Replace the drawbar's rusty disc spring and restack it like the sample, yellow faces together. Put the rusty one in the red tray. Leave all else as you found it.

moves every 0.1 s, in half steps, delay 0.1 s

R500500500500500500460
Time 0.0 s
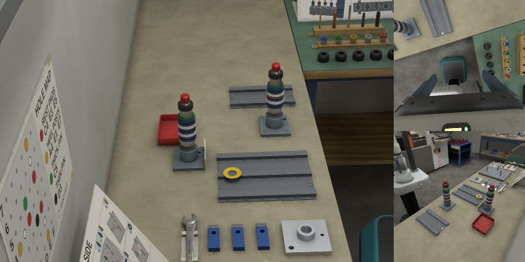C535 R602717721500600501519499598110e678632674

R492502491500498500460
R479502475498494501460
R460504457498490501460
R444508441500486500464
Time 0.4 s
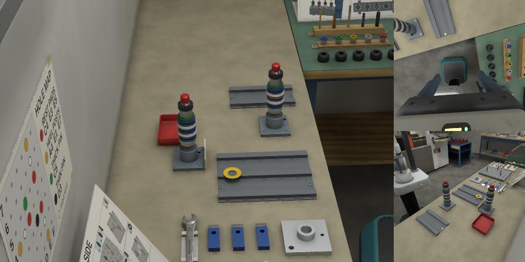C535 R599718717500600500516500599088e677632674

R432510430500486500500
R428508423500486500500
R428508423500488500500
R428510423498490501500
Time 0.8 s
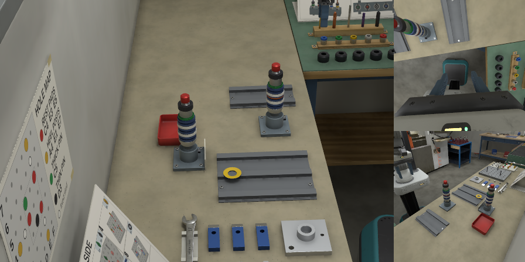C535 R584720702500600501506499600057e670633675

R427510421498490501500
R427510421498492501500
R427510421498494501500
R427510421498496501500
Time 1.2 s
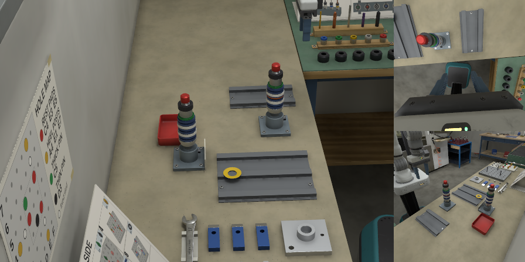C535 R568722685500600501499499600057e658635675

R428510423500496500500
R431508428500496500500
R441508440498496501500
R458506454498496501500
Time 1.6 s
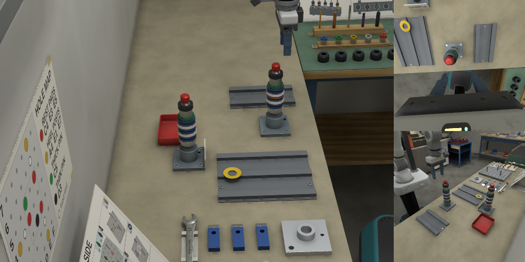C535 R553724669500600501496499600057e643640671

R475502473
R491500489
hold
hold
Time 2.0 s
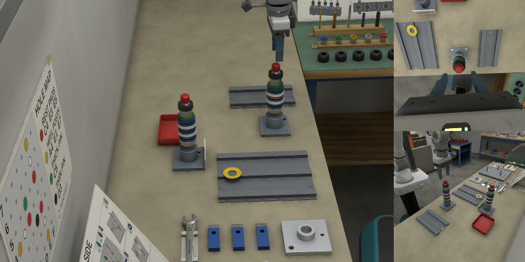C535 R548724664500600500495500600057e637642669

hold
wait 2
R497516499
R494532499
R494542499
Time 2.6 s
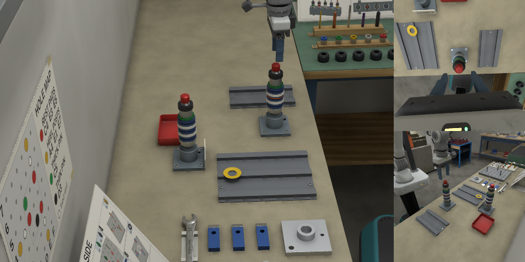C535 R548726664500600500495500600057e637642669

R497544499
R500538500
R500528500
R500514500
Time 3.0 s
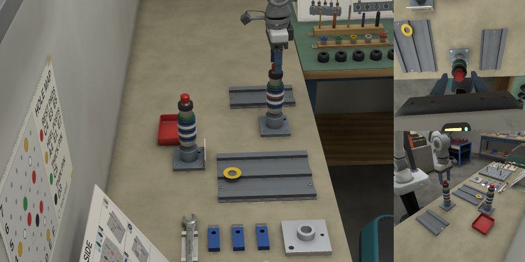C535 R547735664500600500494500600057e634644668

hold
hold
R501498502500500500460
R501500502500500500460
R500500500500500500460
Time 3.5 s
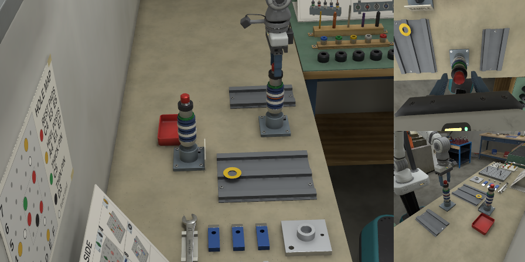C535 R547737664500600500494500600057e633644668

R500500500500500500460
R500500500500500500461
hold
hold
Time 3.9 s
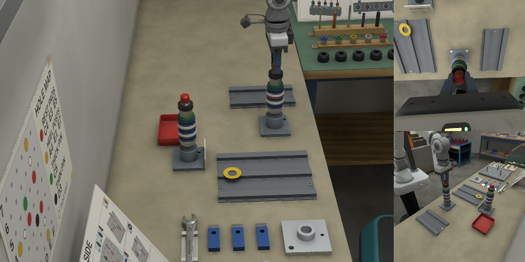C535 R547737664500600500494500600025e633644668

hold
R501496502
R501484502
R501470502
R501454502
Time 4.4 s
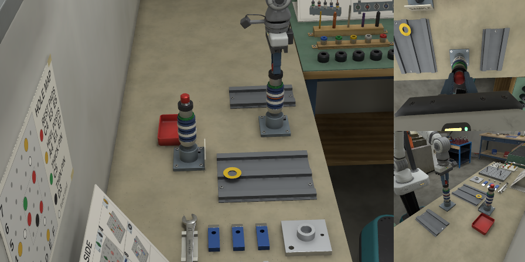C535 R547737664500600500494500600024e634644668

R499444503
R497458509498502501500
R489480517500504500500
R479500538500508500500
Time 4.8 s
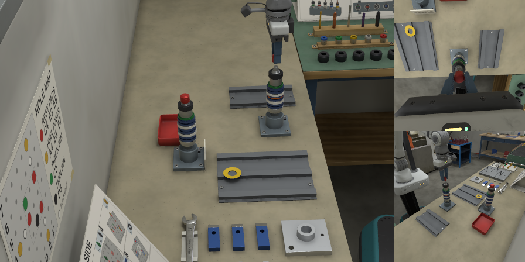C535 R547728665500600500495500600024e636643669

R473518556500512500500
R466542568500514500500
R465558571500514500500
R467568567500514500500
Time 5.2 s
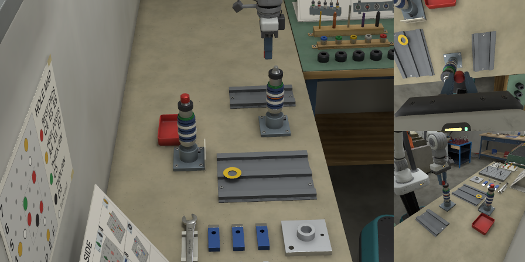C535 R541732675500600500503500600024e630646673

R469574561501512502500
R473582554501510502500
R478586546500508500500
R482590538500506500500
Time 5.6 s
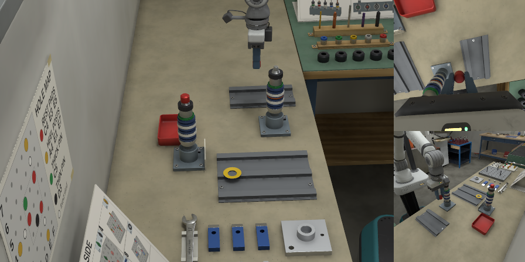C535 R535748689500600500512500599024e619654679

R485594532501506502500
R489594524
R494590516500502500500
R497576507500502500500
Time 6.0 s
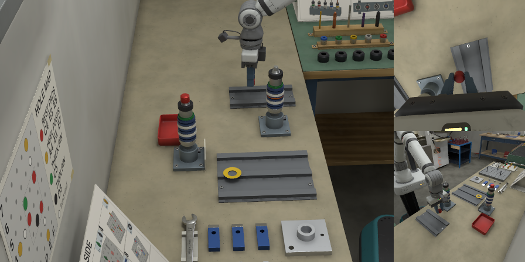C535 R531769696500600500516500599024e610663683

R498560501
R500540500
R500526500
R501512502
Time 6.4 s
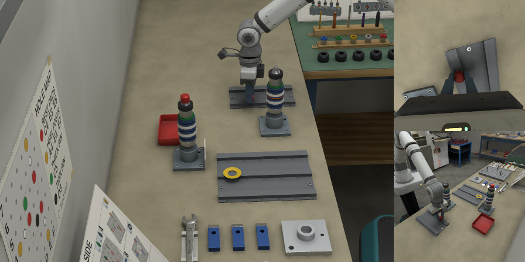C535 R530783697500600500517500599024e604669684

hold
hold
R498502501500500500500
hold
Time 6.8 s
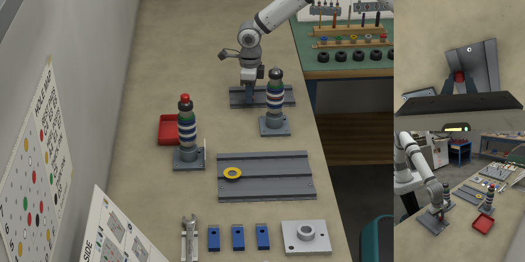C535 R530783697500600500517500599024e604670684

hold
hold
R500500500
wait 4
R500500500500500500532
hold
hold
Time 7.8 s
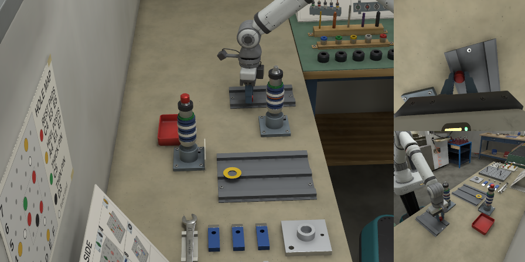C535 R530783697499600500517500599024e604669684

hold
hold
hold
hold
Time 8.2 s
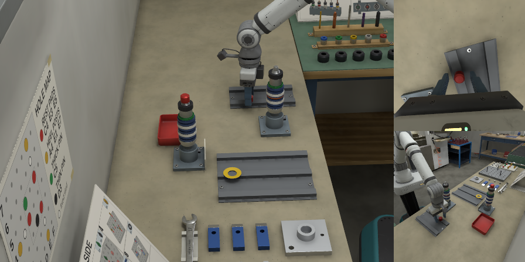C535 R530783697499600500517500599056e604670684

hold
R502492499
R504476499
R504452499502518499500
R503424498501552497500
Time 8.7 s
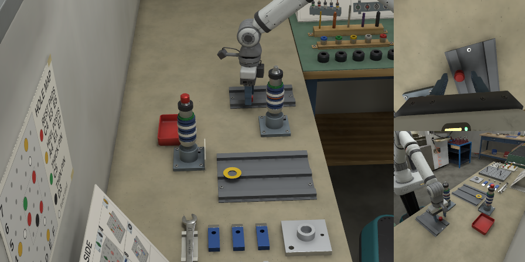C535 R530781697499600500517500599056e605668684

R503408493499578498500
R503402491500590500500
R506404487500596500500
R508410483500596500500
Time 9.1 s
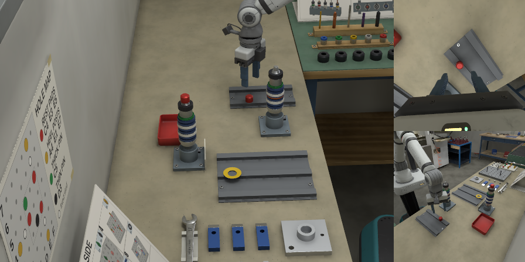C535 R531762696500600500564500577056e612661682

R512416478500596500500
R514418474499596498500
R517420465499598498500
R522426457500598500500
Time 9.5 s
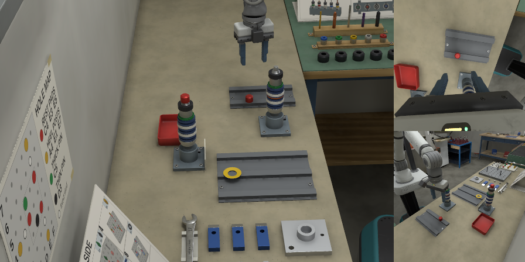C535 R533743691500600500599500515056e620653679

R529434445502596499500
R534444432499596498500
R538468423499594498500
R541498420500588500500
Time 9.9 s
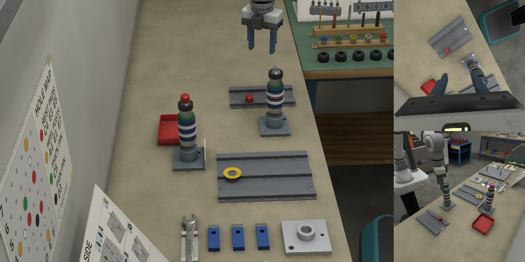C535 R539728679500600500583500445056e629647674

R536528431500578500500
R524552453499570498500
R512560475499552498500
R503554491500526500500
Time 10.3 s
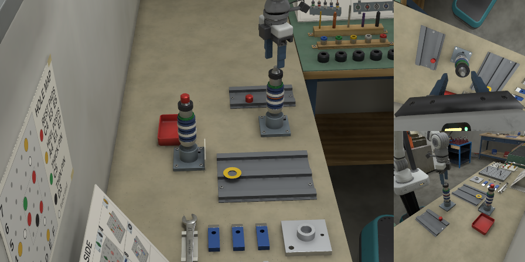C535 R547733665500600500537500407056e634644669

R501534497500508500500
R500514500
hold
hold
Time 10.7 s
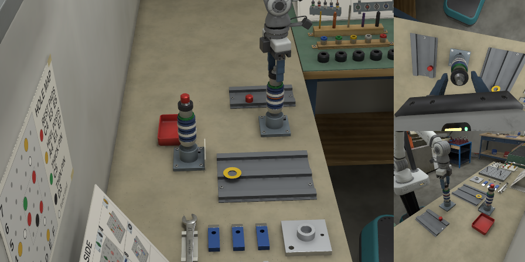C535 R547741664500600500526500403056e632645668

hold
R500500500500500500460
R500498500500500500460
R500498500500500500460
R500500500500500500460
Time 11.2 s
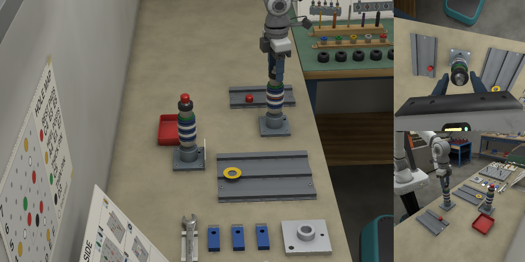C535 R547741664500600500526500403047e632645668

R500500500500500500460
R501500502500500500490
R501500502500494500490
R501500502500482500490
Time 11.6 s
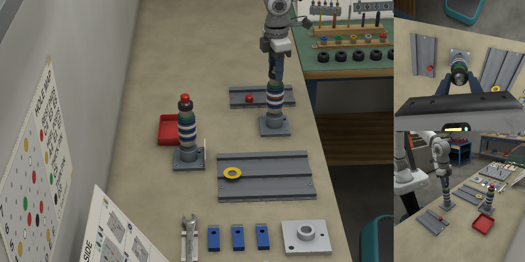C535 R547741664500600500526500404040e632645668

R501500502500466500500
R501500502500446500500
R501500502500424500500
R501500502500402500500
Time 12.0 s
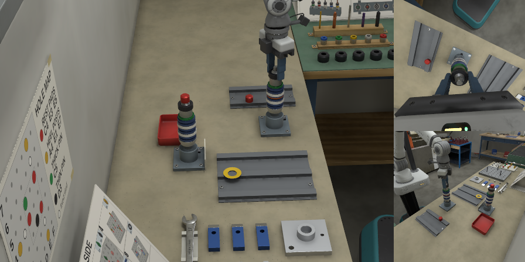C535 R547741664500600500554500416040e632645668

R501500502498390501500
R501500502498388501500
R501500502498386501500
R501500502498386501500
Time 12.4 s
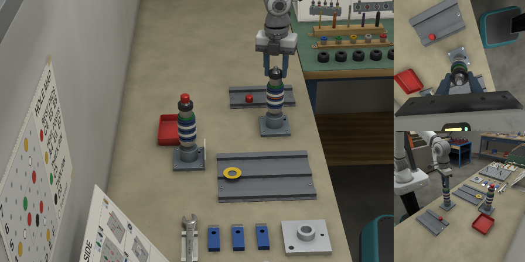C535 R547741664500600500598500481040e632645668

R501500502498386501500
R501500502498386501500
R501500502498386501500
R501500502498388501500
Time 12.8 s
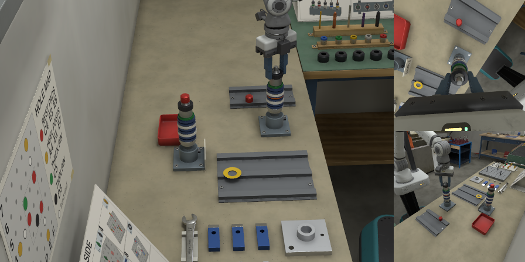C535 R547741664500600500579500561040e632645668

R501500502498388501500
R501500502498386501500
R501500502498386501500
R501500502498386501500
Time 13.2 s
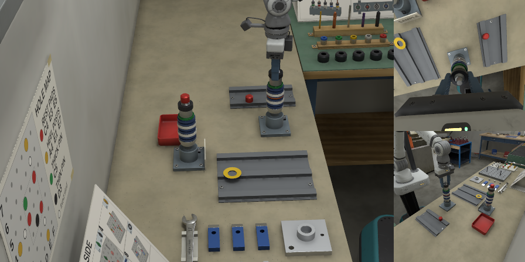C535 R547741664500600501507499600040e632645668

R501500502497386499500
R501500502497386499500
R501500502497388499500
R501500502497388499500
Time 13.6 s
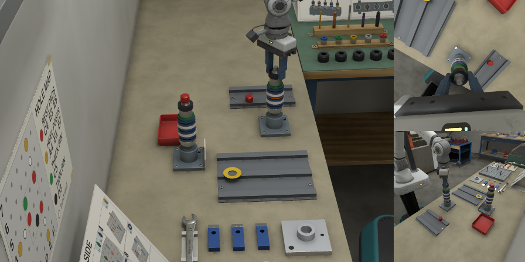C535 R547741664500600501429499571040e632645668

R501500502497386499500
R501500502497386499500
R501500502499386498500
R501500502500386500500
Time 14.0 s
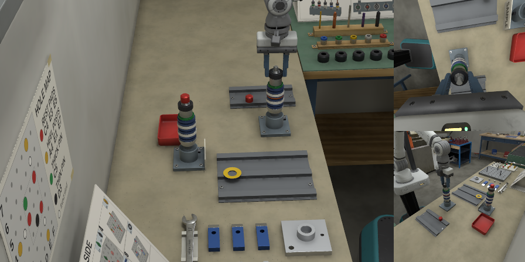C535 R547741664500600500400500494040e632645668

R501500502500386500500
R501500502500388500500
R501500502500388500500
R501500502500388500500
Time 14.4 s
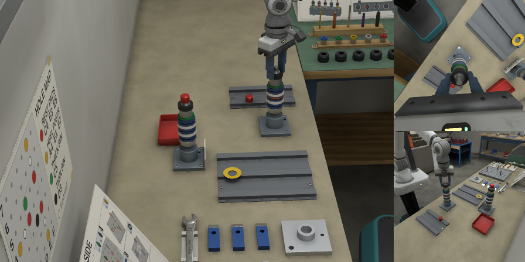C535 R547741664500600500439500421040e632645668

R501500502500414500500
R501500502500458500500
hold
hold
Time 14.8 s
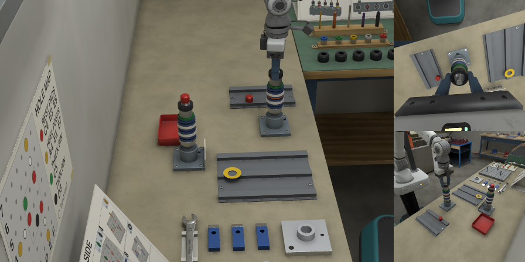C535 R547741664500600500485500401040e632645668

R501500502500518500510
R501500502500540500506
R500500500500572500500
R500500500500600500500
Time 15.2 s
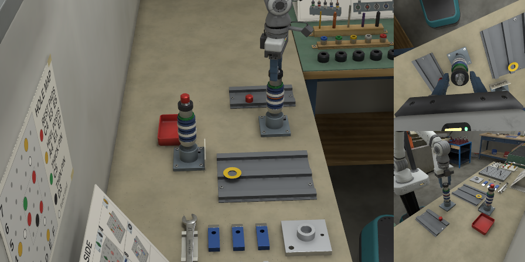C535 R547741664500600500464500407050e632645668

R500500500500614500500
R500500500499616498500
R500498500499616498500
R500500500502616499500
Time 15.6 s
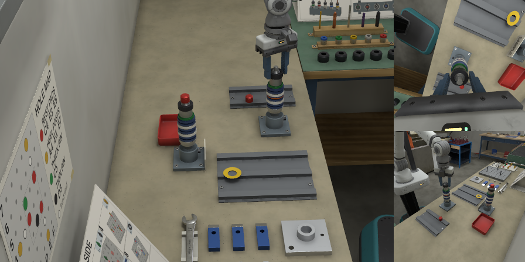C535 R547741664500600500406500465046e632645668

R500500500502616499500
R502500499500616500500
R500500500500616500500
R500498500500616500500
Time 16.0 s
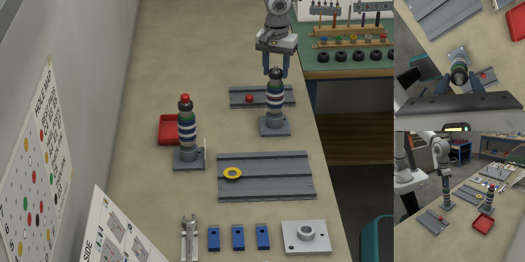C535 R547741664500600500413500550046e632645668

R500500500502616499500
R500500500501616497500
R500500500499616498500
R500500500500616500500
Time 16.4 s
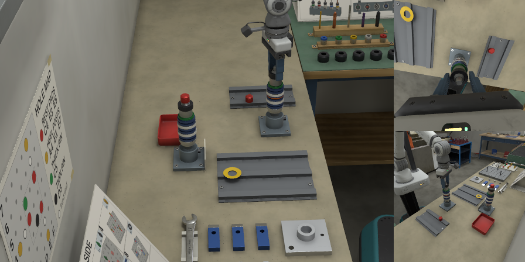C535 R547741664500600500483500598046e632645668

R502498499500616500500
R502498499500616500500
R501500502500616500500
R500500500502616499500
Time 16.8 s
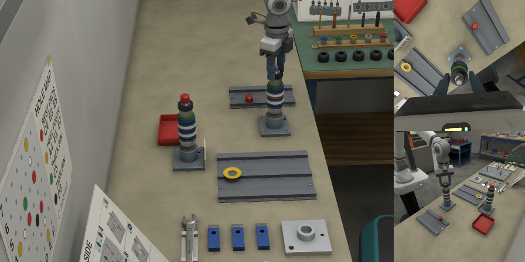C535 R547741664500600500565500576046e632645668

R500500500502616499500
R500500500500616500500
R500500500500618500500
R500498500500618500500
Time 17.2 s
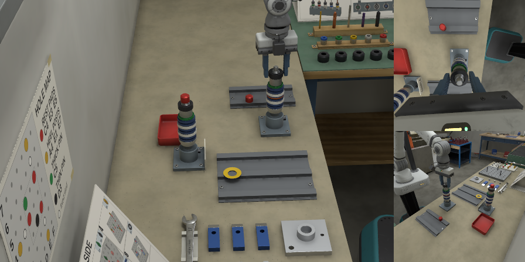C535 R547741664500600500600500499046e632645668

R500500500500616500500
R500500500500616500500
R500500500500616500500
R500500500500608500500
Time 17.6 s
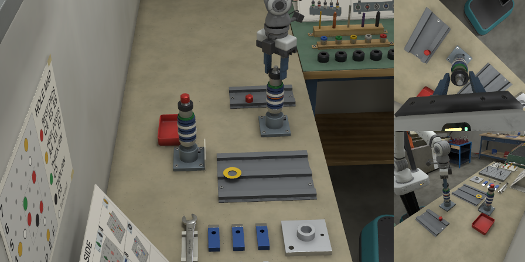C535 R547741664500600500563500422046e632645668

R502500499500566500500
R500498500500524500500
R500498500
hold
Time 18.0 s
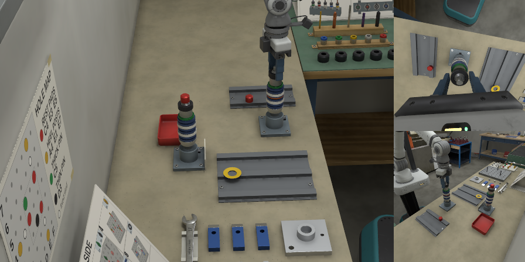C535 R547741664500600500526500403046e632645668

R501500502500496500460
R500500500500488500460
R500500500500472500460
R501500502500436500460
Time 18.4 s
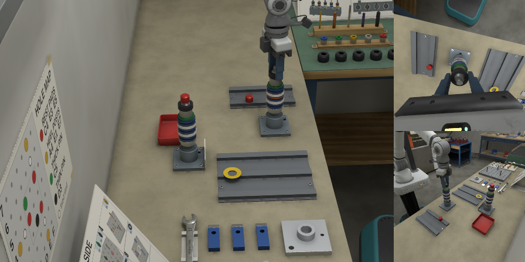C535 R547741664500600500532500405041e632645668

R501500502500402500500
R501500502500386500500
R501500502500382500500
R501500502500382500500
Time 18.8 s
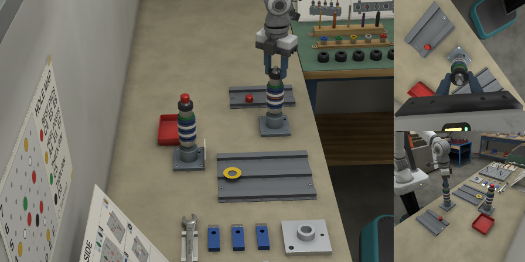C535 R547741664500600500587500451040e632645668

R501500502498382501500
R501500502498382501500
R501500502498382501500
R501500502498382501500
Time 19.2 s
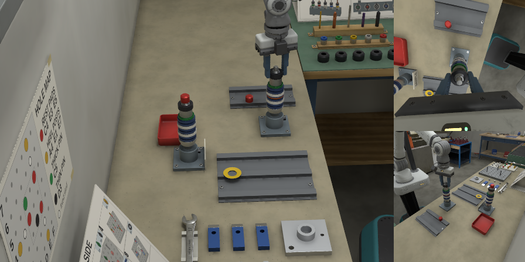C535 R547741664500600500593500536040e632645668

R501500502498382501500
R501500502498382501500
R501500502498382501500
R501500502498382501500
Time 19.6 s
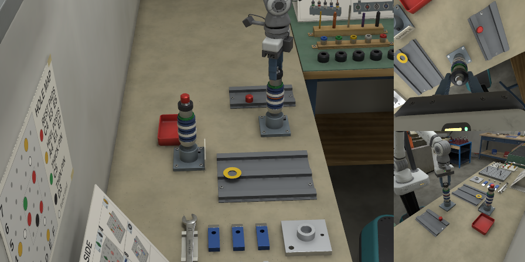C535 R547741664501600501530499595040e632645668

R501500502498384501500
R501500502498384501500
R501500502498382501500
R501500502497382499500
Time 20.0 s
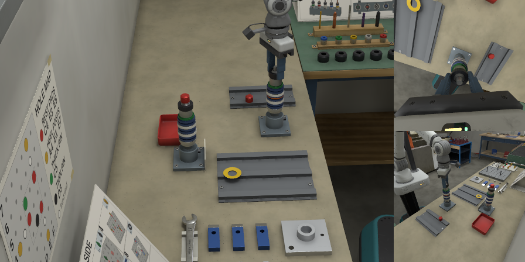C535 R547741664500600501446499584040e632645668

R501500502497382499500
R501500502497382499500
R501500502497382499500
R501500502499382498500
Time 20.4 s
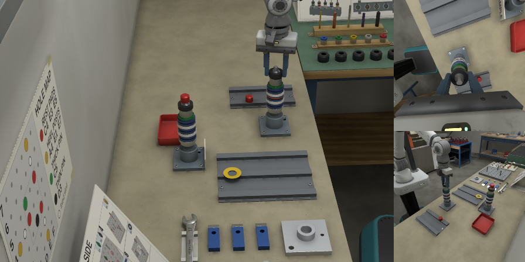C535 R547741664500600501401499511040e632645668

R501500502499382498500
R501500502499384498500
R501500502500384500500
R501500502500382500500
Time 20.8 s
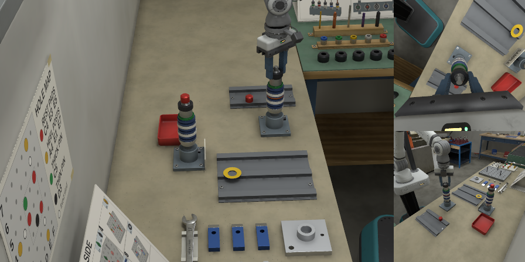C535 R547741664500600500428500430040e632645668

R501500502500390500500
R501500502500432500500
R501500502500476500500
hold
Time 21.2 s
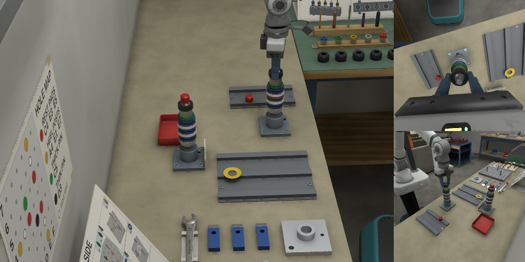C535 R547740664500600500484500401040e632645668

hold
R501500502500518500510
R501500502500540500506
R501500502500572500500
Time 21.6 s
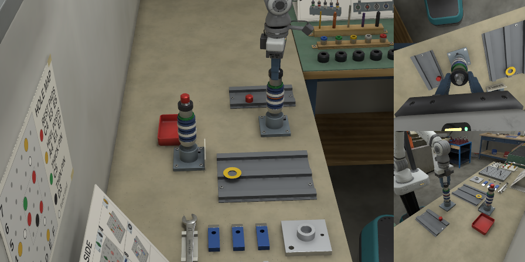C535 R547740664500600500476500403040e632645668

R501500502499602498500
R500498500500614500500
R500500500502616499500
R500500500500616500500
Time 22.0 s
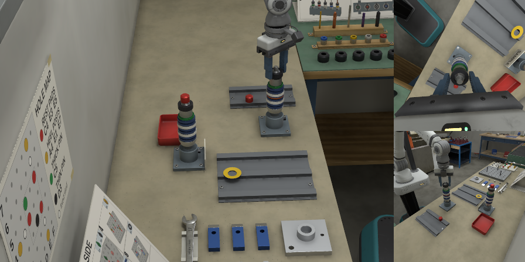C535 R547740664500600500416500445046e632645668

R499500498500616500500
R500498500500616500500
R500500500499616498500
R500500500499616498500
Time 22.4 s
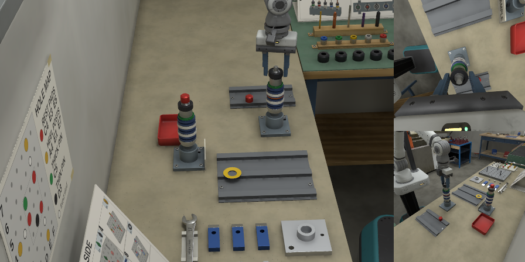C535 R547740664500600500404500529046e632645668

R500500500502616499500
R502498499502616499500
R502498499500616500500
R500500500500616500500
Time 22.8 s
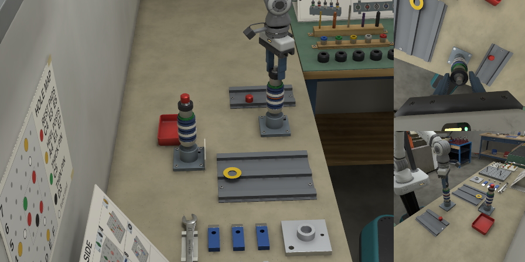C535 R547740664500600500462500592046e632645668

R500500500499616498500
R500500500499616498500
R501500502502616499500
R500500500502616499500
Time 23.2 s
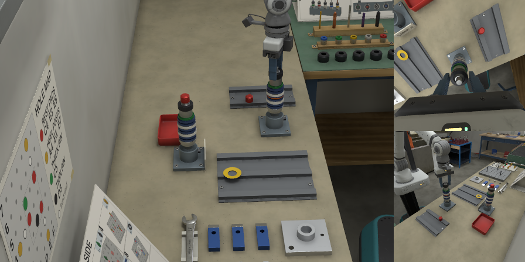C535 R547740664500600500546500589046e632645668

R500500500500616500500
R500500500500618500500
R500498500500618500500
R500500500500616500500
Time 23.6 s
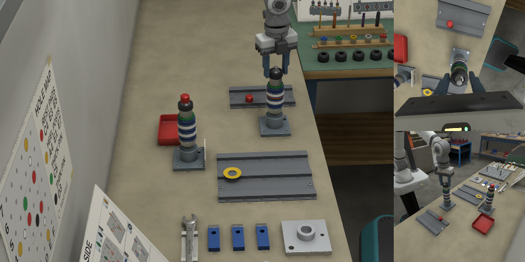C535 R547741664500600500598500520046e632645668

R500500500500616500500
R502500499500616500500
R502498499502616499500
R500498500502616499500
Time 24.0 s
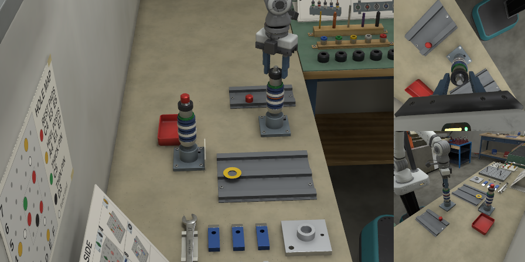C535 R547741664500600500578500438046e632645668

R500500500500608500500
R500500500500568500500
hold
R500500500
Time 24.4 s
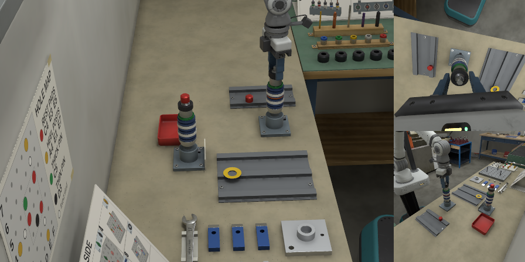C535 R547740664500600500526500404046e632645668

hold
R500500500500498500460
R500500500500490500460
R500500500500472500460
R501500502500436500490
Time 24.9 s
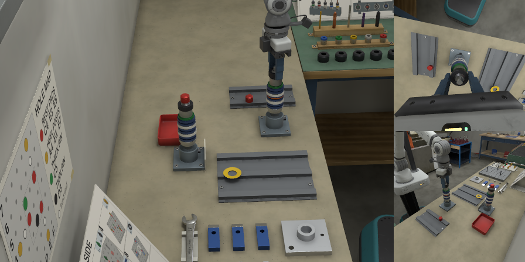C535 R547741664500600500529500404041e632645668

R501500502498402501490
R501500502498386501490
R501500502500382500500
R501500502500382500500
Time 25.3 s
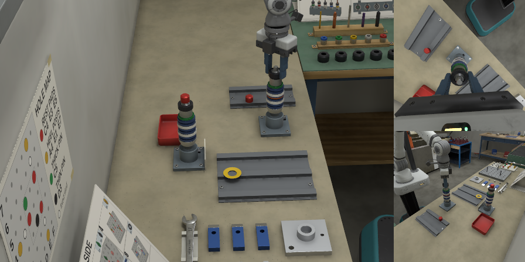C535 R547740664500600500581500441040e632645668

R501500502500382500500
R501500502498382501500
R501500502498382501500
R501500502498382501500
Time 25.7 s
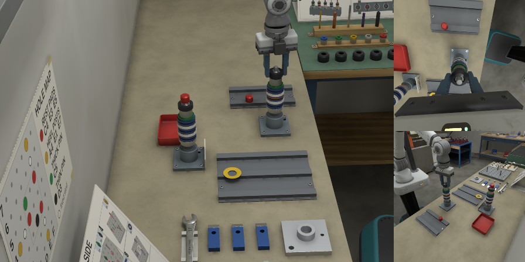C535 R547740664500600500597500526040e632645668

R501500502498382501500
R501500502498384501500
R501500502498384501500
R501500502498382501500
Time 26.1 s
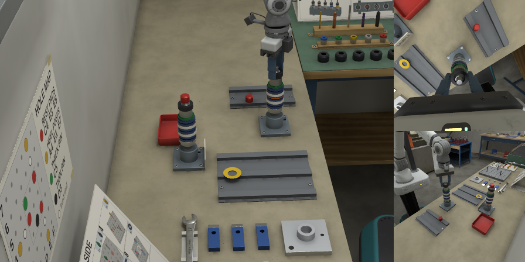C535 R547740664500600501541499591040e632645668

R501500502498382501500
R501500502498382501500
R501500502497382499500
R501500502497382499500
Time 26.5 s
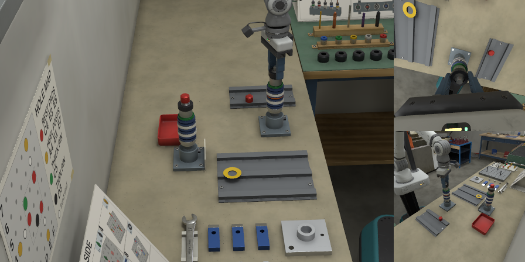C535 R547740664500600501455499589040e632645668

R501500502497384499500
R501500502499384498500
R501500502500382500500
R501500502500382500500
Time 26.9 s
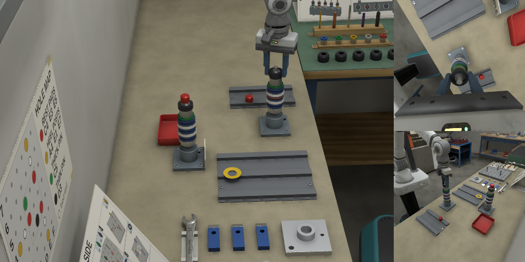C535 R547740664500600500402500522040e632645668

R501500502500382500500
R501500502500382500500
R501500502500382500500
R501500502500382500500
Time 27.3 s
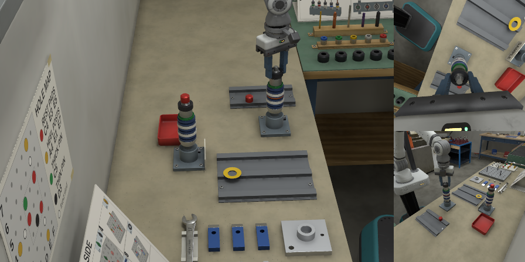C535 R547740664500600500421500438040e632645668

R501500502500392500500
R501500502500432500500
hold
R501500502500496500500
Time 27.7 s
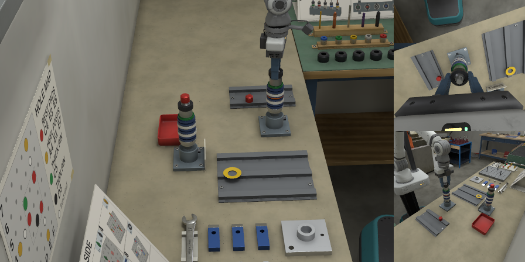C535 R547740664500600500483500402040e632645668

hold
hold
R501500502500518500510
R501500502500540500506
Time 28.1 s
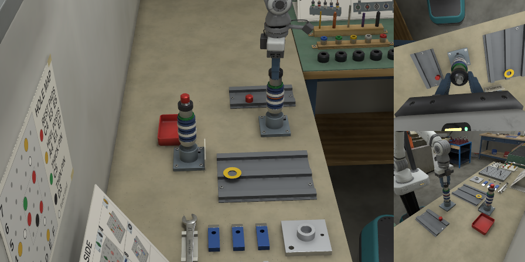C535 R547740664500600500485500401040e632645668

R501500502500572500500
R500498500500602500500
R500498500500614500500
R500500500500616500500
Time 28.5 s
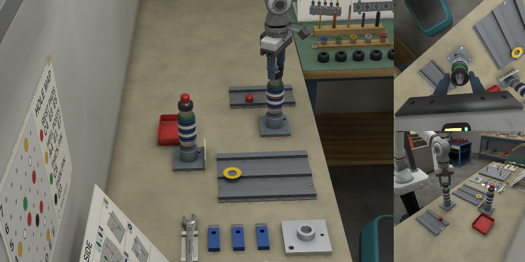C535 R547740664500600500438500421046e632645668

R500500500500616500500
R500500500499616498500
R502500499499616498500
R500500500502616499500
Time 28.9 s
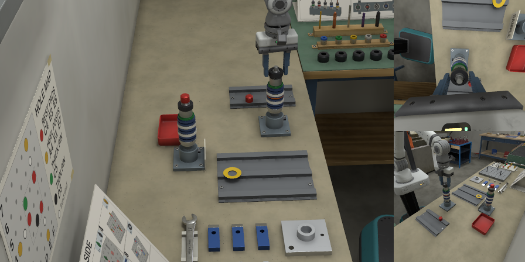C535 R547740664500600500400500497046e632645668

R500498500502616499500
R500498500500616500500
R500500500500616500500
R502500499500616500500
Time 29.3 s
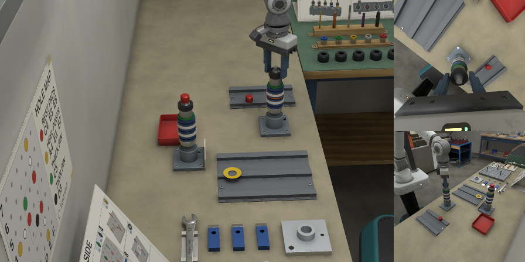C535 R547740664500600500434500575046e632645668

R500500500499616498500
R500500500499616498500
R500500500502616499500
R500500500502616499500
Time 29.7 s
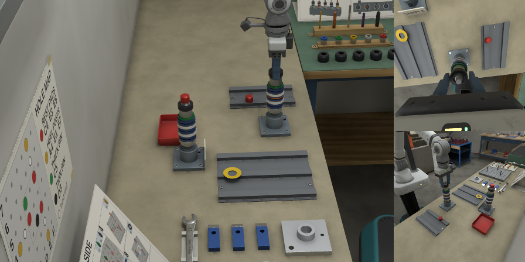C535 R547740664500600500516500599046e632645668

R500498500500616500500
R500500500500616500500
R502500499500616500500
R502500499500616500500
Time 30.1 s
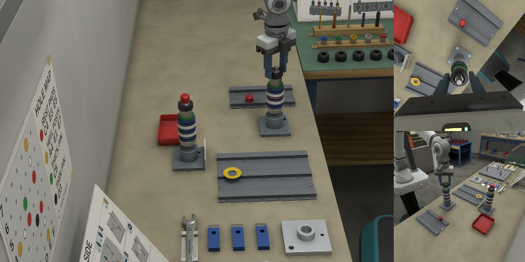C535 R547740664500600500586500551046e632645668

R500498500500616500500
R500498500500616500500
R500500500500616500500
R500500500500618500500
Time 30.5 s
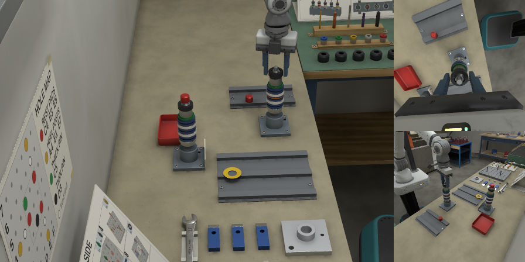C535 R547740664500600500594500467046e632645668

R500500500500618500500
R500500500500608500500
R500500500499566498500
R500498500500524500500
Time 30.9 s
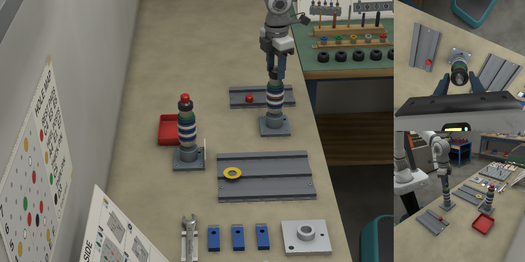C535 R547740664499600500536500407046e632645668

hold
hold
R501500502500488500460
R501500502500470500460
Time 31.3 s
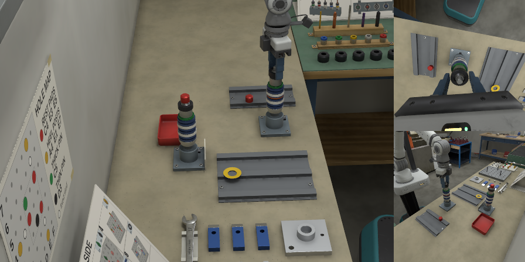C535 R547740664499600500526500403046e632645668

R500500500500436500460
R502500499500402500460
R500500500500386500490
R500500500500382500490
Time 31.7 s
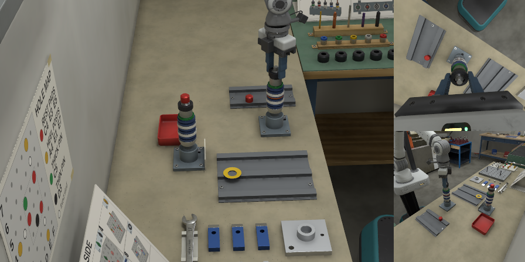C535 R547740664500600500566500425041e632645668

R500500500500382500490
R500500500500382500500
R500500500498382501500
R500500500498382501500
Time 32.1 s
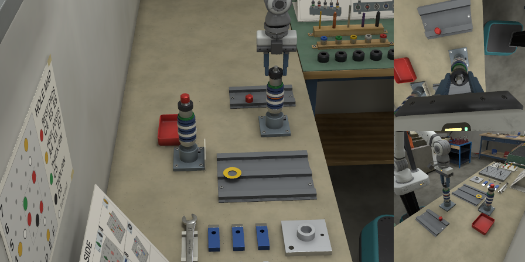C535 R547740664500600500600500504041e632645668

R500500500498382501500
R501500502499382503500
R501500502499384503500
R501500502500384500500
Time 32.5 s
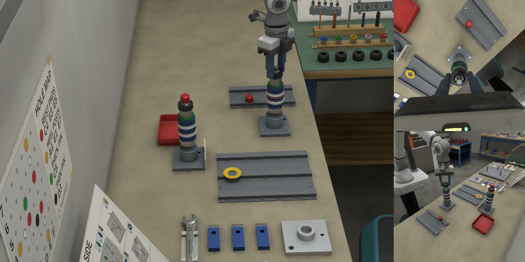C535 R547740664500600500560500580041e632645668

R501500502500382500500
R501500502500382500500
R501500502500382500500
R501500502500382500500
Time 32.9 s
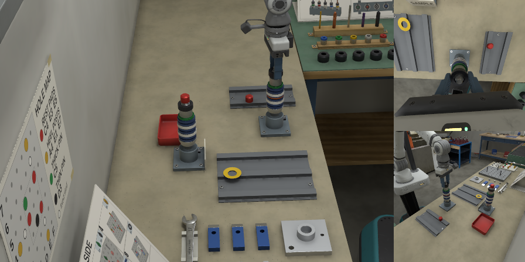C535 R547740664500600500476500597041e632645668

R501500502500384500500
R501500502500384500500
R501500502500382500500
R501500502500382500500
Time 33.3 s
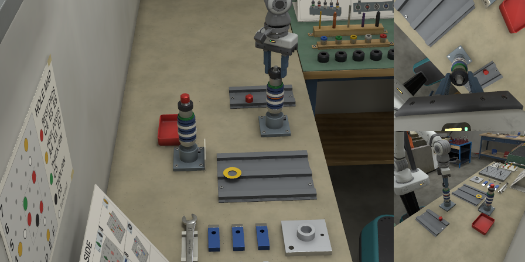C535 R547740664500600500410500543041e632645668

R501500502498382501500
R501500502498382501500
R499500503500384500500
R499500503500384500500
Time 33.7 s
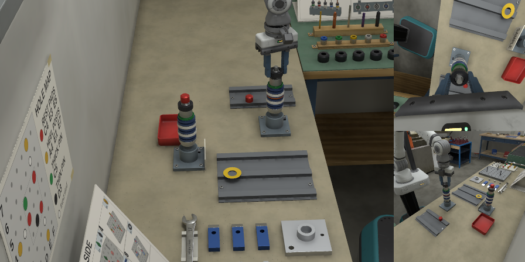C535 R547740664500600500410500457041e632645668

R499500503498382501500
R499500503498390501500
R499500503499432503500
R499500503499476503500
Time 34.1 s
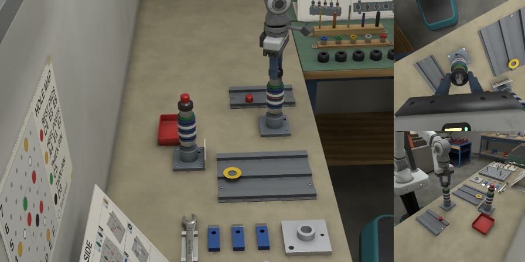C535 R547740664501600500474500403041e632645668

R499500503500496500500
hold
hold
R500500500500500500500
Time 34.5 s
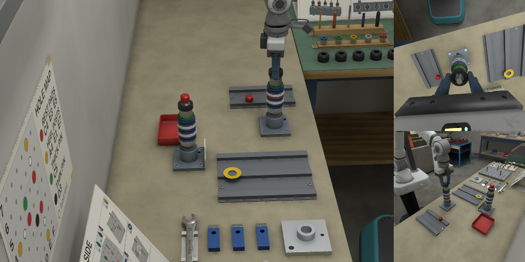C535 R547740664500600500485500401041e632645668

hold
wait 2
R500500500500518500510
R499500503500540500506
R499500503500572500500
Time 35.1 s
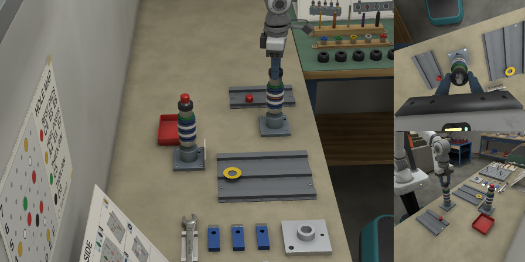C535 R547740664500600500476500403045e632645668

R500500500500598500500
R502498499500610500500
R502498499500612500500
R500500500500612500500
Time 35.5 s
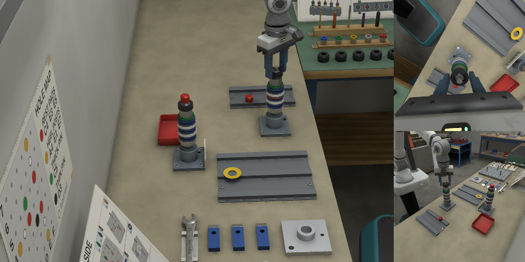C535 R547740664500600500417500444047e632645668

R500500500502614499500
R500500500501614497500
R500500500500612500500
R500500500500612500500
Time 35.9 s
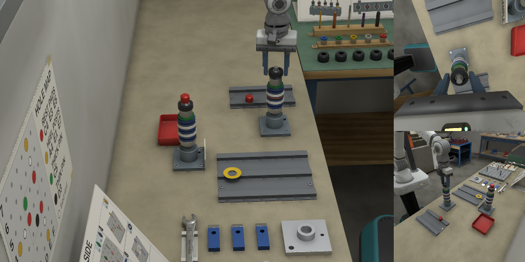C535 R547740664500600500403500525047e632645668

R502498499500612500500
R500500500500614500500
R500500500500614500500
R500500500499612498500
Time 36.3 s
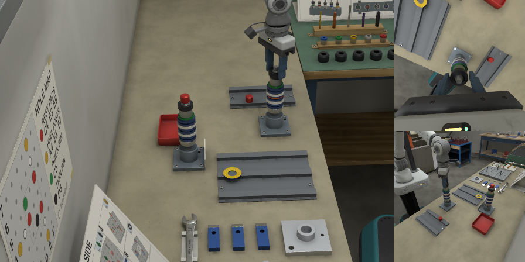C535 R547740664499600500456500590047e633645668

R500498500499612498500
R500500500502614499500
R500500500502614499500
R500500500500612500500
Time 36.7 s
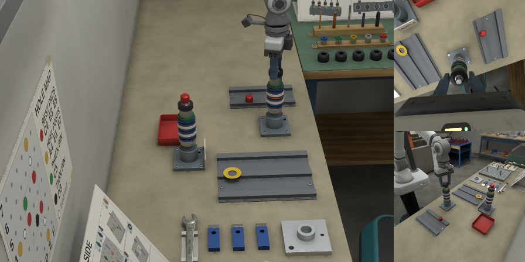C535 R547740664500600500538499592047e632645668

R501500502500612500500
R500498500500612500500
R500498500500612500500
R500500500500614500500
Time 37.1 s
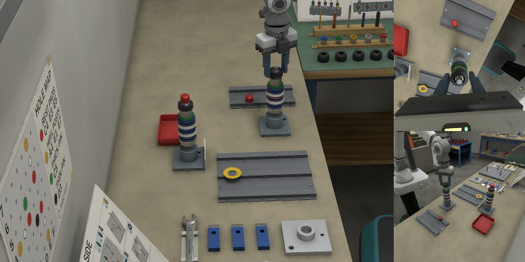C535 R547740664500600500595500532047e632645668

R500500500500606500500
R502500499500566500500
hold
hold
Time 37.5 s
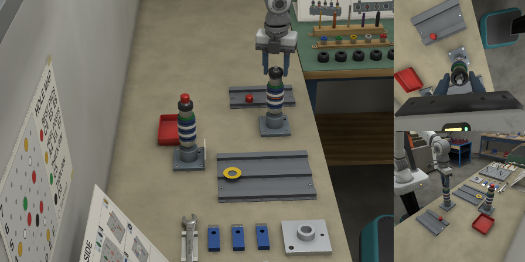C535 R547740664500600500596500472047e632645668

hold
R500500500500488500460
R500498500500472500460
R500498500500436500460
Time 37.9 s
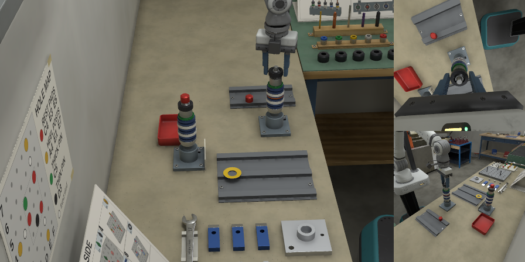C535 R547740664500600500598500478046e632645668

R500498500500400500460
R500498500500384500490
R500498500498382501490
R500498500498382501490
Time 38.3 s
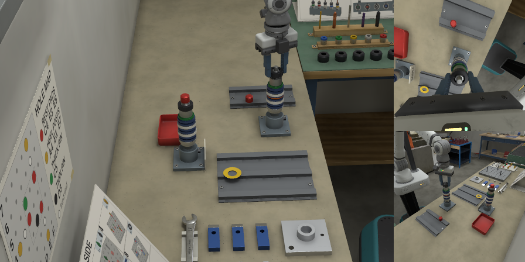C535 R547740664500600500587500549041e632645668

R501498502500382500500
R501496502500382500500
R501496502498382501500
R501496502498382501500
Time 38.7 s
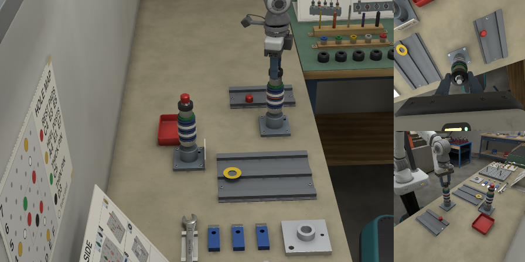C535 R547740664500600500517500599041e632645668

R501496502498382501500
R501496502500382500500
R501496502500382500500
R501498502500382500500
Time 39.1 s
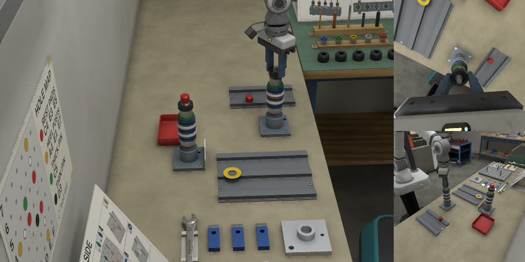C535 R547739664500600500434500575041e632645668

R501496502498382501500
R501496502498382501500
R501498502501382502500
R500498500501382502500
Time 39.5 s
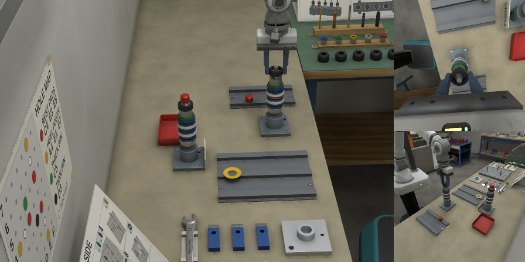C535 R547739664500600500400500496040e633645668

R500498500500382500500
R500498500498382501500
R500498500498390501500
R501496502500430500500
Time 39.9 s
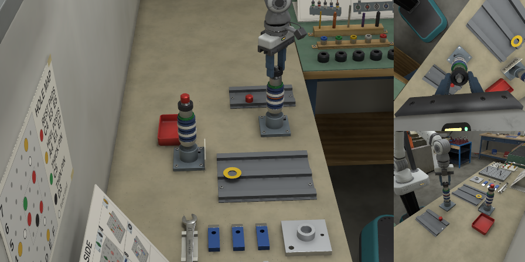C535 R547739664500600500440500420040e633645668

hold
R500500500500496500500
hold
hold
R501478502
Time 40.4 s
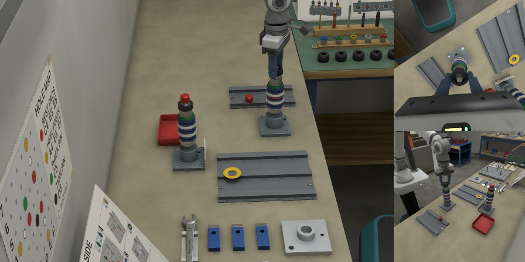C535 R547739664500600500458500409040e633645668

R501456502500504500500
R501444509500518500500
R500446522500538500500
R500464548500562500500
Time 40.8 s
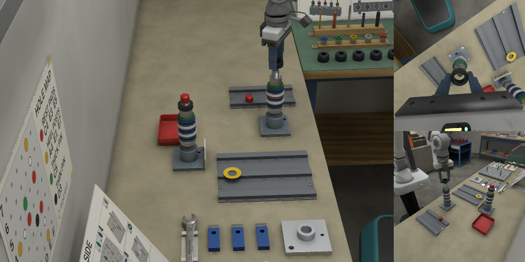C535 R547731665500600500453500412040e635644669

R502486568500582500500
R504512574500594500500
R502532568502596499500
R501546559502596499500
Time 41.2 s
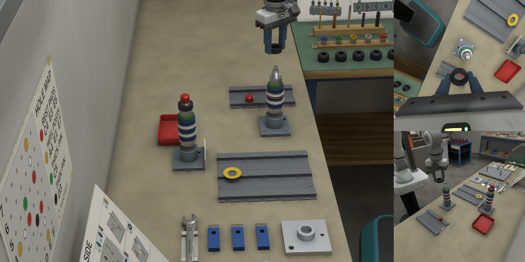C535 R548728677500600499412499452040e637643673

R501556552502596499500
R501564545500598500500
R501570538500598500500
R501572531502596499500
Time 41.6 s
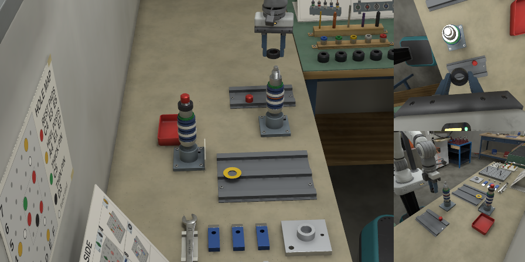C535 R548740689500600500403500523040e632645678

R502576525502596499500
R502580521500598500500
R502584518500598500500
R500590514500596500500
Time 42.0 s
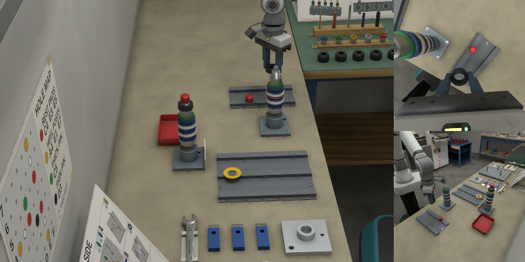C535 R548757695500600500444500583040e625650681

R501592509500592500500
R501582504500576500500
R501566502500554500500
R501546502500528500500
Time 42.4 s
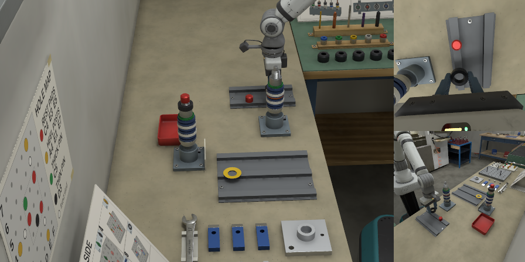C535 R548776697500600500507500600040e616657684

R500528500
R502512499
hold
R502502499500500500500
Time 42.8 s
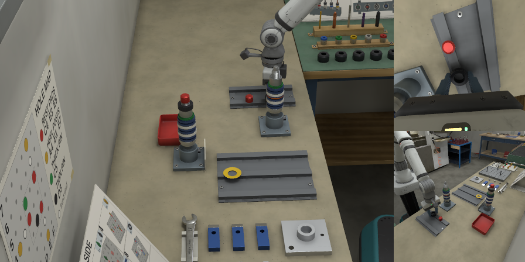C535 R548783697500600500519500598040e613660684

hold
hold
R500500500
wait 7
R500500500500500500528
hold
hold
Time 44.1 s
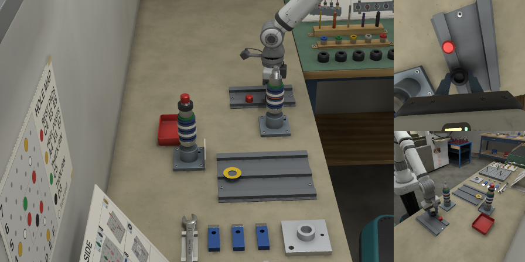C535 R548783697500600500519500598044e613660684

hold
hold
hold
R500496500
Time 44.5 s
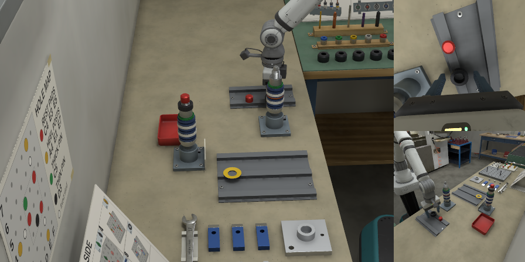C535 R548783697500600500519500598068e613660684

R500480500
R502460499501500502500
R501436497501500509500
R499418496504500517500
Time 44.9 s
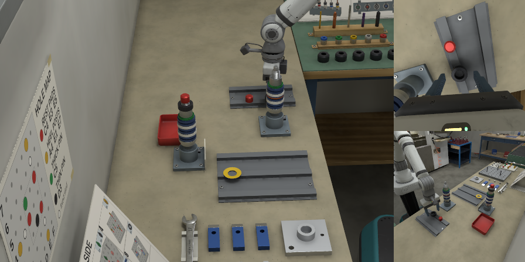C535 R548777697499600500519500598068e615658684

R501404494505498523500
R501400490505498526500
R499400484503496527500
R498402479504496528500
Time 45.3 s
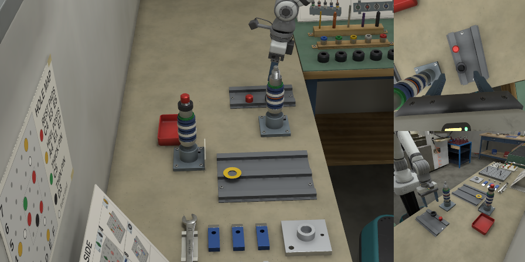C535 R548756695481598504518500598068e631646680

R498402472504494528500
R499404465504492528500
R496410457504490528500
R496418447503490529500
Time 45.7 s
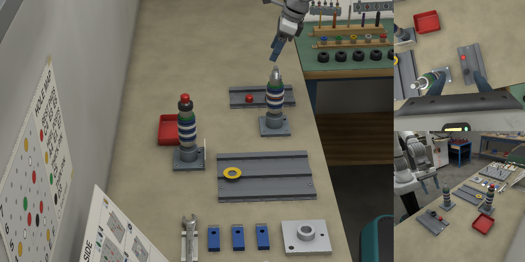C535 R547735689460592505513500599068e649638676

R495436434502486528500
R495458427500484526500
R493496431501486523500
R494530437500486522500
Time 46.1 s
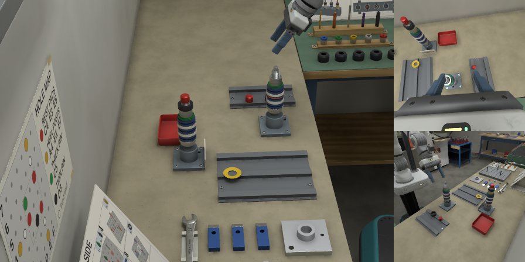C535 R546723674442581501502500600068e662634672

R496564450500488522500
R497582466499492520500
R498586479499496513500
R500580488499498506500
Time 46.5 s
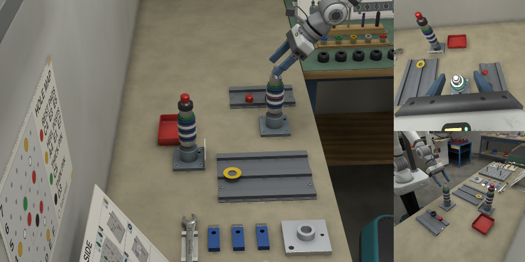C535 R545738665431572497495500600068e658635670

R500562493
R501542497
R503520501
hold
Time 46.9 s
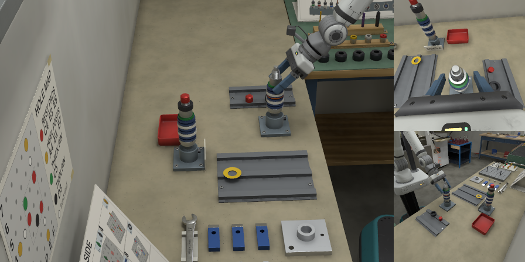C535 R545750664430571496494500600068e648638669

R500498500
hold
hold
R500500500
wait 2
R500508500
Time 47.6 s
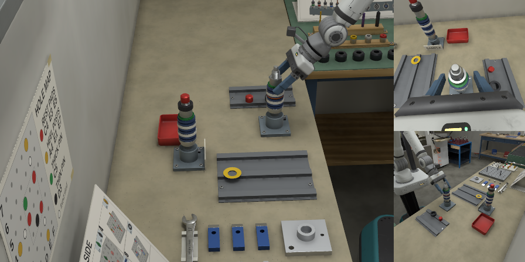C535 R545750664430571496494500600068e647638669

R501516497
R501518497
R501518497
R502510499
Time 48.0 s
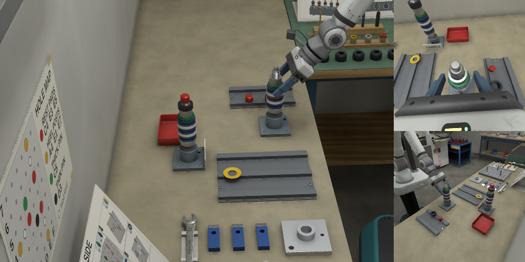C535 R545753663430571496494500600068e645639669

hold
hold
R500500500500500500468
hold
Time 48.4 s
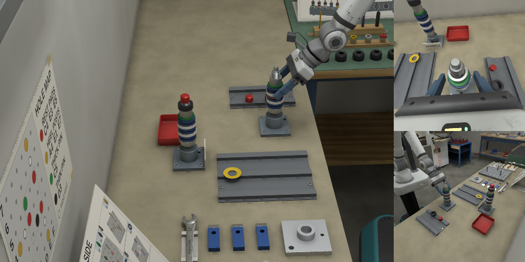C535 R546754663430571496494500600068e644639669

hold
hold
hold
hold
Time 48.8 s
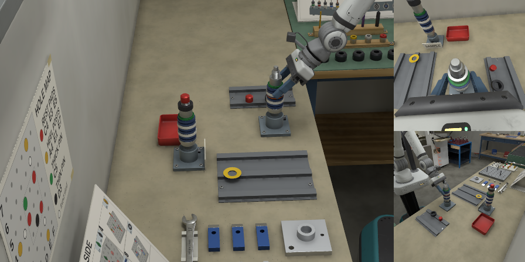C535 R545754663430571496494500600053e644640669

R500498500
R500486500
R500470500
R500460500
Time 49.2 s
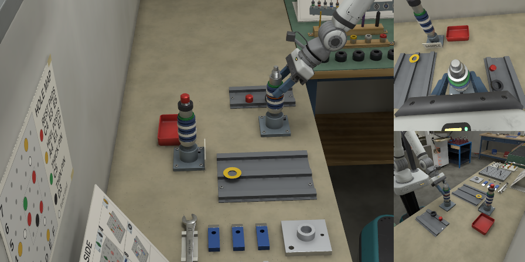C535 R545753663430571496494500600052e644639669

R503464501
R500476500
hold
hold
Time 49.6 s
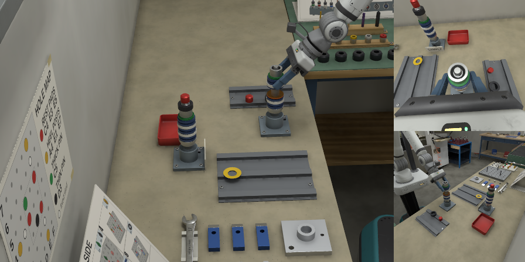C535 R546747663430571496494500600052e650637669

hold
hold
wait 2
R503482501
R503464501
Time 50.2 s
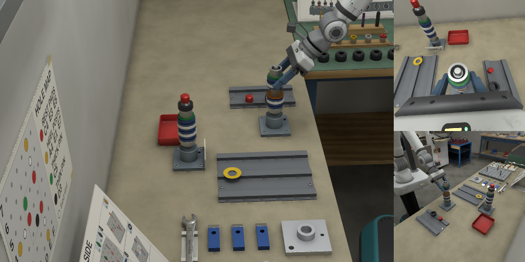C535 R545747663430571496494500600052e650637669

R502450499
R500446500
R500444500
R501446502
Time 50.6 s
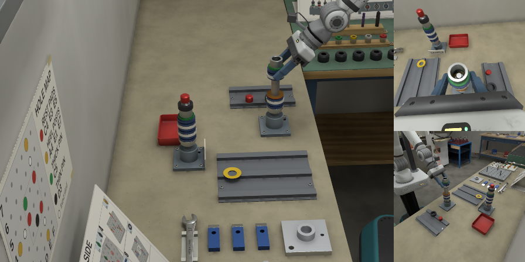C535 R546738663430571496494500600052e657635670

R501448504
R498452511501502502500
R496470527501506502500
R494490545500510500500
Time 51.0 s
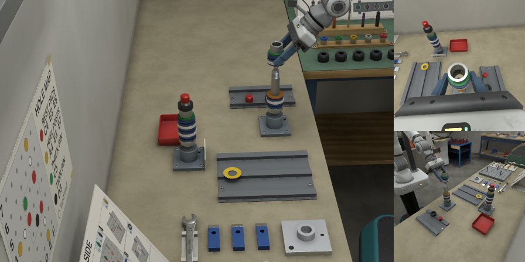C535 R546727664430571496495500600052e664634670

R493514562500512500500
R492532572500514500500
R491544578500516500500
R491550578500516500500
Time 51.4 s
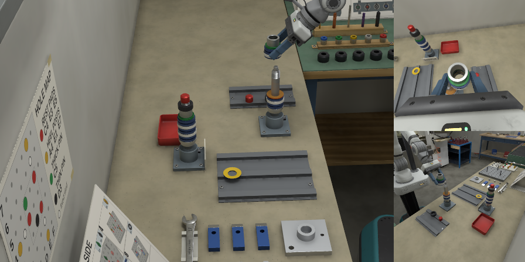C535 R544729676430571502503500600052e661634672

R493554577501516502500
R494556574501514502500
R492560572500514500500
R493564569500514500500
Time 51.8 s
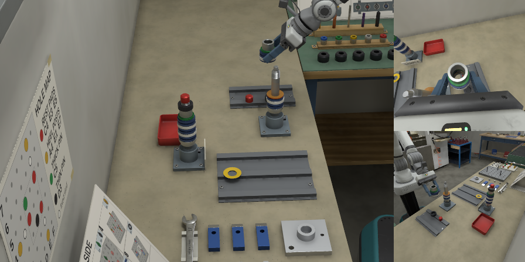C535 R542741692430571511515500599052e651637676

R494566567500512500500
R496566563501512502500
R495568558501512502500
R495570554500510500500
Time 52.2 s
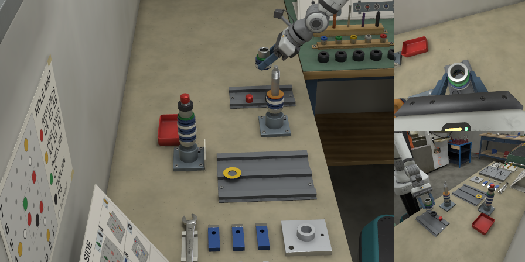C535 R540756707431571517524500597052e638643682

R496572548500508500500
R498572540500508500500
R499562524
R500550512
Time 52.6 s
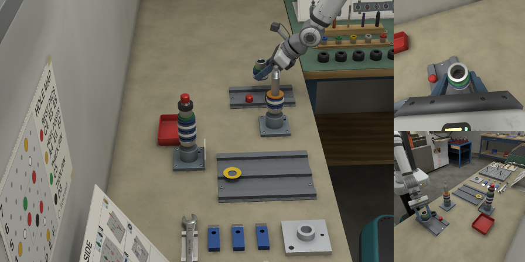C535 R539772718433571521531500595052e625652689

R502536503
R502524499500502500500
R502510499
R502502499
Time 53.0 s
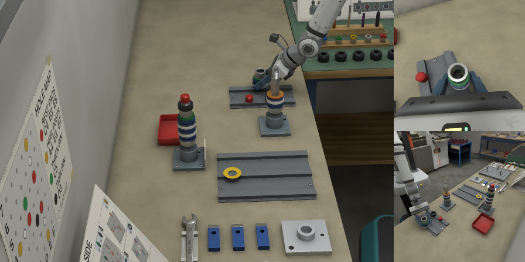C535 R539781719433571522532500595052e618657692

hold
hold
R500498500500500500500
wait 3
R500500500500500500516
hold
hold
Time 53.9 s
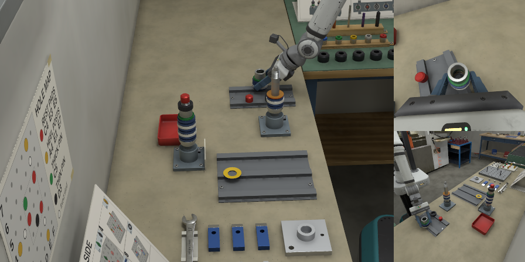C535 R539781719433571522532500595052e618657692

hold
hold
hold
R500492500
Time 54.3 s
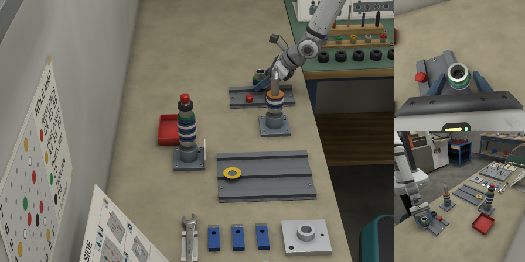C535 R539781719433571522532500595068e618657692

R502474499
R502450499
R502424499
R501404497500498500500
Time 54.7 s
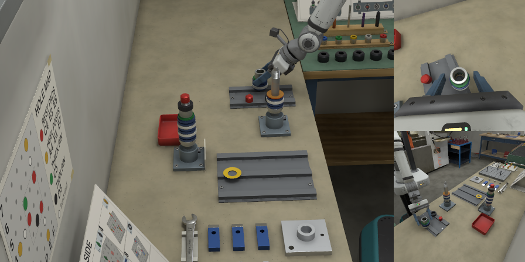C535 R539774719433571523532500595068e622654691

R502396492
R502394484500498500500
R501396473500494500500
R502398460500492500500
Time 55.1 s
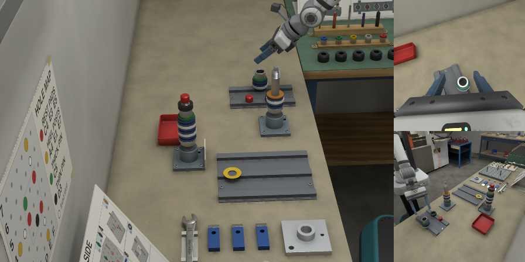C535 R539751716433571521530500595068e637643685

R505404449500492500500
R507412438500488500500
R509420427500486500500
R510430417500484500500
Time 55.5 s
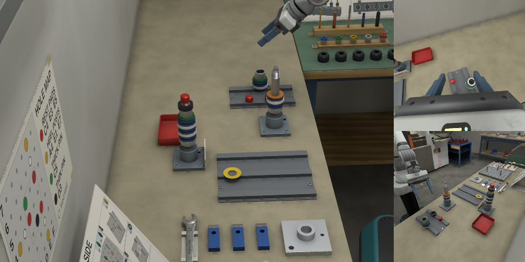C535 R541731705431571516523500597068e653637678

R510444407500482500500
R510462402500480500500
R511488397499480498500
R512516399499480498500
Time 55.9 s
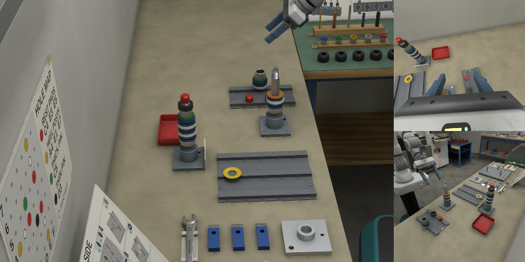C535 R543720685430571507510499600068e664634673

R511550411498480501500
R508576428498484501500
R505594449500490500500
R503600465500494500500
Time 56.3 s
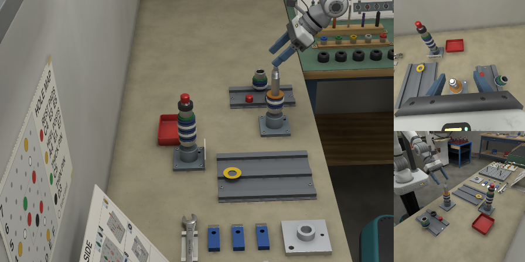C535 R545732667429571498497500600068e662634671

R503598479500496500500
R502586489
R501564494
R502540499
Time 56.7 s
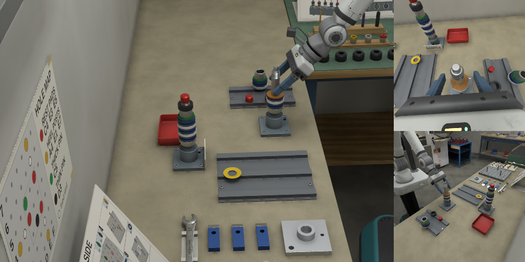C535 R545752663430571496494500600068e647638669

R503518501
hold
R500500500
hold
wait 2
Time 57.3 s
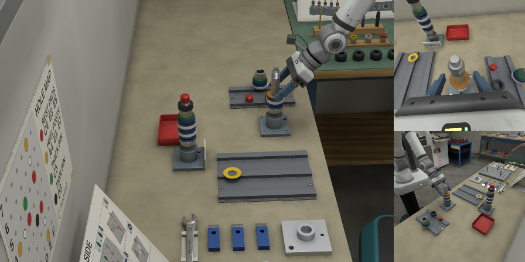C535 R546756663429571496494500600068e642640669

hold
R500500500500500500468
hold
hold
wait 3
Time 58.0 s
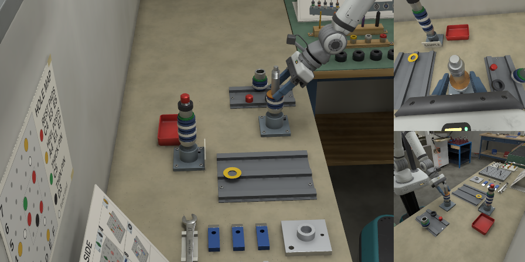C535 R546756663430571496494500600050e642640669

hold
hold
R500494500
R500480500
R500468500
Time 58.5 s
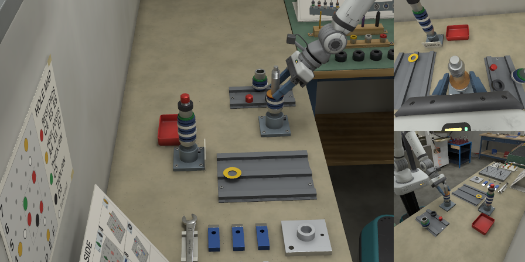C535 R545755663430571496494500600049e643640669

R502464499
R500470500
R500484500
hold
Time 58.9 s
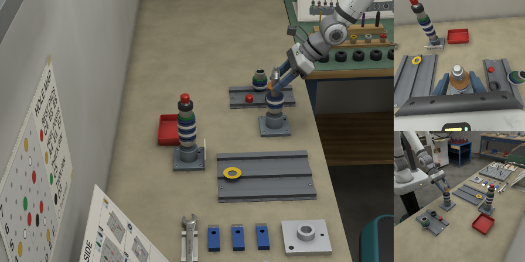C535 R546749663429571496494500600049e648638669

hold
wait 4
R500480500
R500460500
R502448499
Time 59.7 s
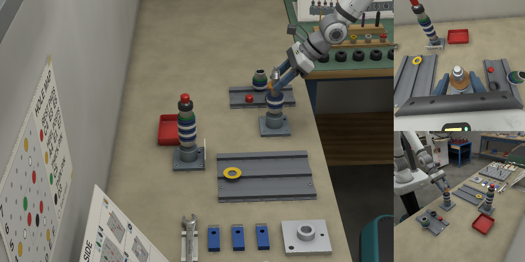C535 R545747663430571496494500600049e650637669

R500446500
R500442500
R500442500
R490444499500498500500
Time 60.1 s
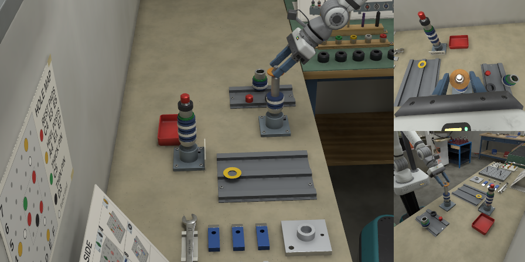C535 R546735663430571496494500600049e658635670

R473450496500496500500
R445466493500494500500
R418484492500494500500
R401506491500492500500
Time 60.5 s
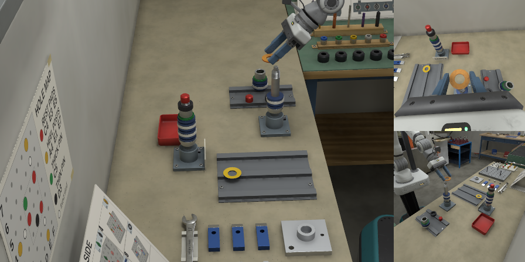C535 R540725663430571494491500600049e659635670

R398518491499492503500
R398526491499492503500
R400532490501490502500
R401540491500490500500
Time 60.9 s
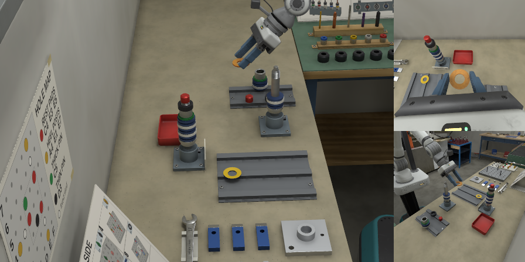C535 R518728661430571490486500599049e639641670

R404544492498490501500
R405546491499490503500
R408552491501492502500
R411558492500492500500
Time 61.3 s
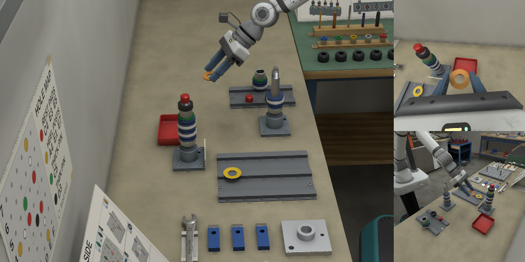C535 R496737659431571484478500598049e619654670

R415562491498490501500
R421566492499490503500
R426572494501492502500
R436580494500494500500
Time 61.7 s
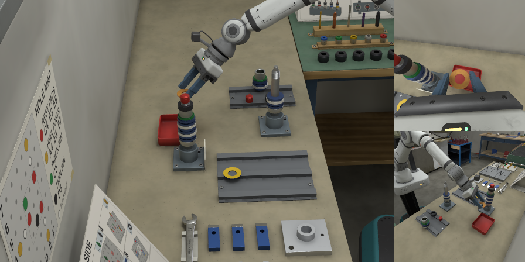C535 R477751657433571479471500596049e602671670

R449582495500494500500
R470568498499496503500
R488548500499498503500
R498524501
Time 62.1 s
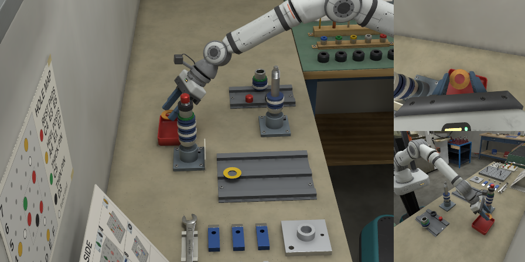C535 R466768656434571476467500594049e591689670

R500508500
hold
hold
hold
hold
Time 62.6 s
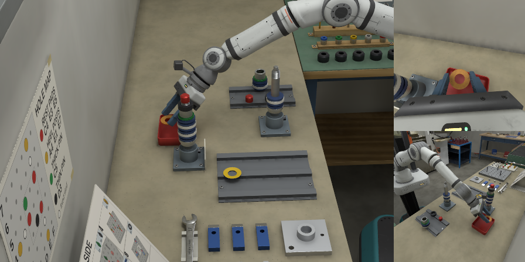C535 R466771656433571476466500594049e590691670

hold
R507510507
R512522514
R510532515
R507540507
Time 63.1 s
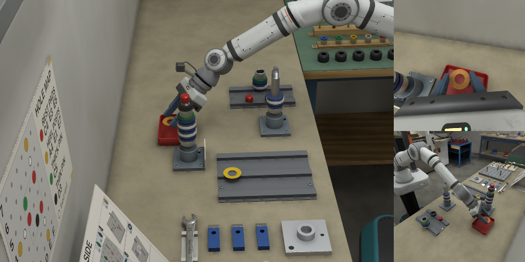C535 R467774658433570476466500594049e590691671

R504540502
R500532500500502500500
R500524500
R502518499
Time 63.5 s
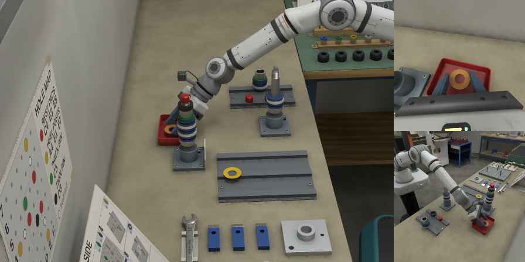C535 R468782659433571477467500594049e588695671

R502510499
hold
hold
R500500500500500500510
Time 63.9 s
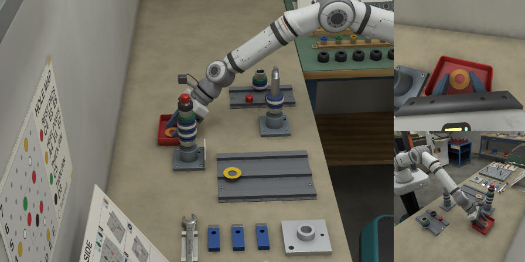C535 R468784658433570477467500594049e587696671

R500500500500500500505
hold
hold
hold
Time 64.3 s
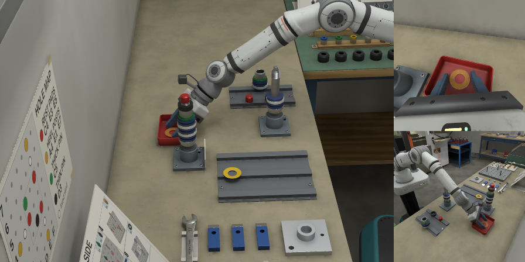C535 R468784658433570477467500594054e587696671

hold
R500488500
R500468500
R500442500
R502418499500502500500
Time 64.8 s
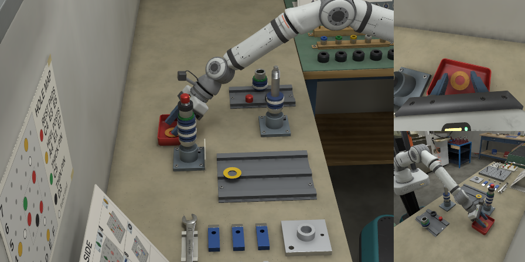C535 R468779658433570477467500594054e588694671

R505400497500506500500
R507392493500506500500
R509392489499506498500
R512394485501508497500
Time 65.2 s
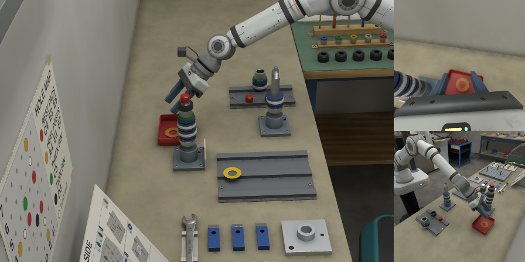C535 R469758657432570479471500596054e594683670

R516394477502508499500
R521396470500506500500
R527400465500504500500
R535406458500504500500
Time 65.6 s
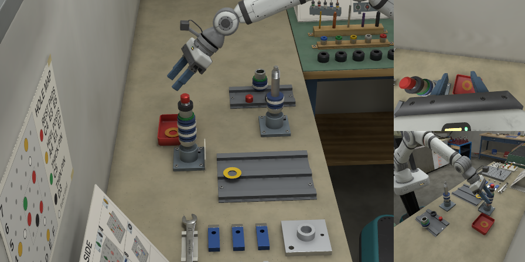C535 R473735652432571483476500597054e601672667

R541416446
R547426438
R555442430500498500500
R562462423500496500500
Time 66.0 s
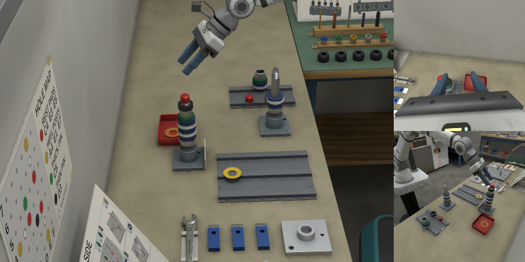C535 R482717640431571484477500597054e612661662

R564486419500496500500
R563514418500494500500
R559538423500492500500
R555558430499492498500
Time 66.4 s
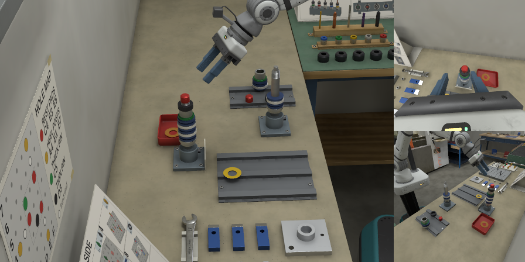C535 R496717622431570481473500596054e622653656

R548576442499490498500
R541586449500490500500
R533594459500492500500
R527600465500494500500
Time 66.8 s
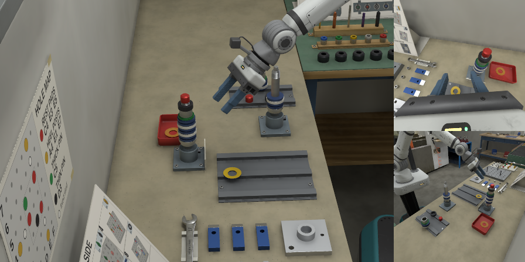C535 R506734610433570476467500594054e625652652

R521604474500496500500
R516606480500496500500
R513604484
R509602489500498500500
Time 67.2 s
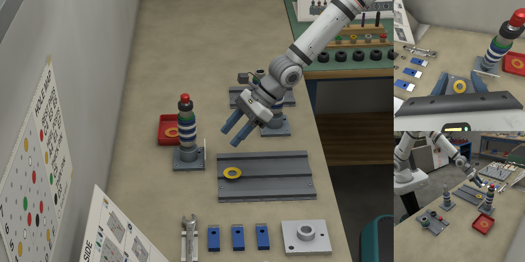C535 R510757604434571474464500593054e619658647

R506588494
R503566498
R503540501
hold
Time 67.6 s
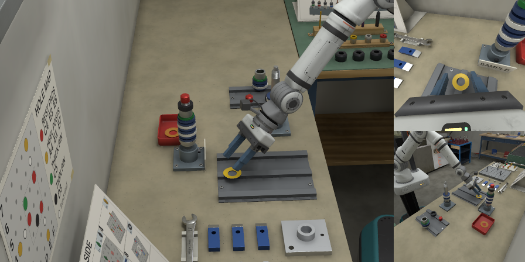C535 R511774603434571474463500593054e611666643

R500502500
hold
hold
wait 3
R498516504500500500514
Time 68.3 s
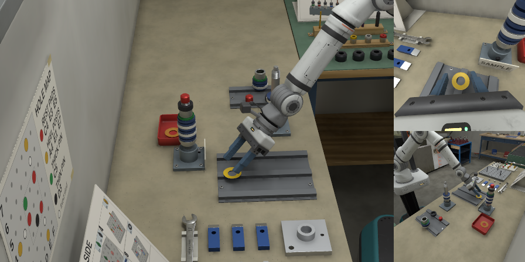C535 R511775603434571474463500593054e610668642

R497532507
R498536504
R500528500
R500514500
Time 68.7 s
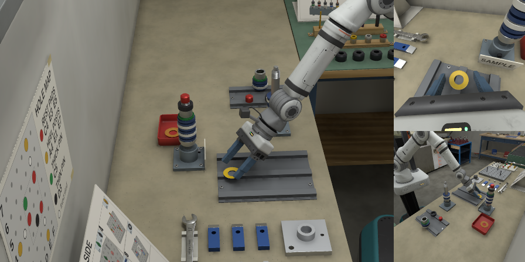C535 R511780604434571474463500593068e608671642

R500504500
hold
hold
R500500500500500500468
hold
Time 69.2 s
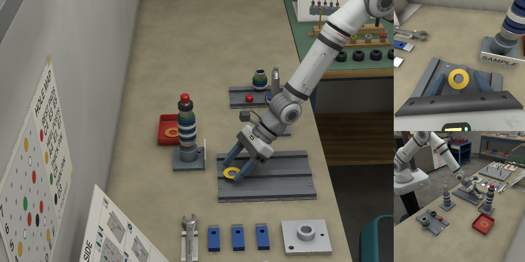C535 R511782604434570474463500593068e607672642

hold
hold
hold
hold
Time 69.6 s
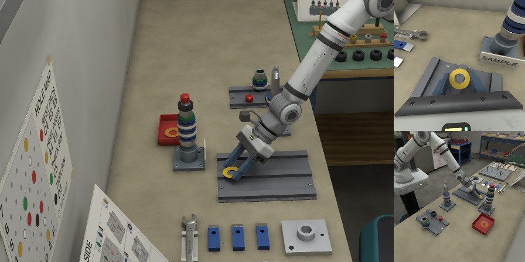C535 R511782604434570474463500593049e607672642

R500496500
R500482500
R501464502
R507446510500502500500
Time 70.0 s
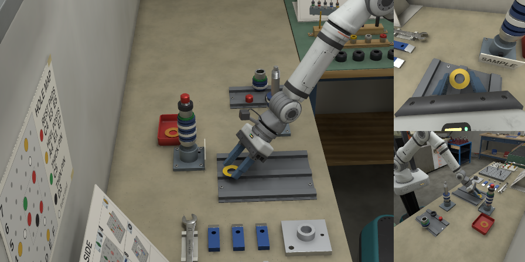C535 R511780604434571474463500593049e607671642

R514434522
R523426538500504500500
R529422551500506500500
R534424559500508500500
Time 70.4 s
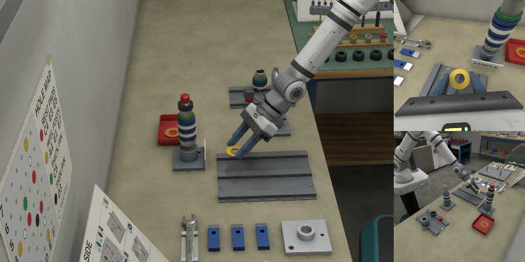C535 R514765610433570475465500594049e615662646

R537428564500508500500
R540432567502510499500
R540434572501510497500
R541438573500510500500
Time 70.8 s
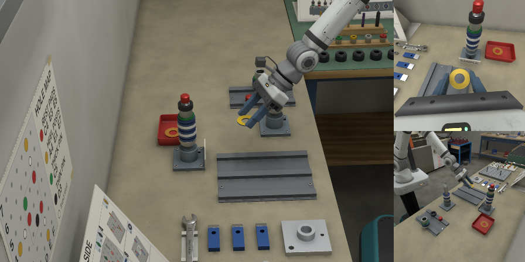C535 R523750624432571480471500596049e628649655

R541442576500510500500
R542444578500512500500
R542446578500512500500
R546448580500514500500
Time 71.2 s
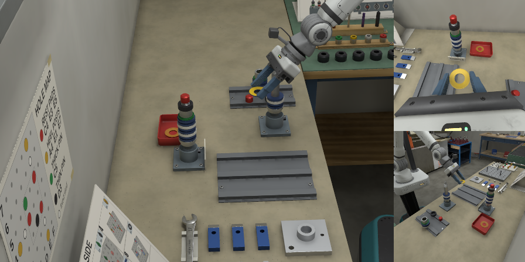C535 R532737640431570485480500598049e643640663

R546454580502514499500
R543462577502514499500
R537474571500514500500
R528492553500510500500
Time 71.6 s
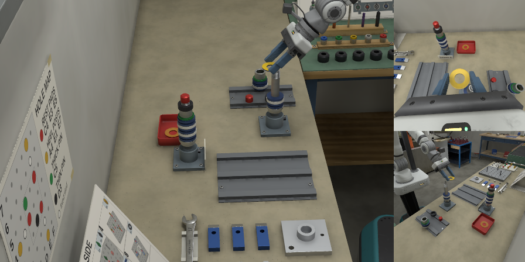C535 R542728657429571493490500599049e658635669

R519508536500506500500
R507510517
hold
hold
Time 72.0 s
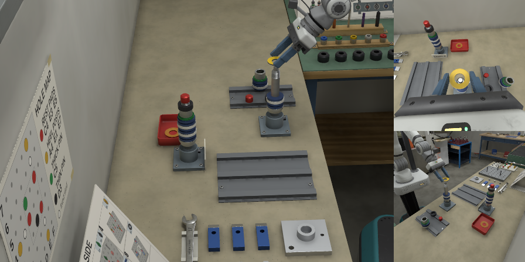C535 R546729663429571495494500600049e663634670

hold
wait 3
R501514502
R501528502
R501534502
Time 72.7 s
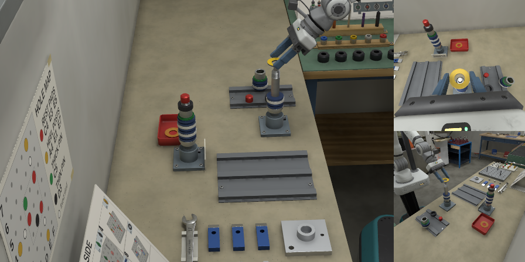C535 R546731663429570496494500600049e662634670

R500532500
R500530500500500500500
R500532500
R502542499
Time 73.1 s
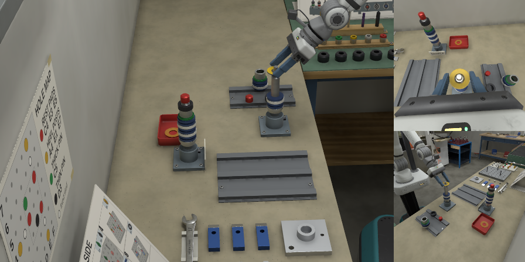C535 R545738663429571496494500600049e657635670

R503552501
R501556502
R500556500
R500550500
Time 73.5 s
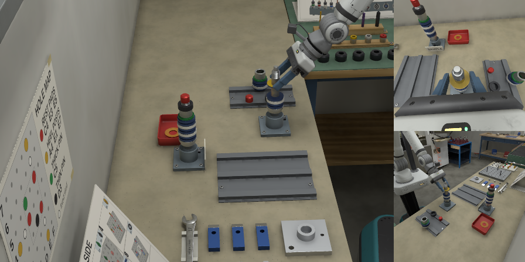C535 R546749663429570495494500600049e649638669

R500540500
R501522502
hold
hold
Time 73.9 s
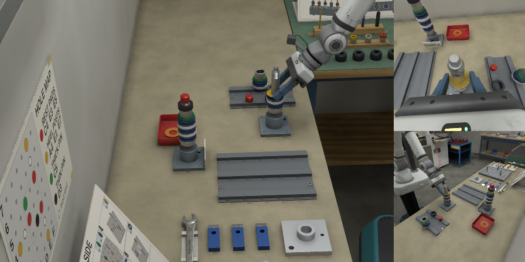C535 R546756663429570495494500600049e642640669

R500502500
hold
hold
R500500500500500500520
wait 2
R500500500
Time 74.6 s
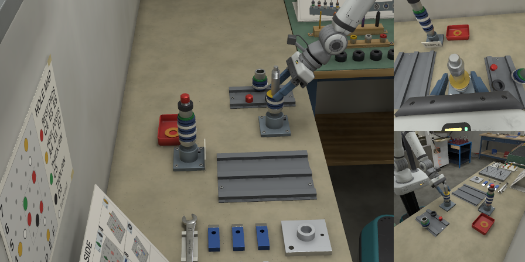C535 R546756663429570495494500600059e642640669

hold
hold
R500488500
R500468500
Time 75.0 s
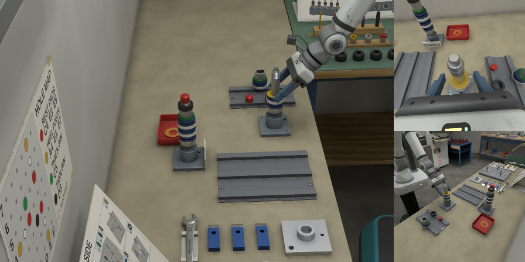C535 R546756663429570495494500600069e642640669

R500442500
R502418499
R501404502
R500400507499502498500
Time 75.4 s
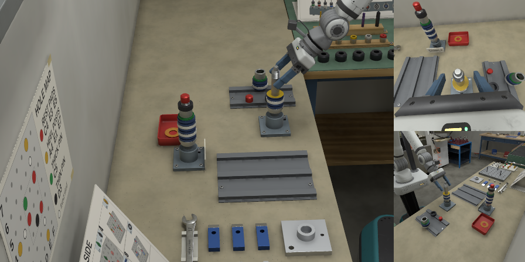C535 R546742663429570496494500600069e652637670

R498416523499506498500
R499442546500510500500
R500476572500514500500
R498506592500518500500
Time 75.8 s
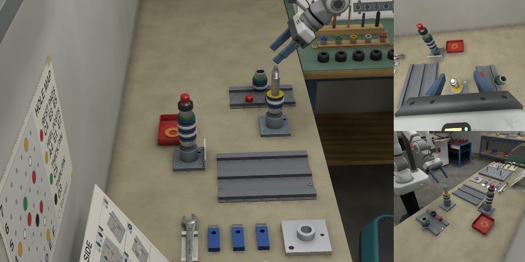C535 R546726670429571500499500600069e664634671

R498532599500522500500
R500548598500522500500
R500558594500520500500
R500566591502518499500
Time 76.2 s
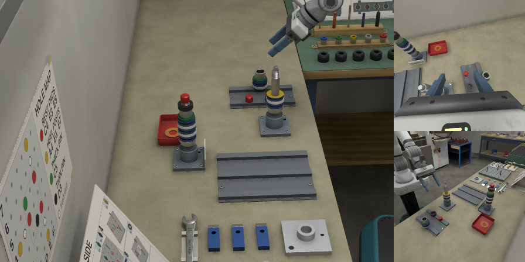C535 R546734691430571510515501599069e660635674

R501574588503516501500
R502578583501516502500
R502580573500514500500
R502582561500512500500
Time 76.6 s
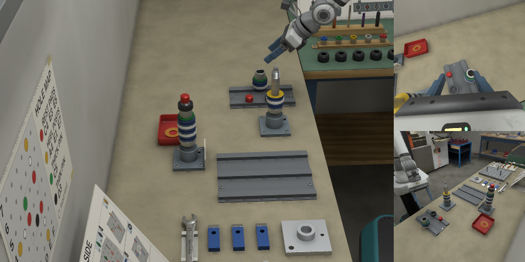C535 R546750709432571518526500596069e647639680

R501576542500510500500
R501560523
R502538511
R502516503
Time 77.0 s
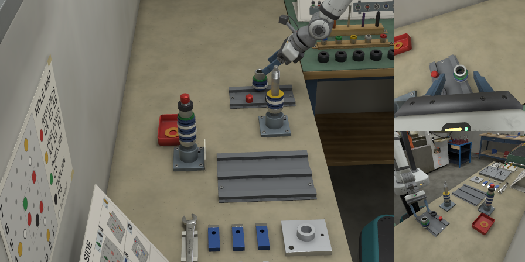C535 R546765717433571522532501595069e634645687

hold
hold
hold
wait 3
R488508503
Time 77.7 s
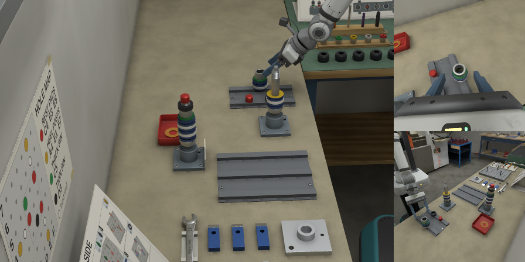C535 R546766717433571522532500595069e632646688

R477520508
R469536511
R469548511
R480550506
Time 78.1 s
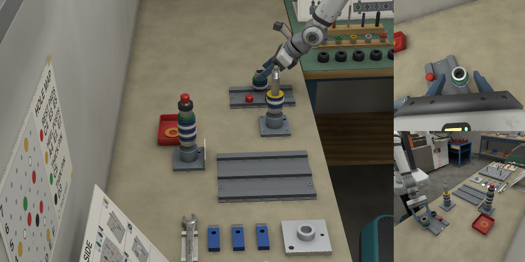C535 R541772719433571522532500595069e627650689

R492544503
R500534500
R502526499
R500514500
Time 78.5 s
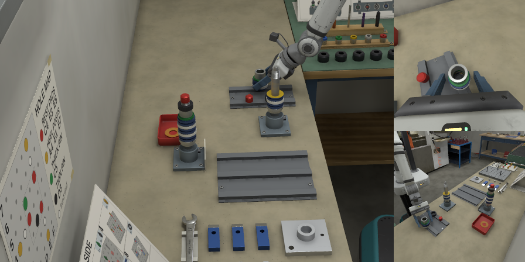C535 R539781719433571522532501595069e619656692

R500504500
hold
hold
R500500500500500500468
hold
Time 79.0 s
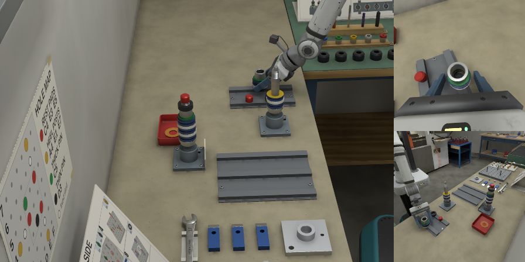C535 R539782719433571522531501595069e618658692

hold
hold
hold
hold
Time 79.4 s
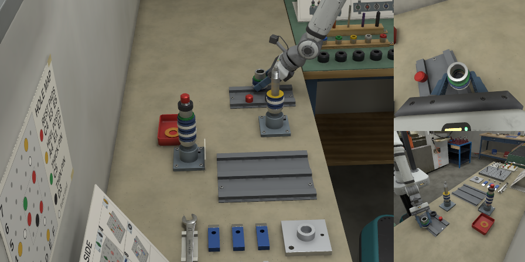C535 R539782719433571522531500595052e618658692

R502496499
R500484500
R500466500
R502448499
R503434493
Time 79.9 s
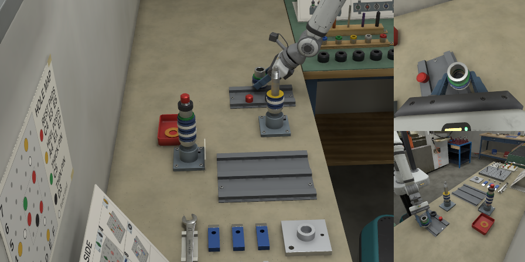C535 R538779719433571522532500595052e620656692

R501422487500498500500
R503416479500496500500
R505416471501494502500
R505418463501494502500
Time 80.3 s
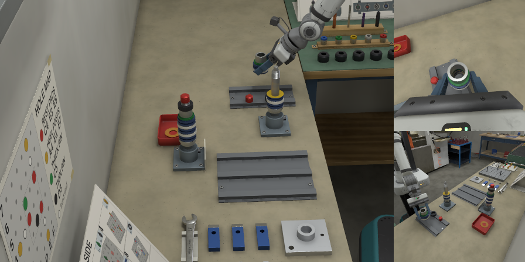C535 R539763716433571521530500595052e631647687

R504422455500492500500
R505426446500490500500
R507430442500488500500
R509436437500488500500
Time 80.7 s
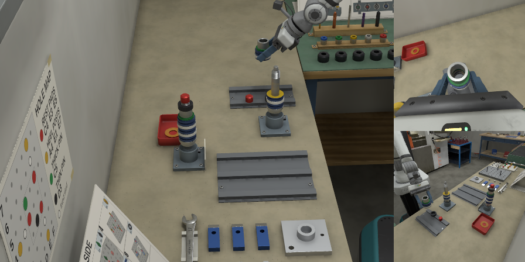C535 R540746707432571517524500597052e644640680

R509442430498488501500
R508448425500486500500
R509452422500484500500
R509458420500484500500
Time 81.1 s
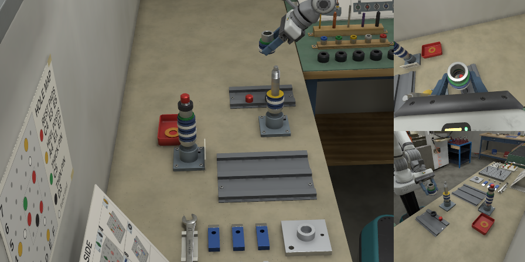C535 R542734692430571511515500599052e656636675

R510464414498482501500
R510472414498482501500
R509484420500484500500
R509496430500486500500
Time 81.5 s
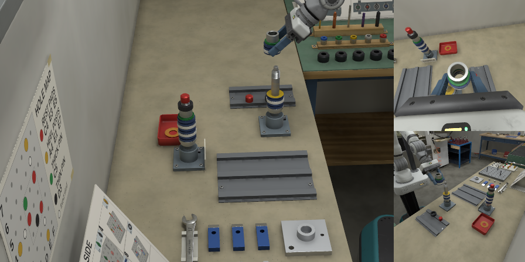C535 R544726675430571501502500600052e663634672

R507510450500490500500
R505518471500494500500
R501514487
hold
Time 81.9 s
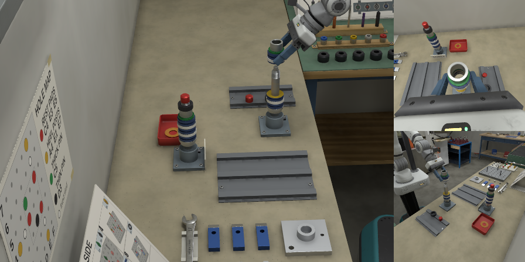C535 R546728664430571496495500600052e663634670

hold
hold
hold
hold
hold
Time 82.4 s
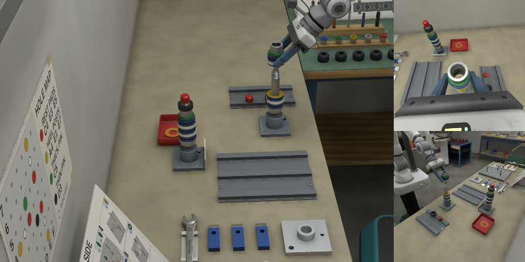C535 R545729663430571496494500600052e663634670

R502512499
R502528499
R500532500
R501530502
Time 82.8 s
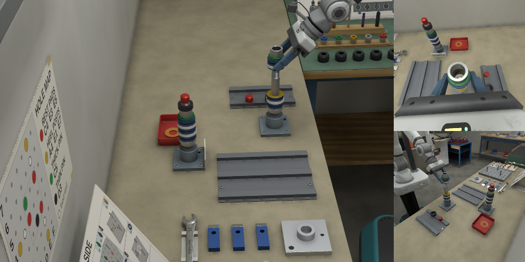C535 R545733663430571496494500600052e661634670

R503526501
R503526501
R501526502501500502500
R500526500
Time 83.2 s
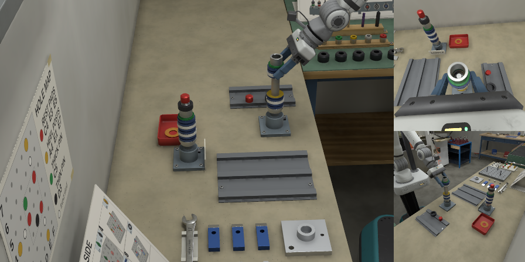C535 R546739663430571496494500600052e656635670

R502526499
R502526499
R500526500
R501528502
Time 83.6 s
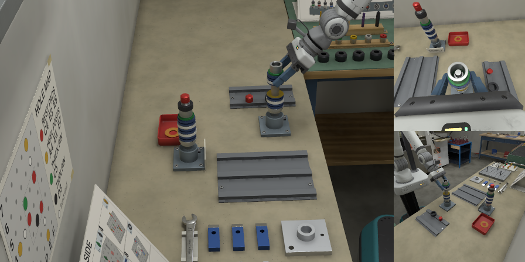C535 R545745663429571496494500600052e652637669

R501526502
R503526501
R502530499
R500530500
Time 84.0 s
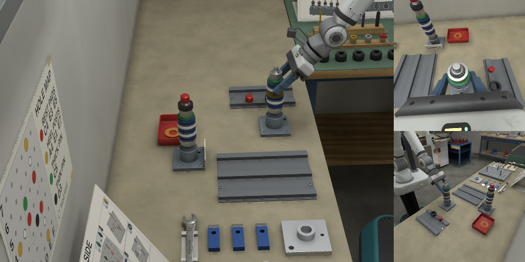C535 R546752663429571496494500600052e647638669

R501518502
R503504501
hold
hold
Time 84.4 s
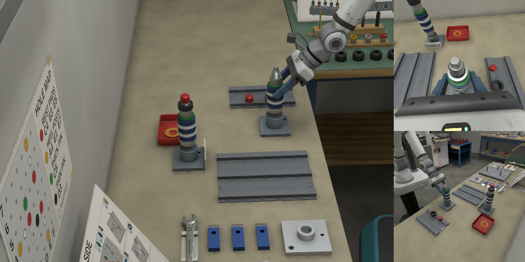C535 R546755663429570496494500600052e643640669

R500498500
hold
hold
hold
R500500500500500500516
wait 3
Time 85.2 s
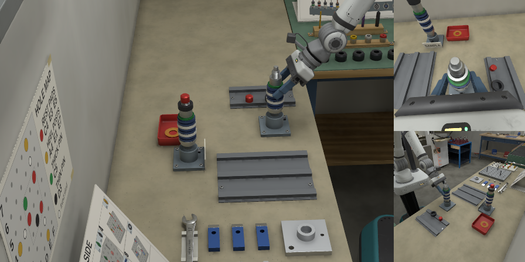C535 R545755663429571496494500600055e643640669

hold
hold
R500492500
R500476500
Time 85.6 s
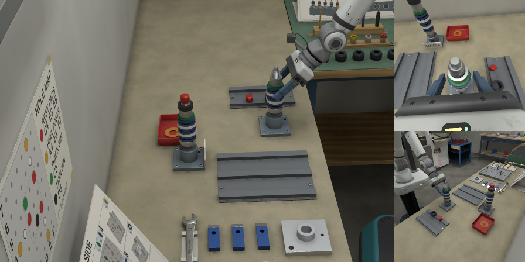C535 R545755663429571496494500600068e643640669

R502454499
R502426499
R501412502499500498500
R500416507499502496500
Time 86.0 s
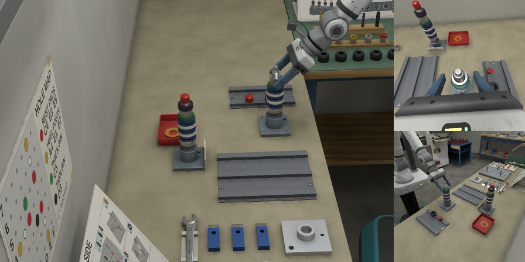C535 R546743663429571496494500600068e651637669

R500428522500504488500
R503444551501510480500
R504464574501516476500
R504496586498518472500
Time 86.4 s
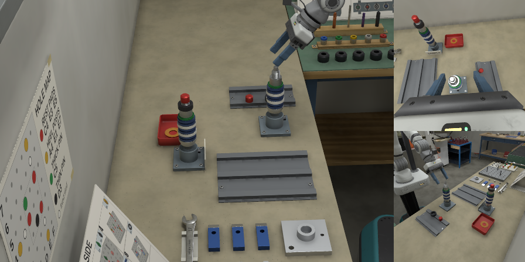C535 R546728671438578500500500600068e662634671

R505526583499518469500
R504552574498516468500
R505570562498514468500
R504584550497510466500
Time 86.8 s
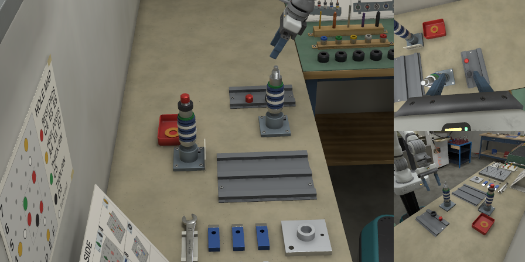C535 R547735688458590505512501599068e654636674

R504592538496508464500
R502598528495506467500
R500600519494504468500
R503598512495504470500
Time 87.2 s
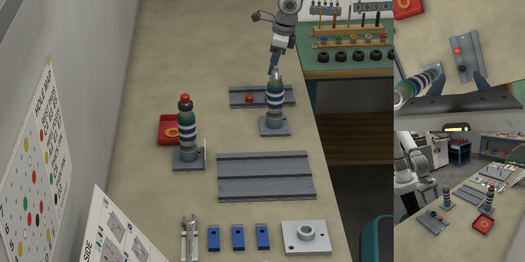C535 R548756696482598503518500598068e635644679

R503586508496502476500
R501566502498500482500
R500542500498500489500
R500520500
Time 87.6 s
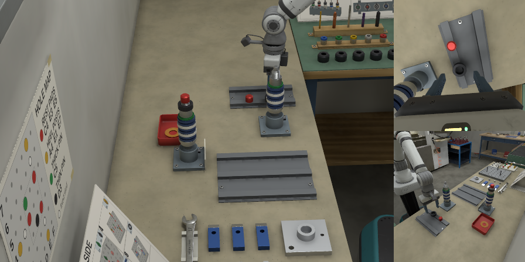C535 R548773697499600500519500598068e619654683

hold
hold
hold
hold
hold
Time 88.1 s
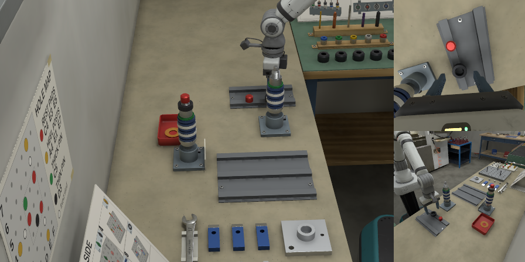C535 R548775697500600500519500598068e617656683

hold
R500518500
R500538500
R500542500
R500534500
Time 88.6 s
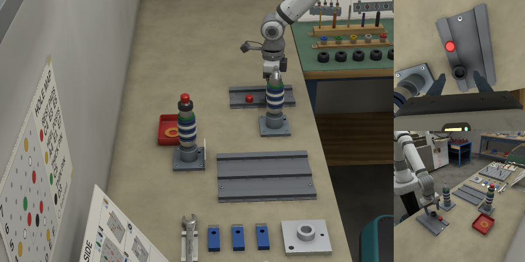C535 R548779697500600500519500598068e615658684

R500520500
R500506500
hold
hold
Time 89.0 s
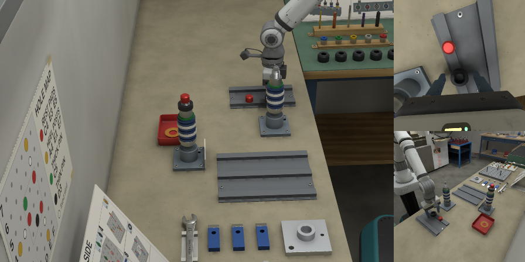C535 R548783697500600500519500598068e613660684

R500498500500500500460
R500500500500500500460
R500500500500500500460
R500500500500500500460
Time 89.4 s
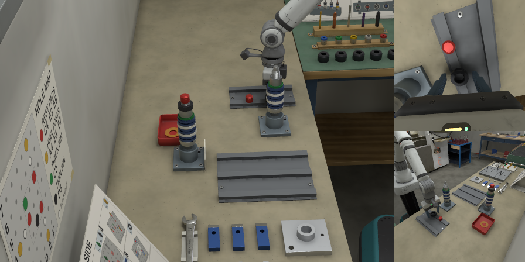C535 R548783697500600500519500598058e613660684

R500498500500500500460
R500498500500500500460
R500498500500500500490
R500500500500500500490
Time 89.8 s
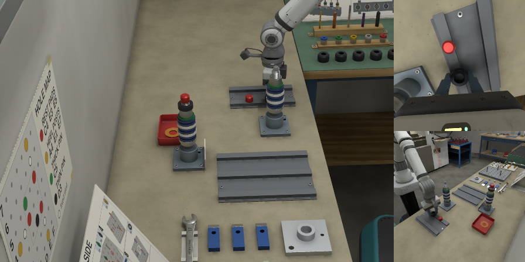C535 R548783697500600500519500598040e613660684

R500496500500500500490
R500480500500496500500
R500462500500486500500
R502442499500460500500
R501428497500434500500
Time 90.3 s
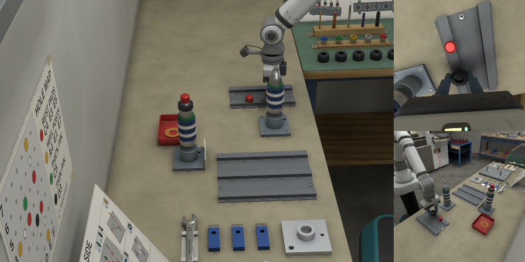C535 R548779697500600500515500599040e615658684

R501422494500418500500
R500422493500412500500
R501426490500412500500
R500432488500410500500
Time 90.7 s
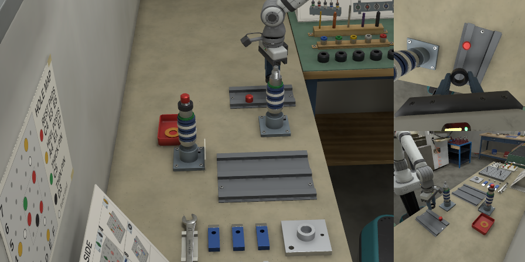C535 R548763696500600500458500591040e623652682

R499436484500410500500
R500436481500410500500
R499440477500410500500
R500442474498410501500
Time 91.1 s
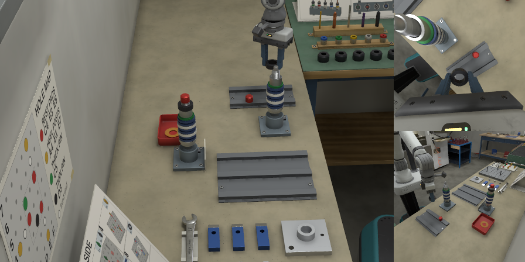C535 R548749693500600500410500544040e629647679

R499446469498410501500
R500448464500410500500
R499454458500410500500
R498458453500410500500
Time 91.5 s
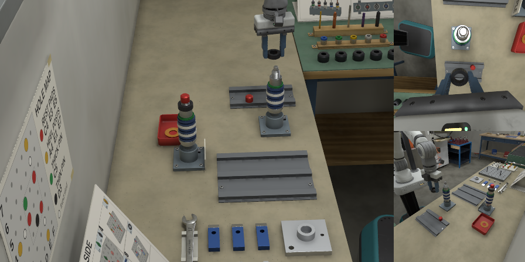C535 R548737686500600500402500478040e633644676

R499466448498410501500
R500474442498412501500
R501486440500416500500
R499496441500420500500
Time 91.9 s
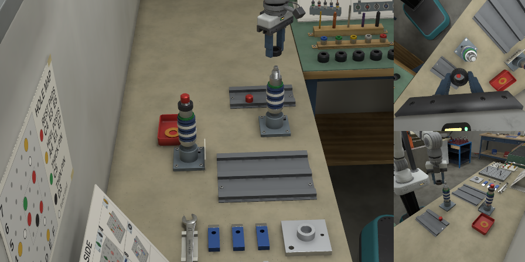C535 R547729675500600500438500422040e636643672

R499506451498436501500
R500510467498456501500
R499508484500478500500
hold
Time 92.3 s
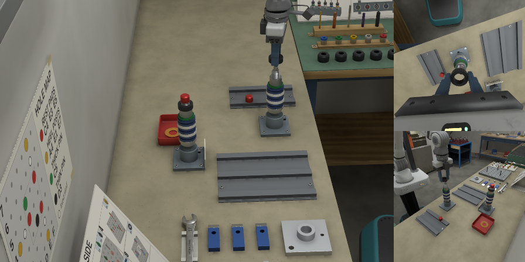C535 R547730664500600500482500402040e635643669

hold
R503498501
hold
hold
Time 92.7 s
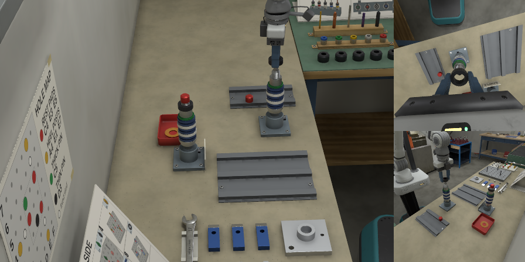C535 R547730664500600500485500401040e635643668

hold
R500514500
R500528500
R500534500
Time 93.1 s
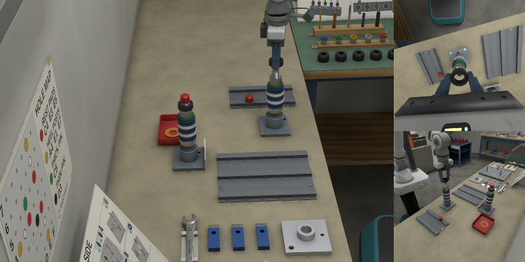C535 R547733664500600500484500401040e635644668

R501532502
R503528501
R502522499
R501514502
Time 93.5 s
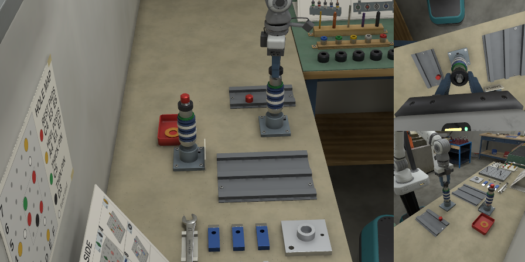C535 R547739664500600500484500401040e633645668

R501504502
hold
hold
R501504502500510500500
R501504502500528500500
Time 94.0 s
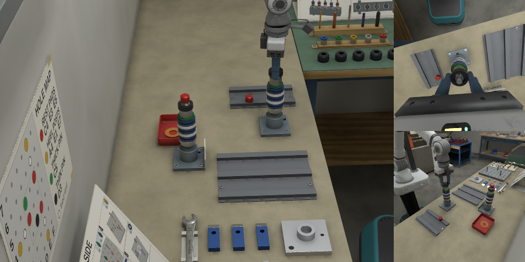C535 R547740664500600500484500401040e632645668

R499504503500566500500
R499504503500600500500
R499504503500614500500
R499504503500618500500
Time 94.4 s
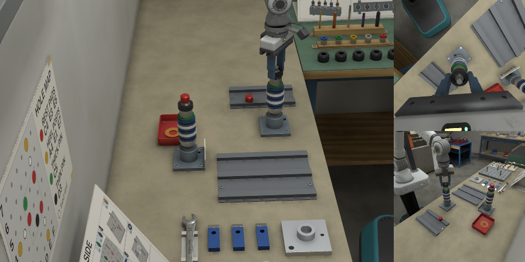C535 R547740664500600500434500425040e632645668

R499504503499620498500
R501504502499620498500
R501504502500618500500
R501504502502618499500
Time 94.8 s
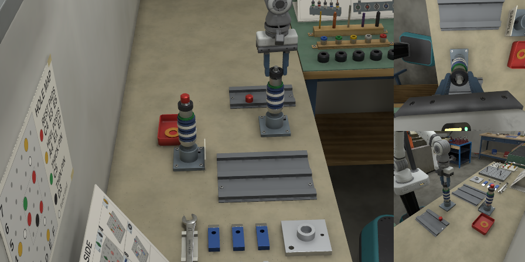C535 R547740664500600500400500504040e632645668

R501504502501618497500
R501504502499618498500
R501504502499620498500
R501504502501620497500
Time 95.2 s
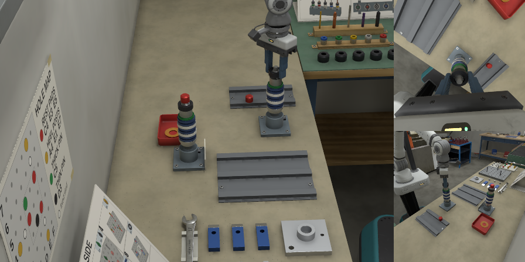C535 R547740664499600500439499580040e632645668

R501504502499618498500
R501504502499618498500
R501504502499620498500
R501504502499620498500
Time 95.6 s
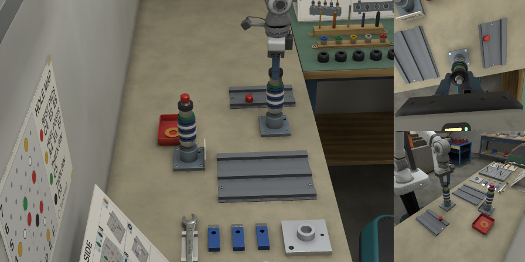C535 R547740664499600501523500597040e632645668

R501504502499618498500
R501504502499618498500
R501504502499618498500
R501504502499620498500
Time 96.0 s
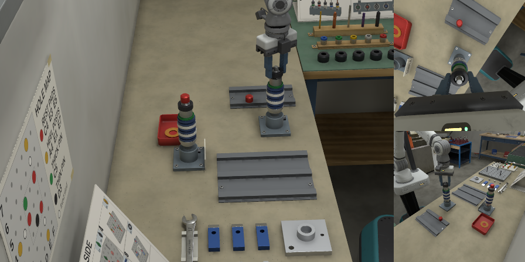C535 R547740664500600501590500544040e632645668

R501504502499620498500
R500504500499618498500
R500504500499618498500
R500504500500620500500
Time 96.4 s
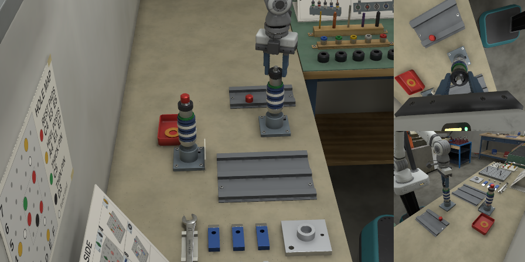C535 R547740664500600500591500458040e632645668

R500504500500620500500
R500504500499610498500
R500504500500570500500
hold
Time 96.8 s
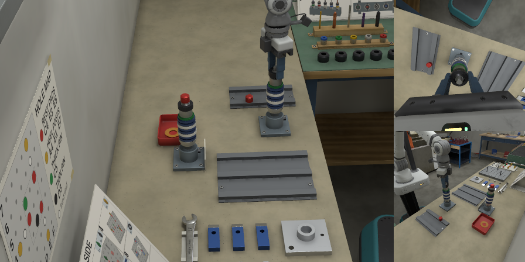C535 R547740664500600500531500405040e632645668

hold
hold
R500500500
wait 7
R500502500500484500510
R500504500500462500506
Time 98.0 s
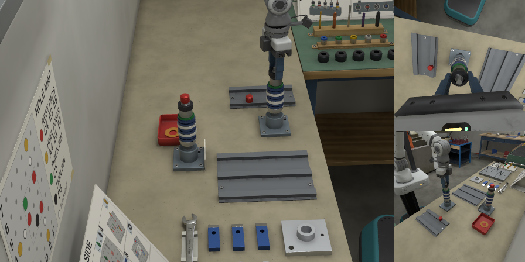C535 R547740664500600500527500404040e632645668

R500504500500430500500
R501500502500400500500
R501500502498388501500
R500500500498384501500
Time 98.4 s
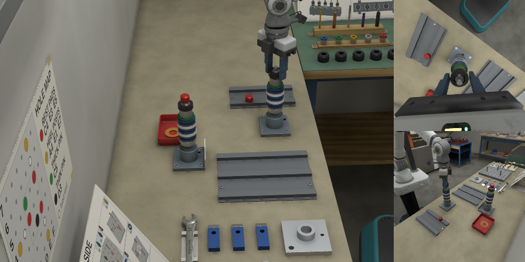C535 R547741664500600501570501429046e632645668

R500500500500384500500
R500498500500384500500
R500500500500384500500
R500500500500384500500
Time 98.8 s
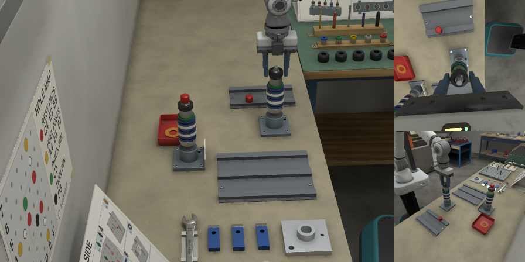C535 R547741664500600500600500508046e632645668

R500500500500384500500
R500500500500384500500
R500500500500384500500
R500500500500382500500
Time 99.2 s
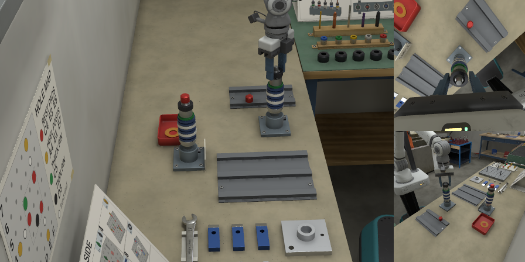C535 R547741664500600500558500582046e632645668

R500500500498382501500
R500500500498384501500
R500498500500384500500
R502498499500384500500
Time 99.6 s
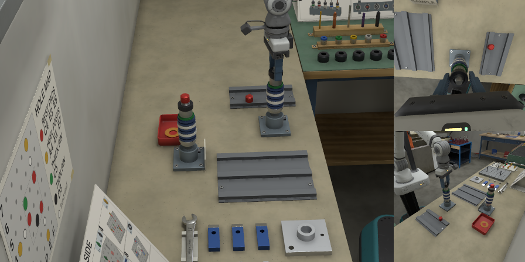C535 R547741664500600500473500596046e632645668

R502500499500384500500
R501500502501384502500
R500500500500384500500
R500500500498384501500
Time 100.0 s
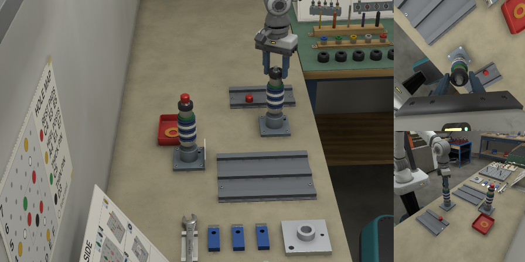C535 R547741664500600500409500541046e632645668

R500500500498384501500
R501498502500384500500
R500498500500384500500
R500500500498384501500
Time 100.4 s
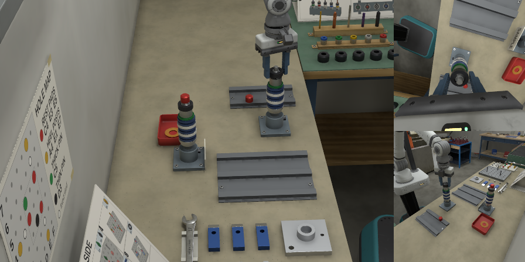C535 R547741664500600500410500456046e632645668

R500500500498384501500
R500500500501392502500
R500500500501432502500
R502500499500476500500
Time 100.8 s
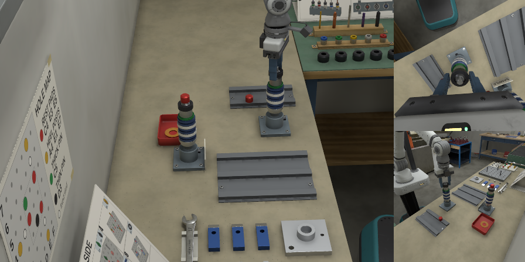C535 R547741664500600500474500403046e632645668

hold
hold
R500500500500512500460
R500500500500528500460
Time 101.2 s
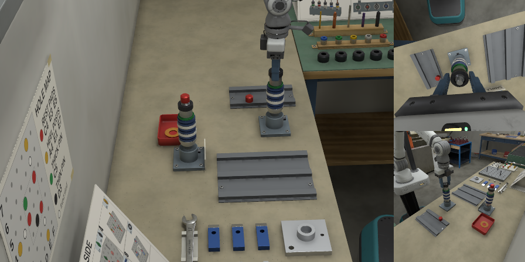C535 R547741664500600500485500401046e632645668

R500500500500564500460
R499500503500598500460
R499500503500614500500
R499500503500618500500
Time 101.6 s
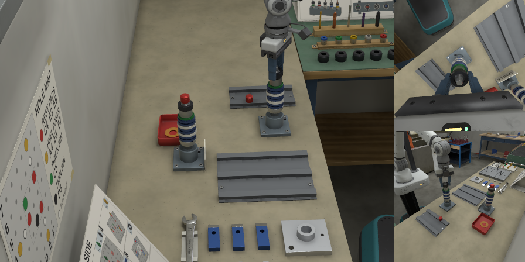C535 R547741664500600500443500418040e632645668

R499500503500618500500
R499500503502618499500
R499500503502618499500
R501500502499618498500
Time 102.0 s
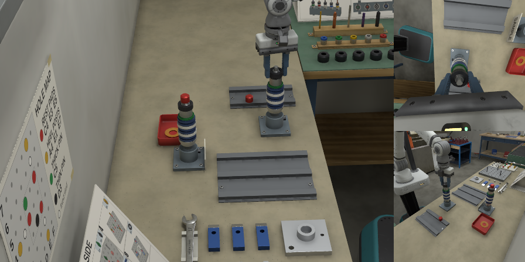C535 R547741664500600500400500493040e632645668

R501500502499616498500
R501500502501616497500
R501500502501618497500
R501500502499618498500
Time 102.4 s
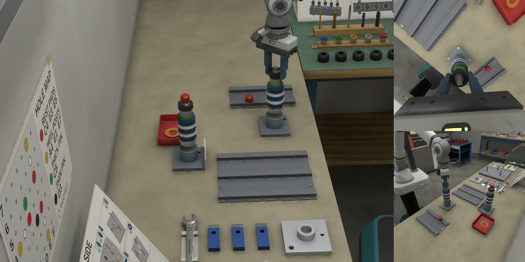C535 R547741664499600500431499573040e632645668

R501500502499618498500
R501500502499618498500
R501500502499618498500
R501500502499616498500
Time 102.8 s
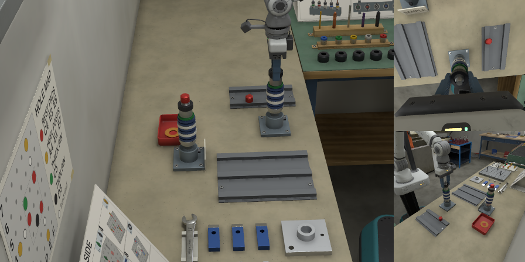C535 R547741664499600501513500599040e632645668

R501500502499616498500
R501500502499618498500
R501500502499618498500
R501500502499618498500
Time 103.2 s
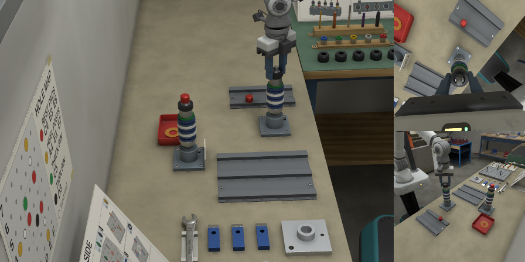C535 R547741664500600501585500553040e632645668

R500500500499618498500
R500500500499618498500
R500500500499618498500
R500500500500616500500
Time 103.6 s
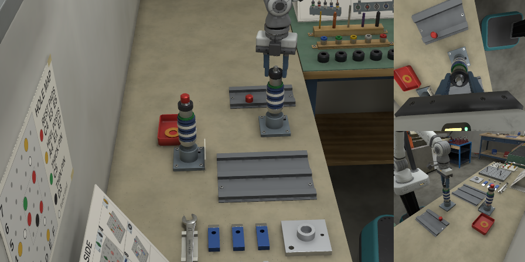C535 R547741664500600501594500467040e632645668

R500500500500616500500
R500500500500610500500
R500500500500570500500
hold
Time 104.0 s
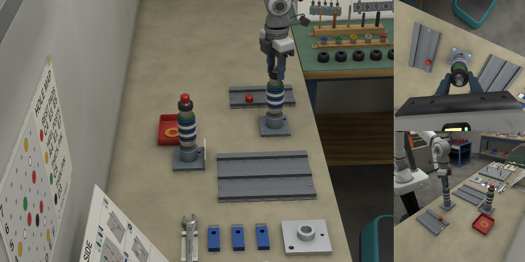C535 R547741664500600500537501407040e632645668

hold
hold
R500498500500484500510
R500498500500464500506
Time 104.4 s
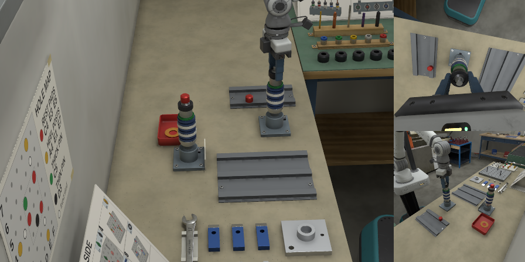C535 R547741664500600500527500404040e632645668

R500498500498430501500
R500500500498400501500
R501500502500386500500
R500500500500384500500
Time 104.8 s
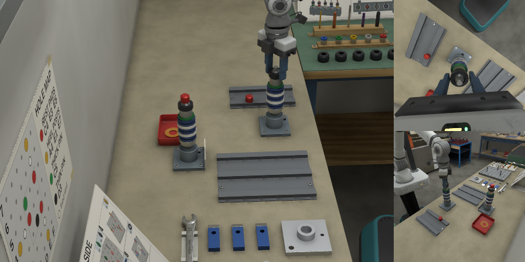C535 R547741664499600500569500428046e632645668

R500500500500384500500
R500500500500382500500
R500500500500382500500
R500500500500384500500
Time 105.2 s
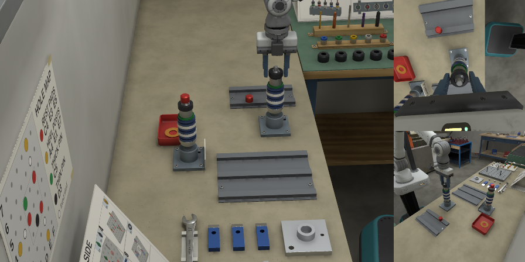C535 R547741664500600500600500508046e632645668

R500500500500384500500
R500498500500384500500
R500498500498384501500
R502500499498384501500
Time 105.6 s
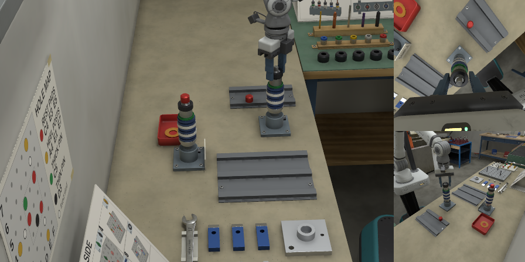C535 R547741664500600500558500582046e632645668

R501500502500384500500
R500500500500384500500
R500500500500384500500
R500500500500384500500
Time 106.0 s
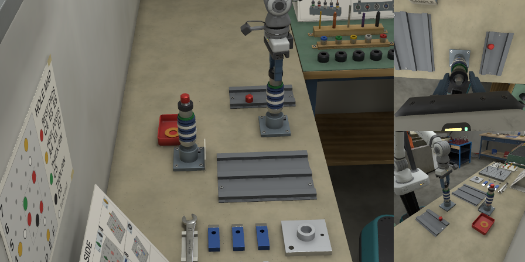C535 R547741664500600500474500597046e632645668

R500500500500382500500
R500500500500382500500
R500498500498384501500
R502498499498384501500
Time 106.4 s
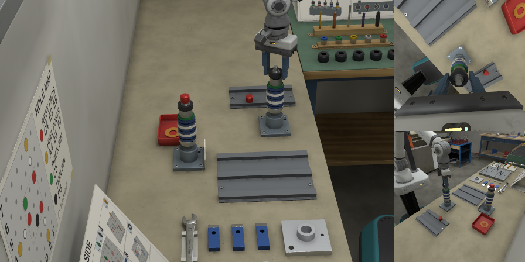C535 R547741664501600500409500541046e631645668

R501500502499384503500
R500500500501384502500
R500500500500384500500
R500500500500384500500
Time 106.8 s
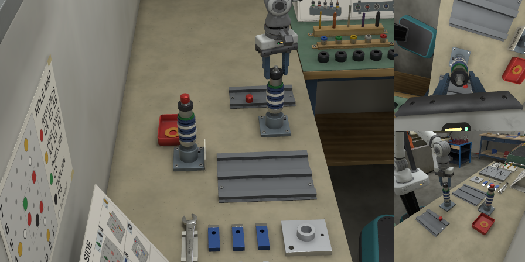C535 R547741664500600500410500456046e632645668

R501500502498384501500
R502498499498392501500
R500498500500432500500
R500500500500476500500
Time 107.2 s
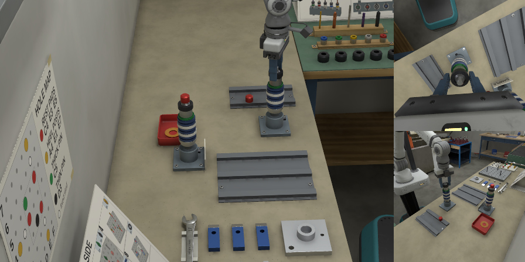C535 R547741664500600500474500403046e632645668

hold
hold
R500500500500512500460
R500500500500528500460
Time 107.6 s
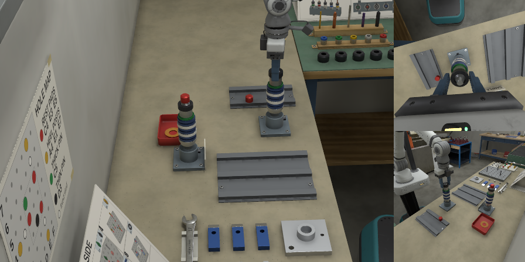C535 R547741664500600500484500401046e632645668

R500500500500564500460
R500498500502598499460
R501498502502614499490
R501498502502618499490
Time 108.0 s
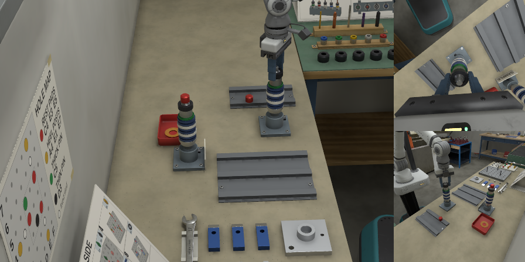C535 R547741664500600500442500418041e632645668

R501498502502618499490
R501498502502618499500
R501498502502618499500
R501498502501616497500
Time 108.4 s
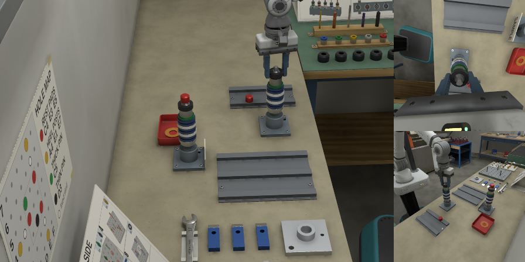C535 R547741664500600500400500493041e632645668

R501498502499616498500
R501500502499618498500
R501500502501618497500
R501500502501618497500
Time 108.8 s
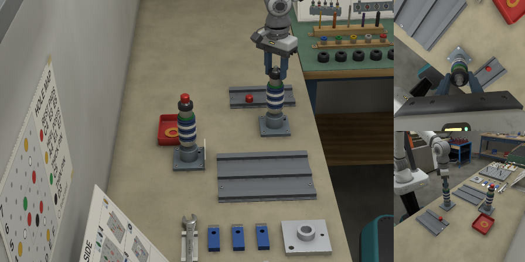C535 R547741664499600500431500573041e632645668

R501498502499618498500
R501498502500618500500
R501498502500618500500
R501498502500618500500
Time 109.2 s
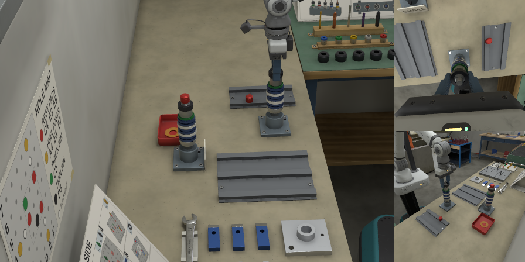C535 R547741664500600500513500599041e632645668

R499498503500616500500
R499498503499616498500
R499498503499618498500
R499498503502618499500
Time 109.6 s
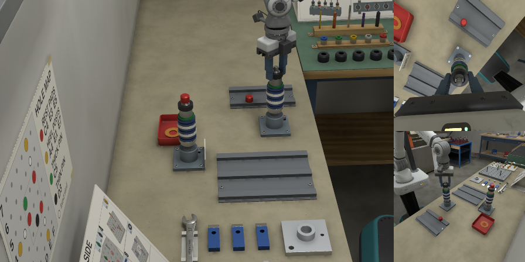C535 R547741664500600500585500553041e632645668

R501498502502618499500
R501498502502618499500
R501498502502618499500
R501498502499618498500
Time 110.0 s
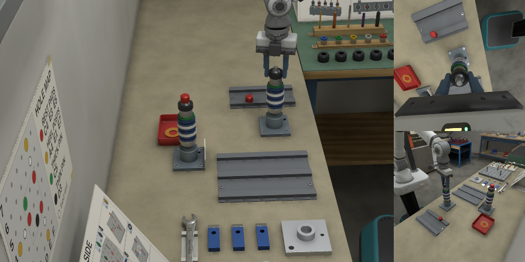C535 R547742664500600500594500467041e632645668

R501498502499618498500
R501498502499608498500
R501498502500568500500
hold
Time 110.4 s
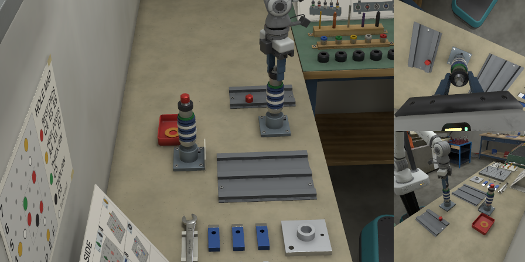C535 R547742664500600500537500407041e632645668

R501498502499504498500
hold
hold
R501498502500484500510
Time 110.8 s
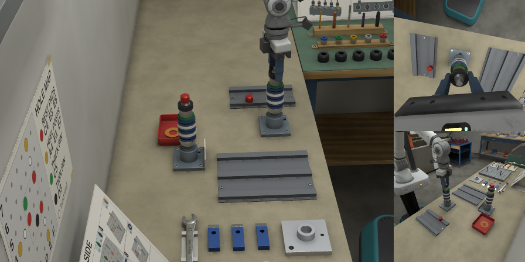C535 R547742664500600500526500403041e632645668

R501498502500462500505
R501498502500428500500
R500500500500398500500
R499500498500386500500
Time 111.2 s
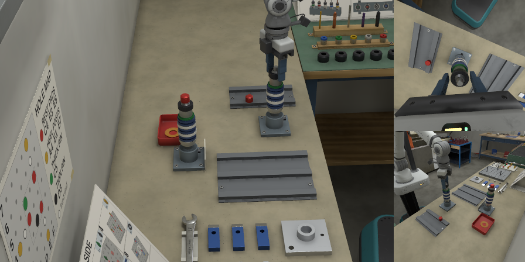C535 R547741664500600500553500415049e632645668

R500500500498384501500
R502500499498384501500
R502500499500384500500
R500500500500384500500
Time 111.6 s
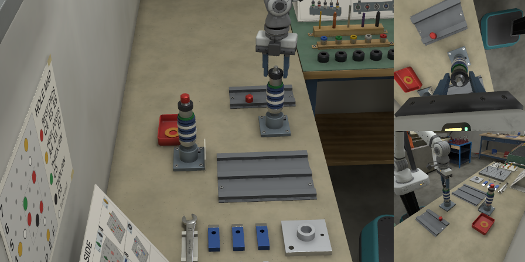C535 R547741664500600500599500485046e632645668

R500500500500384500500
R501500502500382500500
R500500500500382500500
R500500500500384500500
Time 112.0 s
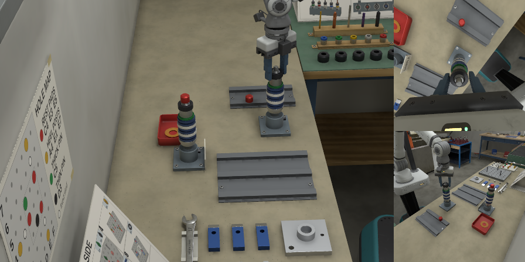C535 R547742664500600500574500567046e632645668

R500498500500384500500
R500498500498384501500
R500500500498384501500
R501500502500384500500
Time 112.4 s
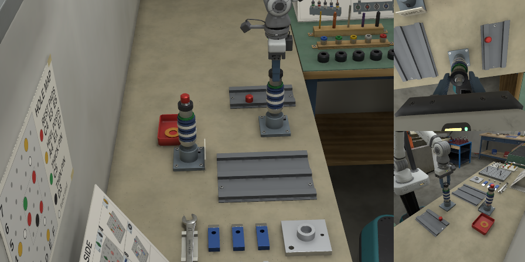C535 R547741664500600500495500600046e632645668

R500500500500384500500
R502500499500384500500
R500500500501384502500
R500498500501384502500
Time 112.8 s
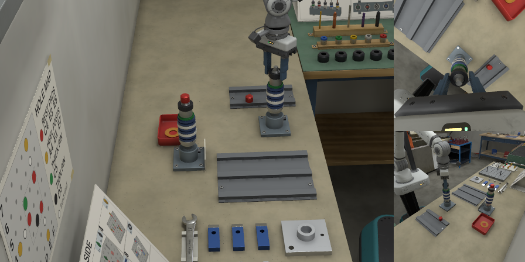C535 R547742664500600500420500560046e632645668

R500498500500384500500
R500500500498382501500
R500500500498382501500
R500500500500384500500
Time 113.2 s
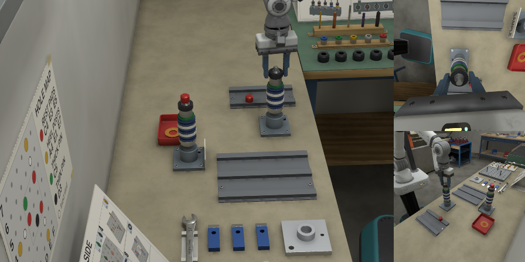C535 R547742664500600500403500477046e632645668

R500500500500384500500
R500500500500384500500
R503498501498392501500
R502498499498432501500
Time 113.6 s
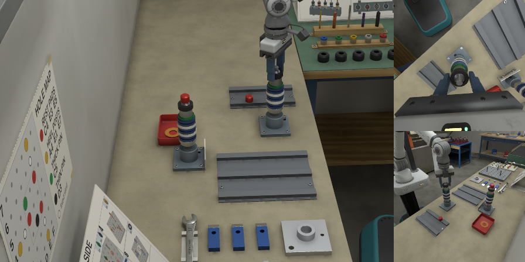C535 R547742664500600500456500410046e632645668

R500500500
hold
hold
R500500500500510500460
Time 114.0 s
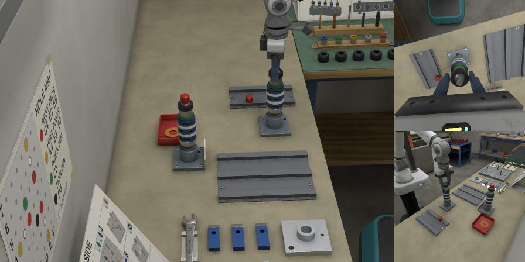C535 R547742664500600500484500401046e632645668

R500500500500528500460
R500500500502564499460
R500498500502598499460
R501498502500614500490
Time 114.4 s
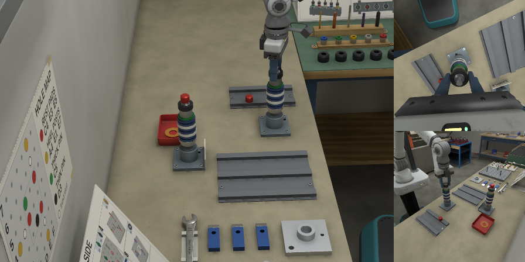C535 R547742664500600500460500408042e632645668

R501498502502618499490
R501498502502618499490
R501498502500618500500
R501498502502618499500
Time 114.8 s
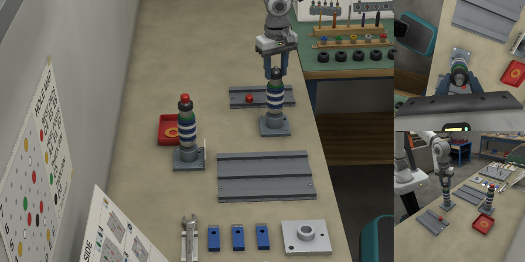C535 R547742664500600500404500471041e632645668

R501498502501618497500
R500498500499616498500
R500498500499616498500
R500498500499618498500
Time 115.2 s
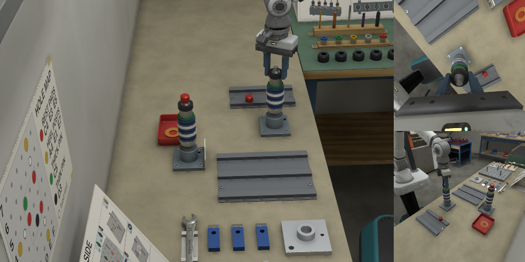C535 R547742664500600500417500556041e632645668

R500498500499618498500
R500498500499618498500
R500498500499618498500
R501498502499618498500
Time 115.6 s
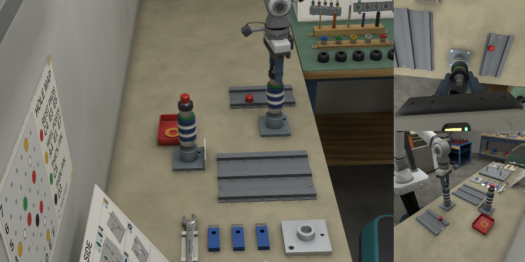C535 R547742664500600500491500600041e632645668

R499498503500618500500
R499498503500618500500
R499498503500616500500
R499498503500616500500
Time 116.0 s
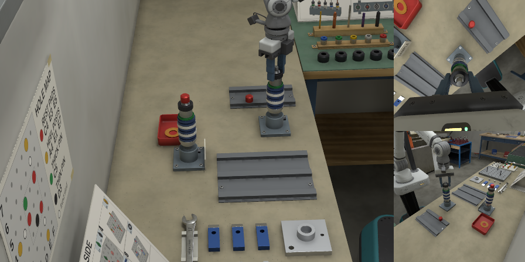C535 R547742664500600500572500570041e632645668

R499498503502618499500
R499498503501618497500
R501496502499618498500
R501496502500618500500
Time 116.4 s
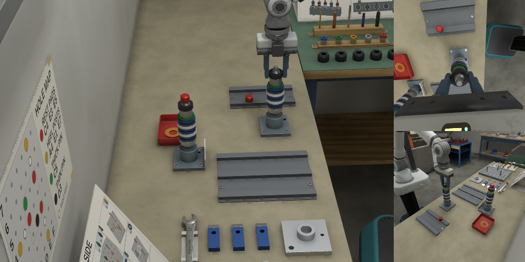C535 R547742664500600500599500489041e632645668

R501496502502618499500
R501496502501616497500
R501496502499608498500
R501496502500568500500
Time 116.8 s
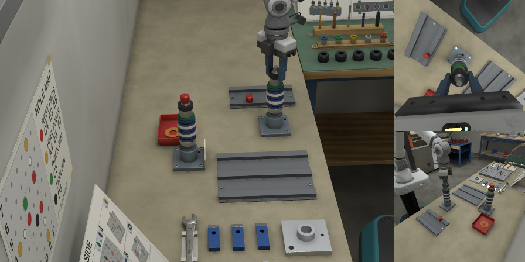C535 R547742664500600500554500416041e632645668

R501496502500526500500
hold
hold
R501496502500484500510
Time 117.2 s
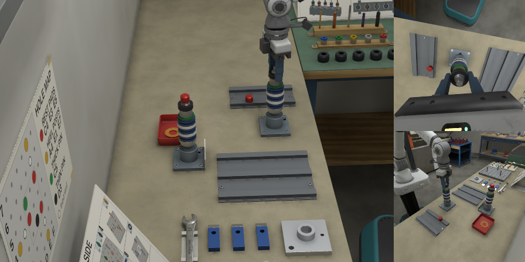C535 R547742664500600500526500403041e632645668

R501496502500462500505
R501498502500428500500
R500500500500398500500
R502500499500384500500
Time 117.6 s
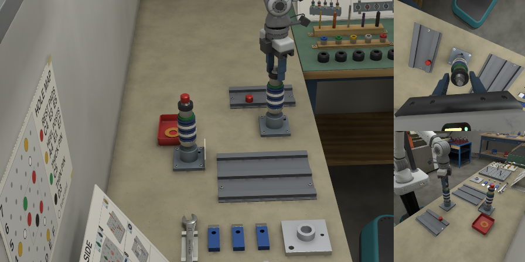C535 R547741664500600500553500415046e632645668

R502500499498382501500
R500500500498382501500
R500500500500382500500
R500500500500382500500
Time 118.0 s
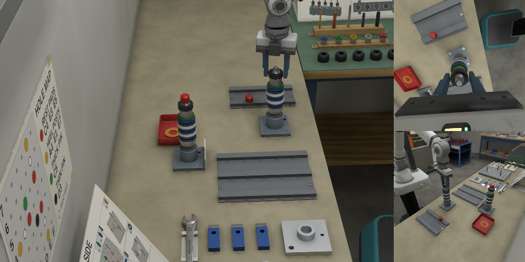C535 R547741664500600500599500487046e632645668

R500500500500382500500
R500500500500382500500
R500500500500382500500
R502500499500382500500
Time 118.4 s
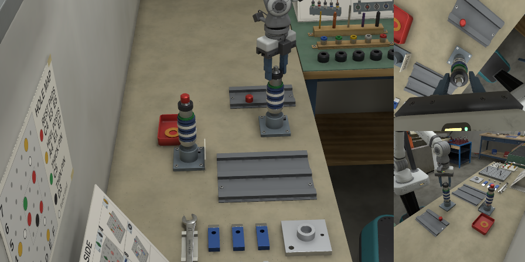C535 R547741664500600500572500569046e632645668

R500500500500382500500
R500498500498382501500
R500500500498382501500
R501500502500382500500
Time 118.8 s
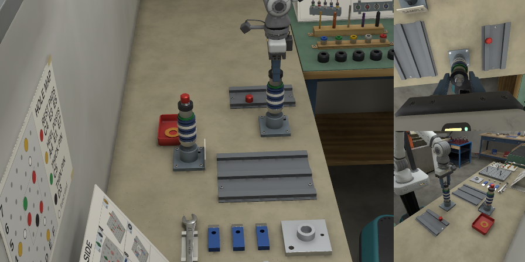C535 R547741664500600500492500600046e632645668

R500500500500382500500
R500500500500382500500
R502498499501382502500
R502498499498382501500
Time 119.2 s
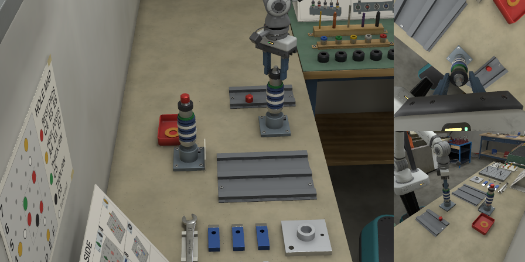C535 R547742664500600500417500556046e631645668

R500500500498382501500
R499500503500382500500
R500500500501390502500
R502500499500432500500
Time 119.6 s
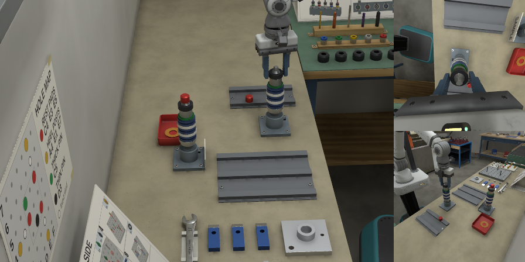C535 R547742664500600500404500471046e632645668

R500500500500476500500
hold
hold
R502498499500512500460
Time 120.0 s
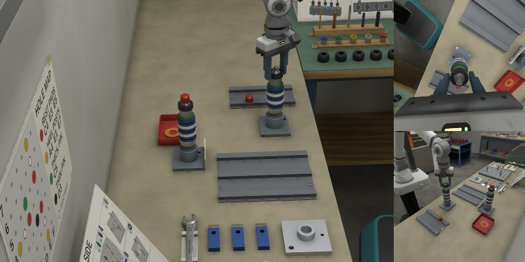C535 R547742664500600500418500443046e632645668

R502498499500528500460
R500500500500560500460
R501500502500592500490
R500500500500608500490
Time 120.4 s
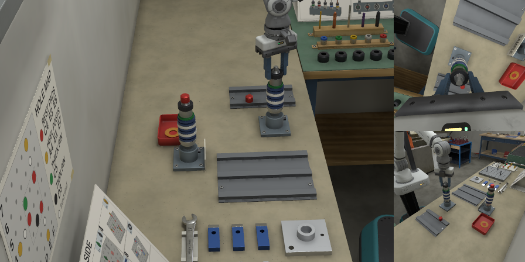C535 R547741664500600500407500464041e632645668

R500500500500612500490
R500500500500610500500
R500500500500610500500
R500500500499610498500
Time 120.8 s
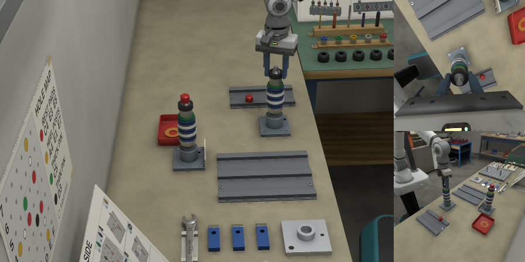C535 R547742664500600500410500544041e632645668

R500500500499606498500
R500498500501586497500
R500498500499564498500
R500498500500554500500
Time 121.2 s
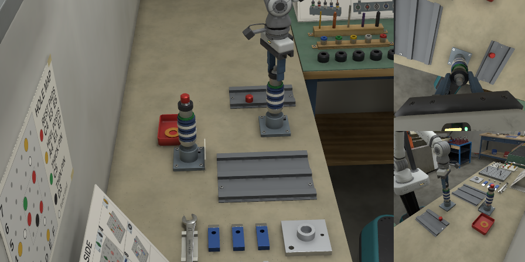C535 R547742664500600500465500594041e632645668

R501498502500552500500
R498500501500550500500
R498500501500552500500
R498500501500552500500
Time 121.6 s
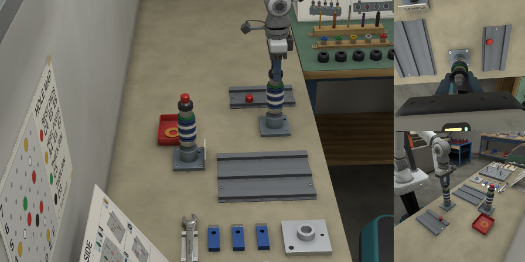C535 R547742664500600500503500600040e632645668

R499500503500550500500
R499500503500540500500
R500500500500484500500
hold
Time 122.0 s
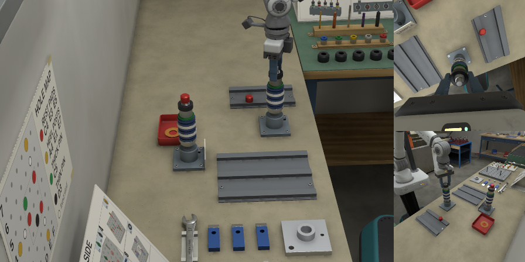C535 R547742664500600500536500593042e632645668

hold
hold
hold
R502500499498498501512
R502496499
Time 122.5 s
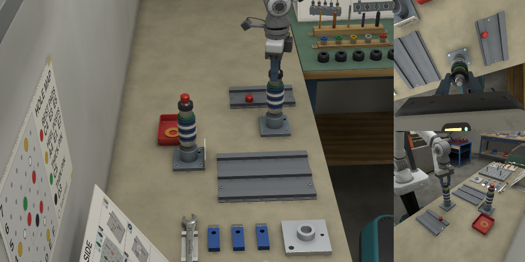C535 R547742664500600500523500597040e632645668

R502478499
R499458503
R494444513499500498500
R485440529
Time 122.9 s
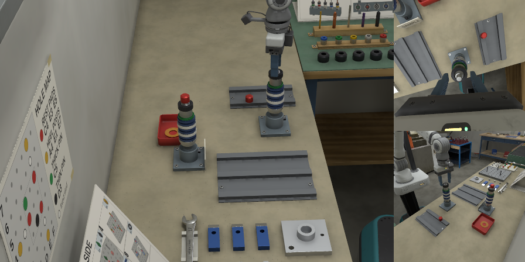C535 R547735664499600500522500597052e633644668

R473462554500502500500
R463494575500504500500
R459530582500504500500
R459554580
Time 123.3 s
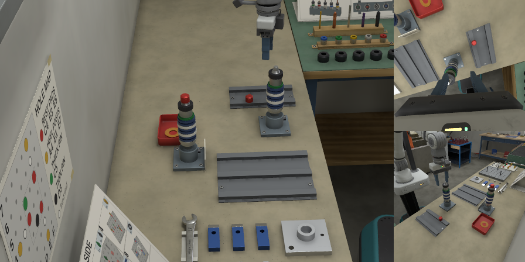C535 R541730677500600499524501597052e631646672

R465572571
R470584560500498500500
R477594549500494500500
R482598538501492502500
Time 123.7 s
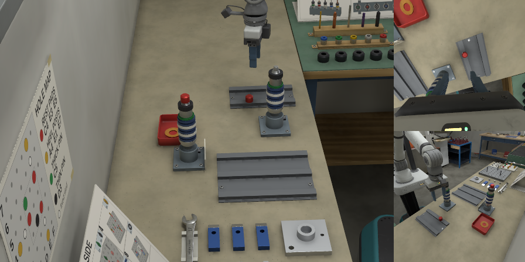C535 R533747692501600499524501597052e620653679

R489600527501492502500
R492596517501492502500
R494578509500494500500
R499552503500496500500
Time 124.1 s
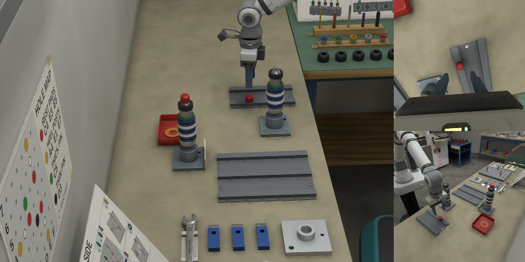C535 R531768697500600499518501598052e611662683

R501526502
hold
hold
hold
hold
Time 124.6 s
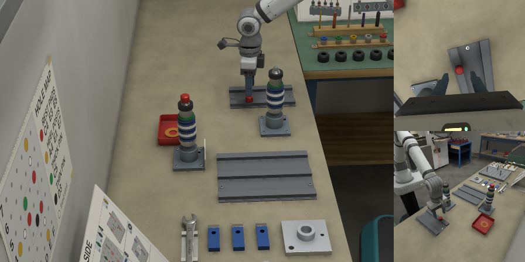C535 R531773697500600499516501599052e608665684

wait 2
R499512498
R499526498
R500534500
R500534500
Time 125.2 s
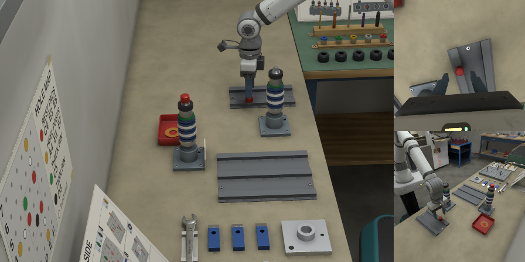C535 R530776697500600499516501599052e607666684

R501530502
R500522500
R500510500
hold
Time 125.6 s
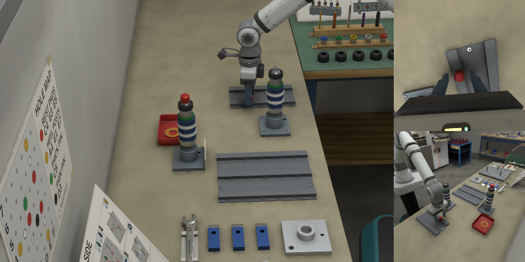C535 R530782697500600499516501599052e604669684

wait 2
R500500500500500500460
R500500500500500500460
R500500500500500500460
R502500499500500500460
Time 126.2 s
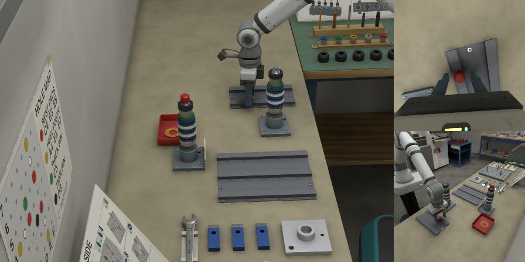C535 R530783697500600499516501599047e604670684

R502500499500500500462
hold
hold
hold
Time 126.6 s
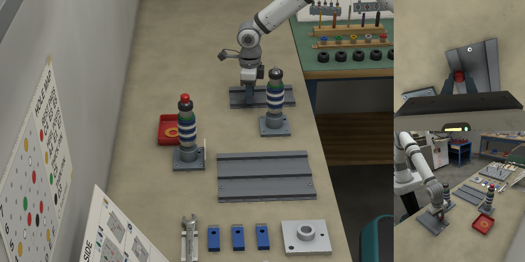C535 R530783697500600499516501599025e604670684

R500488500
R500470500
R500446500
R502422499
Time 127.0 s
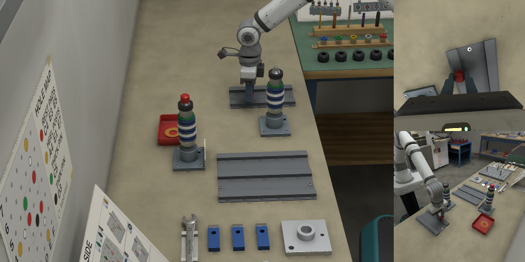C535 R530780697500600499516501599024e605668684

R503406493500498500500
R507398488
R510398482500496500500
R512400475500494500500
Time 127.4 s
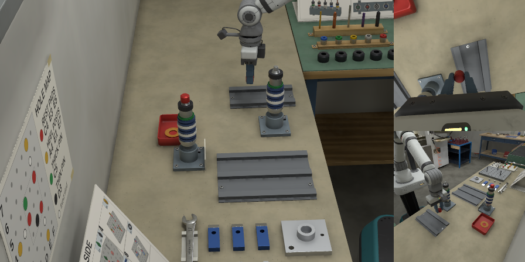C535 R531761696500600499516501599024e613660682

R517406465500494500500
R524410456500492500500
R529420442501490497500
R536434431501488497500
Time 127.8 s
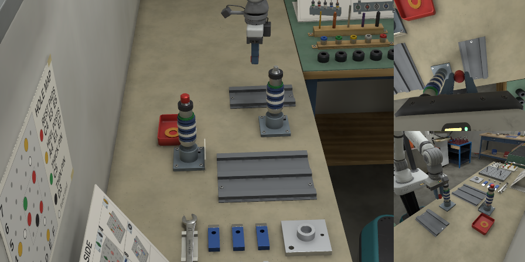C535 R535740688499600500511501599024e622652678

R539454421500484500500
R543472419498484501500
R538488427499486498500
R529500445499488498500
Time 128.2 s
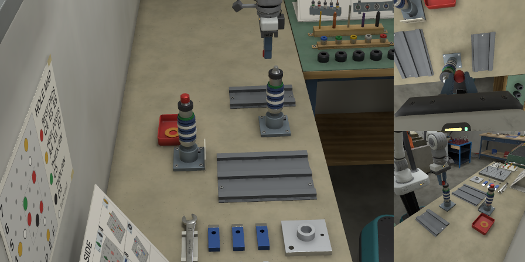C535 R543729672499600500500500600024e632645671

R517504467500492500500
R508502487
hold
hold
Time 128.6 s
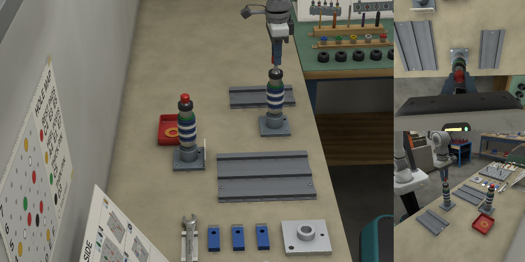C535 R548730664500600500494500600024e636643669

hold
hold
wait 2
R502512499
R504522499
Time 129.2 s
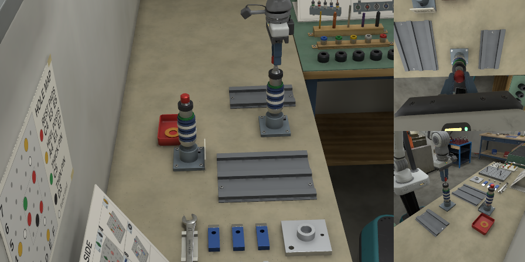C535 R547730664500600500494500600024e636643669

R504524499
R501520502
R501520502
R503522501499500498500
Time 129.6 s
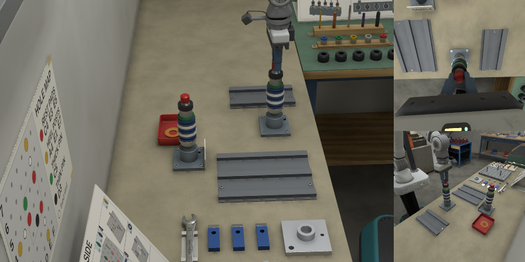C535 R548735664500600500494500600024e635644669

R503520501
R503526501
R503526501
hold
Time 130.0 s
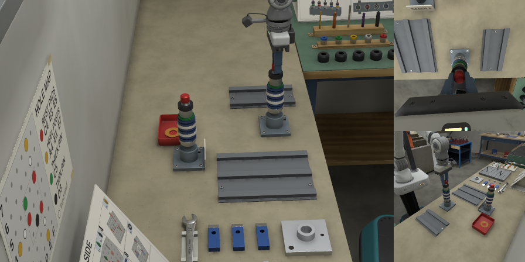C535 R548737664499600499494501600025e634644669

R501516502
hold
R501518502
R501522502
R501528502
R501528502
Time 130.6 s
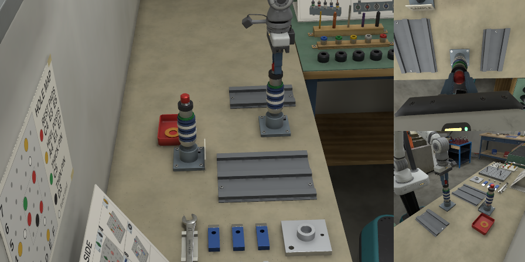C535 R548737664499600499494501600025e634644669

hold
hold
R501528502
R501530502
R501532502
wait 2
R496502501500500500500
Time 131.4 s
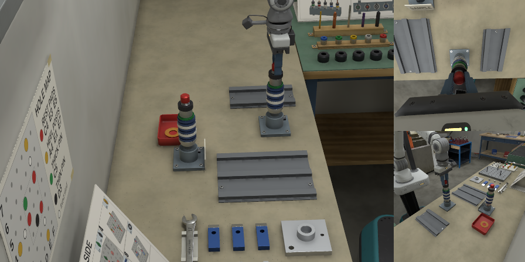C535 R548738664499600500494500600024e634644668

hold
hold
hold
R500500500500500500500
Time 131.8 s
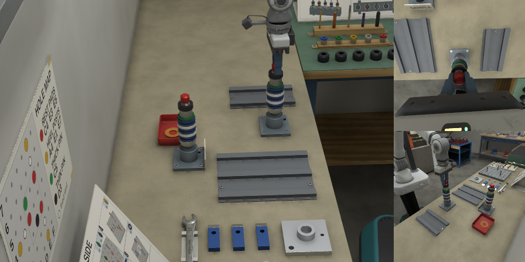C535 R548738664499600500493500600024e634644668

hold
hold
hold
R500500500500500500512
hold
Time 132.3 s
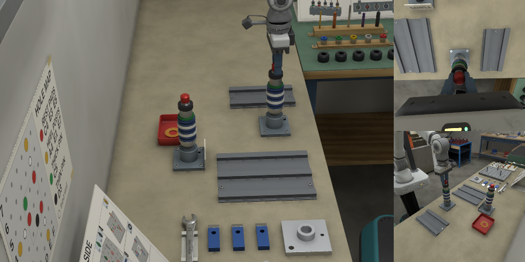C535 R548738664499600500493500600024e634644668

hold
hold
hold
R500502500499500498500
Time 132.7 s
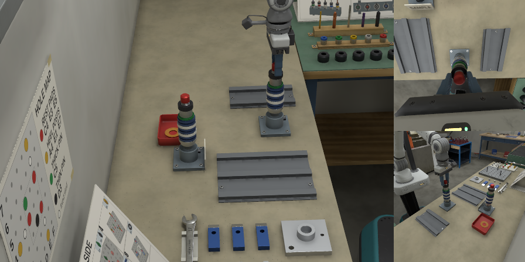C535 R548738664499600500493500600036e634644668

R498496501
R498476501
R498458501
R500456500
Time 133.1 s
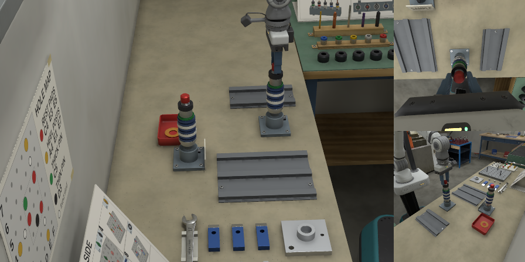C535 R547734664500600499494501600036e634644669

R500466500
R499482498
R500494500
hold
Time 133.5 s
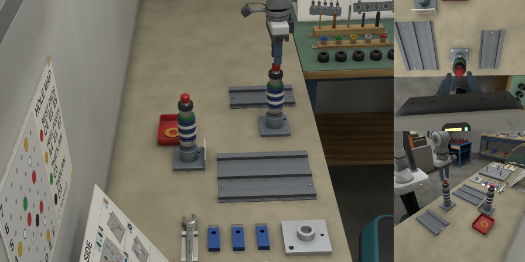C535 R547728664500600499494501600036e636643669

hold
R500500500500500500464
hold
hold
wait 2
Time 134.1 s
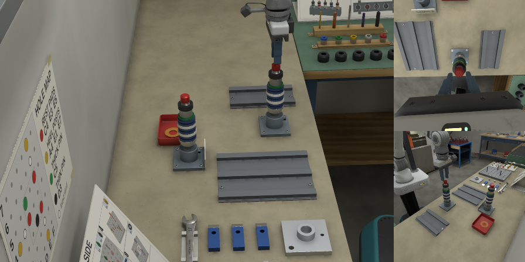C535 R547728664500600499494501600027e636643669

hold
hold
hold
hold
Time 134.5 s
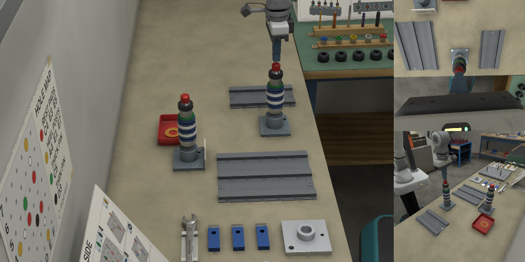C535 R547728664500600499494501600000e636643669

R500508500
R500516500
R500518500
R500518500
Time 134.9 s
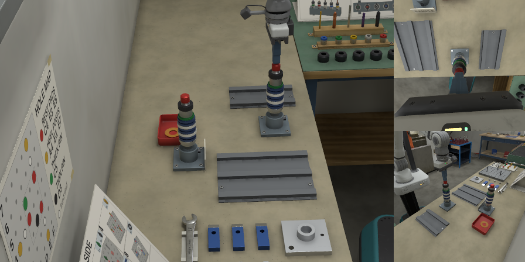C535 R547731664500600499494501600000e635643669

R502518499
R502524499
R502526499
hold
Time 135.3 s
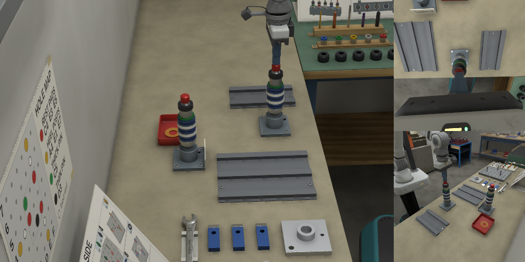C535 R547731664499600499494501600000e635643669

hold
R503510501
R503498501
R503494501
hold
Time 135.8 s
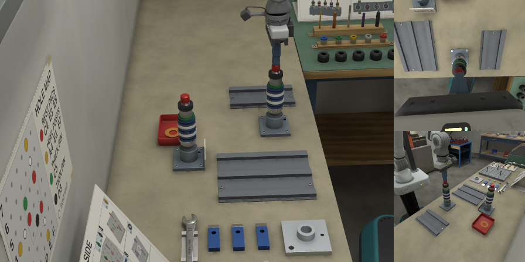C535 R547731664500600500494500600000e635644669

hold
hold
R500500500500500500540
hold
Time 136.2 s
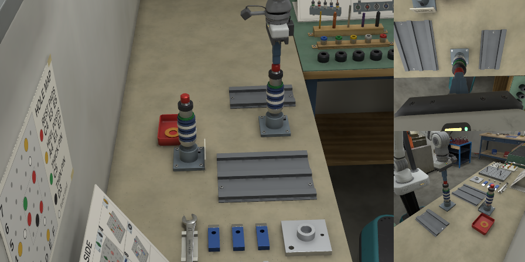C535 R547731664500600499494501600000e635643669

hold
hold
hold
hold
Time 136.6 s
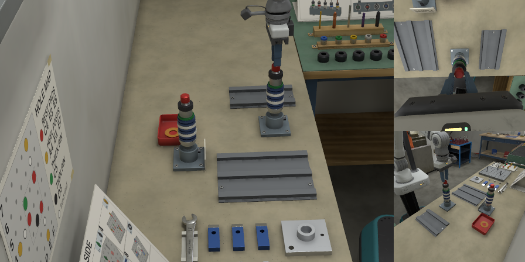C535 R547731664500600499494501600029e635643669

hold
hold
R500502500
R500510500
R500520500
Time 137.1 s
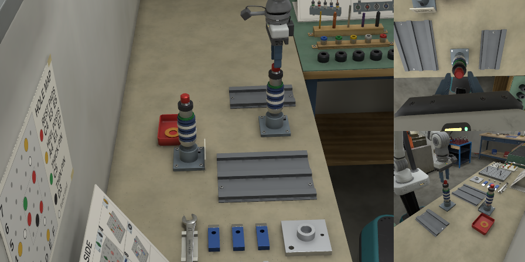C535 R547731664500600499494501600040e635643669

R500524500
R500524500
hold
R500504500
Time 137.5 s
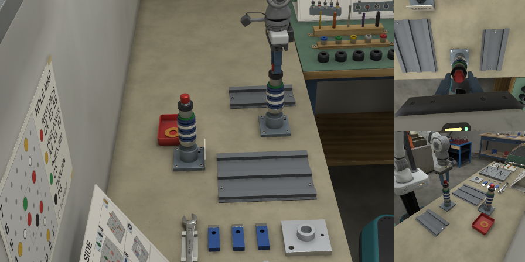C535 R547736664500600499494501600040e634644669

hold
hold
R500500500500500500460
hold
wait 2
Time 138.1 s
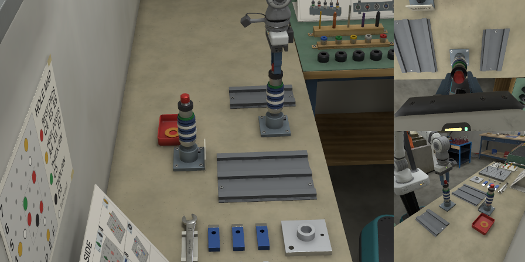C535 R547736664500600499494501600033e634644669

hold
hold
R501498502
R501496502
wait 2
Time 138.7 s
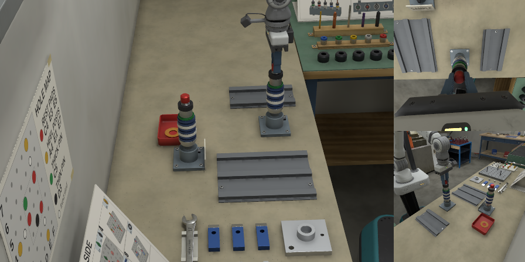C535 R547736664500600499493501600024e634644669

hold
hold
R501500502
hold
hold
hold
R500500500
hold
hold
hold
R500500500500500500532
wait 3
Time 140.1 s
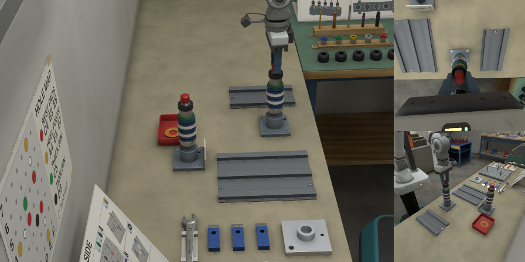C535 R547736664500600499493501600036e634644668

hold
hold
R500494500
R501478502
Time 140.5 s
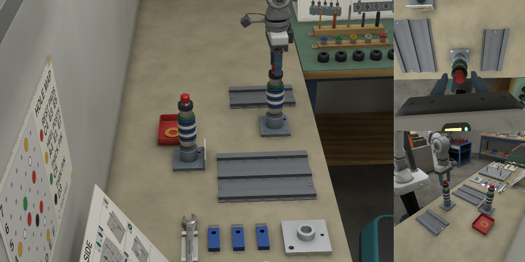C535 R547736664500600499493501600056e634644668

R504458502
R513442501
R523432502
R537430502
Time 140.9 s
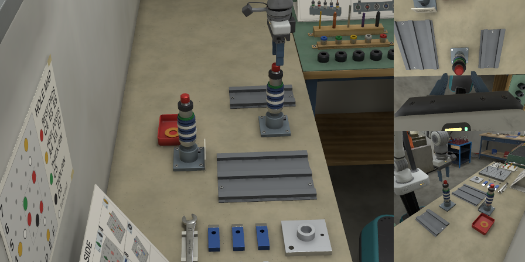C535 R549726664500600499494501600056e637643669

R544436502
R540450502
R530468502
R513484501
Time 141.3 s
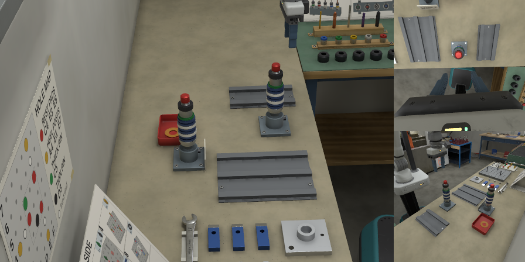C535 R558714664500600499494501600056e648638669

hold
R500500500
hold
hold
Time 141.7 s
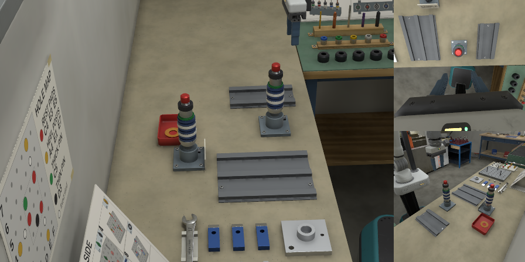C535 R559713665500600499494501600056e650637670

hold
hold
hold
hold
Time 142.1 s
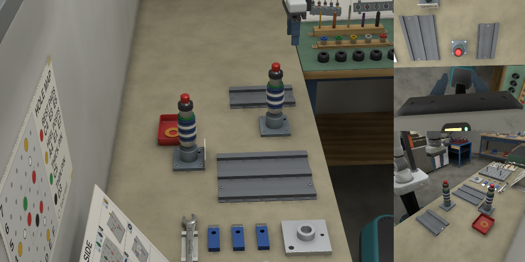C535 R559713665500600499494501600056e650637670

hold
hold
hold
hold
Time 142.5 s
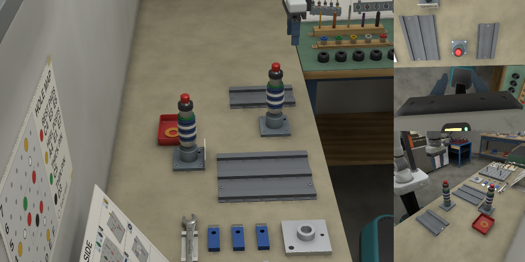C535 R559713665500600499494501600056e650637670

done
